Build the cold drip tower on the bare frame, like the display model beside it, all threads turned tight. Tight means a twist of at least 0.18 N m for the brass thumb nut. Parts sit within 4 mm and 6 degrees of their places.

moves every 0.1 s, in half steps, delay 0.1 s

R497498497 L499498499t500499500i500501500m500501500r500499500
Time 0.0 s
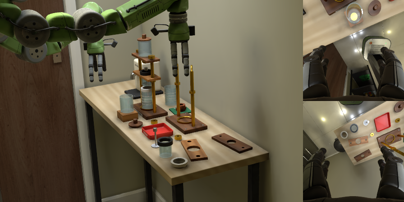C520 R519616656500600500501500600126t518426647i518574647m482574647r482426647e448573630 L437647756500600500499500400126t518574647i518426647m482426647r482574647e382606706

R490504490500496500500t500502501i500497501m500497501r500503501 L508498494500504500500t500497501i500505502m500505502r500495502
R482510478500490500500t500507502i500489503m500489503r500511503 L524498489500510500500t500493502i500511503m500511503r500489503
R473520464500482500500t500505500i500496500m500496500r500504500 L549500480500522500500t500499501i500502501m500502501r500498501
R466524455500478500500t500508502i500489503m500489503r500511503 L572502469500534500500t500493502i500510503m500510503r500490503
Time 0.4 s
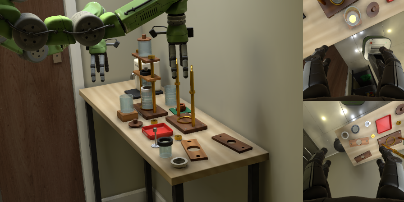C520 R517618655500600500498500600125t518429648i518570648m482570648r482430648e447575629 L439647756500600500496500400124t518571648i518431648m482431648r482569648e383606707

R461528450500476500500t500498499i500503498m500503498r500497498 L586502454501546499500t500501499i500497498m500497498r500503498
R461528450500476500500t500501499i500500498m500500498r500500498 L591502437501554499500t500499499i500499498m500499498r500501498
R463530449500474500500 L582506418499558499500t500500498i500497497m500497497r500503497
R463530449499474501500t500504499i500498499m500498499r500502499 L566508403499558499500t500496499i500501499m500501499r500499499
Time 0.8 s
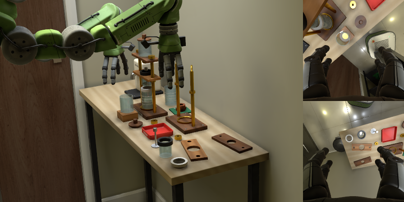C520 R511623646501600500481500598118t518432648i518566648m482566648r482434648e440584623 L456648747499600501466500406119t518568648i518433648m482433648r482567648e392606710

R461530450499474501500t500504500i500496500m500496500r500504500 L547510391500558497500t500496499i500503499m500503499r500497499
R461526450499476501500t500505500i500495500m500495500r500505500 L534512384500556497500t500495500i500504500m500504500r500496500
R460528452500476500500i500496500m500496500r500504500 L524514380499554499500i500504500m500504500r500496500
R461528450500474500500t500503500i500496500m500496500r500504500 L517518379499554499500t500497500i500504500m500504500r500496500
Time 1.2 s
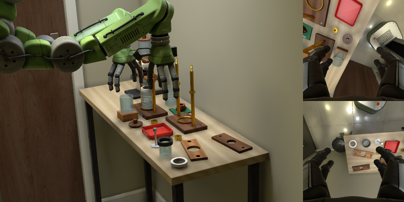C520 R502630635500600500462500592107t518438647i518561647m482561647r482439647e432591617 L468651723500600501428501430110t518563647i518436647m482436647r482564647e395607706

R461530450499474501500t500507500i500496500m500496500r500504500 L509520382499558499500t500493500i500504500m500504500r500496500
R463530452499474501500t500508500i500495500m500495500r500505500 L499522381497560500500t500498500i500505500m500505500r500495500
R463530452499476501500t500508500i500496500m500496500r500504500 L480524386497560500500t500494500i500504500m500504500r500496500e487522479
R463528452500476500500t500505500i500495500m500495500r500505500e457498476 L461526392497562500500t500494500i500505500m500505500r500495500e488520489
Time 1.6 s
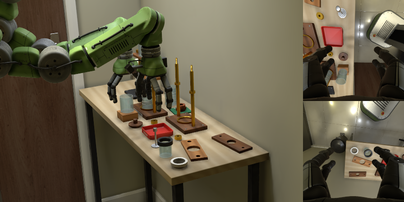C520 R496635626500600500447500585096t518445647i518557647m482557647r482443647e423597612 L470655702500600501408500460101t518557647i518441647m482441647r482559647e395609701

R462528453500476500500t500506500i500495500m500495500r500505500 L440526403499562499500t500492500i500504500m500504500r500496500e456526489
R462526453500474500500i500495500m500495500r500505500 L423526412499560499500t500494500i500505500m500505500r500495500
R460532452499474501500t500506500i500495500m500495500r500505500 L407532421499556501500t500494500i500509500m500509500r500491500
R464526453500476500500i500495500m500495500r500505500 L405526428499554501500t500502500i500507500m500507500r500493500
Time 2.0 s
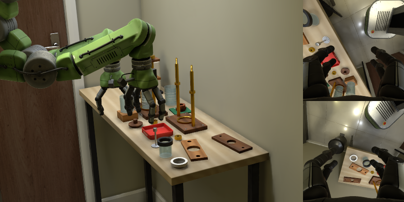C520 R488642615500600500431500573082t518453647i518551647m482551647r482449647e414599607 L458661679501600501400501508086t518549647i518447647m482447647r482553647e386615699

R463530455500476500500t500505500i500495500m500495500r500505500 L401528433499552501500t500493500i500518500m500518500r500482500
R464530453499474501500t500504500i500495500m500495500r500505500 L400528437499550501500t500501500i500503500m500503500r500498500
R467526459499478501500t500504500i500495500m500495500r500505500 L403526443499544501500t500496500i500504500m500504500r500496500
R473520467500482500500t500499500i500495500m500495500r500505500 L412524448499538501500t500502500i500503500m500503500r500497500
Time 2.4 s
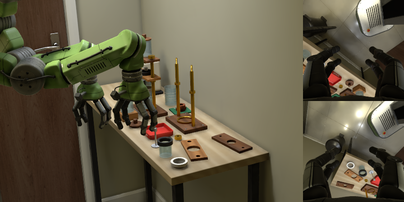C520 R481648605500600500419500559070t518459647i518545647m482545647r482455647e406603603 L438667665501600501410500543072t518546647i518459647m482459647r482542647e373617703

R482512481500488500500t500502500i500495500m500495500r500505500 L429520459499530501500t500494499i500515498m500515498r500484498
R491506492t500504499i500495500m500495500r500505500 L449514472499520501500t500499500i500502500m500502500r500498500
R499500499t500512498i500486498m500486498r500514498 L473508485499510501500t500496500r500502500
Rt500503500i500495500m500495500r500505500 L488502495499504501500t500496500
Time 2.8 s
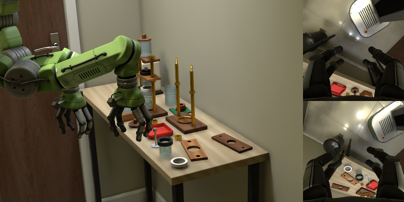C520 R478651601500600500415500553061t518462647i518539647m482539647r482461647e402604602 L425670657501600501420500559062t518543647i518465646m482465646r482535646e368617708

Rt500497500i500502500m500502500r500498500
hold
hold
hold
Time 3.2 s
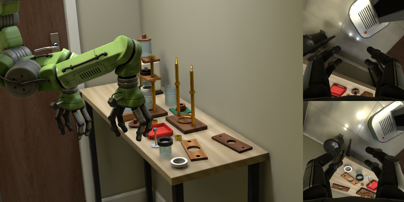C520 R478651601500600500416500554060t518462646i518538646m482538646r482462646e403604602 L424671657500600500420500560062t518539647i518461647m482461647r482538647e368617709

hold
R496498502 L497498500
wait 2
L497500500
B500503501
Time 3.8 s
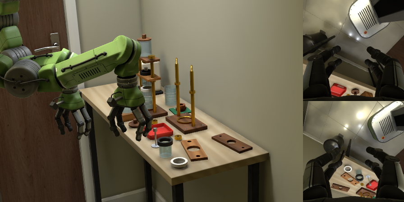C520 R478651602500600500416500554061t518461646i518538646m482538646r482462646e402604602 L424671657500600500420500560062t518539647i518461647m482461647r482538647e368617709

B502509503
B503519506
B505529509
B506538512
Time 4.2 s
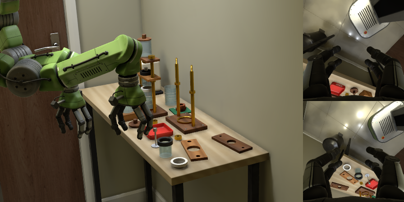C520 R479651606500600501415499553061t518461646i518538646m482538646r482462646e403604606 L425671662500600501419500559062t518539647i518461647m482461647r482538647e368617712

B508546515
B508553517
B509559518
B510562520
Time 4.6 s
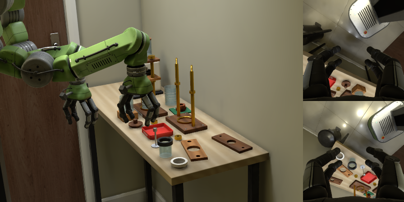C520 R484651633500600500413500549061t518461646i518538646m482538646r482462646e408604626 L427671685500600500417500556062t518539647i518461647m482461647r482538647e368617731

B510565521
B510567522
B510568521
B510566521
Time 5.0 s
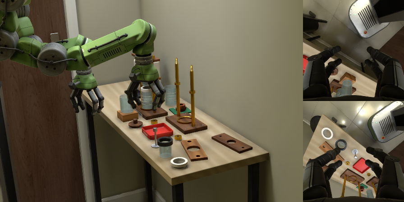C520 R489651667500600500410499544061t518461646i518538646m482538646r482462646e413604655 L429671716500600500414500551062t518539647i518461647m482461647r482538647e367617758

B510564520
B509559519
B509553517
B508546515
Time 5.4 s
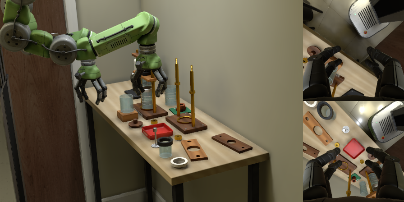C520 R491651697500600500408500539061t518461646i518538646m482538646r482462646e417604685 L429671743500600500411500546062t518539647i518461647m482461647r482538647e365617785

B507539512
B505530510
B503520507
B501511504
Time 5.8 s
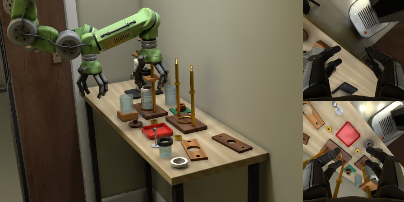C520 R493651721500600500406500535061t518461646i518538646m482539646r482462646e418604704 L429671764500600500410500543062t518539647i518461647m482461647r482538647e363617801

hold
hold
hold
hold
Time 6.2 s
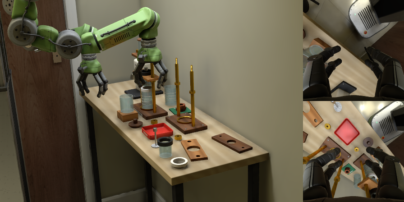C520 R492651722500600500406500535061t518461646i518538646m482539646r482462646e418604707 L428671765500600500409500542062t518539647i518461647m482461647r482538647e363617804

hold
hold
hold
hold
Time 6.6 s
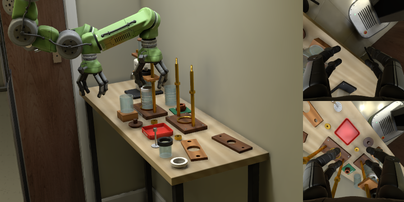C520 R492651722500600500406500535061t518461646i518538646m482539646r482462646e419604707 L429671765500600500409500542062t518539647i518461647m482461647r482538647e363617804

R497498497
hold
L500498503500498500500
L506490514500492500500
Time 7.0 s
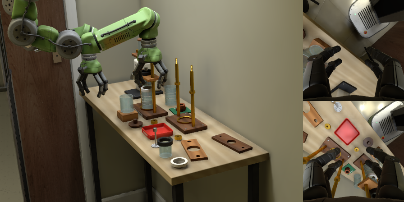C520 R492651722500600500406500535061t518461646i518538646m482539646r482462646e418604707 L428671765500600500409500542062t518539647i518461647m482461647r482538647e362617804

L514480529500484500500
L527466547500472500500
L539456564500460500500
L551448577500446500500
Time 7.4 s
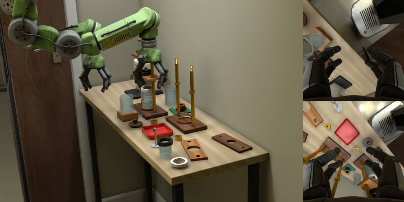C520 R492651722500600500406500535061t518461646i518538646m482539646r482462646e419604707 L432667771500600500405500532062t518539647i518461647m482461647r482539647e363616803

L558444587501438499500
L573444589501444499500
L581450586503458500500
L591458579503476500500
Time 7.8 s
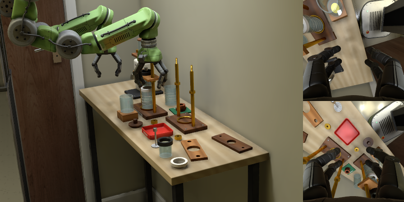C520 R492651722500600500406500535061t518461646i518538646m482539646r482462646e419604707 L446655790500600499401500490062t518539647i518461647m482461647r482539647e370611799

L600464571e603484503
Re500500500 L610470561501504499500e614490510
L614478551501514499500
L620486538501522499500
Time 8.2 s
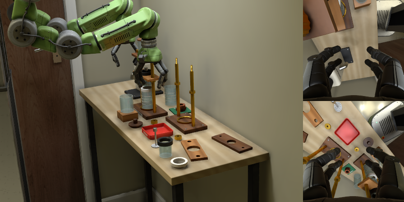C520 R492651722500600500406500535061t518461646i518538646m482539646r482462646e418604707 L464649803499600500401499484062t518539647i518461647m482461647r482539647e390607799

R497500500 L623498524500528497500
L622514504500534497500
L614530483501536496500
L602548458501532496500
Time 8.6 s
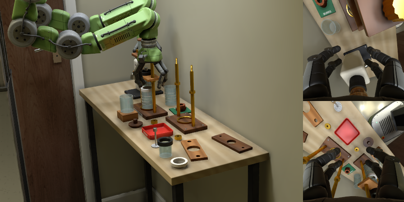C520 R492651722500600500406500535061t518461646i518538646m482539646r482462646e418604707 L488649809498600499400498502062t518539647i518461647m482461647r482539647e414603802

L586562440501526496500
L567562434501516496500
L550554437
L534540452500500497500
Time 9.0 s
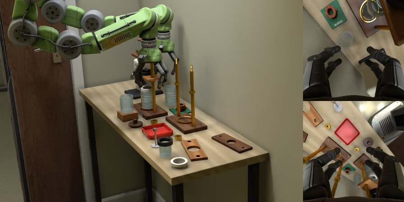C520 R492651722500600500406500535061t518461646i518538646m482539646r482462646e418604707 L508662798499600500402499519062t518539647i518461647m482461647r482539647e430601799

L520526467500498497500
hold
L501502493
hold
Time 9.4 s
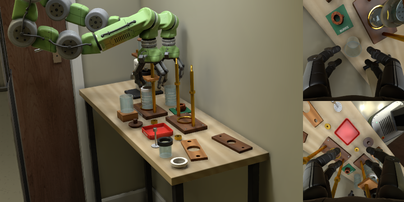C520 R492651722500600500406500535061t518461646i518538646m482539646r482462646e418604707 L512666793499600500402499518062t518539647i518461647m482461647r482539647e435599796

hold
L497518500
L497538500t500497500i500502500m500502500r500498500
L497554500t500496499i500506499m500506499r500494499
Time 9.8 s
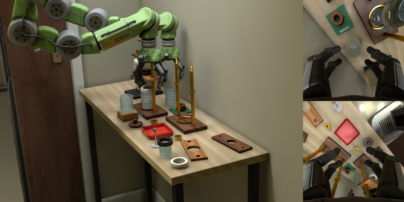C520 R492651722500600500406500535061t518461646i518538646m482539646r482462646e418604707 L512669792500600500402500518062t518539647i518461647m482461647r482539647e435599796

L499554501t500498500i500502500m500502500r500498500
L497546500t500498500i500503500m500503500r500498500
L497530500t500493500i500509499m500509499r500491499
L497514500t500499500i500502500m500502500r500498500
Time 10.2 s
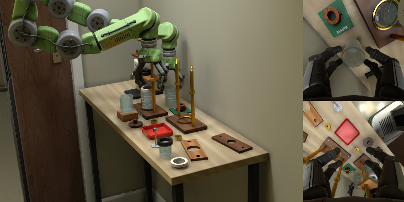C520 R492651722500600500406500535061t518461646i518538646m482539646r482462646e418604707 L513679792500600500402500518054t518535646i518465647m482465647r482535646e437599796

Lt500500501
Lt500502501m500497501r500503501
Lt500497500i500503500m500503500r500498500
Lt500494499i500505500m500505500r500495500
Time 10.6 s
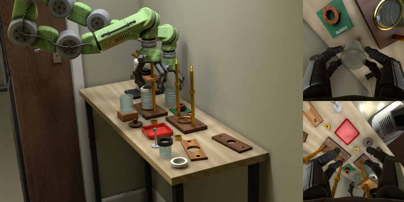C520 R492651722500600500406500535061t518461646i518538646m482539646r482462646e418604707 L512681793500600500402500518051t518534647i518467647m482467647r482533647e437600795

hold
Lt500495500i500505500m500501500r500499500
Lt500497499i500505499m500505499r500495499
Lt500492498i500512497m500513497r500487497
Lt500487496i500520494m500521494r500480494
Lt500486496i500520494m500521494r500479494
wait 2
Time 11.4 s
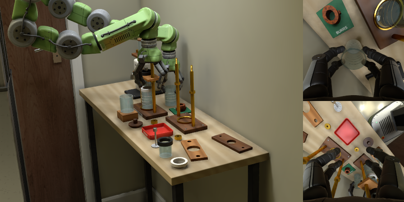C520 R492651722500600500406500535061t518461646i518538646m482539646r482462646e418604707 L512681793500600500402500518040t519528646i518472646m482471646r482529646e437600795

hold
hold
L497496500
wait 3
L497480500
L497458500
L498430496
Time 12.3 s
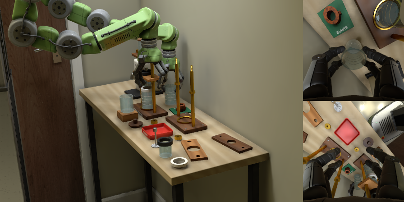C520 R492651722500600500406500535061t518461646i518538646m482539646r482462646e418604707 L512679793500600500402500518040t519528646i518472646m482471646r482529646e437600795

L497408492
L498388485500502500500
Re504498501 L498380479e505472491
L500372473500502500500
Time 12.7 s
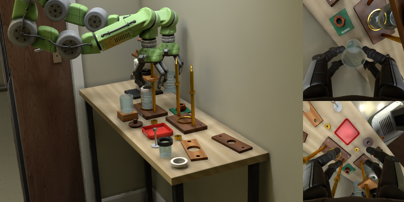C520 R492651722500600500406500535061t518461646i518538646m482539646r482462646e418604707 L513659790501600500402501519039t519528646i518472646m482472646r482529646e435598795

L502370472499502501500
L502368469
L500370467500502503500
L497370462
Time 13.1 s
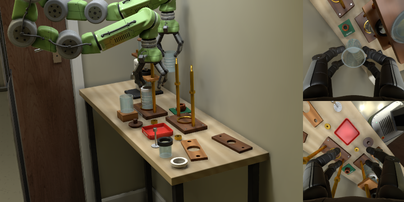C520 R492651722500600500406499535061t518461646i518538646m482539646r482462646e418604707 L513634784501600500402501520039t519528646i518472646m482472646r482529646e437588792

L496372461500498500500
L493386463
L493402466500496500500
L493428475
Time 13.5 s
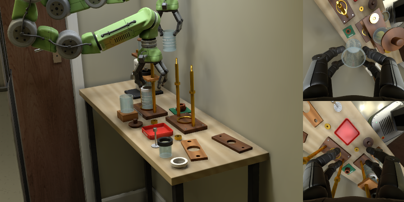C520 R492651722500600500406500535061t518461646i518538646m482539646r482462646e418604707 L513610777501600500402501519039t519528646i518472646m482472646r482529646e439571788

L495452485
L497478494
hold
L496498502
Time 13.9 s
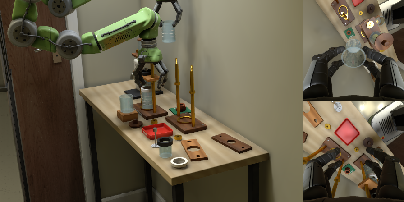C520 R492651722500600500406500535061t518461646i518538646m482539646r482462646e418604707 L513601773501600500402501518039t519528646i518472646m482472646r482529646e439562786

hold
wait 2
L497498500
B500497500
B501489500
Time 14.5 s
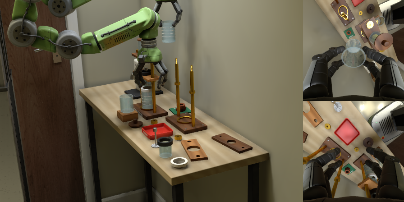C520 R492651722500600500406500535061t518461646i518538646m482539646r482462646e418604707 L512601773501600500402501518039t519528646i518472646m482472646r482529646e439562786

B502476500
Lt499488497i501519494m501519495r501481495 B502463500
Li501520494m501519495r501481495 B503453500
Li501519494m501519495r501481495 B503447500
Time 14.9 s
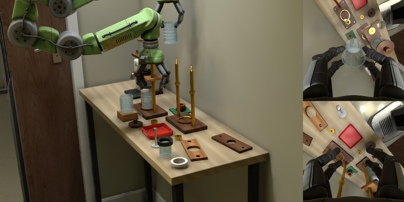C520 R495650713500600499406500535061t518461646i518539646m482539646r482462646e420604699 L515601765501600499402501518039t519528646i518472646m482472646r482529646e441562778

Li501519494m501518494r501481494 B504444501
Li501519494m501518494r501481494 B504445501
Li501519494m501518494r501481494 B504449501
Li501519495m501518495r501481495 B503456500
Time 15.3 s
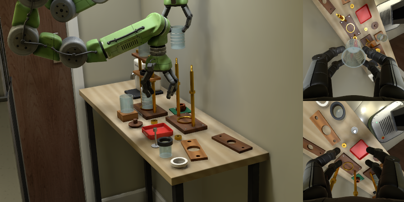C520 R501651692500600501406499535061t518461646i518539646m482539646r482462646e426604677 L521601743501600501402500518039t519528646i518473646m482472646r482529646e447562757

Li501519495m501518495r501481495 B502467500
Li502519494m502518495r502481494 B501479500
Li502519494m502518495r502481495
Li502519494m502518495r502481495
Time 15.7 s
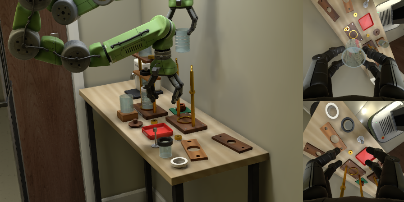C520 R505651677500600501406499535061t518461646i518539646m482539646r482462646e430604663 L525601729501600501402500518039t519528646i518473646m482472646r482529646e451562743

Li502519494m502518495r502481494
Li502519494m502518495r502481494
Li502519494m502518495r502481494
Li502519494m502518495r502481494
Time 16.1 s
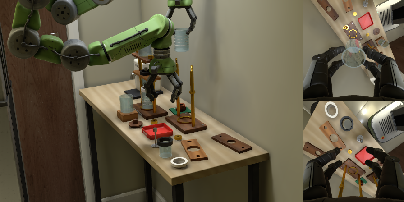C520 R504650679500600500406500535061t518461646i518539646m482539646r482462646e430604663 L524601731501600500402501518039t519528646i518473646m482472646r482529646e451562743

Li502519494m502518495r502481494
Li502519494m502518495r502481494
Li502519494m502518495r502481494
Li502519494m502518495r502481494
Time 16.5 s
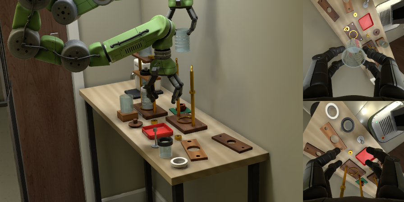C520 R505651678500600500406499535061t518461646i518539646m482539646r482462646e430604663 L525601729501600500402500518039t519528646i518473646m482472646r482529646e451562742

Li502519494m502518495r502481494
L496510502i502519494m502518495r502481494
L497528500i502519494m502518495r502481494
L497558497i502519494m502518495r502481494
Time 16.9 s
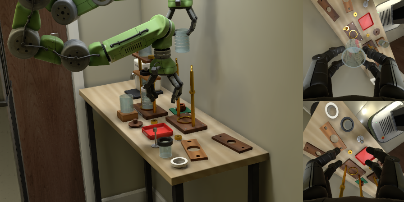C520 R504651678500600500406500535061t518461646i518539646m482539646r482462646e430604663 L524602730501600500402501518039t519528646i518473646m482472646r482529646e451562742

L497586500i502519494m502518495r502481494
L497612500i502519494m502518495r502481494
L497628503i502519494m502518495r502481494
L496634502i502519494m502518495r502481494
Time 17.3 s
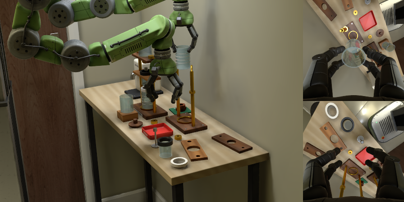C520 R504651678500600500406500535061t518461646i518539646m482539646r482462646e430604663 L525622729500600500402500518039t519528646i518473646m482472646r482529646e450574743

L496632502i502519494m502518495r502481494
L497626500i502519494m502518495r502481494
L497622500i502519494m502518495r502481494
L497614500i502519494m502518495r502481494
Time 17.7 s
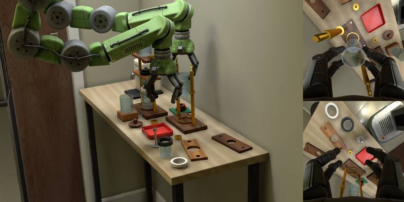C520 R504651678500600500406500535061t518461646i518539646m482539646r482462646e430604663 L525649730500600500402500518039t519528646i518473646m482472646r482529646e448589743

L497606500i502519494m503518495r502481494
L499584501499500499500i503519494m503518495r503481494
Re504498501 L499558501i503519494m503518495r503481494e508518500
L499530501i503519494m503518495r503481494
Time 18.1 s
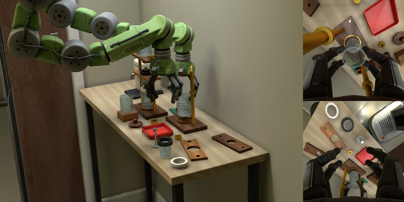C520 R504651678500600500406500535061t518461646i518539646m482539646r482462646e430604663 L525669730500600500402500518039t519528646i518473646m482472646r482529646e449595743

Li503519494m503518495r503481494
L497498500t498487496i503519494m503518495r503481494
Li503519494m503518495r503481494
Li503519494m503518495r503481494e507482498
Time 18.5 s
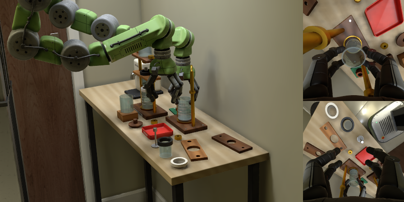C520 R504651678500600500406500535061t518461646i518539646m482539646r482462646e430604663 L525672730500600500402500518039t519528646i518473646m482472646r482529646e449597743

L499494499i503519494m503518495r503481495
L500488497i503519494m503518495r503481495
L498490496i503519494m503518495r503481495
Li503519494m503518495r503481495
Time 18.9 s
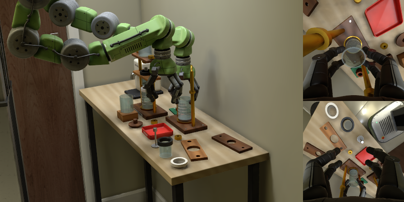C520 R504651678500600500406500535061t518461646i518539646m482539646r482462646e430603663 L525671729500600500402500518039t518528646i518473646m482472646r482529646e449595743

Li503519494m503518495r503481495
Li503519494m503518495r503481495
Li503519494m503518495r503481495
L499502501i503519494m503518495r503481495
L500510503i503519494m503518495r503481494
L499516501i503519494m503518495r503481494
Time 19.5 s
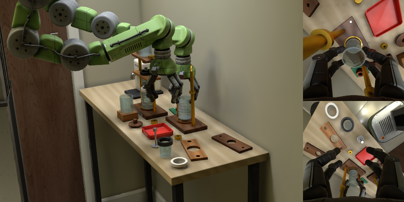C520 R504651678500600500406500535061t518461646i518539646m482539646r482462646e430603663 L525671729500600500402500518039t518528646i518473646m482472646r482529646e450594742

L497516503i503519494m503518495r503481495
L496510502t499489497i503516495m503515496r503484496
L496504502t499491498i503513496m503512497r503487497
L497502500t500496499i501507499m501506499r501493499
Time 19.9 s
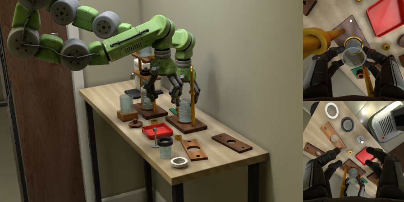C520 R504651678500600500406500535061t518461646i518539646m482539646r482462646e430603663 L525674729500600500402500518039t518528646i518473646m482472646r482529646e451594742

L497500500t500500499i500501500m500501500r500499500
Lt500501500i500499500m500499500r500501500
Lt500501500i500499500m500499500r500501500
Lt500502500i500498500m500498500r500502500
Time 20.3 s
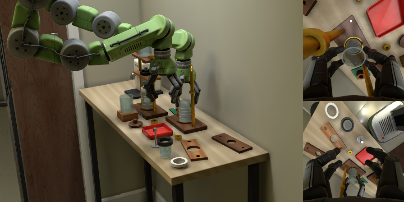C520 R504651678500600500406500535061t518461646i518539646m482539646r482462646e430603663 L525675729500600500402500518043t519530646i518470646m482470646r482531646e451594742

Lt500503500i500497500m500497500r500503500
Lt499503500m500497500r500503500
hold
Lt500501500i500498500r500501500
Lm500499500
hold
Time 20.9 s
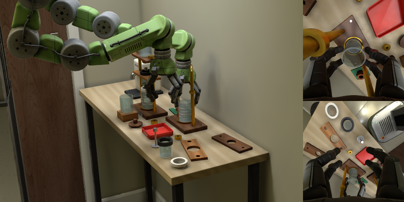C520 R504651678500600500406500535061t518461646i518539646m482539646r482462646e430603663 L525675729500600500402500518050t518533646i518467646m482467646r482534646e451594742

hold
R501508487 L497480500
R505518469500498500500 L496460502i500501500m500501500r500499500
R509532446500496500500 L493434502500494500500i500500501
R513544427500494500500 L486422501501488501500i500501500r500500501
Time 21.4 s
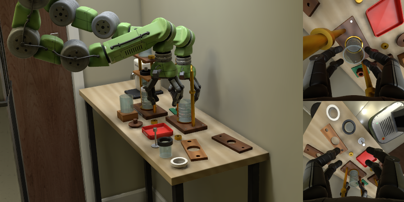C520 R505653675499600500406499534061t518461646i518539646m482539646r482462646e430604662 L526671729501600500402501518051t519533646i518467646m482467646r482533646e450594742

R515558410499492499500 L467426500501482501500t500496500i500506499m500506499r500495499e470504502
R518566399499492499500 L445448501501480501500t500498500i500502499m500502500r500498500
R519568395499492499500 L414476502t500498500i500504499m500504499r500496499
R518570399500492497500 L391498505499502501500t500494499i500509498m500509498r500490498
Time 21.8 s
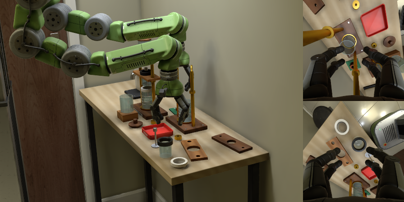C520 R509666655499600500404499529061t518461646i518539646m482539646r482461646e432607658 L518657729501600500400501506045t519531646i518470646m482470646r482531646e443596743

R515570416 L374516509500512503500t500499500i500501500m500501500r500499500
R513568439 L367522510500516503500t500495500i500506500m500506500r500494500
R510554466e514508491 L367528510500516503500t500500501i500498502m500498502r500502502e383548520
R505538486 L367532513500516503500t500498500i500503500m500503500r500497500
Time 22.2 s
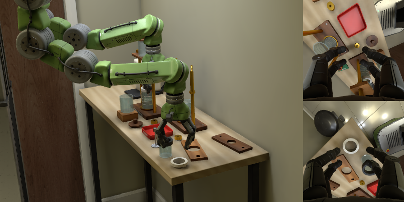C520 R512679640499600501403499526061t518461646i518539646m482539646r482461646e437611652 L496659730501600500401501512038t519528646i518474645m482474645r482526646e421606746

R503518497 L369536512500516503500t500494499i500509498m500509498r500490498
L372538512500516503500t500499500i500502500m500502500r500498500
R497500503499502499500 L383538511500516503500t500495499i500507499m500507499r500493499
L400534511500514503500t500502501i500496502m500496502r500504502
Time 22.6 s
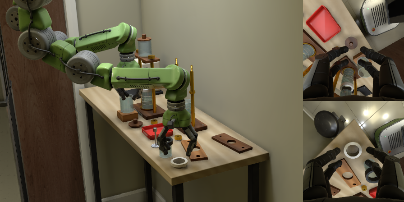C520 R514684638500600501403500526061t518461646i518539646m482539646r482461646e438611651 L468666732501600500403501525028t519524646i518480645m482480645r482520646e396613751

L428526507500508503500t500500501i500496501m500496501r500504501
L454518506500504503500
L477508504
L492502500
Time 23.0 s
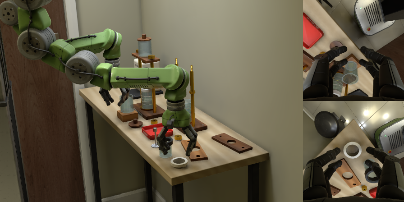C520 R513684639500600500404500527061t518461646i518539646m482539646r482461646e438611652 L455671733500600500405500530031t519524647i518477646m482477646r482523647e381615755

hold
hold
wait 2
L499500501
L499502501
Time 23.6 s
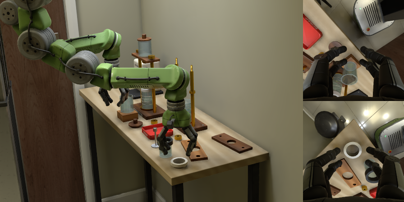C520 R513684638500600500404500527061t518461646i518539646m482539646r482461646e438611652 L454671733500600500405500530032t519524647i518476646m482476646r482524647e381614755

hold
hold
hold
R499512499
R501528499500498500500i500499500m500499500r500501500
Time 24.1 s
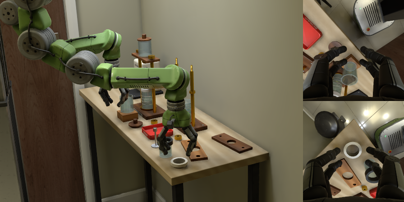C520 R513684638500600500404500527061t518461646i518539646m482539646r482461646e438611652 L454672734499600500405499530032t519524647i518476646m482476646r482524647e381615755

R501540499t500504500i500494500m500494500r500506500
R501540499t500502500i500498500m500498500r500502500
R499534499t500502500i500497500m500497500r500503500
R497522500t500507499i500491499m500491499r500509499
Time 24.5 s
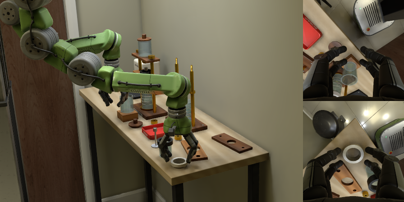C520 R514691638499600500403499526056t518464646i518535646m482535646r482465646e440613651 L454672734500600500405500530032t519524647i518476646m482476646r482524647e381615755

R497510500t500502500i500497500m500497500r500503500
R499502501i500502500m500502500r500498500
hold
Rt500502500i500497500m500498500r500502500
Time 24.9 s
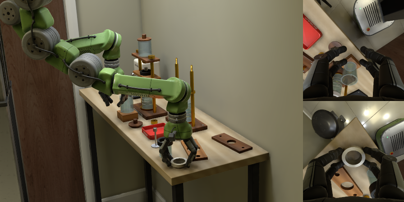C520 R514695638500600500403500526049t518467646i518532646m482532646r482468646e440613651 L454672734500600500405500530032t519524647i518476646m482476646r482524647e380615755

Rt500504500m500496500r500504500
Rt500504500
Rt500504500i500496500m500496500r500504500
Rt500501500i500497500m500498500r500503500
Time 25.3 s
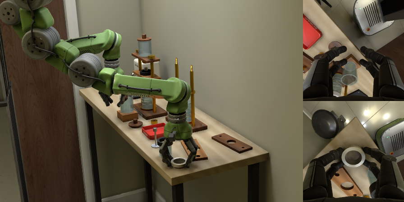C520 R514695638500600500403500526044t518470646i518530646m482530646r482469646e440614651 L454672734499600500405499530032t519524647i518476646m482476646r482524647e381615755

Rt500505499i500491498m500491498r500509498
Rt500510497i500484496m500485496r500515496
Rt500511497i500483496m500484496r500517496
hold
Ri500485496
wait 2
R497480500
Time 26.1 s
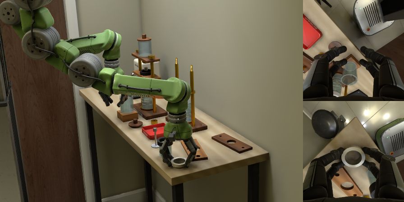C520 R514695638500600500403500526041t519471646i518528646m482528646r482471646e440614651 L454672734499600500405499530032t519524647i518476646m482476646r482524647e381615755

R497460503
R500434508500496500500
R498420520500490500500
R499410543500482500500
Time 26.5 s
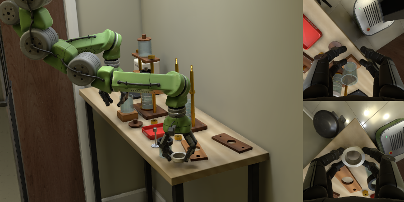C520 R514688639500600500403500525041t519471646i518528646m482528646r482471646e439612652 L454672733499600500405499530032t519524647i518476646m482476646r482524647e381615755

R497414568499478501500
R493428595499476501500
R489444615499478501500
R485458625501480501500
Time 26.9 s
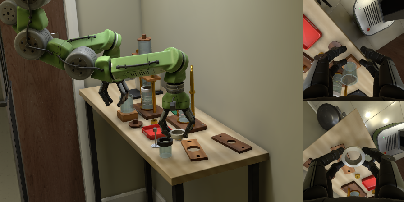C520 R514671651500600499401500512041t519471646i518528646m482528646r482471646e436608656 L454672734499600500405499530032t519524647i518476646m482476646r482524647e381615755

R482466628501480501500
R480472627501482501500
R478474627501482501500
R479476628503482500500
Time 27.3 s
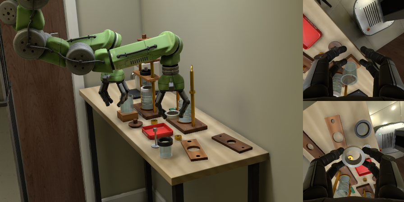C520 R511664673500600499400500499041t519471646i518528646m482528646r482471646e435606663 L454672734499600500405499530032t519524647i518476646m482476646r482524647e381615755

R482478628501482499500
R489476626500484500500
R497476626501486501500
R516476621
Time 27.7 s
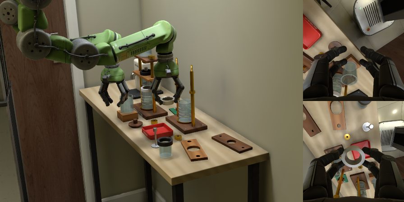C520 R507659703500600499401500485041t519471646i518528646m482528646r482471646e437604672 L454672734500600500405500530032t519524647i518476646m482476646r482524647e381615755

R535480609503500500500e559460563
R558490581501514499500
R570508554501530499500
R567532527501542499500
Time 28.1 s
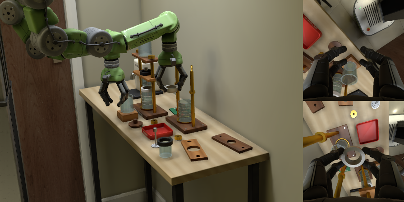C520 R514656725500600499401499485041t519471646i518528646m482528646r482471646e448597685 L454672734500600500405500530032t519524647i518476646m482476646r482524647e381614755

R554548509503546497500
R531550499503536497500
R513538498503524497500
R503520497501512499500
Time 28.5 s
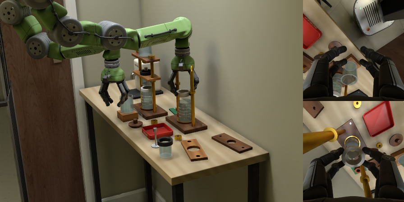C520 R525664729499600499401500513041t519471646i518528646m482528646r482471646e459594690 L454672734499600500405499530032t519524647i518476646m482476646r482524647e380614755

hold
hold
R499500499
R499502499
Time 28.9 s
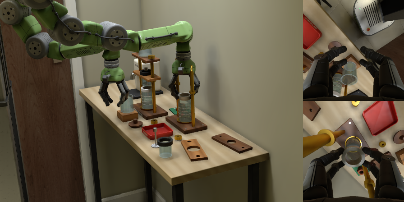C520 R525667729500600499402500518041t519471646i518528646m482528646r482471646e459595690 L454672734500600500405500530032t519524647i518476646m482476646r482524647e380614755

R497508497
R497516494
R498518496
R500516497t500509498i500486496m500487497r500515496
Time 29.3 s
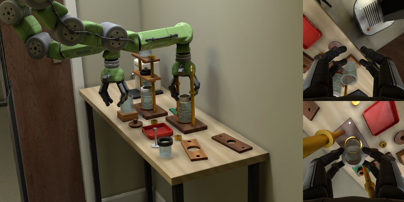C520 R525668729500600499402500518041t519471646i518528646m482528646r482471646e459596690 L454672734499600500405500530032t519524647i518476646m482476646r482524647e380614755

R499512499t500508499i500487497m500489498r500513497
Rt500506499i500491498m500492499r500509498
Rt500502500i500497500m500497500r500503500
Rt500499500i500501500m500500499r500499500
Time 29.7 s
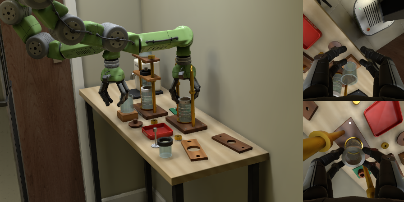C520 R525671729500600499402500518041t519471646i518528646m482528646r482471646e460596690 L454672734500600500405500530032t519524647i518476646m482476646r482524647e380614755

Rt500499500m500501500r500499500
Rt500498500i500501500m500502500r500499500
Rt500498500i500502500m500502500r500498500
Rt500497500i500503500m500503500r500497500
hold
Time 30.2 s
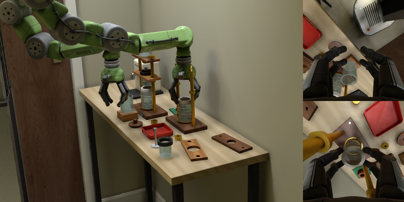C520 R525672729500600499402500518047t519468646i518531646m482531646r482468646e460596690 L454672734499600500405500530032t519524647i518476646m482476646r482524647e380614755

Ri500503500m500502500
Rm500502500
Rt500499500r500499500
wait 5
R497498497
hold
hold
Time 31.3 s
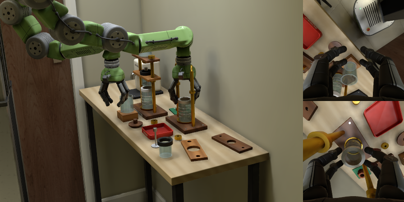C520 R525671729500600499402500518052t519466646i518534646m482534646r482466646e459596690 L454672734500600500405500530032t519524647i518476646m482476646r482524647e380614755

hold
R499482499
R497462497t500499500i500501500m500501500r500499500
R490438499501490499500
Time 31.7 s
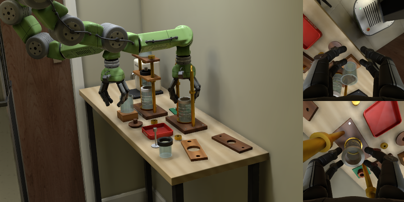C520 R525671729500600499402500518052t519466646i518534646m482534646r482466646e459596690 L454672734499600500405500530032t519524647i518476646m482476646r482524647e380614755

R477428498500478500500t500498500i500502500m500502500r500498500
R457438493500464500500
R441458484500456500500i500502500m500502500
R429490461499458501500
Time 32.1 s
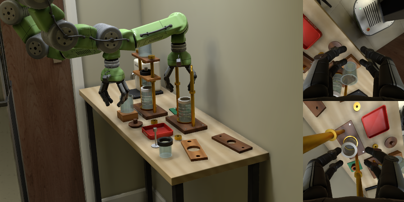C520 R521658728501600500400501504056t519464646i518536646m482535646r482464646e454596688 L454672734499600500405499530032t519524647i518476646m482476646r482524647e380614755

R433514437499468501500t500498500i500502500m500502500r500498500
R453536413499480501500
R479544396t500498500i500502500m500502500r500498500
R510546389
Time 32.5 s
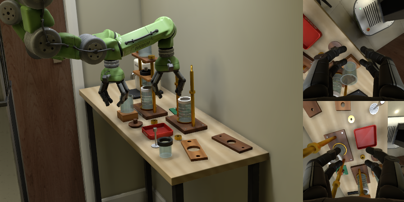C520 R509659717501600500402501481059t519462646i518537646m482537646r482463646e441603679 L454672734500600500405500530032t519524647i518476646m482476646r482524647e380614755

R533548388499502501500t500498500i500502500m500502500r500498500
R549548392499504501500
R556550396t500498500i500502500m500503500r500497500
R559552399m500502500
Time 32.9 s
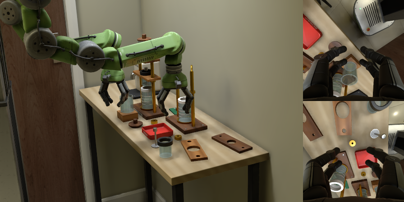C520 R516670692500600500402500482063t519460646i518539646m482539646r482461646e441607670 L454672734500600500405500530032t519524647i518476646m482476646r482524647e381614755

R553554402t500498500i500502500m500502500
R542552411m500501500
R530548424500502497500m500501500e530496473
R516536444m500501500e514494485 Le501508499
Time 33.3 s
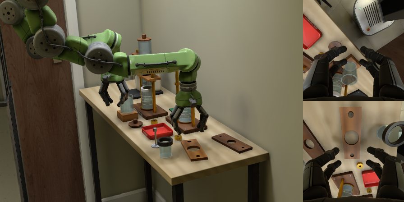C520 R526682673499600500402499482066t519458646i518541646m482541646r482459646e450607664 L454672734500600500405500530032t519524647i518476646m482476646r482524647e380614755

R506524464m500501501e509498487
R499512483e504502493
Re501500499
hold
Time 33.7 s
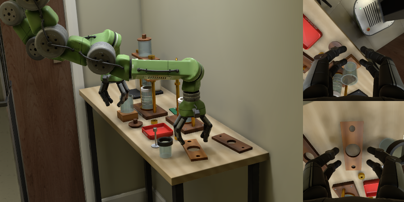C520 R528686666500600500401500483067t519458646i518541646m482542647r482459646e453607661 L454672734500600500405500530032t519524647i518476646m482476646r482524647e380616755

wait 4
R499498501
hold
hold
hold
R500510500
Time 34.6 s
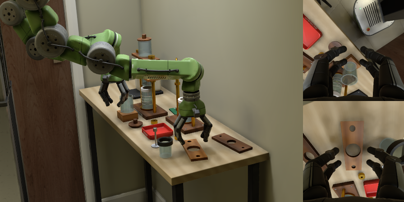C520 R528686666500600500401500483067t519458646i518541646m482542647r482459646e453606661 L454672734500600500405500530032t519524647i518476646m482476646r482524647e381615755

R500524500
R499534499
R499536499t500502501i500499501m500498500r500501501
R500528500500500500500t500504500i500494500m500494499r500506500
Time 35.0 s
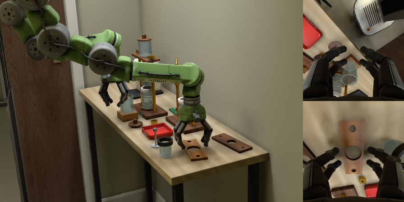C520 R528692666500600500401500483067t519458646i518541646m482542647r482459646e454607661 L454672734500600500405500530032t519524647i518476646m482476646r482524647e381615755

R499518501t500501500i500499500m500498500r500501500
R497508500
hold
hold
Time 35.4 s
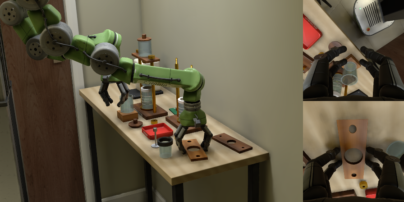C520 R528695666500600500401500483063t519460646i518539646m482539647r482461646e455607661 L454672734499600500405500530032t519524647i518476646m482476646r482524647e380615755

Rt500503500i500497500m500497500r500503500
Rt500505500i500495500m500495500r500505500
Rm500495500
Rt500505500i500495500m500495500r500505500
Ri500493499m500493499r500507499
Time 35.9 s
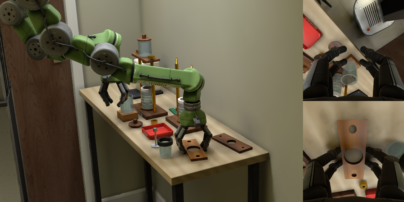C520 R528695666500600500401500483057t519464647i518537647m482537647r482464646e455608661 L454672734499600500405499530032t519524647i518476646m482476646r482524647e381615755

Rt500513498i500481497m500481496r500518497
Rt500520495i500470492m500470491r500529492
Rt500522494i500469491m500469491r500531491
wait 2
R499482501
R497460503
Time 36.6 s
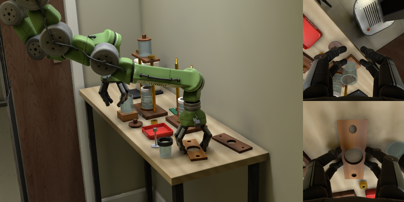C520 R528695666500600500401500483054t519465646i518535646m482535646r482465646e455608661 L454672734499600500405499530032t519524647i518476646m482476646r482524647e381615755

R495432512500498500500
R491412522500496500500
R486394536500492500500
R480386547500490500500
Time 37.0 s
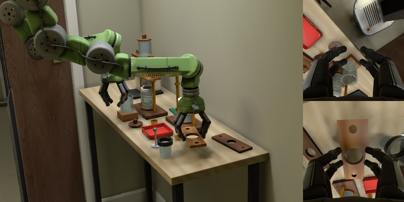C520 R527681669500600500402500481054t519465646i518535646m482535646r482465646e452606662 L454672734499600500405499530032t519524647i518476646m482476646r482524647e381615755

R479382557501488501500
R478384562500488503500
R477386566500488503500
R476388567500490503500
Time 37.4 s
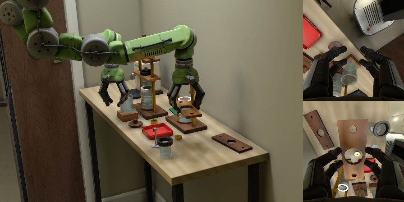C520 R523658680501600500404501473054t519465646i518535646m482535646r482465646e447601665 L454672734499600500405499530032t519524647i518476646m482476646r482524647e381615755

R476388570500490500500
R476392576500488500500
R482398584500488503500
R492408594500490503500
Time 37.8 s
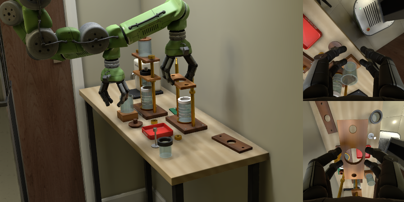C520 R519636695501600500406501466054t519465646i518535646m482535646r482465646e446591671 L454672734499600500405499530032t519524647i518476646m482476646r482524647e381615755

R508428606501492501500
R518452613500494500500
R525480605500496500500
R527500591
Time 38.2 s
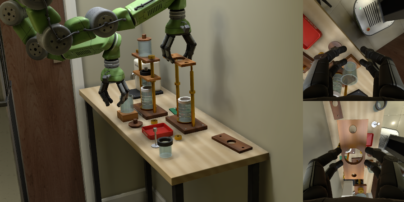C520 R520624714500600500408500461054t519465646i518535646m482535646r482465646e453580681 L454672734500600500405500530032t519524647i518476646m482476646r482524647e381615755

R522512564
R513512539
R505508515
R500502503501498499500
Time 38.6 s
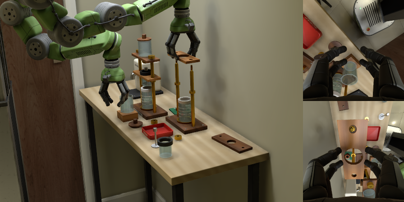C520 R525625729499600499408499460054t519465646i518535646m482535646r482465646e460577690 L454672734500600500405500530032t519524647i518476646m482476646r482524647e380615755

R499500499501498499500
hold
hold
R500506497
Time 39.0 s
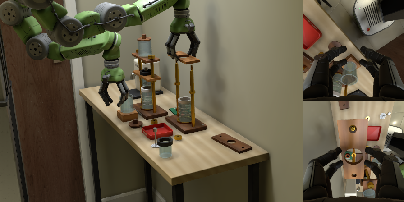C520 R525626729500600500409500460054t519465646i518535646m482535646r482465646e460578691 L454672734500600500405500530032t519524647i518476646m482476646r482524647e380615755

R500514497
R497520497
R499522499
R499534499
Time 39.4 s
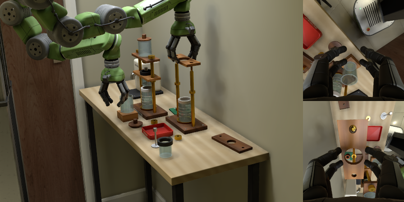C520 R525629729500600500409500460054t519465646i518535646m482535646r482465646e460580690 L454672734499600500405500530032t519524647i518476646m482476646r482524647e380615755

R499544499
R497552497
R497554497
R499558499
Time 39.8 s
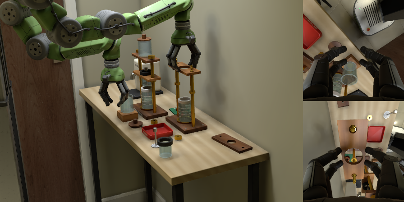C520 R525637729500600500409500459054t519465646i518535646m482535646r482465646e459584690 L454672734500600500405500530032t519524647i518476646m482476646r482524647e380615755

R499556499
R499552499
R497548500
R499536499
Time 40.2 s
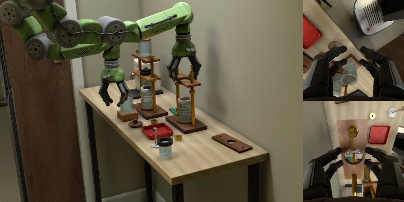C520 R525649729500600500409500460054t519465646i518535646m482535646r482465646e459590690 L454672734500600500405500530032t519524647i518476646m482476646r482524647e380615755

R499524499t499518495i500473492m500473493r500527493
R499510499t499515496i500478494m500478495r500522495
R499504499t500510498i500484497m500485497r500515497
Rt500503500i500494500m500494500r500505500
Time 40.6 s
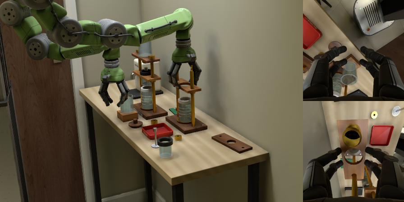C520 R526654729500600500409500460054t518465646i518535646m482535646r482465646e459592690 L454672734500600500405500530032t519524647i518476646m482476646r482524647e380615755

Rt501500500i500500501m500500501r500499500
Rt500499500i500501500m500501500r500499500
Rt500498500i500501500m500501500r500498500
Rt500498500i500501500m500501500r500498500
Rt500497500i500502500m500502500r500497500
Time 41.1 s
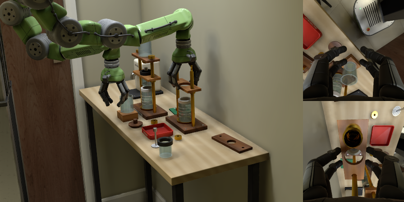C520 R526655729500600500409500460058t519463646i518538647m482538647r482463646e459592690 L454672734500600500405500530032t519524647i518476646m482476646r482524647e381615755

Ri500502500
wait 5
R497498497
hold
hold
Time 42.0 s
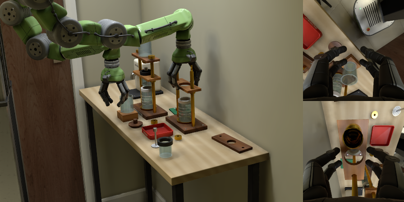C520 R526655729500600500409500460063t519460646i518540647m482540647r482460646e459593690 L454672734500600500405500530032t519524647i518476646m482476646r482524647e380615755

hold
R499482499
R498464496500502500500
R506458481500508500500
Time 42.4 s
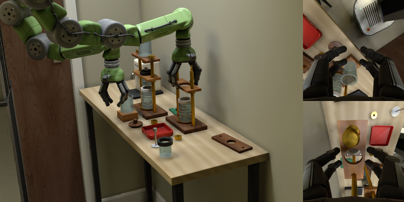C520 R525654729500600500409500460063t519460646i518540647m482540647r482460646e459592690 L454672734500600500405500530032t519524647i518476646m482476646r482524647e380615755

R514464461500518500500
R524476430500534500500
R526486404500544500500i500499500
R512504388501542501500
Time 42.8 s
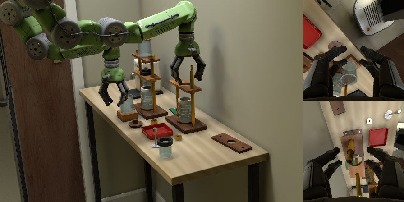C520 R529647719500600500403500476063t519460646i518540647m482540647r482460646e460591686 L454672734500600500405500530032t519524647i518476646m482476646r482524647e380615755

R490514384500532500500t500501500m500499500r500501500e477528443
R462534385499520501500e451538441 Le501496499
R445544389
R434556392499502501500
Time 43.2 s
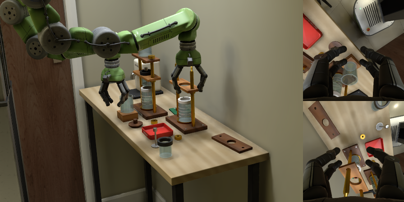C520 R526651695500600501400500496062t519461646i518539647m482539647r482461646e455596674 L454672734499600500405499530032t519524647i518476646m482476646r482524647e380615755

R433558396i500499500m500499500r500501500
R431562398500502500500
R431562401500504500500
R437556409497506500500
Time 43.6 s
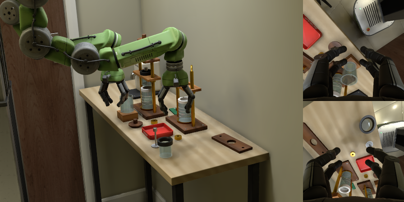C520 R513663674500600501400500497061t519461646i518539647m482539647r482462646e439607663 L454672734499600500405500530032t519524647i518476646m482476646r482524647e380615755

R446546423497506500500i500499500m500499500r500501500
R460534443t500501500
R472522463499502501500
R487510482
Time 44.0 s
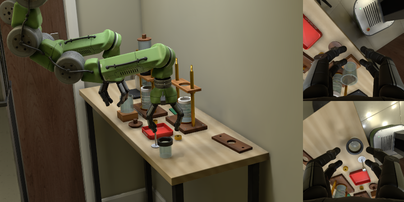C520 R503672659501600501400501501060t519461646i518538647m482538647r482462646e427613658 L454672734500600500405500530032t519524647i518476646m482476646r482524647e381615755

hold
hold
hold
hold
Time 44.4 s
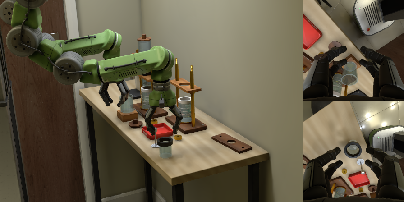C520 R502673658500600500400500501060t519462646i518538647m482538647r482462646e425613658 L454672734499600500405499530032t519524647i518476646m482476646r482524647e381615755

hold
hold
R497500503
hold
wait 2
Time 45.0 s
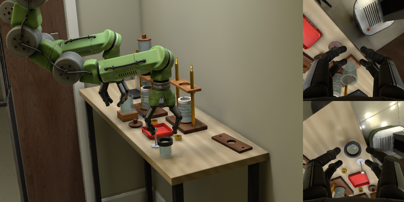C520 R502673658500600500400500501060t519462646i518538647m482538647r482462646e425613658 L454672734499600500405499530032t519524647i518476646m482476646r482524647e381615755

R499510499
R501524499t500502500i500498500m500498500r500502500
R501536499t500504500i500494499m500494499r500506500
R501540499t500502500i500498500m500498500r500502500
R499534499t500502500i500497500m500497500r500503500
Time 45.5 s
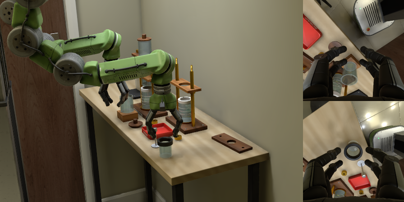C520 R503677658500600500400500501056t519464646i518536647m482536647r482464646e426614658 L454672734500600500405500530032t519524647i518476646m482476646r482524647e381615755

R497522500t500507499i500490499m500490499r500510499
R497510500t500502500i500497500m500497500r500503500
Ri500501500m500501500r500499500
Ri500505500m500505500r500496500
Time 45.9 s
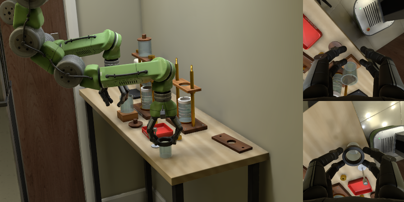C520 R503683658500600500400500501045t519469646i518529646m482530646r482470646e426616658 L454672734499600500405499530032t519524647i518476646m482476646r482524647e381615755

Rt500503500i500497500m500497500r500502500
Rt500505500r500504500
hold
Rt500501500i500496500m500495500r500505500
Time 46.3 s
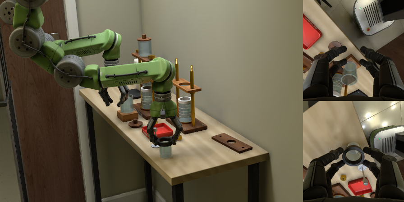C520 R503683658500600500400500501044t519470646i518530646m482530646r482470646e426616658 L454672734499600500405500530032t519524647i518476646m482476646r482524647e381615755

Rt500503499i500495499m500495499r500505499
Rt500509498i500487497m500487497r500512497
Rt500514496i500480494m500481494r500519494
Rt500514496i500480494m500480494r500520494
hold
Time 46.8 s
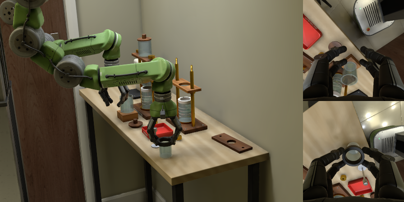C520 R503683658500600500400500501039t519472646i518527646m482527646r482472646e426616658 L454672734499600500405500530032t519524647i518476646m482476646r482524647e381615755

hold
R499482501
R497464506
R502442521
R504428542
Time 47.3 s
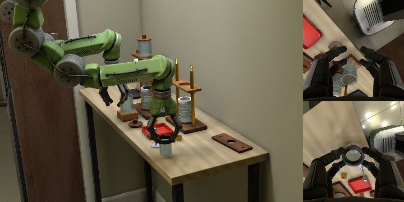C520 R503681658500600500400500501039t519472646i518527646m482527646r482472646e426615658 L454672734499600500405499530032t519524647i518476646m482476646r482524647e381615755

R511418568
R512418584500498500500
R513420594
R512422599500498500500
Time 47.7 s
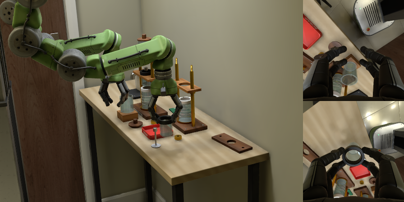C520 R505664670500600500400500500039t519472646i518527646m482527646r482472646e429610661 L454672734499600500405499530032t519524647i518476646m482476646r482524647e381615755

R511426603500498500500
R509432604501496501500
R509434607501496501500
R512436607500494500500
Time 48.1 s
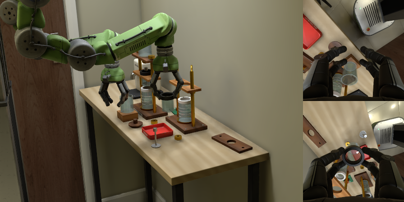C520 R507651688501600499400501499039t519472646i518527646m482527646r482472646e436604668 L454672734499600500405499530032t519524647i518476646m482476646r482524647e381615755

R514438608501492499500
R517442606503492500500
R523454595
R534470581
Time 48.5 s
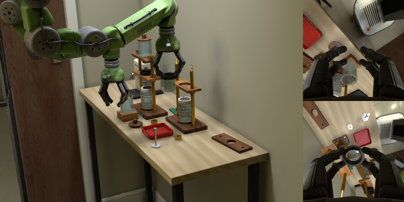C520 R511637713500600500400500494039t519472646i518527646m482527646r482472646e445595679 L454672734500600500405500530032t519524647i518476646m482476646r482524647e381615755

R547492561501506499500
R557508542501512499500
R550514522501512499500
R537512510
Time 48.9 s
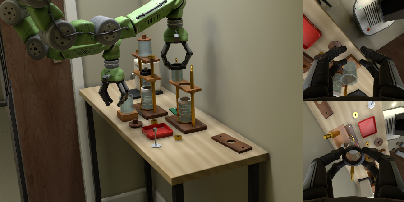C520 R520634728500600499400500497039t519472646i518527646m482527646r482472646e455588689 L454672734500600500405500530032t519524647i518476646m482476646r482524647e380615755

R518508501501504499500
R504502498
hold
hold
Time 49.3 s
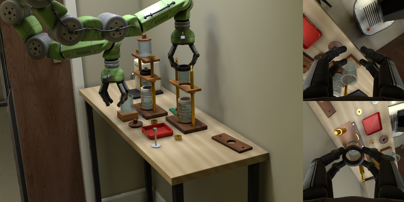C520 R525636729499600500400499501039t519472646i518527646m482527646r482472646e459587691 L454672734499600500405500530032t519524647i518476646m482476646r482524647e380615755

R497500497501500499500
hold
R500502497
R501508496
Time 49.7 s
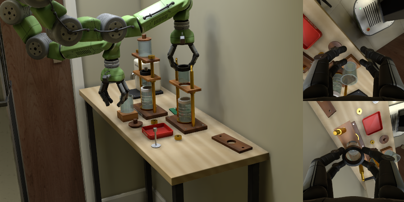C520 R525637729500600500400500501039t519472646i518527646m482527646r482472646e459588690 L454672734500600500405500530032t519524647i518476646m482476646r482524647e380615755

R501514496
R498518496
R499522499
R497534497
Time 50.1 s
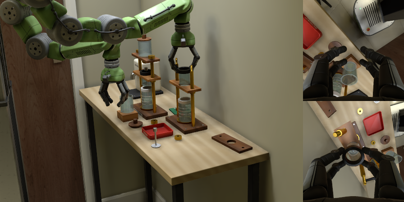C520 R525639729500600500400500501039t519472646i518527646m482527646r482472646e459589690 L454672734500600500405500530032t519524647i518476646m482476646r482524647e380615755

R499540499
R497546497
R499538499
R499528499
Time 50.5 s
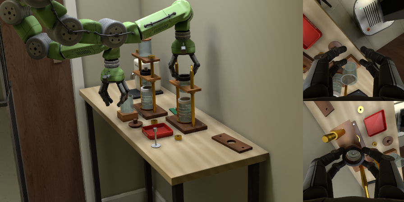C520 R525647729500600500400500501039t519472646i518527646m482527646r482472646e459592690 L454672734500600500405500530032t519524647i518476646m482476646r482524647e380615755

R497514500t499510497i501484495m501485496r501516496
R497506500t499509498i501486496m501487497r501514497
R499502499t500505499i500493498m500493498r500507498
Rt501500500i500500501m500499500r500501500
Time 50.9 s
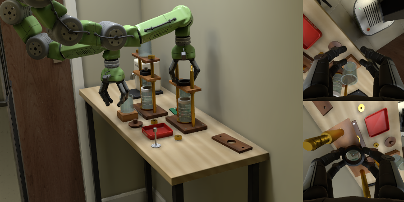C520 R525652729500600500400500501039t519472646i518527646m482527646r482472646e458594690 L454672734500600500405500530032t519524647i518476646m482476646r482524647e380615755

R497502497t500499500i500501500m500501500r500499500
Rt500499500i500501500m500501500r500499500
Rt500498500i500502500m500502500r500498500
Rt500498500i500502500m500502500r500498500
Rt500497500i500503500m500503500r500497500
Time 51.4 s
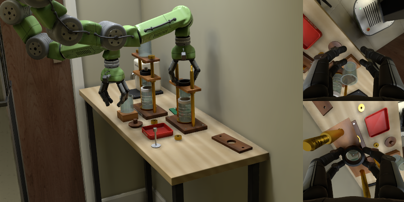C520 R525652729500600500400500501043t519470646i518529646m482529646r482470646e458594689 L454672734500600500405500530032t519524647i518476646m482476646r482524647e380615755

Rt500498500i500502500m500503500r500498500
Rt500499500m500504500r500499500
hold
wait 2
Rm500502501
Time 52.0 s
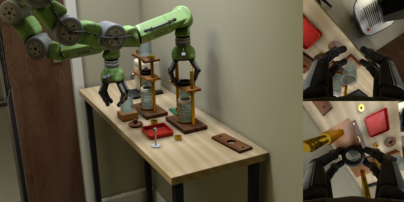C520 R525652729500600500400500501048t519468646i518532646m482532646r482468646e458594689 L454672734500600500405500530032t519524647i518476646m482476646r482524647e380615755

R499490499
R499476499
R493464499t499500500m500500501
R486458498500496500500m500499500
R469464493500494500500i500499500
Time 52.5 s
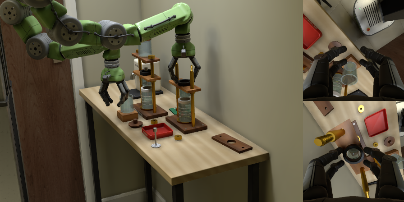C520 R525648729500600500400500501048t519467646i518532646m482534647r482468646e458593689 L454672734499600500405500530032t519524647i518476646m482476646r482524647e380615755

R447476489500492500500t500504499i500493499m500493498r500507499
R429492480499494501500t500501500i500498500m500498500r500502500
R418502470t500504500i500497500m500496500r500504500
R417514461499502501500t500503501i500496501m500496501r500504501
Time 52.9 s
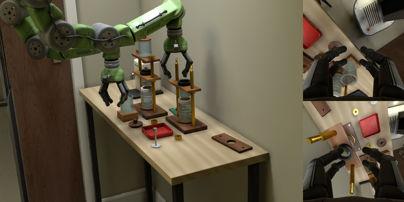C520 R518643727501600501400501497043t518469646i518529646m482530646r482470646e451596686 L454672734499600500405499530032t519524647i518476646m482476646r482524647e380615755

R419526458499504501500t500504501
R425532457499504501500t500504500i500495500m500495500r500504500
R431532457499504501500t500505500i500496500m500495500r500504500
R442526465499504501500t500505500i500496500m500495500r500504500
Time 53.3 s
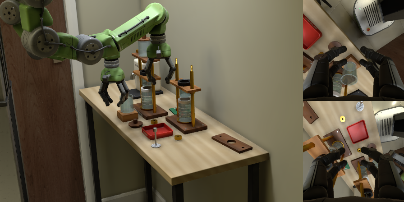C520 R500647718501600500400501498035t518474647i518525647m482526647r482475647e436604678 L454672734500600500405500530032t519524647i518476646m482476646r482524647e381615755

R458518475499504501500t500503500i500494499m500495499r500505499
R474510487i500499500m500498500r500502500
R487504493t500501500
hold
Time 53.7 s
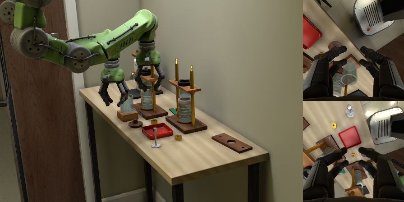C520 R491651713501600500400501501025t518478647i518520646m482520646r482479646e428608673 L454672734500600500405500530032t519524647i518476646m482476646r482524647e381615755

hold
hold
B500497502
B500490509
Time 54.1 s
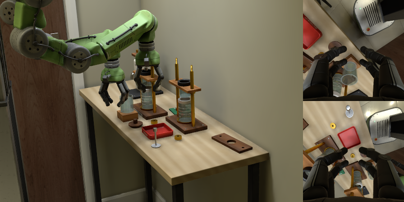C520 R491652713500600499400500501026t518479647i518521647m482521647r482479646e428608673 L454672734499600500405499530032t519524647i518476646m482476646r482524647e381615755

B501478519
B501466529
B502456538
B502448546
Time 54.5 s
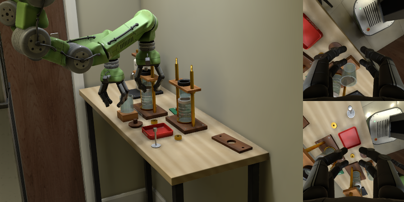C520 R491651713500600499400500497026t518479647i518521647m482521647r482479646e431608668 L454672732500600499404500527032t519524647i518476646m482476646r482524647e380615748

B503442551
B503437555
R499500501 B504436557
B504437556
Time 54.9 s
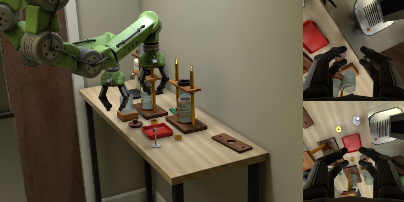C520 R496651705500600499402500482026t518479647i518521647m482521647r482479646e441608654 L456671718500600500401500512032t519524647i518476646m482476646r482524647e380615726

B504440553
B503445549
B503452543
B502461534
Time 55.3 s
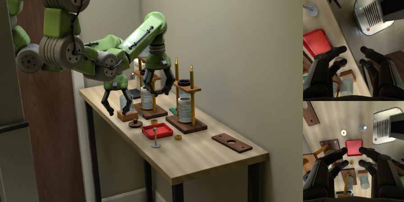C520 R501652699500600500406500467026t518479647i518521647m482521647r482479646e455608641 L460672707499600500400499496032t519524647i518476646m482476646r482524647e383615703

B501471525
B500483515
hold
hold
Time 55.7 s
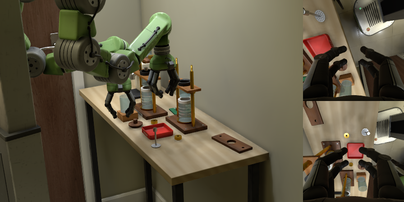C520 R505652696500600500408500460026t518479647i518521647m482521647r482479646e463608635 L463672701499600500401499489032t519524647i518476646m482476646r482524647e386615691

hold
hold
hold
hold
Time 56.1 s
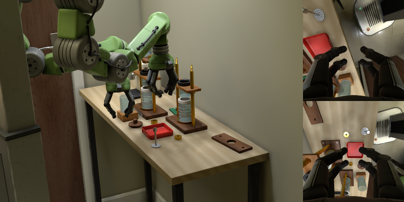C520 R503652698501600499408500460026t518479647i518521647m482521647r482479646e463608635 L462672702500600500401500489032t519524647i518476646m482476646r482524647e386615691

hold
hold
hold
hold
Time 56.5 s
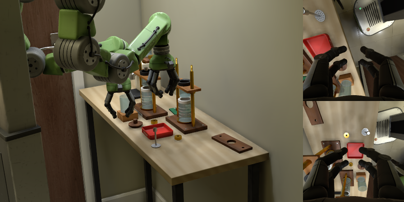C520 R504652697500600500408500460026t518479647i518521647m482521647r482479646e463608635 L462672701499600500401499489032t519524647i518476646m482476646r482524647e386615691

L502494518500496500500
L508488538500490500500
L515478566500480500500
R498502496 L517472590500472500500
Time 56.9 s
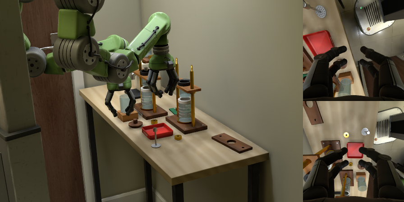C520 R504652697501600499408500460026t518479647i518521647m482521647r482479646e463608635 L462671704500600500401500487032t519524647i518476646m482476646r482524647e388615691

R493510490 L521466612501466499500
R482522484 L523462625501464499500
R469540471 L516460627503462500500
R460556460500498500500 L502460624503462500500
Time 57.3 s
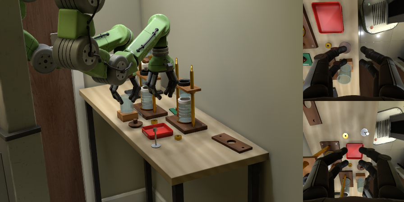C520 R503653696500600500408500460026t518479647i518521647m482521647r482479646e461610633 L466665723500600499406500467032t519524647i518476646m482476646r482524647e398612695

R457562455 L472460616503462500500
R459560456 L444462604503462500500
R469546466 L430466590503462500500e495488523
R478530477501498501500 L432470576501466501500e494492521
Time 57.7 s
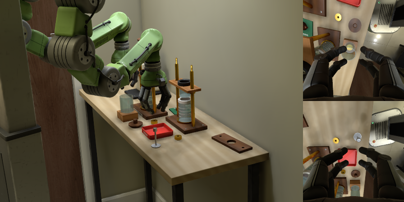C520 R495666687501600500409500459026t518479647i518521647m482521647r482479646e455616623 L463657751500600499419500441032t519524647i518476646m482476646r482524647e404608703

R488514489 L448478556501474501500
R496504496500500500500 L466486537501484501500
L482494516501492501500
hold
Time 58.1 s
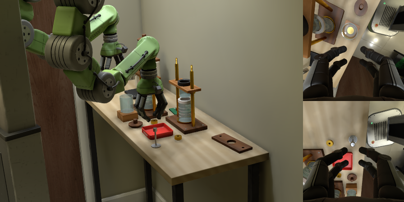C520 R492670685500600500409500458026t518479647i518521647m482521647r482479646e452618619 L452652763500600499432500427032t519524647i518476646m482476646r482524647e403606706

hold
hold
hold
hold
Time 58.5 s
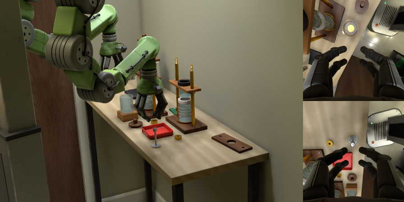C520 R492670685500600500409500458026t518479647i518521647m482521647r482479646e452618619 L451652764500600500433500426032t519524647i518476646m482476646r482524647e403606706

L500498497
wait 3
R501514496
R504528493i500499500m500499500r500501500
R504540493t500501500
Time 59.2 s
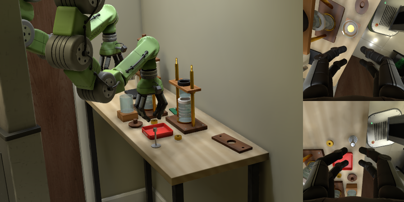C520 R492671684500600500409500458026t518479647i518521647m482521647r482479646e452619619 L451652764500600500433500426032t519524647i518476646m482476646r482524647e403606706

R503542497t500503500i500497500m500497500r500502500
R500536497t500503499i500496499m500496499r500504499
R499524499t500506498i500491497m500491497r500509497
R499510499t500501500i500499500m500499500r500501500
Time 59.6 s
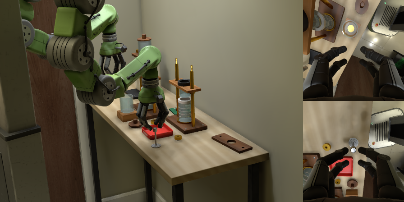C520 R493679684500600500409500458021t518481646i518518646m482518646r482481646e452621618 L451652764500600500433500426032t519524647i518476646m482476646r482524647e403606706

Rt500503500i500496499m500496499r500504499
Rt500498502i500503502m500504502r500497502
Rt500501501i500500501m500500501r500500501
Rt500504500i500497501m500498501r500502501
Rt500506499m500496500r500504500
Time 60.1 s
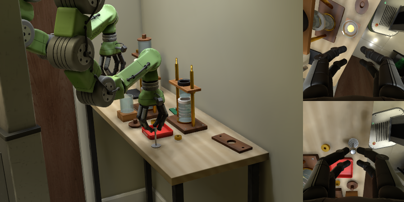C520 R493680684500600500409500458016t518483647i518516646m482516646r482484646e452621618 L451652764500600500433500426032t519524647i518476646m482476646r482524647e403606706

Rt500504500i500496500m500496500r500504500
Rt500502499i500495498m500497499r500503499
Rt500506497i500490495m500492496r500507496
Rt500510495i500485493m500488494r500512494
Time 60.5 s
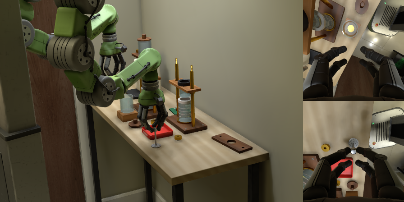C520 R493680684500600500409500458011t518486647i518514647m482512646r482488646e452621618 L451652764500600500433500426032t519524647i518476646m482476646r482524647e403606706

hold
Rt500511496i500486494m500493497
Rt500510496
hold
hold
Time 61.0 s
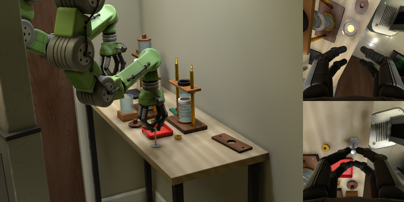C520 R493681684500600500409500458009t518487646i518513646m482506643r482494643e452621618 L451652764500600500433500426032t519524647i518476646m482476646r482524647e403606706

R500480500
R504458504
R513434521
R525418540
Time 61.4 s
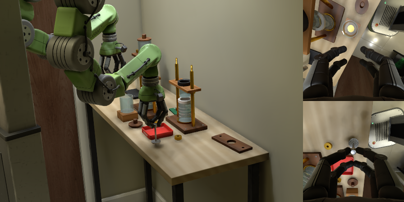C520 R493675685500600500409500458009t518487646i518513646m482506643r482494643e452620619 L451652764500600500433500426032t519524647i518476646m482476646r482524647e403606706

R536404561500502500500
R544398571
R548396578
R548398578500502500500
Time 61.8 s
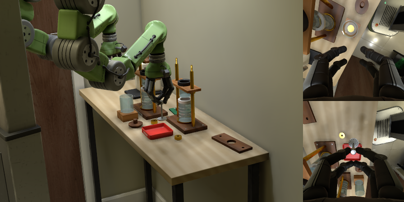C520 R500658695500600500409500459009t518487646i518513646m482506643r482494643e460613631 L451652764500600500433500426032t519524647i518476646m482476646r482524647e403606706

R548398578
R548400578
R550410579
R550426579
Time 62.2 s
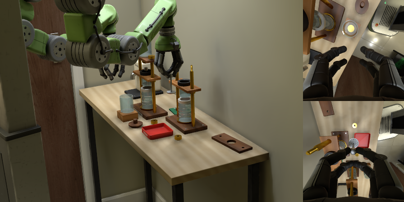C520 R511636714500600500408500460009t518487646i518513646m482506643r482494643e471598649 L451652764500600500433500426032t519524647i518476646m482476646r482524647e402606706

R548458575
R545490569503498500500
R536510552
R525514534501498499500 L500498497
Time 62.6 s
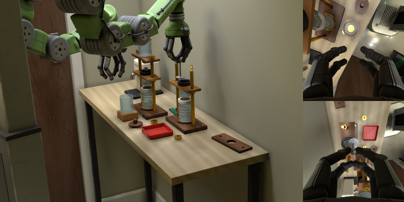C520 R520629728499600499409499459009t518487646i518513646m482506643r482494643e481586665 L451652764500600500433500426032t519524647i518476646m482476646r482524647e402606706

R512510514
R503504503
hold
hold
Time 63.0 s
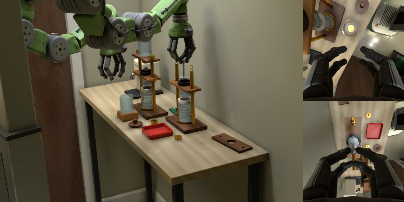C520 R523630733500600499409499459009t518487646i518513646m482506643r482494643e483584669 L451652764500600500433500426032t519524647i518476646m482476646r482524647e402606706

hold
hold
R501500496
R500502494
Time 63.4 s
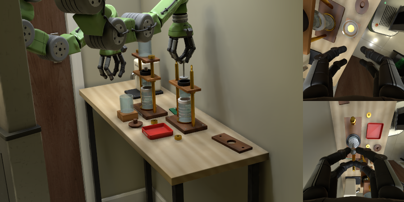C520 R523631733500600500409500459009t518487646i518513646m482506643r482494643e483584669 L451652764500600500433500426032t519524647i518476646m482476646r482524647e402606706

R500500494
hold
hold
hold
R500506497
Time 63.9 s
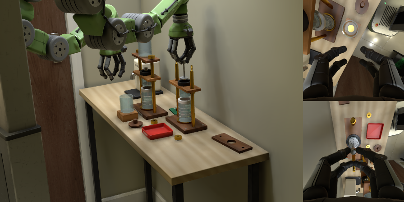C520 R524631733500600500409500459009t518487646i518513646m482506643r482494643e483584669 L451652764500600500433500426032t519524647i518476646m482476646r482524647e402606706

R500516497
R498520496
R497522497
R497532497
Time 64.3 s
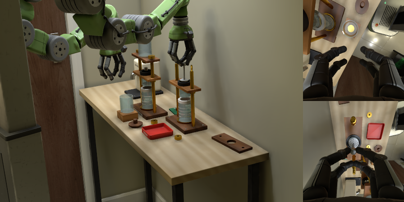C520 R524634733500600500409500459009t518487646i518513646m482506643r482494643e483586669 L451652764500600500433500426032t519524647i518476646m482476646r482524647e402606706

R498544496
R500550497
R500548497
R500538497
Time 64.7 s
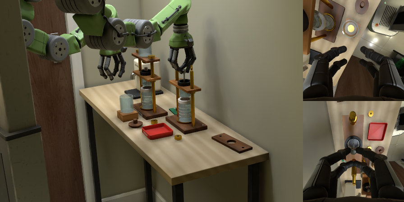C520 R524641733500600500409500459009t518487646i518513646m482506643r482494643e483590668 L451652764500600500433500426032t519524647i518476646m482476646r482524647e402606706

R498524496
R498510496
R498502496t500508497i500489496m500495498r500505498
R500500497t500503499i500496499m500498499r500502499
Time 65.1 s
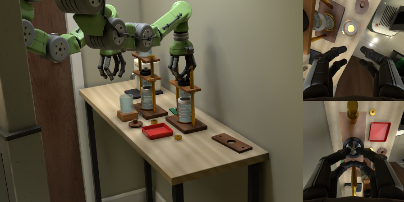C520 R524648733500600500409500459009t518487646i518513646m482506643r482494643e483592668 L451652764500600500433500426032t519524647i518476646m482476646r482524647e402606706

Rt500499500i500501500m500501500r500499500
Rt500499500i500501500m500501500r500499500
Rt500498500i500501500m500502500r500498500
Rt500498500i500502500m500502500r500498500
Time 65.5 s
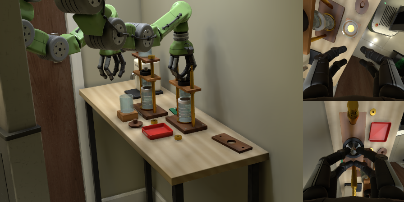C520 R524648733500600500409500459012t518486646i518514646m482507643r482493643e483592668 L451652764500600500433500426032t519524647i518476646m482476646r482524647e402606706

Rt500497500m500502500r500498500
Rt500498500m500503501r500498501
Ri500501500m500506502r500495502
Ri500501500m500507502r500494502
Ri500501500m500506502r500494502
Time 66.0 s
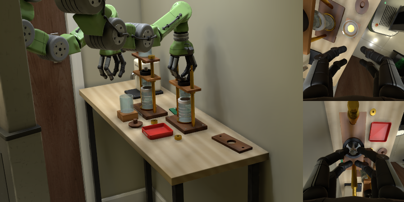C520 R524648733500600500409500459017t518483647i518516646m482511644r482489644e483592668 L451652764500600500433500426032t519524647i518476646m482476646r482524647e402606706

hold
Rm500502501r500497501
hold
Rm500501500
R497498497m500501500
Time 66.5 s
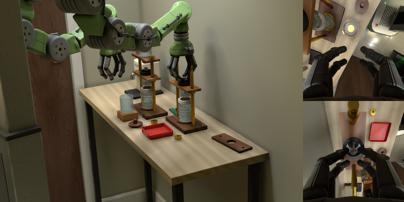C520 R524648733500600500409500459018t518483646i518517647m482517646r482483646e483592668 L451652764500600500433500426032t519524647i518476646m482476646r482524647e402606706

R497496497
hold
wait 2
R498482496
R497466494t500498500i500502500m500501500r500499500
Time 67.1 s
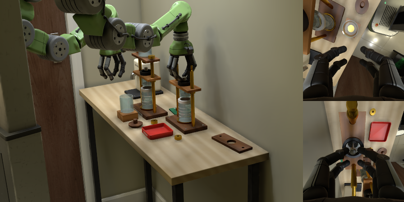C520 R524648733500600500409500459018t518483646i518517647m482518646r482483646e483592668 L451652764500600500433500426032t519524647i518476646m482476646r482524647e402606706

R492456488
R482462472t500497500i500503500m500503500r500497500
R464470448501496501500t500497500i500503500m500503500r500497500
R446482423500494500500m500503500r500497500
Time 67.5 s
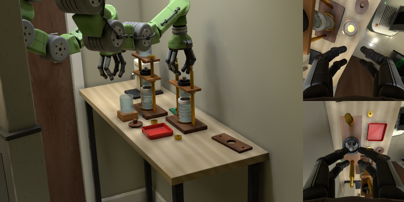C520 R522641731500600500409500459022t518481647i518519647m482519646r482481646e481592666 L451652764500600500433500426032t519524647i518476646m482476646r482524647e402606706

R445494400499494501500t500496500i500504500m500504500r500496500
R458506387499494501500t500497500
R492524386499494501500t500495500i500505500m500505500r500495500
R524542392t500498500i500503500m500503500r500497500e485526428
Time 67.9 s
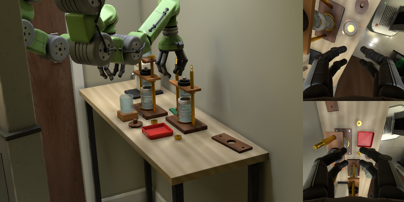C520 R512639713500600501411501455030t518476647i518523647m482523646r482477646e472600650 L451652764500600500433500426032t519524647i518476646m482476646r482524647e402606706

R557558406t500495500i500506500m500506500r500494500
R576568421497498500500t500498500i500503500m500503500r500497500
R590574436t500494500i500506500m500506500r500493500
R596574447500496500500t500498500i500502500m500502500r500497500
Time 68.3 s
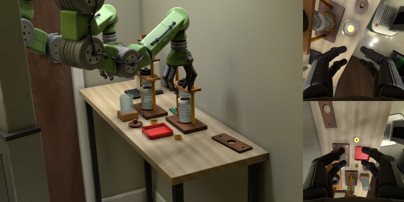C520 R522650694500600501412500453040t518472647i518528647m482528647r482472646e472606638 L451652764500600500433500426032t519524647i518476646m482476646r482524647e403606706

R598578457500496500500t500493500i500507500m500507500r500493500
R598582463500496497500t500498500i500503500m500503500r500498500
R596584467500496497500t500493500i500507500m500507500r500493500
R594584467t500498500i500502500m500503500r500498500
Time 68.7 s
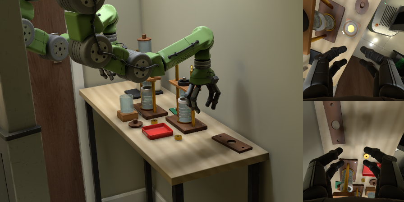C520 R542666684499600500413499451051t518466647i518533647m482533647r482466646e482609637 L451652764500600500433500426032t519524647i518476646m482476646r482524647e402606706

R585576470t500493500i500507500m500507500r500493500
R571566473503498497500t500498500i500503500m500503500r500498500
R552548480t500495500i500505500m500505500r500495500
R532530486
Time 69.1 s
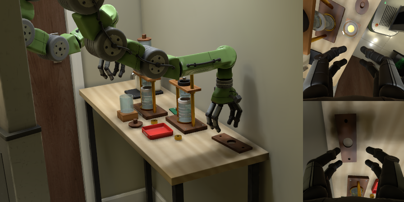C520 R559682678498600500414499449062t518461647i518539647m482539647r482461647e495606639 L452652764500600500433500426032t519524647i518476646m482476646r482524647e402606706

R515512495
R504502498500500497500
R499498499
hold
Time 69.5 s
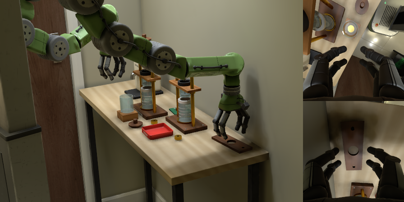C520 R564686677499600501414500449067t518458647i518541647m482542647r482459646e499604640 L451652764500600500433500426032t519524647i518476646m482476646r482524647e402606706

R497500500
R499512499
R499524499499498499500
R499532499
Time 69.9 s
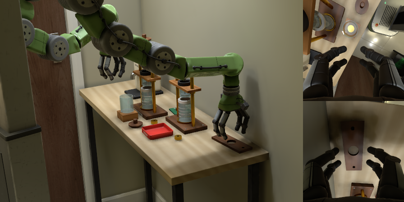C520 R564687677500600500414500449067t518458647i518541647m482542647r482459646e499604640 L451652764500600500433500426032t519524647i518476646m482476646r482524647e402606706

R497534500t500501500i500499500m500499500r500501500
R499528499t500504500i500494500m500494500r500506500
R499520499t500502500i500499500m500498500r500501500
hold
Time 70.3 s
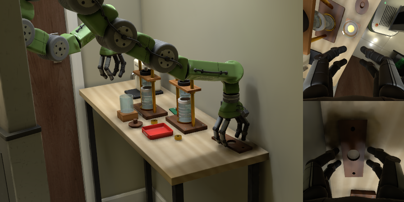C520 R564694677500600500414500448065t518459647i518540647m482540647r482460646e502602642 L451652764500600500433500426032t519524647i518476646m482476646r482524647e402606706

hold
Rm500501500r500499500
Rt500505500i500495500m500495500r500505500
hold
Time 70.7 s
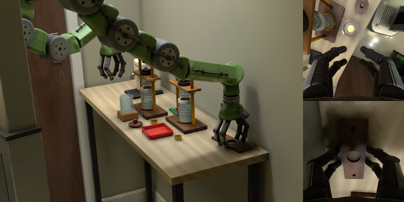C520 R564695677500600500414500448063t518460647i518539647m482539647r482460646e502602642 L451652764500600500433500426032t519524647i518476646m482476646r482524647e402606706

Rt500505500r500505500
Rt500501500i500499500m500499500r500501500
Rt500508498i500488498m500488498r500512498
Rt500516497i500476495m500476495r500523495
Rt500522494i500468491m500468491r500531491
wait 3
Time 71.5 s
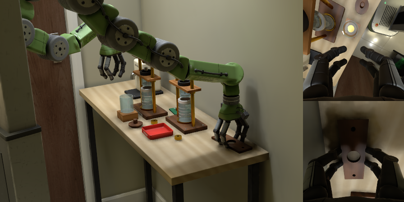C520 R564696677500600500414500448054t518466646i518536646m482535646r482465646e502602642 L451652764500600500433500426032t519524647i518476646m482476646r482524647e402606706

hold
hold
R497500500
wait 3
R497482500
R497462500
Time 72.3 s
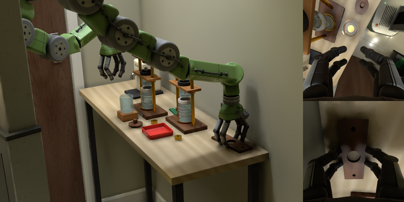C520 R564695677500600500414500448054t518466646i518536646m482535646r482465646e502602642 L451652764500600500433500426032t519524647i518476646m482476646r482524647e402606706

R496434502
R492414503
R486398509
R482394513
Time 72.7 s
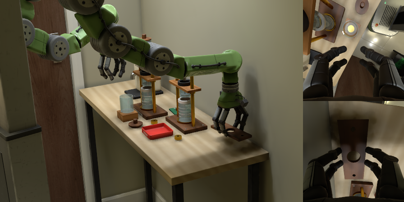C520 R563682678501600500414501448054t518466646i518536646m482535646r482465646e497605640 L451652764500600500433500426032t519524647i518476646m482476646r482524647e402606706

R479388519499498501500
R477382525499496501500
R476376529
R471374534500496503500
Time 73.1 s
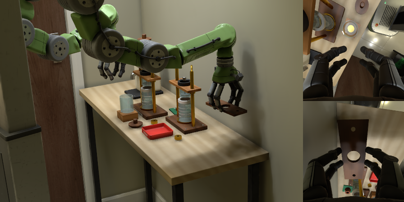C520 R559659682501600500415501447054t518466646i518536646m482535646r482465646e494602640 L451652764500600500433500426032t519524647i518476646m482476646r482524647e402606706

R469374536
R465374544499496501500
R461384551
R453398563499500501500
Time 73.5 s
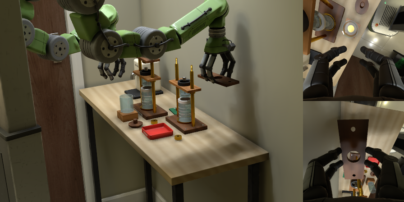C520 R553634690501600500416501445054t518466646i518536646m482535646r482465646e493592644 L451652764500600500433500426032t519524647i518476646m482476646r482524647e402606706

R442426580501506501500
R433456593501510501500
R427486602500514500500e476472555 Le501502501
R424502605500516500500
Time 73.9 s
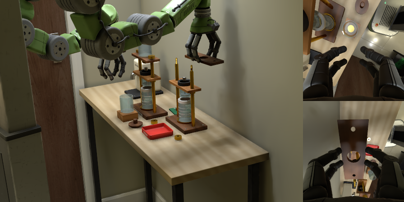C520 R541621707501600500414500449054t518466646i518536646m482535646r482465646e490583653 L451652764500600500433500426032t519524647i518476646m482476646r482524647e402606706

R428514595501514501500
R438518579501512501500
R455518554501510501500
R471512534503508500500
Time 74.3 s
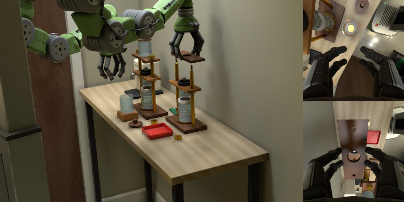C520 R529624724500600499410500457054t518466646i518536646m482535646r482465646e485581664 L451652764500600500433500426032t519524647i518476646m482476646r482524647e402606706

R486506515
hold
R498498496
hold
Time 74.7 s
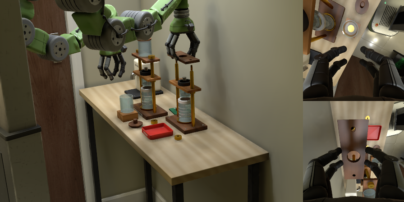C520 R525625729500600500408500460054t518466646i518536646m482535646r482465646e484582666 L451652764500600500433500426032t519524647i518476646m482476646r482524647e402606706

hold
R501506496500498500500
R503512494
R503516494500498500500
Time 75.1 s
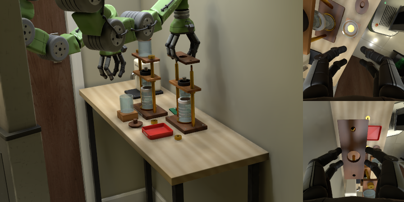C520 R525626729500600500409500460054t518466646i518536646m482535646r482465646e484582666 L451652764500600500433500426032t519524647i518476646m482476646r482524647e402606706

R500516494
R498522496
R500528497
R498526496
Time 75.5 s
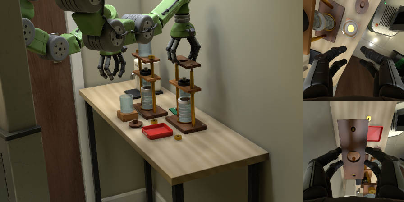C520 R525631729500600500409500459054t518466646i518536646m482535646r482465646e484585666 L451652764500600500433500426032t519524647i518476646m482476646r482524647e402606706

R500518497t500518495i500472492m500472492r500527493
R498510496t500515497i500477495m500477495r500522495
Rt500510498i500484497m500484497r500515497
R498502496t500504499i500494499m500494499r500505499
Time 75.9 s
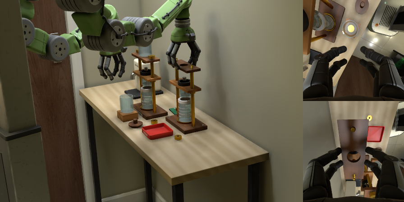C520 R525634729500600500409500459054t518465646i518536646m482535646r482465646e483587665 L451652764500600500433500426032t519524647i518476646m482476646r482524647e402606706

Rt500499500i500501500m500501500r500500501
Ri500501500m500501500r500499500
Rt500499500i500502500m500502500r500499500
R500500497t500498500i500502500m500502500r500499500
Rt500497500i500503500m500503500r500497500
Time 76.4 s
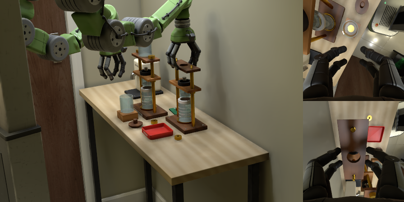C520 R525635729500600500409500459059t518463646i518538646m482538646r482463646e483587665 L451652764500600500433500426032t519524647i518476646m482476646r482524647e402606706

Rr500498500
Ri500501500m500501500
Rr500499500
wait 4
R498498496
hold
hold
hold
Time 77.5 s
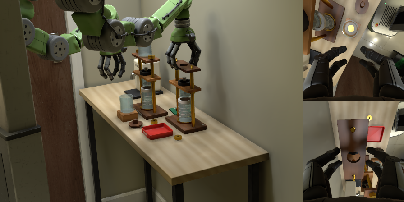C520 R525635729500600500409500459064t518460646i518540646m482540646r482460646e483587665 L451652764500600500433500426032t519524647i518476646m482476646r482524647e402606706

R500482497 L509506487500504500500
R503466494 L522514474500508500500
R508456483500504500500 L537526455500514500500
R514458467500508500500 L549536439501520499500
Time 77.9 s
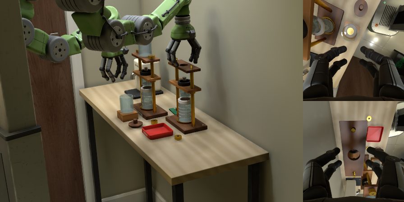C520 R526631728500600500409500459064t518460646i518540646m482540646r482460646e484586665 L454654761500600500430500428032t519524647i518476646m482476646r482524647e403607705

R529462442500514500500 L561546423501524499500
R542466419500518500500 L568552413500526500500
R554470400499524501500 L570556407500526500500
R560470392499526501500 L569560411499526499500
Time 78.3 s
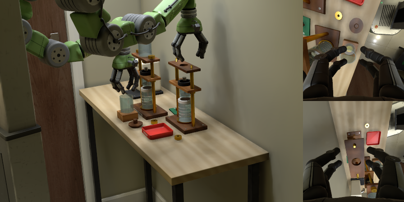C520 R533623716501600501405501469064t518460646i518540646m482540646r482460646e485584660 L467664745499600500419500441032t519524647i518476646m482476646r482524647e404610702

R561470387499526501500 L575566428499526499500
R558470388499526501500 L585566450500526497500
R560470389497526500500 L585560473500524497500
R558472393497526500500 L575552490500522497500
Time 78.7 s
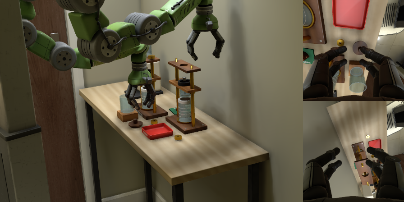C520 R544618696500600501401500485064t518460646i518540646m482540646r482460646e489581648 L481676733499600500411499455032t519524647i518476646m482476646r482524647e411613701

R553474402499524499500 L555538499500516497500
R542478416500520500500 L534522502500510497500
R529482440500514500500 L516508501
R517488461497508500500
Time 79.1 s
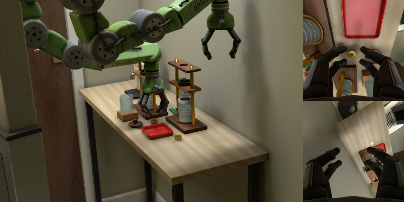C520 R556612675500600501400500503064t518460646i518540646m482540646r482460646e493577639 L494685732500600500406500466032t519524647i518476646m482476646r482524647e422613704

R506494481497504500500 L499498501
Re491462495
hold
hold
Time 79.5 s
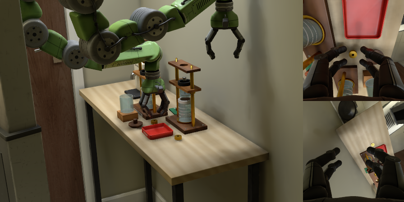C520 R558612671500600500400500506064t518460646i518540646m482540646r482460646e494576637 L494685732500600500406500466032t519524647i518476646m482476646r482524647e422613704

hold
Re488466495
Re488466495
R494498500 L496500502
hold
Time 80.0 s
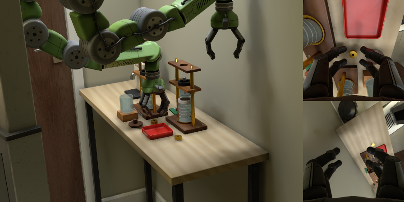C520 R558612671500600500400500506064t518460646i518540646m482540646r482460646e494576637 L494685732500600500406500466032t519524647i518476646m482476646r482524647e422613704

hold
L499498499
hold
L499506499e504512501
L499520499500502500500
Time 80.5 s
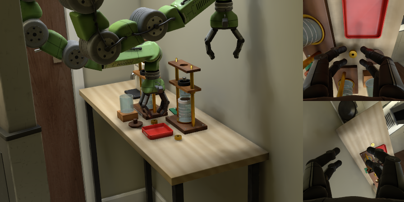C520 R557612672500600500400500506064t518460646i518540646m482540646r482460646e494576637 L494685732500600500406500466032t519524647i518476646m482476646r482524647e422613704

L499532499
R497496500 L500540500
L499540499500500500500
L499530499
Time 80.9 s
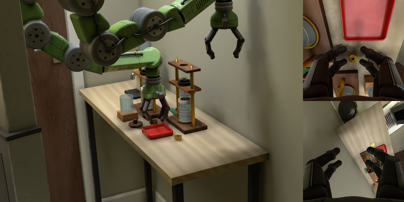C520 R557611672500600500400500506064t518460646i518540646m482540646r482460646e494576637 L494692732500600500406500467032t519524647i518476646m482476646r482524647e423615704

L499516499
hold
hold
hold
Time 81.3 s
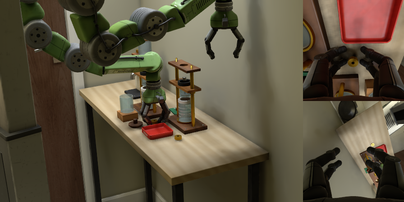C520 R557611672500600500400500506064t518460646i518540646m482540646r482460646e494576637 L494695732500600500406500467032t519524647i518476646m482476646r482524647e424616704

Lt500495500i500505500m500505500r500495500
hold
Lt500495500r500495500
Lt500497500i500504500m500505500r500495500
Lt500497499i500504499m500505499r500495499
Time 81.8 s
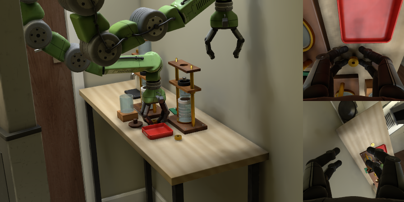C520 R557612672500600500400500506064t518460646i518540646m482540646r482460646e494576637 L494695732500600500406500467022t519519647i518480646m482479647r482521647e424616704

Lt500495498i500507498m500508497r500492497
Lt500496498r500492497
hold
hold
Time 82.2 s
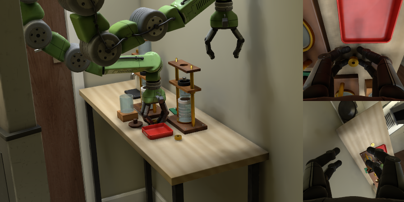C520 R557612672500600500400500506064t518460646i518540646m482540646r482460646e494576637 L494695732500600500406500467011t519514645i518486645m482481646r482519646e424616704

L500482500
L500462500500498500500
L499436499500490500500
L497416497500478500500
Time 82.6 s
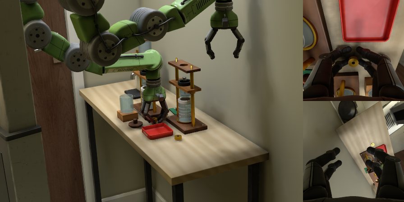C520 R558612672500600500400500506064t518460646i518540646m482540646r482460646e494576637 L494692732500600500406500466009t519513645i518488645m482481646r482519646e423615704

L496394496500460500500
L496380496500444500500
L499372499499432501500
L500372503499426501500
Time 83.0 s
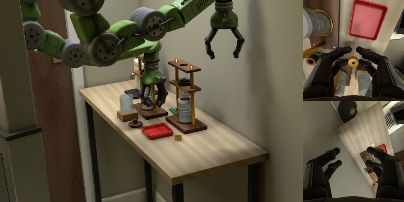C520 R557612672500600500400500506064t518460646i518540646m482540646r482460646e494576637 L494675731500600500414501449009t519513645i518488645m482481646r482519646e421610703

L504372507499422501500
L510374510499420501500
L523376516499420501500
L538384521499420501500
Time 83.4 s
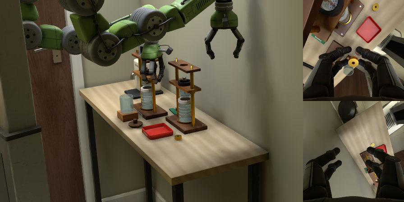C520 R557611672500600500400500506064t518460646i518540646m482540646r482460646e494576637 L495646732500600500457500410009t519513645i518488645m482481646r482519646e424597705

L553406528501424501500
L566432534501432501500e576434533
L575464537500444500500
L573486533499456499500
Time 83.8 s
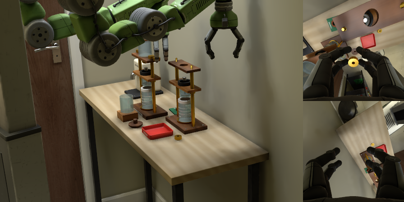C520 R557611672500600500400500506064t518460646i518540646m482540646r482460646e494576637 L505627738499600500509500400009t519513645i518488645m482481646r482519646e436581710

L556500525501470499500
L535504516503482497500
L514504505503492497500
L501500501
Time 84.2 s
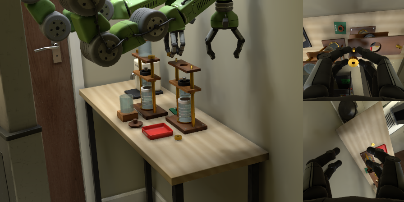C520 R558612672500600500400500506064t518460646i518540646m482540646r482460646e494576637 L518626744499600499532500405009t519513645i518488645m482481646r482519646e447574715

hold
hold
hold
hold
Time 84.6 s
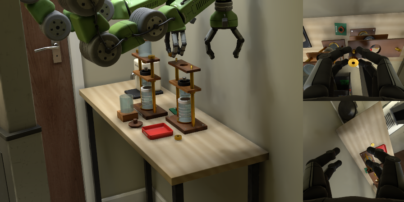C520 R557611672500600500400500506064t518460646i518540646m482540646r482460646e494576637 L519626744500600500533500406009t519513645i518488645m482481646r482519646e447574715

L499500499
hold
hold
hold
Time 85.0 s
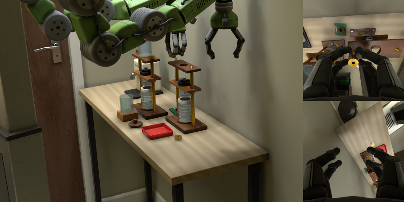C520 R558612672500600500400500506064t518460646i518540646m482540646r482460646e494576637 L519627744500600500533500406009t519513645i518488645m482481646r482519646e448575715

hold
L509500505
L519502509
L519506506
L511512502
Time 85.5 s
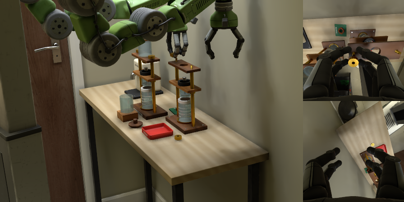C520 R557611672500600500400500506064t518460646i518540646m482540646r482460646e494576637 L521627745500600500533500406009t519513645i518488645m482481646r482519646e450574716

L503516500
L497516500
L494510500
hold
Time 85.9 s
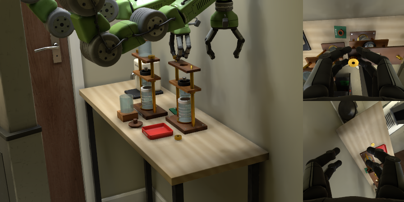C520 R558612672500600500400500506064t518460646i518540646m482540646r482460646e494576637 L523630745500600500533500406009t519513645i518488645m482481646r482519646e451574716

hold
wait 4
L494496500
hold
hold
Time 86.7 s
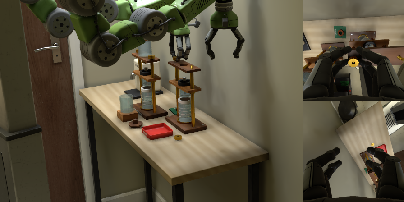C520 R558612672500600500400500506064t518460646i518540646m482540646r482460646e494576637 L523631745500600500533500406009t519513645i518488645m482481646r482520646e451575716

hold
L496498496500526500500t500499500i500502499m500509497r500490497
L497500492499556501500t500498499i500503498m500510496r500489496
L497500486499588501500
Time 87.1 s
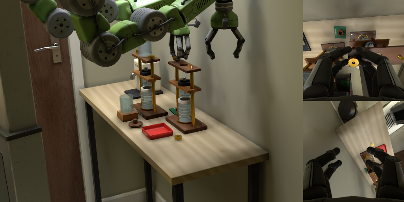C520 R558612672500600500400500506064t518460646i518540646m482540646r482460646e494576637 L523631745500600500528500404009t519513645i518488644m482481646r482520646e451575716

L494498483499608499500m500510497
L489498482499618499500
L488498483500622500500
L484498485500624500500
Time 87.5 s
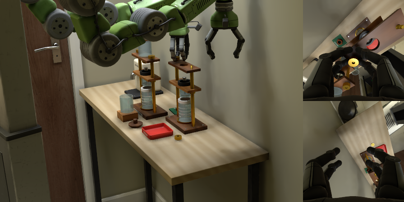C520 R558612672500600500400500506064t518460646i518540646m482540646r482460646e494576637 L523631742500600500459500409005t519511644i518490643m482481646r482519646e450579715

L481498488499622499500
L480498492499622499500
L479498497500622500500
L477498498500622500500
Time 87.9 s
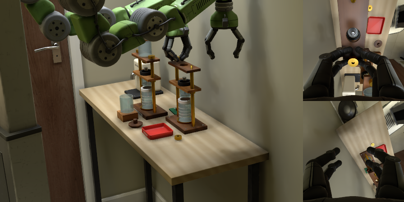C520 R558612672500600500400500506064t518460646i518540646m482540646r482460646e494576637 L520631740500600500408500462005t519511644i518490643m482481646r482518646e448584713

L477498504500622500500
L479498508500622500500
L481498509500622500500
L483498512500622500500
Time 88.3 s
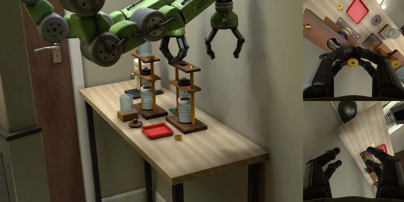C520 R558612672500600500400500506064t518460646i518540646m482540646r482460646e494576637 L517631740501600499411501546005t519511644i518490643m482480646r482518646e446588713

L486498515500622500500e503502511
L491498516500622500500e505494510
L495498517500622500500e506494511
L498498517501622499500e509498511
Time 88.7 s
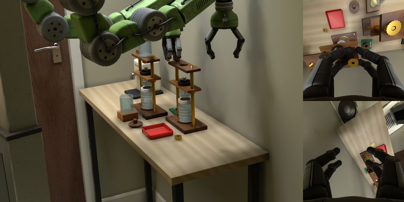C520 R558611672500600500400500506064t518460646i518540646m482540646r482460646e494576637 L514631743500600499487501599005t519511644i518490643m482481646r482518646e445590715

L501498517501622499500
L505498515500622500500
L509498514500622500500
L512498511501622499500
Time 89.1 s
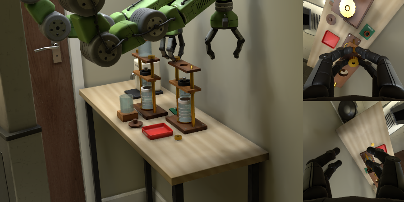C520 R558612672500600500400500506064t518460646i518540646m482540646r482460646e494576637 L515631746500600499559501581005t519511644i518490643m482482646r482519646e447590717

L513496507500618497500
L511496502500600500500
L507498501500576500500
L501498499501540499500t500503501i500496502m500505498r500493498
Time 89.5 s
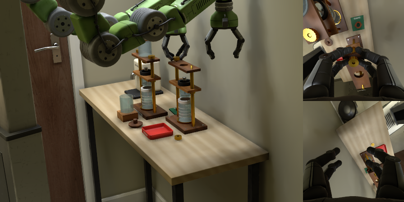C520 R558612672500600500400500506064t518460646i518540646m482540646r482460646e494576637 L518631748500600499599500511005t519511644i518491643m482482646r482519646e451591719

L496496499500508497500t500510502i500489503m500498500r500501500
L492498500500472500500t500514503i500485504m500493501r500506501
L486498501500442500500i500487502m500492500r500507500
L483498498500410500500m500494500r500506500
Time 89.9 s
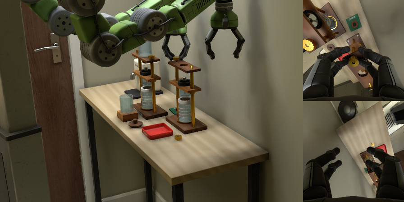C520 R558612672500600500400500506064t518460646i518540646m482540646r482460646e494576637 L519631748500600500600500493023t519520646i518482646m482479646r482522646e451591719

L481498494500388500500r500503500
L483498489500378500500
L484498485500376500500r500499500
L489498482500376500500
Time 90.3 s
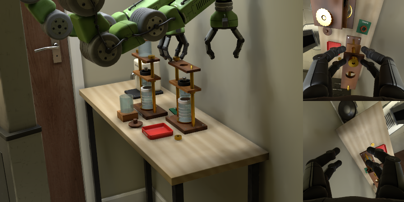C520 R557612672500600500400500506064t518460646i518540646m482540646r482460646e494576637 L516631747500600500579500561036t519526647i518474646m482474646r482527646e448590717

L497498483499374501500
L504498484499374501500
L508498488500374503500
L510498493501376501500
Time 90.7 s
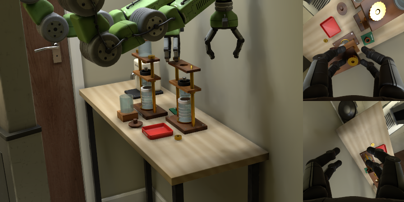C520 R557611672500600500400500506064t518460646i518540646m482540646r482460646e494576637 L515631745500600499514501599036t519526647i518474646m482474646r482526646e446586715

L511498500500376500500e511478502
L509498505500376500500
L505498510500374500500
L499498513501374501500
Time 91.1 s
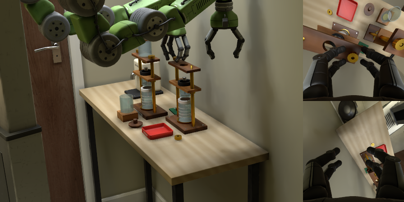C520 R558612672500600500400500506064t518460646i518540646m482540646r482460646e494576637 L518631744500600499425500566036t519526647i518474646m482474646r482526646e447581715

L495498514501374499500e502482507
L489498512501376499500e497496506
L483500506500376500500e493506504
L480498501500376500500e492504500
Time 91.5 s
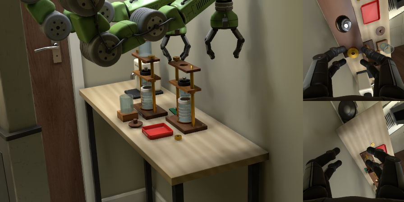C520 R558612672500600500400500506064t518460646i518540646m482540646r482460646e494576637 L518631747500600500401500483036t519526647i518474646m482474646r482526646e447577716

L479498497500374500500e489508498
L481498491501374501500e488504495
L487500485501374501500t500497500i500502500m500502500r500498500e493504493
L492498482500376500500t500497499i500503499m500503499r500497499
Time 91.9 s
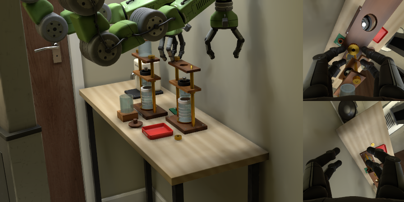C520 R557612672500600500400500506064t518460646i518540646m482540646r482460646e494576637 L514631746500600500450500413036t519526647i518474646m482474646r482526646e444578715

L496500480500376500500t500493498i500509498m500509498r500491498e498500493
L502498480500374500500t500499500i500499500m500499500r500501500e505504494
L504498481500378500500t500497500i500503500m500503500r500497500e508500494
L507496487500396500500t500494499i500506499m500506499r500494499e508488497
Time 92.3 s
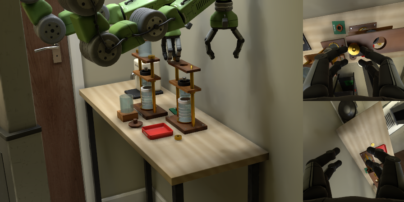C520 R557612672500600500400500506064t518460646i518540646m482540646r482460646e494576637 L514631743500600500524500403027t519521646i518479645m482479645r482521645e443579713

L504498490500422500500i500507499e510496498
L501500496500458500500t500494498i500507498m500507498r500492498e507504501
L497500500500488500500t500494498i500507498m500505499
Lt500491498i500509498m500506499r500494499
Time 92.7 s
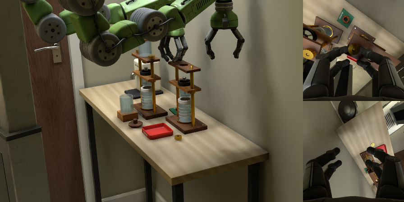C520 R557612672500600500400500506064t518460646i518540646m482540646r482460646e494576637 L516631740500600500580500440023t518520646i518481645m482484644r482515644e444578712

Lr500496499
hold
Li500509497
L496500502500504500500
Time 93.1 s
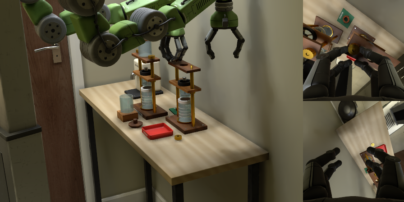C520 R558612672500600500400500506064t518460646i518540646m482540646r482460646e494576637 L516631740500600500580500439022t518519647i518481646m482490643r482510643e444578712

L493500504500528500500
L490500507500556500500
L488500513500588500500
L488500516500610500500
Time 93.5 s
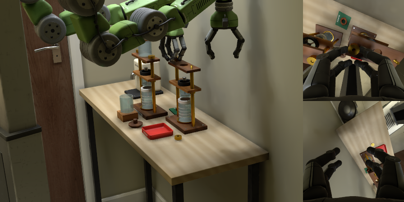C520 R557612672500600500400500506064t518460646i518540646m482540646r482460646e494576637 L515631741500600500561500421022t518519647i518481646m482490643r482510643e444579713

L491500519500622500500
L495500520499626499500
L501500520499626499500
L505498518500624500500
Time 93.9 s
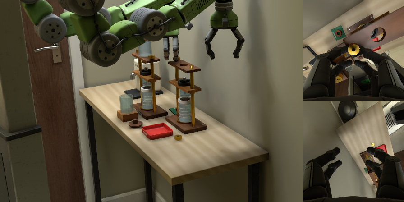C520 R557612672500600500400500506064t518460646i518540646m482540646r482460646e494576637 L514631745500600499480499402021t519519647i518481646m482490643r482510643e444582715

L508498515500624500500
L510498512500626500500
L513500509500626500500
L514500505500626497500
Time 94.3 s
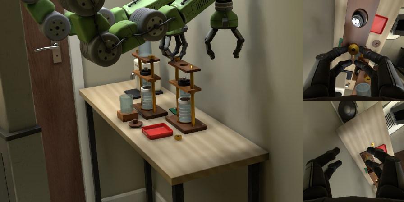C520 R558612672500600500400500506064t518460646i518540646m482540646r482460646e494576637 L516631748499600499412499453022t519518647i518481646m482490643r482510643e447584717

L516498501500626497500
L515498495500626500500
L514498491500626500500
L512498487499626499500
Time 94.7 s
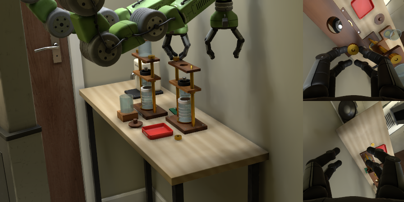C520 R557612672500600500400500506064t518460646i518540646m482540646r482460646e494576637 L520631748499600500408500539022t519518646i518480646m482490643r482510643e451585718

L509498484499626499500
L506498481501624499500
L501498479501624499500
L496498477499626499500
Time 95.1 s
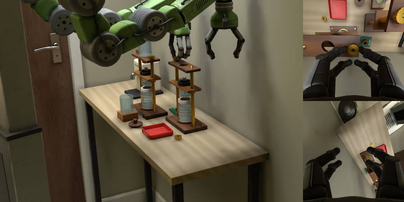C520 R558612672500600500400500506064t518460646i518540646m482540646r482460646e494576637 L523631745500600500471500596022t518518646i518480646m482490643r482510643e453587717

L492498479499626499500
L489498479500626500500
L484498482500626500500
L481498485500626500500
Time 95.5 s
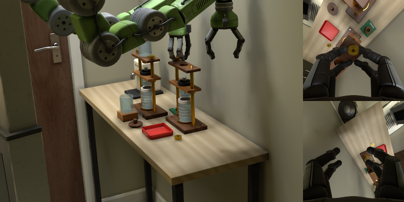C520 R558612672500600500400500506064t518460646i518540646m482540646r482460646e494576637 L522631741500600500557500582021t518518647i518481646m482490643r482510643e453591715

L480498489499624499500
L477498492500620500500
L479498497500602500500
L482498499500578500500t500494498i500507498
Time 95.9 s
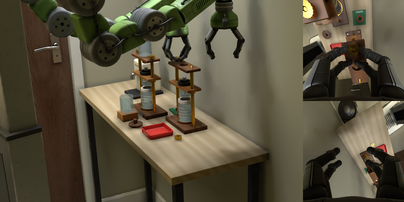C520 R558612672500600500400500506064t518460646i518540646m482540646r482460646e494576637 L519631739500600500599500511021t519519647i518481646m482490643r482510643e451595714

L489498500499542501500t500498499i500502499
L494498500499506501500t500500499i500499500m500499500r500501500
L500498500500470500500t500501500i500498500m500498500r500502500
L504498498500442500500t500501500i500498500m500497500r500503500
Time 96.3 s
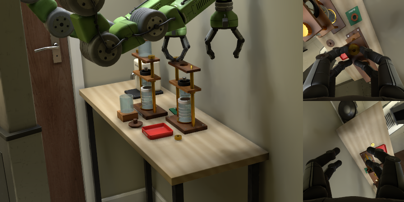C520 R558612672500600500400500506064t518460646i518540646m482540646r482460646e494576637 L518631739500600499599500486023t519520647i518481646m482490643r482510643e450596714

L509498503500412500500t500502500i500497500m500497500r500503500
L512498505500390500500t500502500i500497500m500497500r500503500
L513498509500378500500i500499500
L512496511501376501500i500501500m500495501r500505501
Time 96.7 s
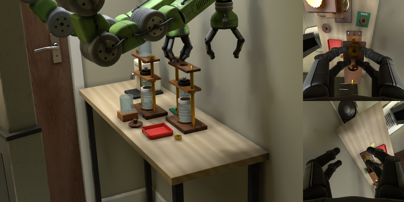C520 R558612672500600500400500506064t518460646i518540646m482540646r482460646e494576637 L520631740500600499591501541029t519523647i518478646m482487643r482513643e451593714

L508496515501378501500i500500501m500494503r500507503
L505498515501378499500m500493503r500507503
L501498517501376499500m500495502r500505502
L495498517500376500500r500503501
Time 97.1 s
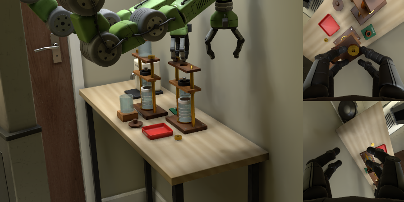C520 R558612672500600500400500506064t518460646i518540646m482540646r482460646e494576637 L523631743500600499527501596030t519523647i518477647m482481646r482519645e453587716

L492498517500376500500
L488500516500376500500
L485498513500376500500m500499500r500501500
L483498512500376500500
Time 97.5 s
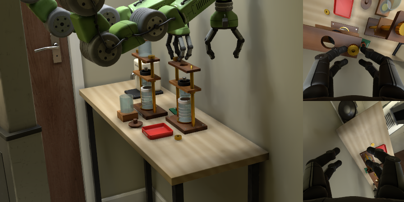C520 R557612672500600500400500506064t518460646i518540646m482540646r482460646e494576637 L522631747500600499434500575030t519523647i518477647m482478646r482522646e452583717

L479498508501378501500
L477498504501378501500
L479498499500376500500
L479498497500376500500
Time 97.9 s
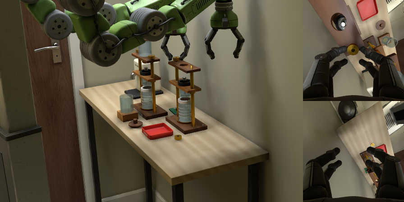C520 R557612672500600500400500506064t518460646i518540646m482540646r482460646e494576637 L518631748500600500400500498030t519523647i518477647m482477646r482523646e448579717

L480498492500376500500e486492495
L481498488500376500500e487500493
L484500485500376500500e491506492
L488498483500378500500e494502492
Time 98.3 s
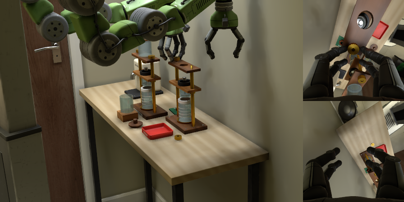C520 R557611672500600500400500506064t518460646i518540646m482540646r482460646e494576637 L515631747500600500429500429030t519523647i518477647m482477646r482523646e445578716

L492498482499378501500e498502493
L496498480499376501500e501504493
L499500480501376501500
L504498481501380501500t500496500i500503500m500502500r500498500e504496493
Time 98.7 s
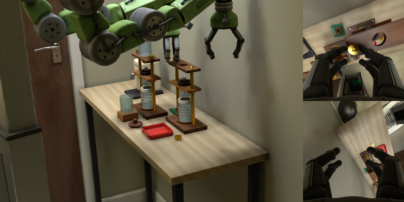C520 R557612672500600500400500506064t518460646i518540646m482540646r482460646e494576637 L514631743500600499519499402030t519523647i518477647m482477646r482523646e443579714

L505498486500398500500t500497499i500504499m500503499r500497499e507496496
L504498490500422500500t500493498i500509497m500509498r500491498
L500498494500458500500t500499500i500504500m500503500r500496500
L499498499500488500500i500499501m500502501r500497501
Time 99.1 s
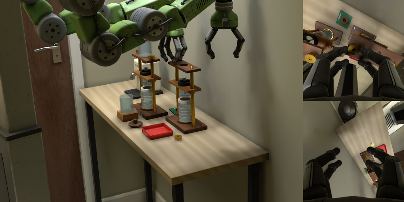C520 R558611672500600500400500506064t518460646i518540646m482540646r482460646e494576637 L515631740500600500575500434023t518520646i518481646m482483645r482518645e444577713

Lt500498499i500503499m500500501r500501500
Lt500493498i500508497m500506498r500495498
Lt500491497i500512496m500509497r500492497
hold
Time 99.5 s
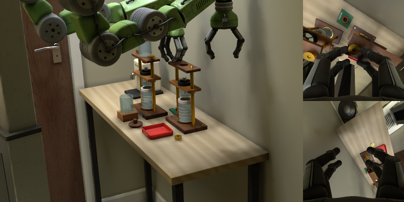C520 R557611672500600500400500506064t518460646i518540646m482540646r482460646e494576637 L515631740500600499576500435023t518520646i518481646m482484646r482516645e444577713

L494498500500504500500t500491497i500512496m500505498r500494498
L492498503500528500500
L490498507500556500500
L489498512500588497500
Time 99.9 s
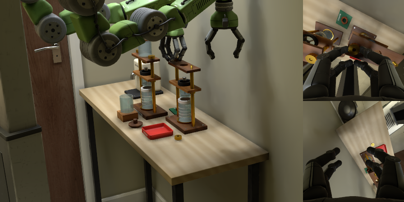C520 R558612672500600500400500506064t518460646i518540646m482540646r482460646e494576637 L515631741499600499567500425022t519520646i518482646m482492643r482508643e444577713

Re503498503 L489498515500610497500e502526510
L492498517499622499500
L496498519500624500500
L502498518500624500500
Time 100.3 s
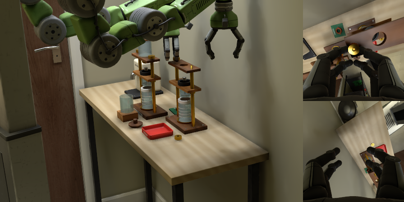C520 R557612672500600500400500506064t518460646i518540646m482540646r482460646e494576637 L514631744500600499496499400021t519519646i518482646m482492643r482508643e443582714

L503498517500626500500
L506498514500626500500
L510498512499626499500
L513498507499624499500
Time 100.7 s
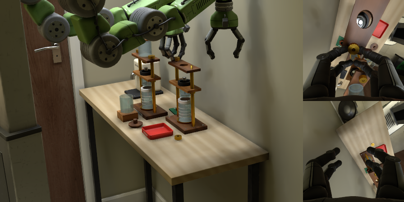C520 R558612672500600500400500506064t518460646i518540646m482540646r482460646e494575637 L516631748499600500420499440021t519518646i518481646m482492643r482508643e446584716

L513498504500626497500
L514498499501626499500
L515498495500626500500
L514496491500626500500
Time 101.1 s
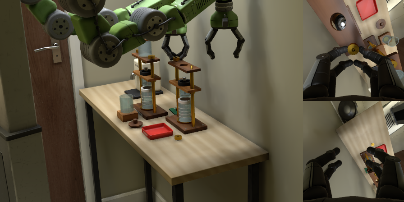C520 R558612672500600500400500506064t518460646i518540646m482540646r482460646e494575637 L520631748500600500403500523021t519518646i518481646m482492643r482508643e450586718

L509496487499626499500
L507498484499626499500
L504498481500626500500
L499496480500624500500
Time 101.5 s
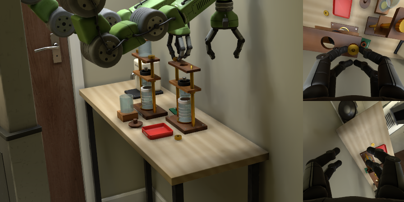C520 R558612672500600500400500506064t518460646i518540646m482540646r482460646e494575637 L523631746500600499456501590021t518518646i518481646m482492643r482508643e453587718

L495496479500624500500
L491496481499626499500
L487498482499626499500
L482498484500626500500
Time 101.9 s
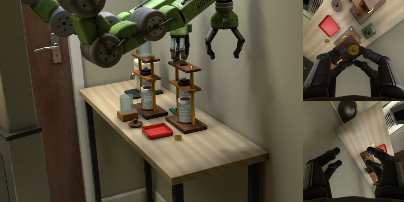C520 R558612672500600500400500506064t518460646i518540646m482540646r482460646e494575637 L523631742500600499531501595021t518518646i518481646m482492643r482508643e453590716

L480496487501626499500
L478496491500626500500
L477498495500620500500
L480496498500602500500
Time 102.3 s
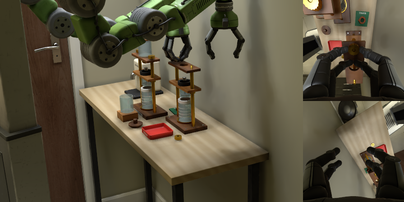C520 R558612672500600500400500506064t518460646i518540646m482540646r482460646e494575637 L520631739500600500597500525021t518519646i518482646m482492643r482508643e451594714

L483496501500578500500t500494498i500509497
L489496500500540500500t500498499i500503499
L494496500500508500500t500501500i500499500m500499500r500501500
L500498500500474500500t500501500i500498500m500498500r500502500
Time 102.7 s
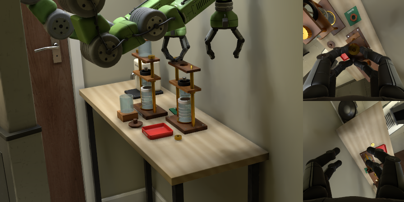C520 R558612672500600500400500506064t518460646i518540646m482540646r482460646e494575637 L518631739500600500598500481022t518520647i518482646m482492643r482508643e450596714

L504498498500446500500t500501500i500498500m500497500r500503500
L508498500500416500500t500502500i500497500m500497500r500503500
L511498502500394500500t500502500m500497501r500503501
L513498507500384500500m500498500r500502500
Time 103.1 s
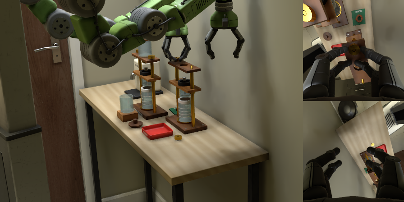C520 R557612672500600500400500506064t518460646i518540646m482540646r482460646e494575637 L520631740500600500597500524028t518523647i518479646m482489643r482511643e451594714

L510498510500384500500t500500499m500493502r500507502
L508498512500384500500t500499500m500492503r500509503
L506496514500384500500m500492503r500509503
L503496517501382501500m500494502
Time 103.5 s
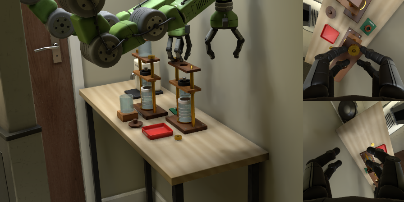C520 R558612672500600500400500506064t518460646i518540646m482540646r482460646e494575637 L522631742500600499548501588029t518523646i518477646m482482645r482518645e452589715

L499498518501382501500r500503501
L495500517501384499500r500502501
L492498514501384499500
L488498513500384500500
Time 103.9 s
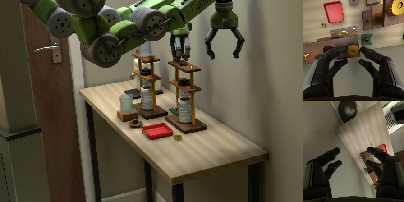C520 R558612672500600500400500506064t518460646i518540646m482540646r482460646e494575637 L523631745500600500468500595029t518522647i518477646m482478646r482522647e452584717

L485498513500382500500
L482500511500382500500
L481498509500384500500
L480498504500384500500
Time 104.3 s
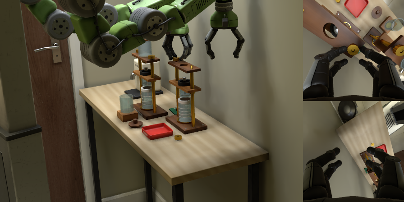C520 R557612672500600500400500506064t518460646i518540646m482540646r482460646e494575637 L520631748500600500408500540029t518522647i518477646m482478646r482523647e450580717

L479498499501384501500
L479498497500382500500e487488496
L480498492500382500500e487496496
L481500491499384501500e490504496
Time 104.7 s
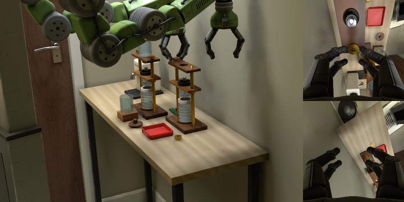C520 R558611672500600500400500506064t518460646i518540646m482540646r482460646e494575637 L517631748500600500409500459029t518522647i518477646m482478646r482523647e447577717

L484500488499384501500e491502495
L487498485500382500500e493504493
L491498481501382501500e494502492
L494498480501382501500e500504492
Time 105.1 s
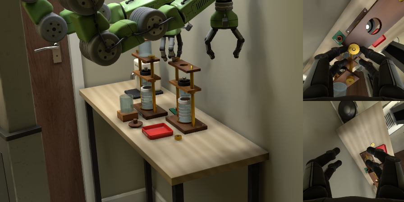C520 R557612672500600500400500506064t518460646i518540646m482540646r482460646e494575637 L514631745500600499468500405029t518522647i518477646m482478647r482523647e444578715

L498496482500386500500t500497500i500502500m500503500r500497500
L499500486500404500500t500497499i500503499m500503499r500496499e501498496
L500500489500428500500t500493498i500509498m500509498r500491497e506504497
L500498494500462500500t500492497i500510497m500510497r500489496e507506501
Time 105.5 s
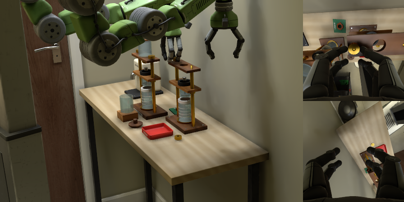C520 R557612672500600500400500506064t518460646i518540646m482540646r482460646e494575637 L514631742500600500539500408025t518521646i518479646m482480646r482520646e443578713

Li500509497m500509497r500491497
L497498500500502500500t500492498i500510497m500507498r500493498
hold
Lt500491498
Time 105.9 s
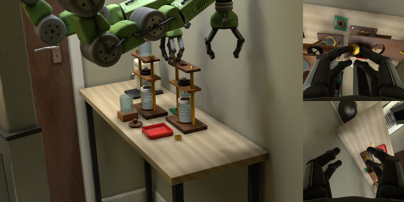C520 R558611672500600500400500506064t518460646i518540646m482540646r482460646e494575637 L514631742500600499548500412021t518519646i518482646m482490643r482509643e443579713

Lr500499500
L496498502500504500500t500489496i500514495m500504498r500496499
L495498506500524500500t500482492i500525489m500514493r500486493
L495498509500552500500t500475487i500534482m500522487r500478487
L495498514499584499500r500479487
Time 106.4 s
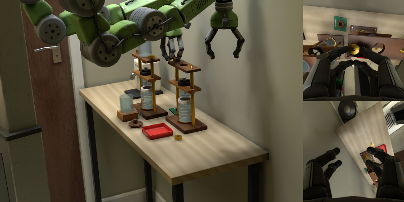C520 R558612672500600500400500506064t518460646i518540646m482540646r482460646e494575637 L514631742499600499542500409020t518518646i518482646m482494642r482506642e443579713

L495498517500606497500t500473487i500535481m500522487r500478487
L499496518500616497500
L502496518500620500500
L508496515500620500500
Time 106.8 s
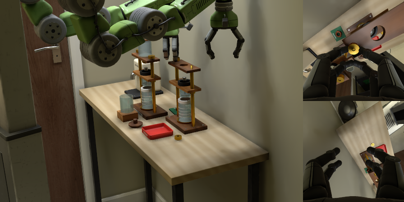C520 R557611672500600500400500506064t518460646i518540646m482540646r482460646e494575637 L514631745500600499475499403019t518517646i518482646m482495641r482505641e444582715

L510496512499620499500
L513496509500620497500
L513496507500620497500
L514496502500620500500
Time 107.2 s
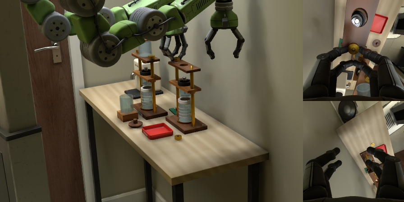C520 R557612672500600500400500506064t518460646i518540646m482540646r482460646e494575637 L516631748500600499411499454019t518517646i518482646m482495641r482505641e447584717

L515496498500620500500
L514496494499620499500
L512496490499616499500
L508496488499604499500
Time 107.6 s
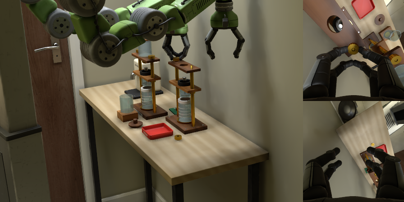C520 R558612672500600500400500506064t518460646i518540646m482540646r482460646e494575637 L520631748500600500407500536019t518517646i518482646m482495641r482505641e451585718

L505496488500590500500
L501496487500582500500
L499496486500580500500
L498496487499578499500
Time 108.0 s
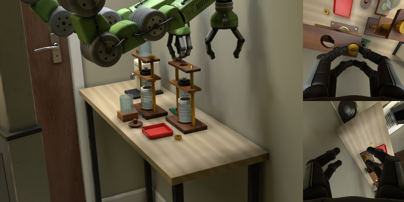C520 R558612672500600500400500506064t518460646i518540646m482540646r482460646e494575637 L523631746500600500449500586019t518517646i518482646m482495641r482505641e453586717

L497496486499578499500i499537480
L494496486500580500500
L491496486500580500500
L490496488500580500500
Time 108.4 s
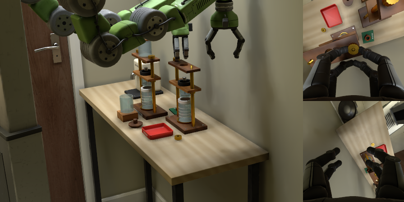C520 R558612672500600500400500506064t518460646i518540646m482540646r482460646e494575637 L524631744500600499502501600019t518517646i518482646m482495641r482505641e453588716

L488496489500580500500
L485496489500580500500
L484496491500580500500
L484496491500580500500
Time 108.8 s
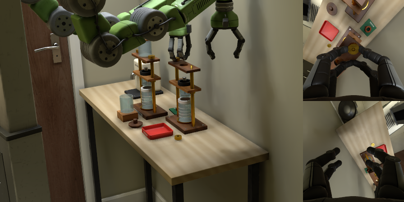C520 R558612672500600500400500506064t518460646i518540646m482540646r482460646e494575637 L523631742500600499549500587020t519517646i518481646m482495641r482505641e453591715

L484498493500576500500
L491496492500552500500
L497496492500526500500
L498498490500512500500
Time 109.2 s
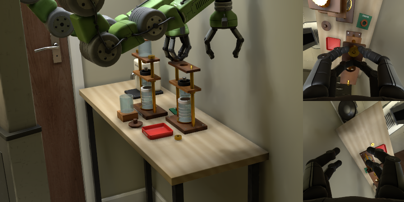C520 R557611672500600500400500506064t518460646i518540646m482540646r482460646e494575637 L520631741500600500587500549018t520517646i518483646m482495641r482505641e452593715

L498496490500510500500
L500496492500508500500
L500496492500508500500
hold
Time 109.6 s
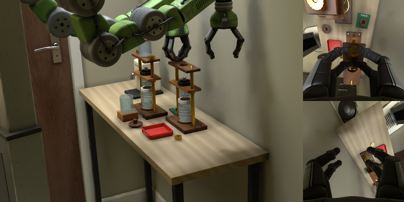C520 R557611672500600500400500506064t518460646i518540646m482540646r482460646e494575637 L520631741500600500590500543018t520517646i518483646m482495641r482505641e451593715

hold
hold
L498498496500500500500t498475487i501535480
Li501535480
Li501535480
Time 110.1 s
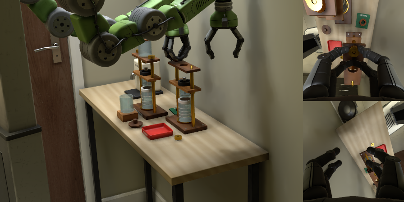C520 R557611672500600500400500506064t518460646i518540646m482540646r482460646e494575637 L520631741500600500591500541017t520516646i518483646m482495641r482505641e452593715

Li502534481
Lt499478489i502532483m500520489r500480489
Lt499490496i501515494m500509496r500491496
Lt500502501i500498501m500499500r500501500
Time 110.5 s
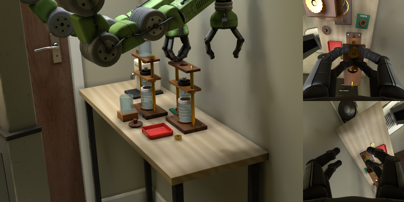C520 R557611672500600500400500506064t518460646i518540646m482540646r482460646e494575637 L519631742499600501591501541012t520514645i518486645m482495641r482505642e451593715

Lt500503501i500497501m500498500r500502500
Lt500503500i500497500m500498499r500502499
Lt500503500i500498500m500498500r500502500
Lt500504499i500497499m500496500r500504500
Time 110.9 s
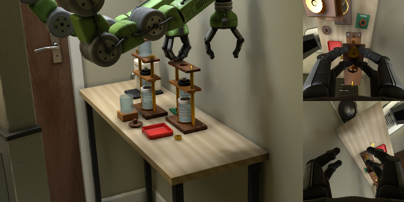C520 R557611672500600500400500506064t518460646i518540646m482540646r482460646e494575637 L520631741500600500591500541021t520518646i518481646m482492642r482507642e452593715

Lt499505500i500495500m500489503r500511503
Lt499505500i500495500m500488503r500512503
Lt499502501i500497501m500490504r500511504
Li500500501m500494502
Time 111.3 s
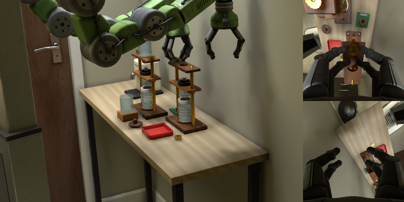C520 R558612671500600500400500506064t518460646i518540646m482540646r482460646e494575637 L520631740500600500591500541030t519523646i518477646m482486643r482514643e452593714

Lm500496501r500504501
Li500501500m500498501
hold
hold
L497480497499502499500r500501501
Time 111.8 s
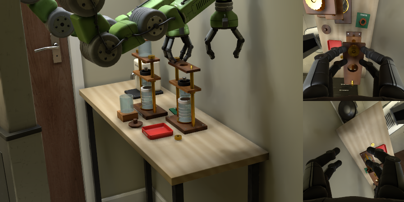C520 R557612672500600500400500506064t518460646i518540646m482540646r482460646e494575637 L520631741500600500591500541032t519524647i518476647m482477646r482523646e452593715

L497464492
L490456485500496500500
L481462474500490500500
L462480453500480500500
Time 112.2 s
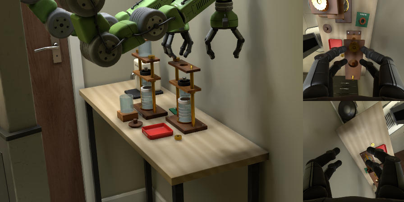C520 R558612672500600500400500506064t518460646i518540646m482540646r482460646e494575637 L520627740500600500591500540032t519524647i518476647m482477647r482524647e451590714

L444502431499470501500
L432530418499462501500
L432552412499456501500
L447576413499454501500
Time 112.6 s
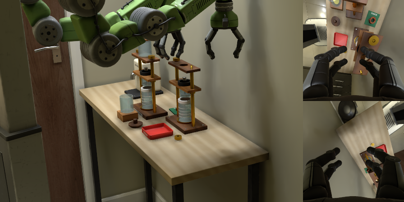C520 R557612672499600500400499506064t518460646i518540646m482540646r482460646e494575637 L511625727500600500582500558032t519524647i518476647m482477647r482524647e441591706

L467592418499454501500
L489604424499456501500
L503608432499458501500
L515610437500462500500
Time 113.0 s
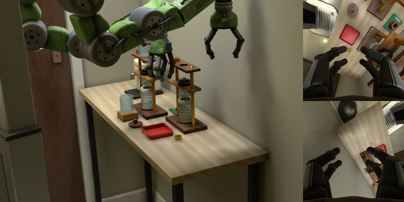C520 R557611672500600500400500506064t518460646i518540646m482540646r482460646e494575637 L503643710500600500559500581032t519524647i518476647m482477647r482524647e430603698

L525610441500464500500
L536608449500470500500
L547604456500474497500
L548592466500482497500
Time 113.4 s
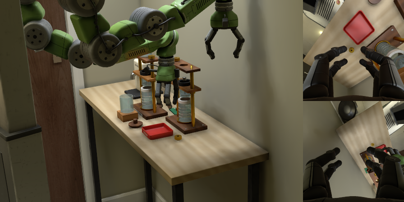C520 R558612672500600500400500506064t518460646i518540646m482540646r482460646e494575637 L507663699499600500539501592032t519524647i518476647m482477647r482524647e432610694

L546576474500488497500
L535554483500492497500
L524534489
L511514497
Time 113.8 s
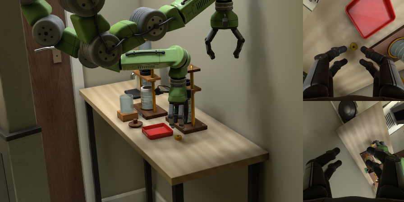C520 R558612672500600500400500506064t518460646i518540646m482540646r482460646e494575637 L517681692498600500527501596032t519524647i518476647m482477647r482524647e442609692

hold
hold
L497498500
L497502500
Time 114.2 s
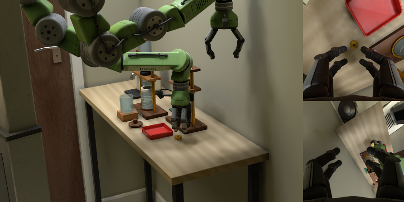C520 R557611672500600500400500506064t518460646i518540646m482540646r482460646e494575637 L520684692499600500526500597032t519524647i518476647m482477647r482524647e444608691

L499514501
L500526503
L500538503500500497500
L497542503
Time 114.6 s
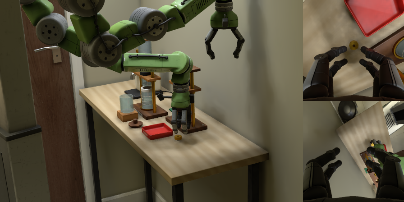C520 R558612672500600500400500506064t518460646i518540646m482540646r482460646e494575637 L520687692500600500526500596032t519524647i518476647m482477647r482524647e444608692

L497536500
L497524500
hold
hold
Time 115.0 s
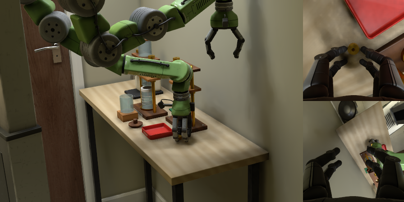C520 R558612672500600500400500506064t518460646i518540646m482540646r482460646e494575637 L520695692500600500526500596032t519524647i518476647m482477647r482524647e446608692

L496500499
Lt500497500i500503500m500503500r500496500
Lt500495500i500505500m500505500r500494500
L496500502t500495500i500505500m500505500
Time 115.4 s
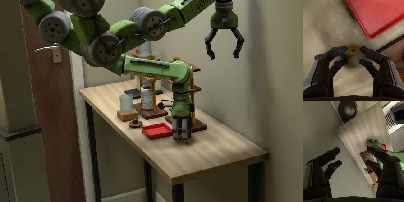C520 R557612672500600500400500506064t518460646i518540646m482540646r482460646e494575637 L520695692501600500526500596029t519522647i518477647m482478647r482523647e446608692

Lt500495500i500505500m500505500r500495500
Lt500497498i500505498m500504498r500495498
Lt500495498i500509497m500507497r500493497
hold
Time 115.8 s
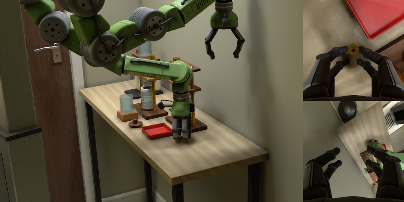C520 R557612671500600500400500506064t518460646i518540646m482540646r482460646e494575637 L520695692501600500526500596024t519519647i518479647m482483646r482517647e446608692

Lt500493498i500510497m500505498r500495498
hold
Li500509498m500502500r500498500
hold
L497496500
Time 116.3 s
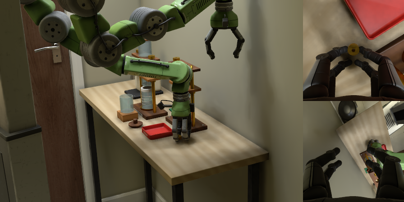C520 R558612672500600500400500506064t518460646i518540646m482540646r482460646e494575637 L520695692500600500526500596022t519519646i518480646m482490643r482510644e446608692

L497482500
L494460500500492500500
L489434500500468500500
L482414502500438500500
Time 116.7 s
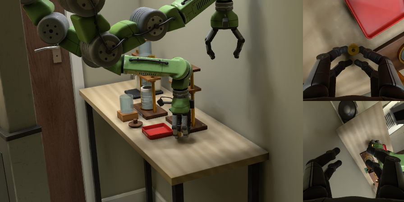C520 R558612672500600500400500506064t518460646i518540646m482540646r482460646e494575637 L520690692500600500522500598022t519519646i518480647m482490644r482510644e445609692

L476408505500414500500
L473408508499400501500
L473414508499392501500
L475414509500390503500
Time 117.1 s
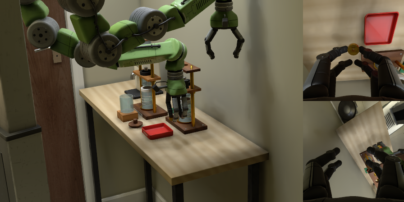C520 R557611672500600500400500506064t518460646i518540646m482540646r482460646e494575637 L515672693501600500462501593022t519519646i518480647m482490644r482510644e438608692

L475418509500390503500
L478418512499390501500
L481420515499390501500
L485420519499390501500
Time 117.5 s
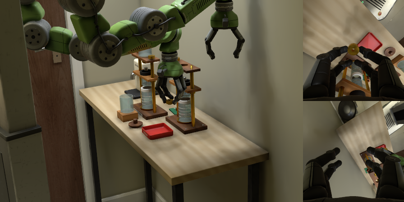C520 R558612672500600500400500506064t518460646i518540646m482540646r482460646e494575637 L511656695501600500408501540022t519519646i518480647m482490644r482510644e434602692

L492422520500390503500e506454508
L498424523500392503500
L507424528500392500500
L515426533500392500500
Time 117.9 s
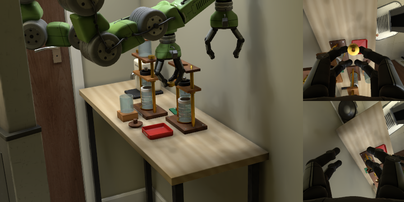C520 R557611672500600500400500506064t518460646i518540646m482540646r482460646e494575637 L510640699500600500406500465022t519519646i518480647m482490644r482510644e434593694

L524434536500392500500
L531444540500392500500t500495499i500510497
L538462541500394500500e546458521
L541476541500398500500e549476521
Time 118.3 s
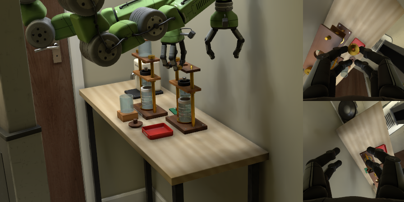C520 R557612672500600500400500506064t518460646i518540646m482540646r482460646e494575637 L516628707500600500456500410022t519519647i518481647m482490644r482510644e439580697

Re503498503 L532492533500420500500e540494518
L522498523501444499500e527496512
L509500511501472499500
L500498503501490499500
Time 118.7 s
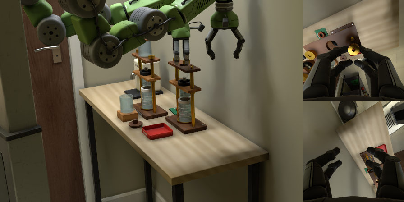C520 R558612672500600500400500506064t518460646i518540646m482540646r482460646e494575637 L523627713499600500506500400022t519519647i518481647m482490644r482510644e447576701

hold
hold
L510498501
L521502503
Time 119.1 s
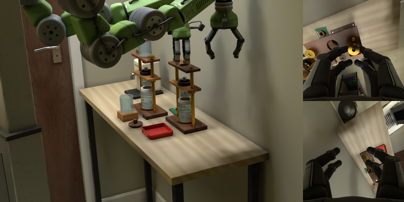C520 R557611672500600500400500506064t518460646i518540646m482540646r482460646e494575637 L523626713500600500508500400022t519519647i518481647m482490644r482510644e447576701

L521506503
L513514501
L503516500
L496516499
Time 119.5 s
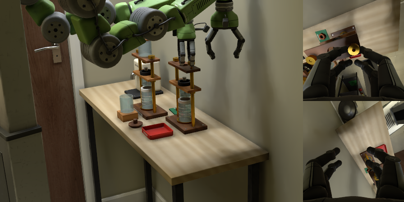C520 R558612672500600500400500506064t518460646i518540646m482540646r482460646e494575637 L527629714499600500507500400022t519519647i518481647m482490644r482510644e451575701

L494510500
hold
hold
hold
L496500504500526500500t500493498
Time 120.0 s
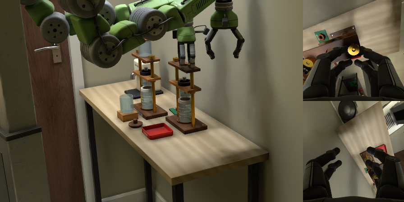C520 R557612672500600500400500506064t518460646i518540646m482540646r482460646e494575637 L527631714500600500507500400022t519519647i518481647m482490644r482510644e451577701

L497502509500556500500
L499502513500588500500
L502502515499608499500
L506502517499620499500
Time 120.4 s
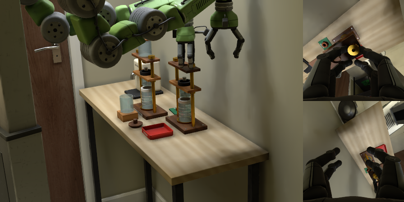C520 R557611672500600500400500506064t518460646i518540646m482540646r482460646e494575637 L527631715500600500473500404022t519519647i518480647m482490644r482510644e452578702

L510502515500622500500
L513500512501622499500
L514500508501622499500
L516502504500622500500
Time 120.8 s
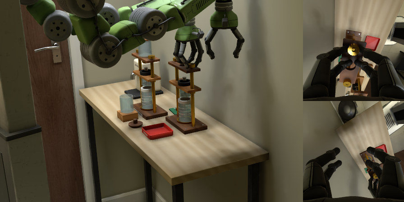C520 R557611672500600500400500506064t518460646i518540646m482540646r482460646e494575637 L529631718500600500415500447022t519519647i518481647m482490644r482510644e454580704

L517500499501624501500
L515500495500622500500
L514500491501622499500
L512500487501622499500
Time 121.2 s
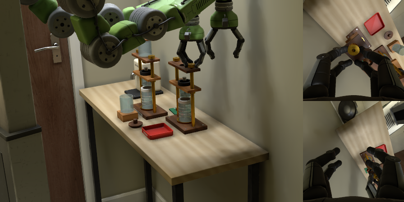C520 R557612672500600500400500506064t518460646i518540646m482540646r482460646e494575637 L534631718500600500408500540022t519519647i518481647m482490644r482510644e459581704

L509500484501622499500
L505500483500622500500
L502500480500622500500
L498500479500622500500
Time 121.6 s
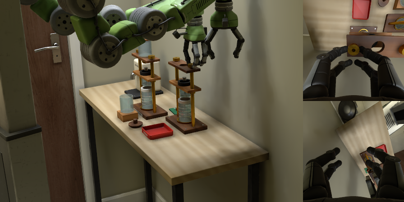C520 R557611672500600500400500506064t518460646i518540646m482540646r482460646e494575637 L536631716500600500470500596022t519519647i518481647m482490644r482510644e461582703

L494500480499622499500
L489500482499622499500
L485500484500622500500
L483500486500622500500
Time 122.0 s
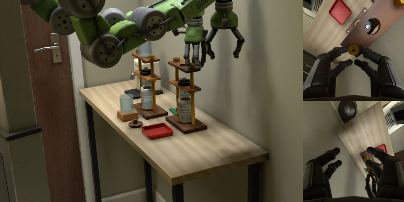C520 R557612672500600500400500506064t518460646i518540646m482540646r482460646e494575637 L536631712500600500553500585022t519519647i518481647m482490644r482510644e461586701

L480500489500622500500t499494498i500508497m500499500r500501500
L477500492500622500500
L476500497500618500500
L480500501500600500500i500510497m500501500r500499500
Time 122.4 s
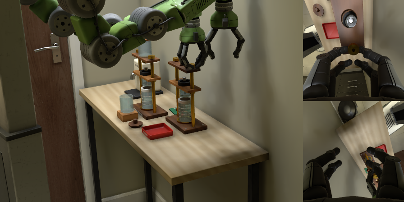C520 R558612672500600500400500506064t518460646i518540646m482540646r482460646e494575637 L533631709500600500599500515022t518519647i518480646m482490644r482510644e459590700

L485500502499576501500i500508498
L489498500499540501500t500498500i500503500m500501500
L494498500500506500500t500501500i500499500m500499500r500501500
L501500499500472500500t500501500i500499500m500498500r500503500
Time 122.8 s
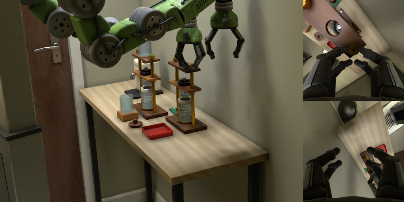C520 R557611672500600500400500506064t518460646i518540646m482540646r482460646e494575637 L530631710500600500592500461023t518519647i518480647m482491644r482510644e457593700

L506500497500442500500t500502499i500498499m500497500r500504500
L510498498500410500500t500503500i500498500m500496500r500504500
L513498501500388500500t500503500i500496500m500496500r500504500
L516496507500378500500i500498500m500493501r500506501
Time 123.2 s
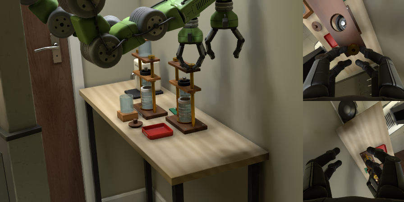C520 R558612672500600500400500506064t518460646i518540646m482540646r482460646e494575637 L532631709500600500600500497027t518521647i518478646m482488644r482513644e458591700

L515496511501376499500i500499500m500493502r500507502
L512496514501374499500i500501500m500493502r500506502
L508498515501374499500
L505496518501374499500m500497501r500503501
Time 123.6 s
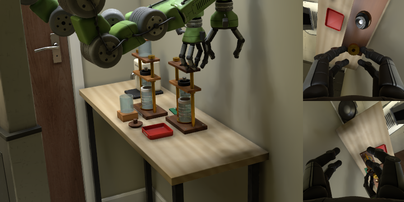C520 R558612672500600500400500506064t518460646i518540646m482540646r482460646e494575637 L535631711499600500567500574031t518523647i518476646m482480646r482520646e460585701

L499498518499376499500
L495498520499376499500
L492500520500374500500
L488498519500374500500
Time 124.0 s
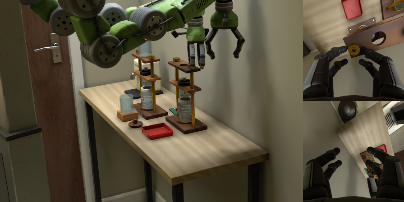C520 R558612672500600500400500506064t518460646i518540646m482540646r482460646e494575637 L537631714500600500496500600030t518523647i518477646m482478646r482523646e460580703

L484498515500376500500
L481498512500376500500
L478498509500376500500
L476498505500374500500
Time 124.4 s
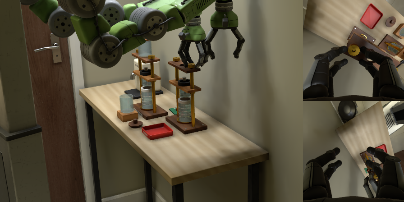C520 R558612672500600500400500506064t518460646i518540646m482540646r482460646e494575637 L535631718500600500420500560030t518523647i518477646m482478646r482523647e458576704

L477498501500374500500
L477498495500376500500
L480498492500374500500
L481500488500374500500
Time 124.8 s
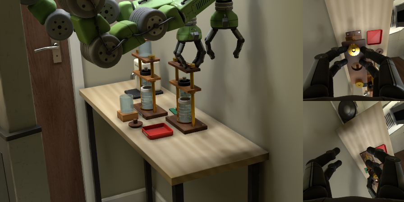C520 R557612672500600500400500506064t518460646i518540646m482540646r482460646e494575637 L530631718500600500406500466030t518523647i518477646m482478646r482523647e454573704

L484498485500374500500
L487500482499376501500
L492498482500376500500
L495500482500374500500
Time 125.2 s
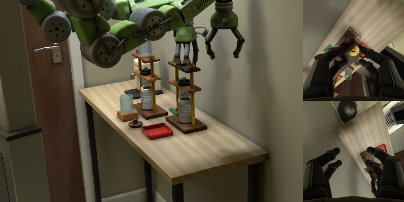C520 R557612672500600500400500506064t518460646i518540646m482540646r482460646e494575637 L528631715500600500467500406030t518523647i518477646m482478646r482523647e451570702

L498498482500378500500t500496500i500503500m500502500r500497500
L501498484500398500500t500497499i500503499m500503499r500496499
L502498489500422500500t500493498i500509498m500509498r500491498
L500498494500458500500t500496500i500504500m500504500r500496500
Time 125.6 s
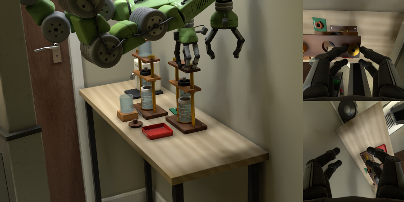C520 R558612672500600500400500506064t518460646i518540646m482540646r482460646e494575637 L528631712500600500547500412026t518521647i518479646m482479646r482521646e451570700

Lt500501501i500500501m500499501r500501501
L496498502500502500500t500498499i500505498m500501499r500498499
Lt500494497i500510496m500507497r500493497
Lt500492497i500511496m500509497r500491497
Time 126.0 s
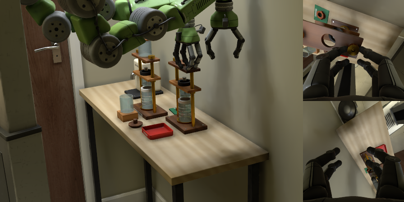C520 R558612672500600500400500506064t518460646i518540646m482540646r482460646e494575637 L528631711500600500562500422024t518519647i518480647m482482646r482517646e451570700

Li500511497m500507498r500493498
L496498502500504500500t500492498m500504499
L494498503500526500500
L493498507500554500500
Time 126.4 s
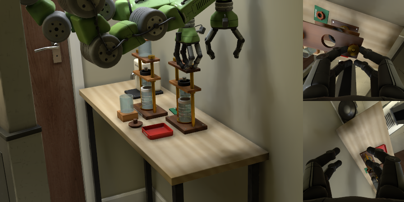C520 R558612672500600500400500506064t518460646i518540646m482540646r482460646e494575637 L528631711500600500561500421021t518518646i518481646m482491643r482509643e451570700

L491498513499586499500
L492498517499610499500
L496498519500622500500
L501498520500624500500
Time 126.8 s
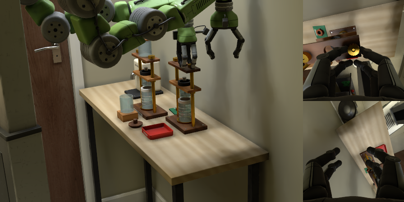C520 R557612672500600500400500506064t518460646i518540646m482540646r482460646e494575637 L527631713500600500511500401021t518518646i518481646m482492643r482508643e451573701

L505498518500624500500
L508498515499624499500
L510498512499624499500
L513498509500624500500
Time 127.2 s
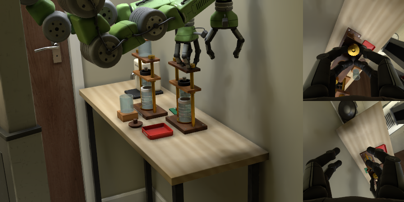C520 R557611672500600500400500506064t518460646i518540646m482540646r482460646e494575637 L529631717500600500431500428021t518518647i518481646m482492643r482508643e453576703

L516498504501624499500
L516498501501624499500
L517498497499624499500
L515498492500624500500
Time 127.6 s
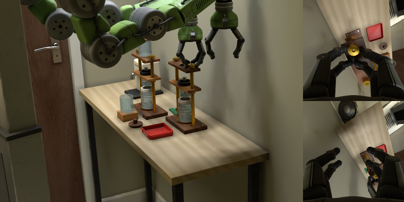C520 R558612672500600500400500506064t518460646i518540646m482540646r482460646e494575637 L532631719500600500400500507021t518518647i518481646m482492643r482508643e456578704

L512498490500624500500
L511498485500624500500
L507498484499624499500
L502498480499624499500
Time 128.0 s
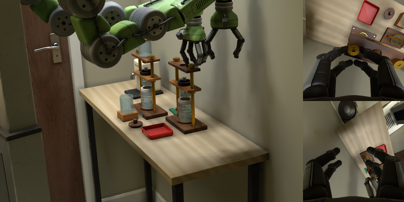C520 R558612672500600500400500506064t518460646i518540646m482540646r482460646e494575637 L536631717499600500441500581021t518519647i518481646m482492643r482508643e460579703

L496498480500624500500
L494498480500624500500
L489498482500622500500
L487498482499622499500
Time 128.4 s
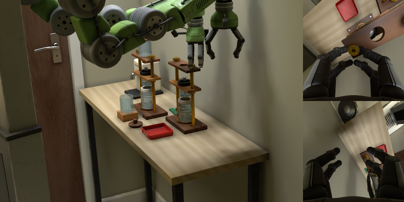C520 R558612672500600500400500506064t518460646i518540646m482540646r482460646e494575637 L536631713500600500514500599021t518519647i518481646m482492643r482508643e461583702

L483496486499624499500
L480498489500624500500
L479498494500624500500
L479498497500620500500
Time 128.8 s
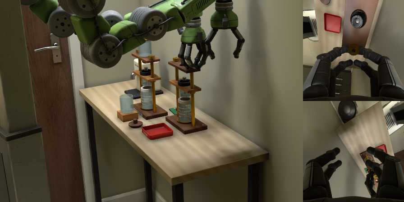C520 R558612672500600500400500506064t518460646i518540646m482540646r482460646e494575637 L534631710500600500590500543021t518519647i518481646m482492643r482508643e459587700

L482498499500602500500
L485496502500576500500t500494498i500508497
L490496502500540500500t500498499i500503499
L494498500500508500500t500501500i500499500m500499500r500501500
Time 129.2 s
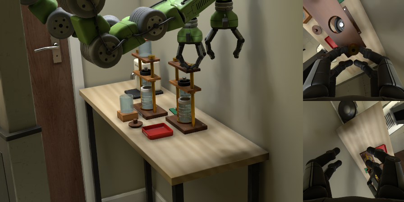C520 R557612672500600500400500506064t518460646i518540646m482540646r482460646e494575637 L531631710500600500596500473021t518518647i518481647m482492643r482508643e457591700

L501498499500472500500t500501500i500499500m500498500r500502500
L504498498500442500500t500502500i500499500m500497500r500503500
L511496500500410500500t500503500i500498500m500497500r500503500
L513498501500388500500t500504500i500497500m500496501r500504501
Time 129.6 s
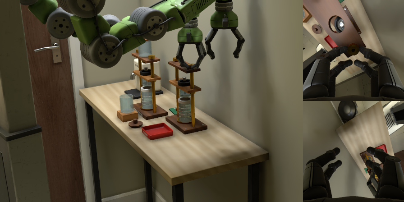C520 R558611672500600500400500506064t518460646i518540646m482540646r482460646e494575637 L531631710500600500599500487025t518520647i518479647m482490643r482510643e457590700

L514498505500378500500
L512498511500376500500t500501500m500495502r500506502
L510498515500376500500t500499500i500501500m500493502r500507502
L506498517501374499500i500501500m500493502r500507502
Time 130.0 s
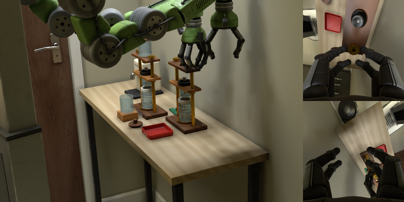C520 R558612672500600500400500506064t518460646i518540646m482540646r482460646e494575637 L534631710500600500584500555032t518524647i518476647m482487644r482513644e460584701

L502498518501374499500m500494502r500506502
L498498520500374500500r500504501
L495496520500376500500
L491498519500376500500m500498500
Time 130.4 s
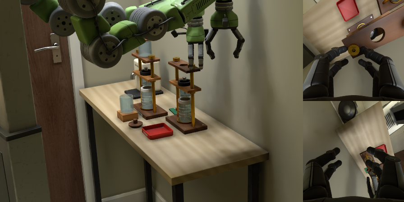C520 R558612672500600500400500506064t518460646i518540646m482540646r482460646e494575637 L536631714500600500499500600030t518523647i518477647m482479646r482521646e460579702

L488498516500376500500m500499500r500501500
L482500513500374500500
L479498511500374500500
L479498508500376500500
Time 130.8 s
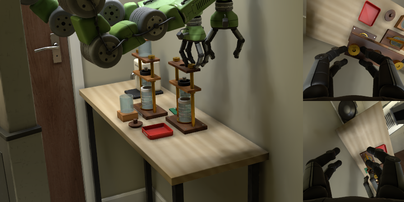C520 R558612672500600500400500506064t518460646i518540646m482540646r482460646e494575637 L535631717500600500422500563030t518523647i518477647m482477646r482523646e459575704

L477498504500376500500
L476498499500374500500
L477498495500374500500
L480498492500376500500
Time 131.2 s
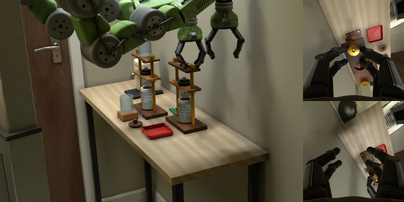C520 R558612672500600500400500506064t518460646i518540646m482540646r482460646e494575637 L531631718500600500402500480030t518523647i518477647m482477646r482523646e454571704

L483498486500376500500
L485500484500374500500
L489498482500374500500
L492498482500376500500
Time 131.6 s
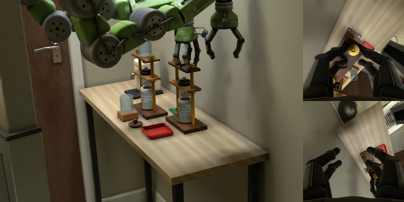C520 R557612672500600500400500506064t518460646i518540646m482540646r482460646e494575637 L528631716500600500453500412030t518523647i518477647m482477646r482523646e451570702

L495500482499376501500
L501498482500378500500t500497500i500503500m500502500r500498500
L502498486500396500500t500497499i500504499m500503499r500497499
L502498489500422500500t500493498i500509497m500509498r500491498
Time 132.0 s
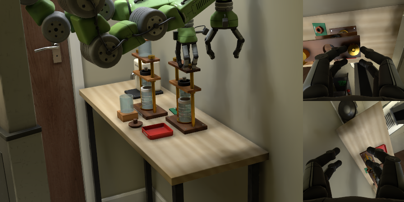C520 R558612672500600500400500506064t518460646i518540646m482540646r482460646e494575637 L528631712500600500538500408029t518522647i518478647m482478646r482523646e451570701

L500498494500458500500t500496500i500505500m500504500r500496500
L499498499500488500500t500501500i500499500m500503501r500497501
Lt500499499i500504499m500500501r500500501
Lt500495498i500509497m500505498r500495498e503550503
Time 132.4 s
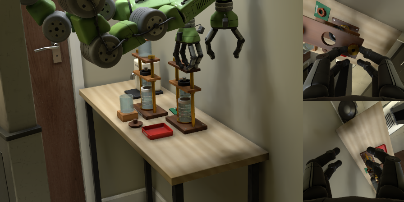C520 R558612672500600500400500506064t518460646i518540646m482540646r482460646e494575637 L529631711500600500568500427024t518519647i518479647m482483646r482517646e452570700

Lt500492498i500512496m500508496r500492496e503550503
Le503550503
Lt500492498i500513496m500506498r500494498
L494498500m500503500r500497500
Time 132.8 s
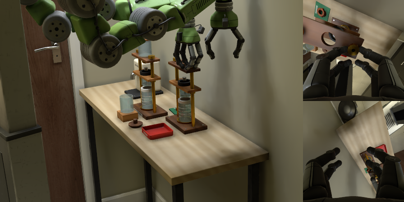C520 R557612672500600500400500506064t518460646i518540646m482540646r482460646e494575637 L529631711500600500567500426022t518518646i518480646m482489644r482512644e452570700

L494498500500506500500
L493498504500528500500
L490498507500556500500
L491498513500588500500
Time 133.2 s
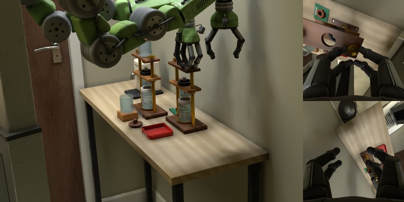C520 R558612672500600500400500506064t518460646i518540646m482540646r482460646e494575637 L529631711500600500565500424022t518518646i518481646m482492643r482508643e451570700

L492498517500610500500
L496498519499622499500
L499498518499624499500
L503498517500626500500i500511496m500499500r500501500
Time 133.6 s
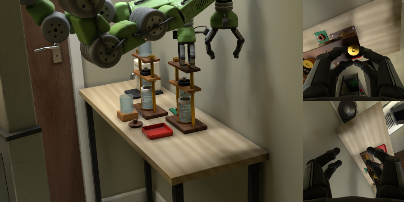C520 R557611672500600500400500506064t518460646i518540646m482540646r482460646e494575637 L527631714500600500495500400022t518518646i518481646m482492643r482508643e451574702

L508498515500626500500
L512498514500626500500
L513498509499626499500
L514498505500626497500
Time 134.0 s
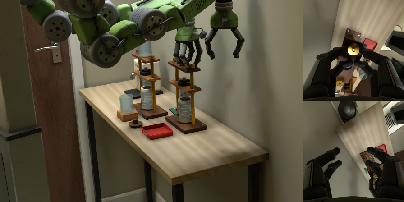C520 R557612672500600500400500506064t518460646i518540646m482540646r482460646e494575637 L529631718499600500419499441022t518519647i518481646m482492643r482509643e454577703

L517498502500624497500
L517498497500624500500
L515498492500626500500
L514498488500626500500
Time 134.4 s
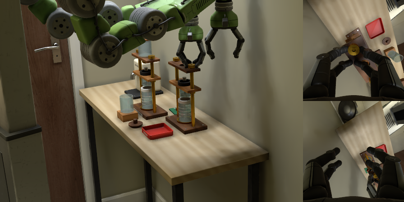C520 R557611672500600500400500506064t518460646i518540646m482540646r482460646e494575637 L533631718500600500403500525022t518519647i518481646m482491643r482509643e458579704

L511498485499626499500
L508496483499624499500
L502498480500626497500
L498498479501626499500
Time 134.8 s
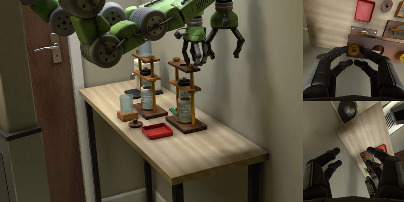C520 R558612672500600500400500506064t518460646i518540646m482540646r482460646e494575637 L536631716500600500458500591022t518519647i518481646m482491643r482509643e460580703

L495498479500626500500
L491498481500624500500
L487498482500624500500
L483498486500626500500
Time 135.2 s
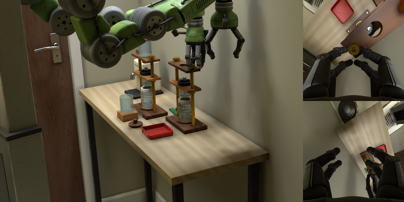C520 R558612672500600500400500506064t518460646i518540646m482540646r482460646e494575637 L536631713500600500533500594022t519519647i518481646m482491643r482509643e460584701

L481498488499626501500
L477496492499624501500
L479496497500620500500
L480498501500604500500
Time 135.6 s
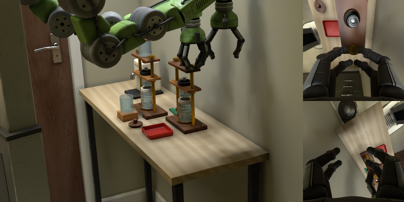C520 R558612672500600500400500506064t518460646i518540646m482540646r482460646e494575637 L533631710500600500594500534022t519519647i518481646m482491643r482509643e459588700

L483496501500578500500t500493498i500508498m500501500r500499500
L489498500500542500500t500498499i500503499
L494498500500506500500t500501500i500500499m500499500r500501500
L500498500500472500500t500502500i500499500m500498500r500502500
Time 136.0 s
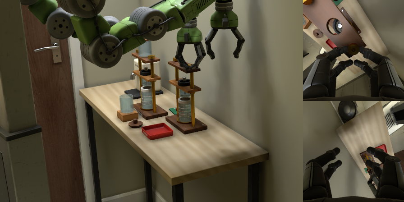C520 R558612672500600500400500506064t518460646i518540646m482540646r482460646e494575637 L530631710500600500595500468022t519519647i518480647m482492643r482508643e457592700

L504498498500444500500t500502500i500499500m500497500r500503500
L510498498500416500500t500503500i500498500m500496500r500504500
L513498501500394500500t500503500i500497500
L513498507500384500500
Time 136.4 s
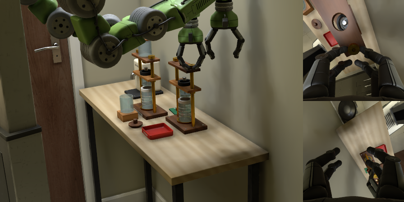C520 R557612672500600500400500506064t518460646i518540646m482540646r482460646e494575637 L532631709500600500600500502027t519522647i518478646m482489643r482511643e458589700

L513498509500382500500i500499500m500493502r500507502
L510496512500382500500t500499500i500501500m500492503r500508503
L508496515501382499500i500501500m500492503r500508503
L503498517501382499500m500495502
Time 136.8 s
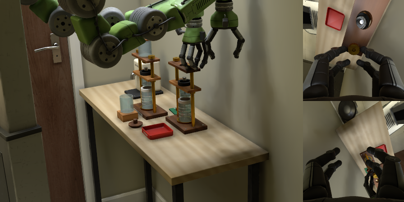C520 R558612672500600500400500506064t518460646i518540646m482540646r482460646e494575637 L535631711499600500566501575031t519524647i518477646m482483645r482517645e460583701

L499498518500382500500m500497501r500503501
L496496519500380500500m500498500
L494498519501380499500
L488500516501382499500
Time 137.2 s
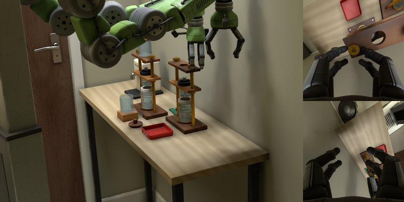C520 R558612672500600500400500506064t518460646i518540646m482540646r482460646e494575637 L536631715500600500488500599029t519523647i518477646m482478647r482522647e460578703

L485498516500382500500
L482498513500382500500
L482498511500382500500
L479500505500382500500
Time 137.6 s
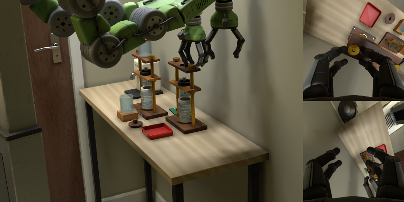C520 R558612672500600500400500506064t518460646i518540646m482540646r482460646e494575637 L535631717500600500425500566029t519523647i518477646m482477646r482522647e458574704

L479498502500382500500
L477498498500382500500
L477498495500382500500
L480498492500382500500
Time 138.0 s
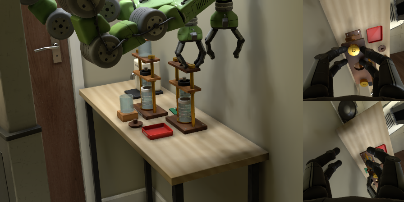C520 R558612672500600500400500506064t518460646i518540646m482540646r482460646e494575637 L531631718500600500401500489029t519523647i518477646m482477646r482522647e455571704

L484498488500380500500
L487498485500380500500
L488498483500382500500
L491498483500382500500
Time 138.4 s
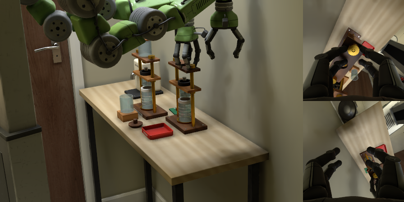C520 R557612672500600500400500506064t518460646i518540646m482540646r482460646e494575637 L528631716500600500451500413029t519523647i518477646m482477646r482522647e452570702

L494500483500384500500t500497500i500502500m500502500r500497500
L498498485500402500500t500497499i500503499m500503499r500496499
L500498489500426500500t500493498i500509498m500509498r500491497
L500498494500460500500t500496500i500504500m500504500r500496500
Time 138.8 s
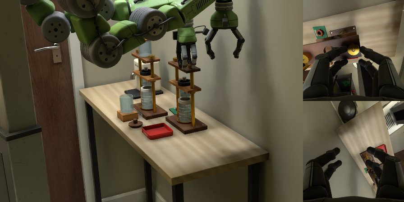C520 R558612672500600500400500506064t518460646i518540646m482540646r482460646e494575637 L527631713500600500520500402027t519521647i518478646m482478646r482521647e451571701

L499498499500488500500t500501501i500499501m500503501
L496498502500502500500t500498499i500504499m500501500r500499500
Lt500494497i500510496m500506497r500493497
Lt500492497i500512496m500508496r500491496
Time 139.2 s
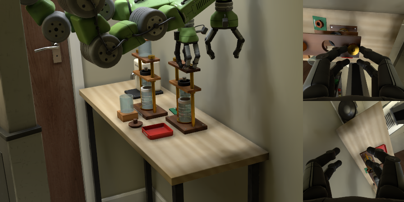C520 R558612672500600500400500506064t518460646i518540646m482540646r482460646e494575637 L528631712500600500543500410024t519519647i518479647m482483646r482516646e451570700

Lt500492497m500507497r500492497
L496498499500504500500t500489496i500514495m500508497r500492497
L494498503500526500500t500482493i500525489m500516493r500484493
L495498509500554500500t500475488i500535482m500523487r500478487
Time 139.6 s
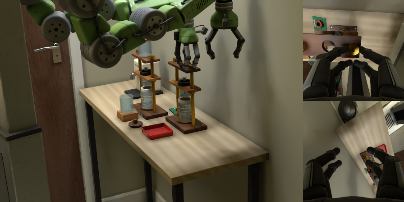C520 R558612672500600500400500506064t518460646i518540646m482540646r482460646e494575637 L528631712500600500542500409021t519518646i518481646m482491643r482508643e451570701

L495498514500586500500r500479487
L496498519499610499500t500475488i500536481m500522487r500478487
L501498517499620499500
L503498517501622499500
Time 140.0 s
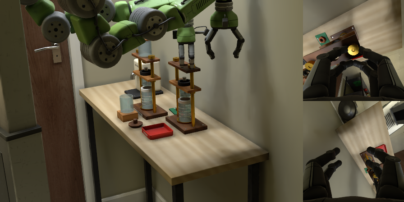C520 R557611672500600500400500506064t518460646i518540646m482540646r482460646e494575637 L527631714500600500488500401019t519517646i518482646m482494641r482505641e451573702

L508498515501622499500
L510498512500622500500
L514498508500622500500
L517498505500624500500
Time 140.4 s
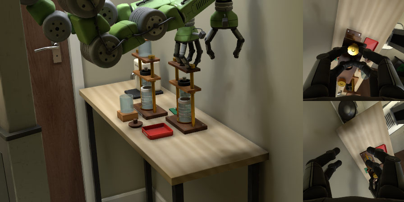C520 R557611672500600500400500506064t518460646i518540646m482540646r482460646e494575637 L529631718500600500417500444019t519517646i518482646m482494641r482504641e453576703

L517496499499624499500
L517498497499622499500
L515498492499622499500
L514496488500620500500
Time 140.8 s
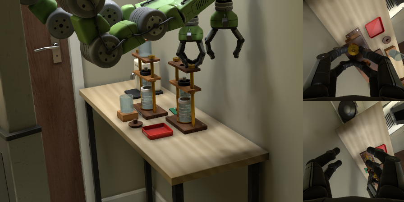C520 R557612672500600500400500506064t518460646i518540646m482540646r482460646e494575637 L533631719500600500404500527019t519517646i518482646m482494641r482504641e457578704

L509496487501606499500
L505496486500590497500
L502496486499580499500
L501496487500578500500
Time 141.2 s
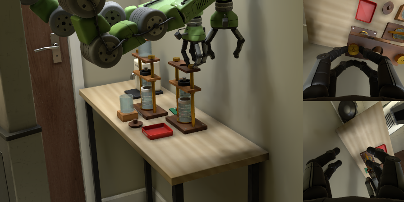C520 R558612672500600500400500506064t518460646i518540646m482540646r482460646e494575637 L536631717500600500449500586019t519517646i518482646m482494641r482504641e460580703

L499496486500578500500
L497496486500580500500
L495496485500580500500
L494496486500580500500
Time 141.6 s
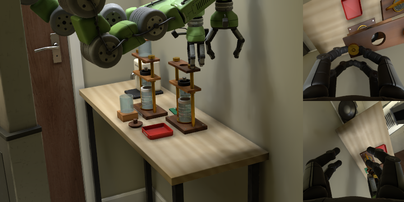C520 R558612672500600500400500506064t518460646i518540646m482540646r482460646e494575637 L537631714500600500501500600019t520517646i518482646m482494641r482504641e461581702

L491496486500580500500
L490496488499576499500t498474487i501535482
L490498490500560500500
L491498495499542501500i501535482
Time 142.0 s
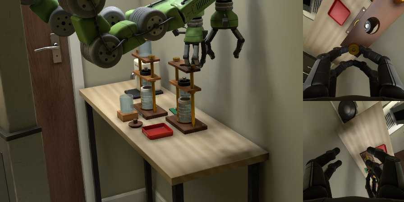C520 R558612672500600500400500506064t518460646i518540646m482540646r482460646e494575637 L536631712500600500547499588020t521518646i518482646m482494641r482504641e460584701

L494498495499532501500t497474487i502536481
L497498492499528499500i502534481
L498498490500526500500i502534482
L498496490500530500500i502534482
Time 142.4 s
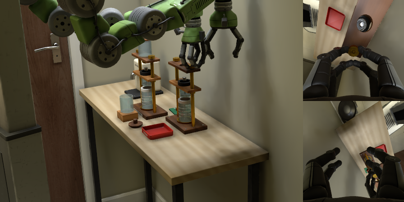C520 R557611672500600500400500506064t518460646i518540646m482540646r482460646e494575637 L534631712500600500572500569018t520516646i518483646m482494641r482504641e459585701

L495496487500548500500i502534482
L494496486499564499500i502534482
L495496485499556499500i502534482
L498496482499536499500
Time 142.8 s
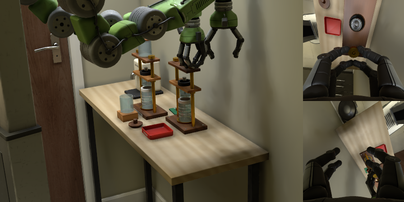C520 R557611672500600500400500506064t518460646i518540646m482540646r482460646e494575637 L533631712499600501590500544014t520514645i518485645m482494641r482504641e459587701

L501496482499518499500
hold
hold
hold
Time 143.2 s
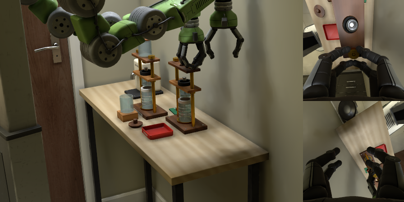C520 R557611673500600499400500506064t518460646i518540646m482540646r482460646e494575637 L532632712500600500596500528010t520513645i518486645m482494641r482504641e458588701

L498498493500500500500t498480489m500521488r500479487
hold
Lt498479490i500530483m500522488r500478487
L502496489
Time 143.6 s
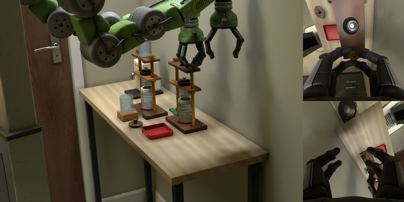C520 R557611672500600499400500506064t518460646i518540646m482540646r482460646e494575637 L532632713499600501596500528006t520511644i518488644m482494641r482504641e458588701

hold
Lt499486493i500523488m500516491r500484491
Lt499500499i500506497m500499500r500501500
Lt499512502i500491502m500484504r500517504
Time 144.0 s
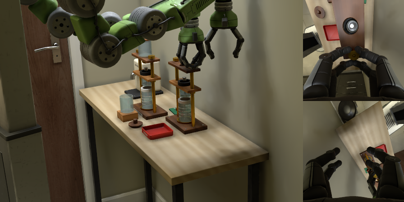C520 R557611672500600499400500506064t518460646i518540646m482540646r482460646e494575637 L532632713499600501596500528005t520510644i518488644m482494642r482505642e458588701

Lt499513502i500488502m500481504r500520504
Lt499513502i500488502
Lt499507501i500492501
Lt499501501i500498501m500497501r500503501
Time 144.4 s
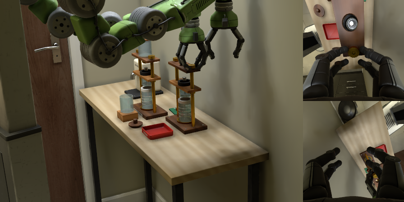C520 R558612671500600500400500506064t518460646i518540646m482540646r482460646e494575637 L533631711500600500596500528029t519523646i518478646m482478646r482522646e458588701

Lt499499500r500500501
Lt500498500m500501501
Li500501500m500501500
hold
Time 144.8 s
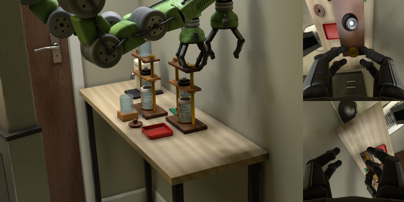C520 R558612672500600500400500506064t518460646i518540646m482540646r482460646e494575637 L533631711500600500596500528033t518524647i518476647m482475647r482524647e458588701

hold
L498480493
L498462487499498499500t500501500m500499500r500501500
L486452492499488499500i500500499
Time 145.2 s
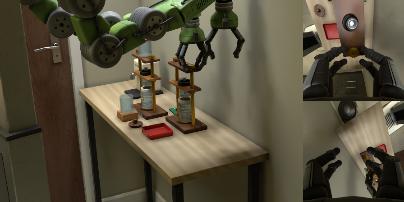C520 R558612672500600500400500506064t518460646i518540646m482540646r482460646e494575637 L533631711499600500596500528032t519524647i518476647m482476647r482524647e458587701

L462460506500472500500t500502500i500498500m500498500r500502500
L433478519500446500500t500502500m500498500
L406498530500424500500t500502500i500497500m500498500r500502500
L388522538499406501500t500503500i500497500m500497500r500503500
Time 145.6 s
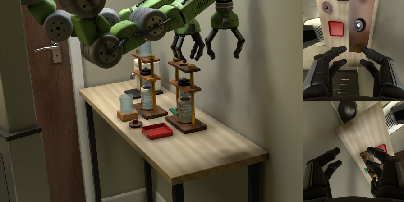C520 R558612672499600500400499506064t518460646i518540646m482540646r482460646e494575637 L529623711501600500591499541034t519525647i518475647m482475647r482525647e453585701

L383538541499396501500t500502500m500498500r500502500
L384556542499394501500t500504500i500496500m500496500r500504500
L388566544500396503500t500502500i500498500m500498500r500502500
L391572549499400504500t500504500i500495500m500496500r500504500
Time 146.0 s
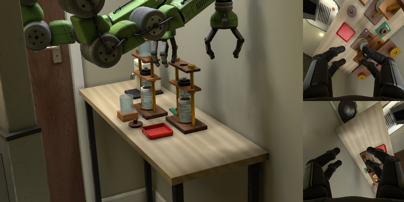C520 R557611672499600500400500506064t518460646i518540646m482540646r482460646e494575637 L504630719502600500539499592041t519529647i518472647m482472647r482528647e432591702

L397574557500406503500t500502500i500498500m500498500r500502500
L405574567499412501500t500504500i500495500m500495500r500505500
L412574574499418501500t500502500i500498500m500498500r500502500
Re501502501 L421570582501426501500t500505500i500495500m500495500r500505500e454514506
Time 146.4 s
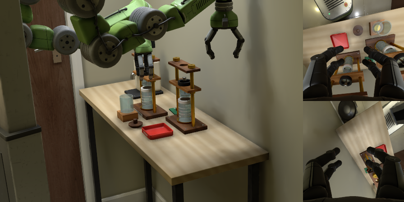C520 R557611672500600500400500506064t518460646i518540646m482540646r482460646e494575637 L484644731501600500473500596048t519532647i518468647m482468647r482532647e414599701

L427568588501434501500t500502500i500498500m500498500r500502500
L438558584501442501500t500504500i500496500m500495500r500505500
L449550573501452501500t500502500m500497500r500503500
L464534554503466500500t500503500i500497500m500497500r500503500
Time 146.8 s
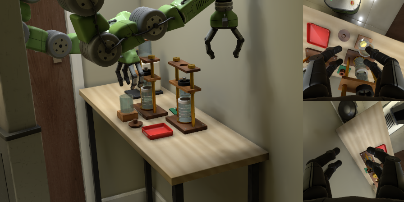C520 R557611672500600500400500506064t518460646i518540646m482540646r482460646e494575637 L470657746500600499434501575055t519536647i518465647m482465647r482535647e406602703

L476522535503478500500i500498500
L488508516503488500500
L494502503500496500500m500499500
hold
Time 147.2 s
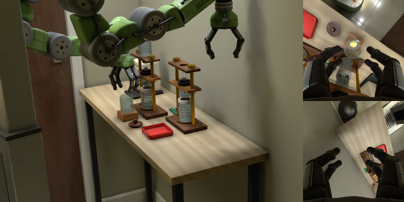C520 R557611672500600500400500506064t518460646i518540646m482540646r482460646e494575637 L464664756500600500419500558061t519539647i518462647m482462647r482538647e406604705

hold
hold
hold
L500500500
L501500499
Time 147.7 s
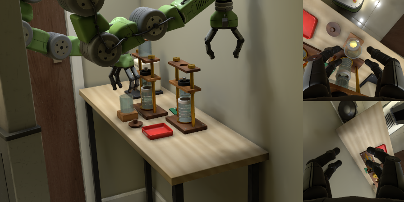C520 R557612672500600500400500506064t518460646i518540646m482540646r482460646e494575637 L464664756500600500418500558061t519539647i518462647m482461647r482538647e406604705

hold
L499498499
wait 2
L497514500
L499530501
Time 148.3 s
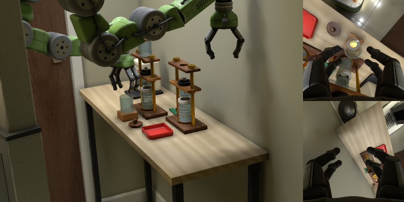C520 R557611672500600500400500506064t518460646i518540646m482540646r482460646e494575637 L464664756500600500418500558061t519539647i518462647m482461647r482538647e406604705

L499546501
L500554500503500500500t500499500i500501500m500501500r500499500
L497556497t500496499i500506499m500506499r500494499
L499550499501500499500t500498500i500502500m500502500r500498500
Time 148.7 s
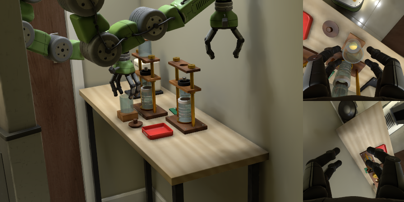C520 R557611672500600500400500506064t518460646i518540646m482540646r482460646e494575637 L464672757500600500418500558061t519539647i518462647m482461647r482538647e406607706

L497536500t500497500i500504500m500504500r500496500
L496524499t500492499i500510498m500510498r500490498
L499510499t500498500i500503500m500503500r500497500
Lt500501500i500498500m500498500r500503500
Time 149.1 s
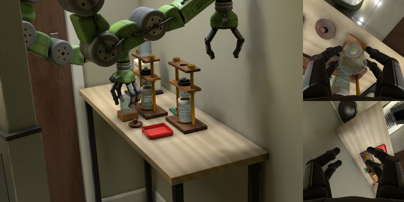C520 R557611672500600500400500506064t518460646i518540646m482540646r482460646e494575637 L464681757500600500418500558050t519534646i518467646m482467646r482532646e406610706

Li500494501m500495501r500505501
L499500499t500497501i500502501m500502501r500498501
Lt500495500m500504500r500495500
Lt500495500i500505500m500505500
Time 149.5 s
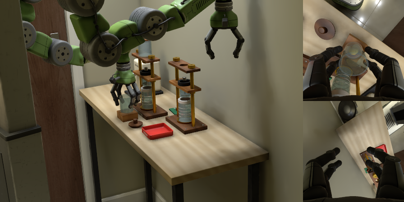C520 R557611672500600500400500506064t518460646i518540646m482540646r482460646e494575637 L464681756500600500418500558052t519534647i518466647m482466647r482534647e406610705

Lt500499500i500501500m500501500r500498500
Lt500494499i500508498m500509498r500491498
Lt500488497i500516496m500516496r500483496
Lt500485496i500521494m500521494r500479494
hold
Lt500488496i500519494r500481494
Li500517495m500517495r500483495
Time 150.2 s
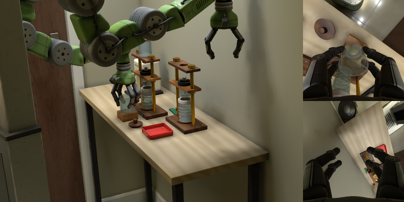C520 R557611672500600500400500506064t518460646i518540646m482540646r482460646e494575637 L464682756500600500418500558040t519528646i518472646m482471646r482528646e406610705

Lt499489497i500516496m500516496
L499494499t499490497r500484495
L499478499t499489497i500517495m500517495r500483495
L499460499
L501440496
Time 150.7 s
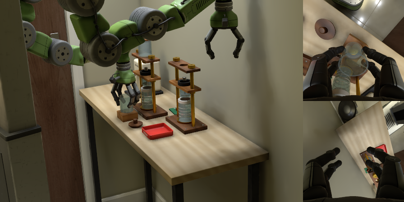C520 R557611672500600500400500506064t518460646i518540646m482540646r482460646e494575637 L464680756500600500418500558040t519528646i518472646m482471646r482528646e406610705

L504426487
L519410468500496500500
L532402448499490501500
L549398439499482501500e523466496
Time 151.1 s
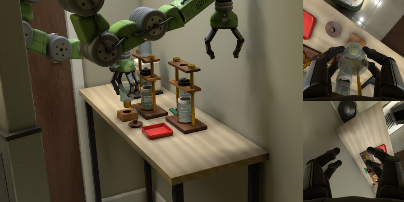C520 R557611672500600500400500506064t518460646i518540646m482540646r482460646e494575637 L465668755500600501418500558040t518528646i518472646m482471646r482528646e405605704

L559396440499476501500
L569394447500470500500e551466509
L573392451497468500500e564464513
L579394453497466500500
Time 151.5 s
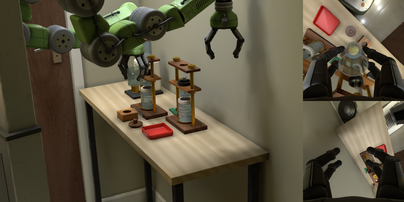C520 R557611672500600500400500506064t518460646i518540646m482540646r482460646e494575637 L477645742500600501410499543040t518528646i518472646m482471646r482528646e411597704

L582394456499466499500e575434513
L583398457500468500500
L588404459500468500500
L594420464499468499500
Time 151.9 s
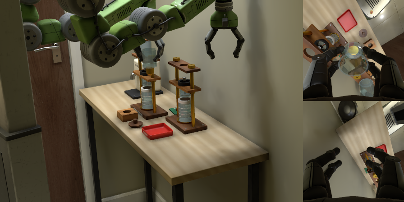C520 R557611672500600500400500506064t518460646i518540646m482540646r482460646e494575637 L492627734500600500403500524040t518528646i518472646m482471646r482528646e426585706

L598442471500472497500
L599474485500476497500
L593500497500478497500
L570514505500482497500
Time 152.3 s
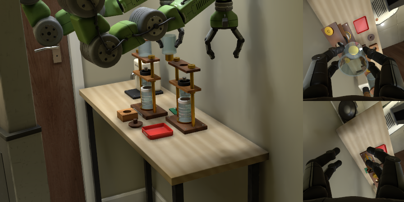C520 R558611672500600500400500506064t518460646i518540646m482540646r482460646e494575637 L514613728499600500400499501040t518528646i518472646m482471646r482528646e443571707

L543512507500488497500e541502511
L516508507
L502502504
hold
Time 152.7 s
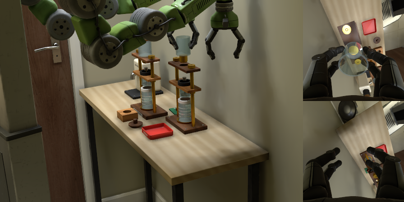C520 R558612672500600500400500506064t518460646i518540646m482540646r482460646e494576637 L525615728499600500400499492040t518528646i518472646m482471646r482528646e453570708

hold
hold
hold
L496500502
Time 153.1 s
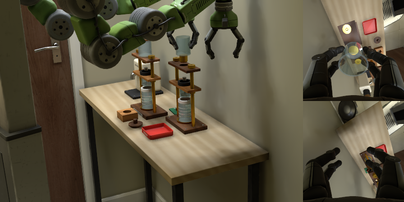C520 R557611672500600500400500506064t518460646i518540646m482540646r482460646e494576637 L525615729500600500400500492040t518528646i518472646m482471646r482528646e452570709

L496500502
hold
hold
hold
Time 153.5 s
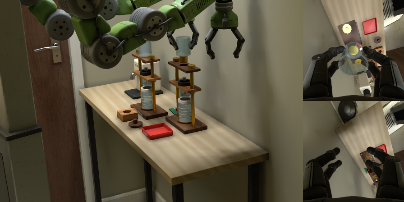C520 R558612672500600500400500506064t518460646i518540646m482540646r482460646e494575637 L525616729500600500400500492040t518528646i518472646m482471646r482528646e452570709

hold
L496506499
L496514499
L496518499
L497518500
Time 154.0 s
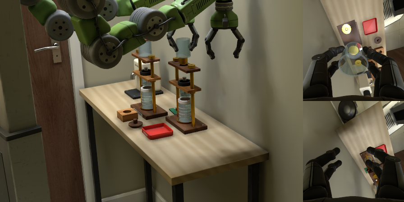C520 R558612672500600500400500506064t518460646i518540646m482540646r482460646e494576637 L525617729500600500400500492040t518528646i518472646m482471646r482528646e452571709

L497524500
L496530499
L496528499
L496520499
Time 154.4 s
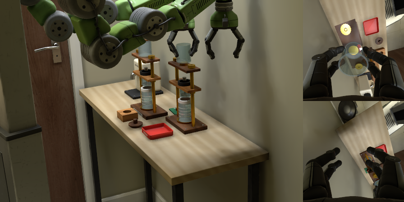C520 R558612672500600500400500506064t518460646i518540646m482540646r482460646e494575637 L525622729500600500400500492040t518528646i518472646m482471646r482528646e452575708

L497508500t500491498i500514496m500515496r500486496
L497504500t500494499i500510498m500510498r500490498
Lt500498499i500503499m500504499r500496499
Lt500500499i500499500m500499500r500500501
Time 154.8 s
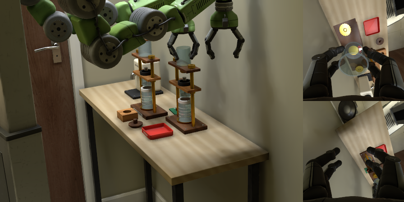C520 R557611672500600500400500506064t518460646i518540646m482540646r482460646e494575637 L525626729500600500400500492041t519529646i518472646m482471646r482529646e452577708

Lt500501500i500499500m500499500r500501500
Lt500501500i500499500m500498500r500501500
Lt500502500i500498500m500498500r500502499
Lt500504500i500495500m500496500r500504500
L494498500t500505500i500495500m500496500r500505500
Lt500503500i500497500m500497500r500503500
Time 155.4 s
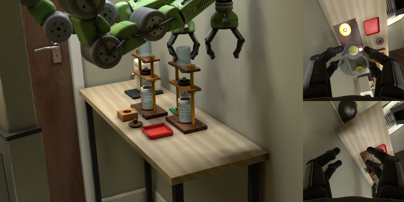C520 R558612672500600500400500506064t518460646i518540646m482540646r482460646e494576637 L525626729500600500400500492048t519532646i518468646m482468646r482532646e452577708

hold
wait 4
L496498499
L496496499
hold
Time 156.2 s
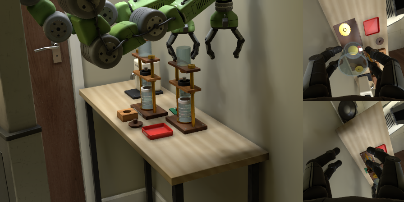C520 R558612672500600500400500506064t518460646i518540646m482540646r482460646e494576637 L525626729500600500400500492054t519535646i518465646m482465646r482535646e451577708

hold
hold
L497482500
L497464500
L497442500
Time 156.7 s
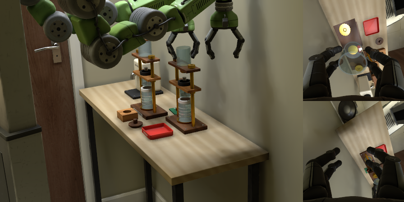C520 R558612672500600500400500506064t518460646i518540646m482540646r482460646e494576637 L525623729500600500400500492054t519535646i518465646m482465646r482535646e451576708

L494434497
L486436492500506500500
L471450484500512500500t500501500i500499500r500501500e487482493
L448470468500524500500e464506483
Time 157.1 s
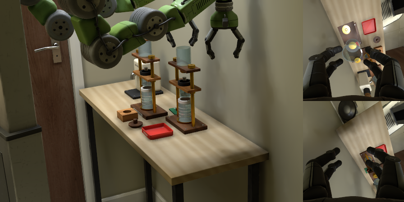C520 R558612672500600500400500506064t518460646i518540646m482540646r482460646e494575637 L524611728500600500400500495054t519535646i518465646m482465646r482535646e451568708

L426486453500534500500m500499500
L415510451500536503500
L414530458500532503500i500499500r500501500
L424560479
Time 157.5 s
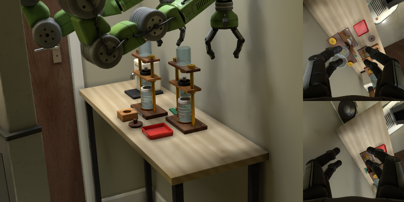C520 R557611672499600500400499506064t518460646i518540646m482540646r482460646e494575637 L510610719501600501401501516055t519536646i518465646m482464646r482536646e440571703

L433586498t500501500i500498500m500499500r500501500
L441606516499494501500i500499500
L444614525499488501500t500502500i500499500m500498500r500501500
L444616527499482501500
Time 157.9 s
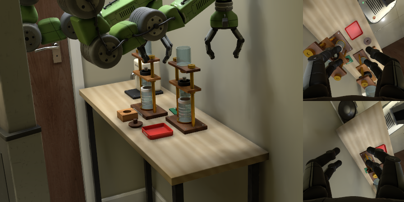C520 R557611672500600500400500506064t518460646i518540646m482540646r482460646e494575637 L498625718501600500402501520057t519536646i518463646m482464646r482536646e426584700

L443614526500482500500i500499500r500502500
L443614526500482500500
L443614526501482501500t500501500i500498500m500499500
L447612527501482501500
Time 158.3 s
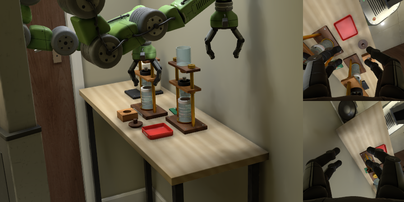C520 R557611672500600500400500506064t518460646i518540646m482540646r482460646e494575637 L486652725500600499400500506059t519538646i518463646m482463646r482538646e415599700

L449610529501484499500m500499500r500501500
L454598526501486499500
L461584521501490499500
L472560515501492499500
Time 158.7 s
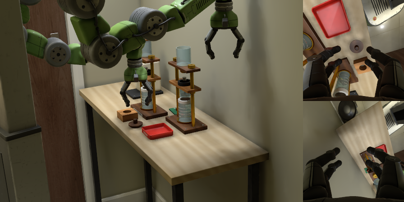C520 R557612672500600500400500506064t518460646i518540646m482540646r482460646e494576637 L477671730500600500400500496061t519538646i518462646m482462646r482538646e407608699

L479540511500494500500
L490518505
Le497532500
Le497530500
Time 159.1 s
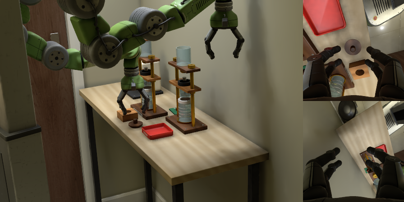C520 R557611672500600500400500506064t518460646i518540646m482540646r482460646e494576637 L473681732500600500400500492061t519538646i518462646m482462646r482538646e404612698

Le500522500
hold
hold
hold
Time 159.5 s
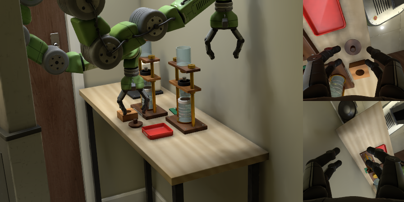C520 R557612672500600500400500506064t518460646i518540646m482540646r482460646e494576637 L473681732500600500400500492061t519538646i518462646m482462646r482538646e404616698

hold
hold
L499500499
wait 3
L500510500e503490500
L500526500501500499500
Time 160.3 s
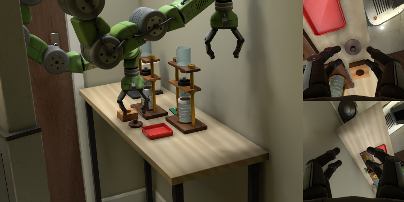C520 R557611672500600500400500506064t518460646i518540646m482540646r482460646e494576637 L473681732500600500400500492061t519538646i518462646m482462646r482538646e404616698

L500540500
L499548499
L499546499
L499540499t500498500i500503500m500502500r500497500
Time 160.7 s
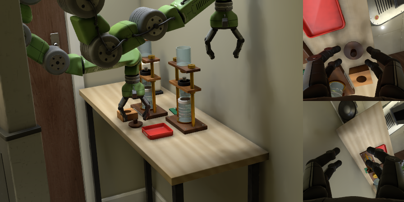C520 R557611672500600500400500506064t518460646i518540646m482540646r482460646e494576637 L474689732500600500400500492061t519538646i518462646m482462646r482538646e405616699

L499530499t500497500i500505500m500505500r500495500
L499520499t500498500i500502500m500502500r500498500
Lt500497500i500505500m500505500r500495500
Lt500500501i500499500m500499500r500501500
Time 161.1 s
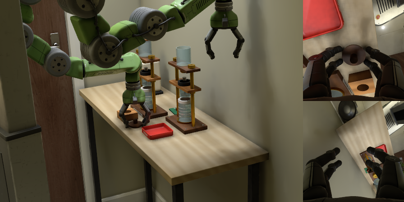C520 R557611672500600500400500506064t518460646i518540646m482540646r482460646e494575637 L474695732500600500400500492055t519536646i518465646m482465646r482535646e405618699

Lr500501500
L497500500t500498500i500502500m500502500r500498500
Lt500495499i500505500m500505500r500495500
Lt500495499
Lt500495500i500505500m500504500r500495500
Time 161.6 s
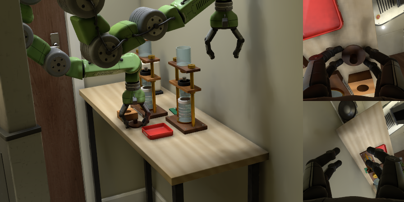C520 R557611672500600500400500506064t518460646i518540646m482540646r482460646e494575637 L474695732500600500400500492053t519535647i518466646m482466646r482534646e405618699

Lt500501500i500501500m500500501r500499500
Lt500496500i500507499m500507499r500493499
Lt500492498i500513497m500514497r500487497
Lt500488497i500517496m500518495r500483496
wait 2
L499480499m500515496
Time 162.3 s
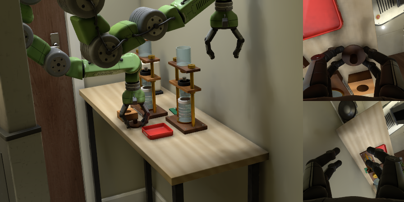C520 R557611672500600500400500506064t518460646i518540646m482540646r482460646e494575637 L474695732500600500400500492044t519530646i518470646m482470646r482530646e405618699

L500456500
L507424498r500484496
L515402498
L525382496500502500500
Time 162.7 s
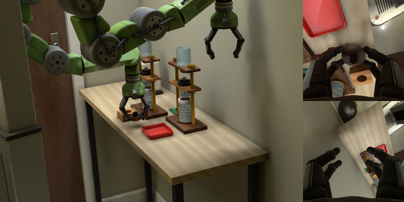C520 R557611672500600500400500506064t518460646i518540646m482540646r482460646e494575637 L475685732501600501400501492044t519530646i518470646m482471646r482530646e405616698

L532370495
L541364494499502501500
L545366493499502501500
L548368493e557438518
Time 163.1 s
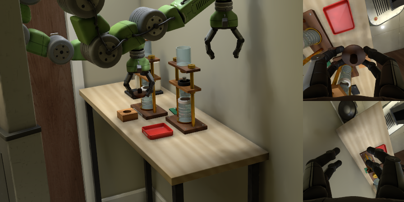C520 R557611672500600500400500506064t518460646i518540646m482540646r482460646e494575637 L482659731501600500400501493044t519530646i518470646m482471646r482530646e409607700

L549368491499502501500
L553370490
L556374489500502500500
L562376492500502500500
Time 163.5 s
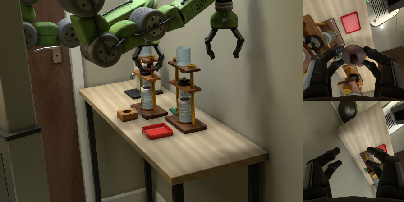C520 R557612672500600500400500506064t518460646i518540646m482540646r482460646e494575637 L492633729500600500400500494044t519530646i518470646m482471646r482530646e421592703

L568382492
L573404495
L581434496499498499500
L586470498
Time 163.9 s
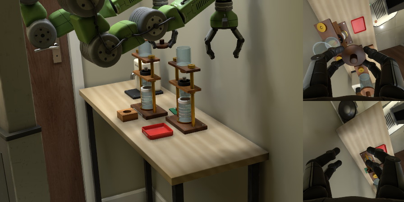C520 R557611672500600500400500506064t518460646i518540646m482540646r482460646e494575637 L507611728499600500400499495044t519530646i518470646m482471646r482530646e435573706

L586500501501496499500
L569514502501496499500
L547514503
L521508501
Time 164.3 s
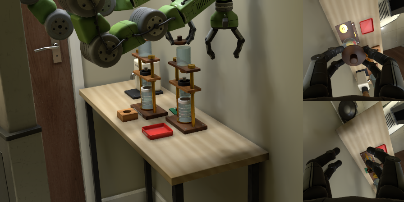C520 R558612672500600500400500506064t518460646i518540646m482540646r482460646e494575637 L524611728498600500400498493044t519530646i518470646m482470646r482530646e450567708

Re504498501 Le510518504
hold
hold
hold
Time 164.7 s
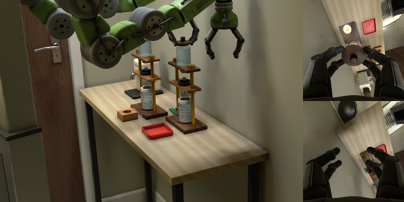C520 R557612672500600500400500506064t518460646i518540646m482540646r482460646e494575637 L525612728499600500400499493044t519530646i518470646m482471646r482530646e453569709

hold
hold
L496500502
hold
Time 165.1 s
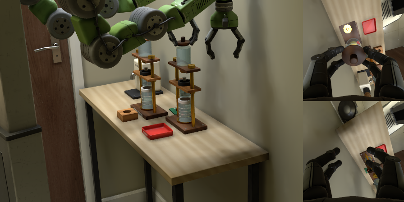C520 R558612672500600500400500506064t518460646i518540646m482540646r482460646e494575637 L525612729500600500400500493044t519530646i518470646m482471646r482530646e453569709

hold
hold
L496508502
L496516502
L496520502
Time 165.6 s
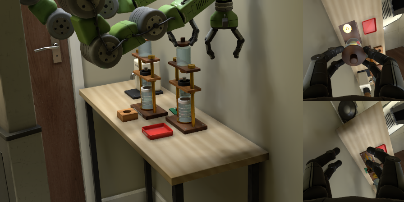C520 R557612672500600500400500506064t518460646i518540646m482540646r482460646e494575637 L525613729500600500400500493044t519530646i518470646m482471646r482530646e453569709

L497516500t499491498i501514497m501514497r501485497
L496512499t499492498i501512497m501512497r501487497
Lt499494499i501509498m501509498r501491498
Lt500498500i500503500m500503500r500497500
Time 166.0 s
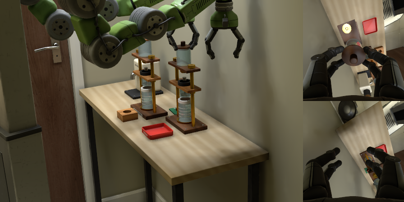C520 R558612672500600500400500506064t518460646i518540646m482540646r482460646e494575637 L525616729500600500400500493044t519530646i518470646m482470646r482530646e453572709

Lt501500500i500499500m500499500r500501500
Lt500501500i500499500r500501500
Lt500502500i500499500m500499500r500502500
Lt500502500i500498500m500498500r500502500
Lt500503500i500497500m500497500r500503500
hold
Li500498500m500498500
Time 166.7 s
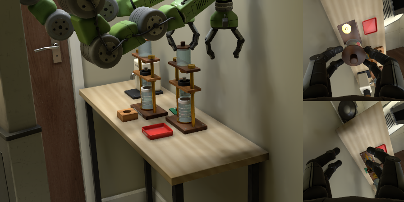C520 R558612672500600500400500506064t518460646i518540646m482540646r482460646e494575637 L525616729500600500400500493052t519534646i518466646m482466646r482534646e453572709

hold
Li500499500m500499500r500501500
Lt499501500i500499500
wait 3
Lm500499500
hold
hold
L494480500
L494462500
L495448506500498500500
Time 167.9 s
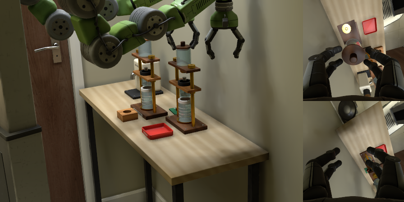C520 R558612672500600500400500506064t518460646i518540646m482540646r482460646e494575637 L525615729500600500400500493055t518536646i518465646m482464646r482535646e453571709

L492448514500496500500
L484460540500490500500
L476476567499486499500
L467486597500480500500
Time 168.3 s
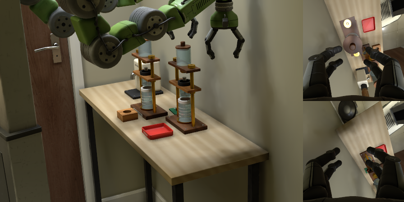C520 R558612671500600500400500506064t518460646i518540646m482540646r482460646e494575637 L523606734500600500401500488055t518536646i518465646m482464646r482535646e452564711

L460486616500476500500
L458488625500474500500
L458488625501474499500
L460488613501476499500
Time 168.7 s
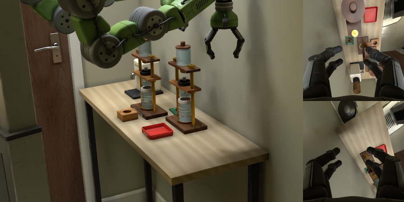C520 R557612672500600500400500506064t518460646i518540646m482540646r482460646e494575637 L516603758500600499404500471055t518536646i518465646m482464646r482535646e450560721

L465490596501480499500
L474494569501486499500
L485496543503492500500
L491496519501496501500
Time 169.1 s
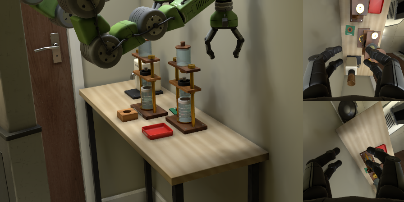C520 R557611672500600500400500506064t518460646i518540646m482540646r482460646e494575637 L510602776501600499409500459055t518536646i518465646m482464646r482535646e448557732

hold
L497498497
hold
hold
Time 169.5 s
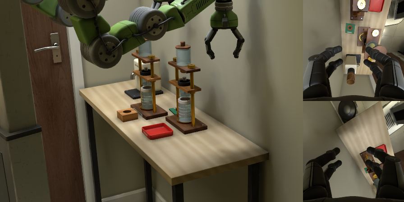C520 R557612672500600500400500506064t518460646i518540646m482540646r482460646e494575637 L510602778500600500409500458055t518536646i518465646m482464646r482535646e448556734

hold
hold
hold
hold
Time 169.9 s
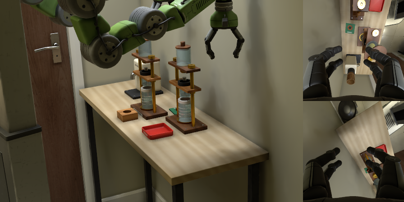C520 R557611672500600500400500506064t518460646i518540646m482540646r482460646e494575637 L510602778500600500409500458055t518536646i518465646m482464646r482535646e448556734

hold
hold
hold
hold
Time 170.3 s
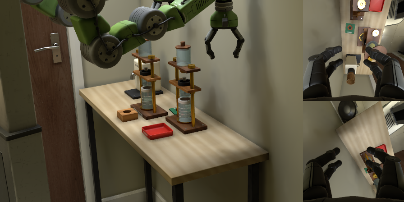C520 R557611672500600500400500506064t518460646i518540646m482540646r482460646e494575637 L510602778500600500409500458055t518536646i518465646m482464646r482535646e448556734

done
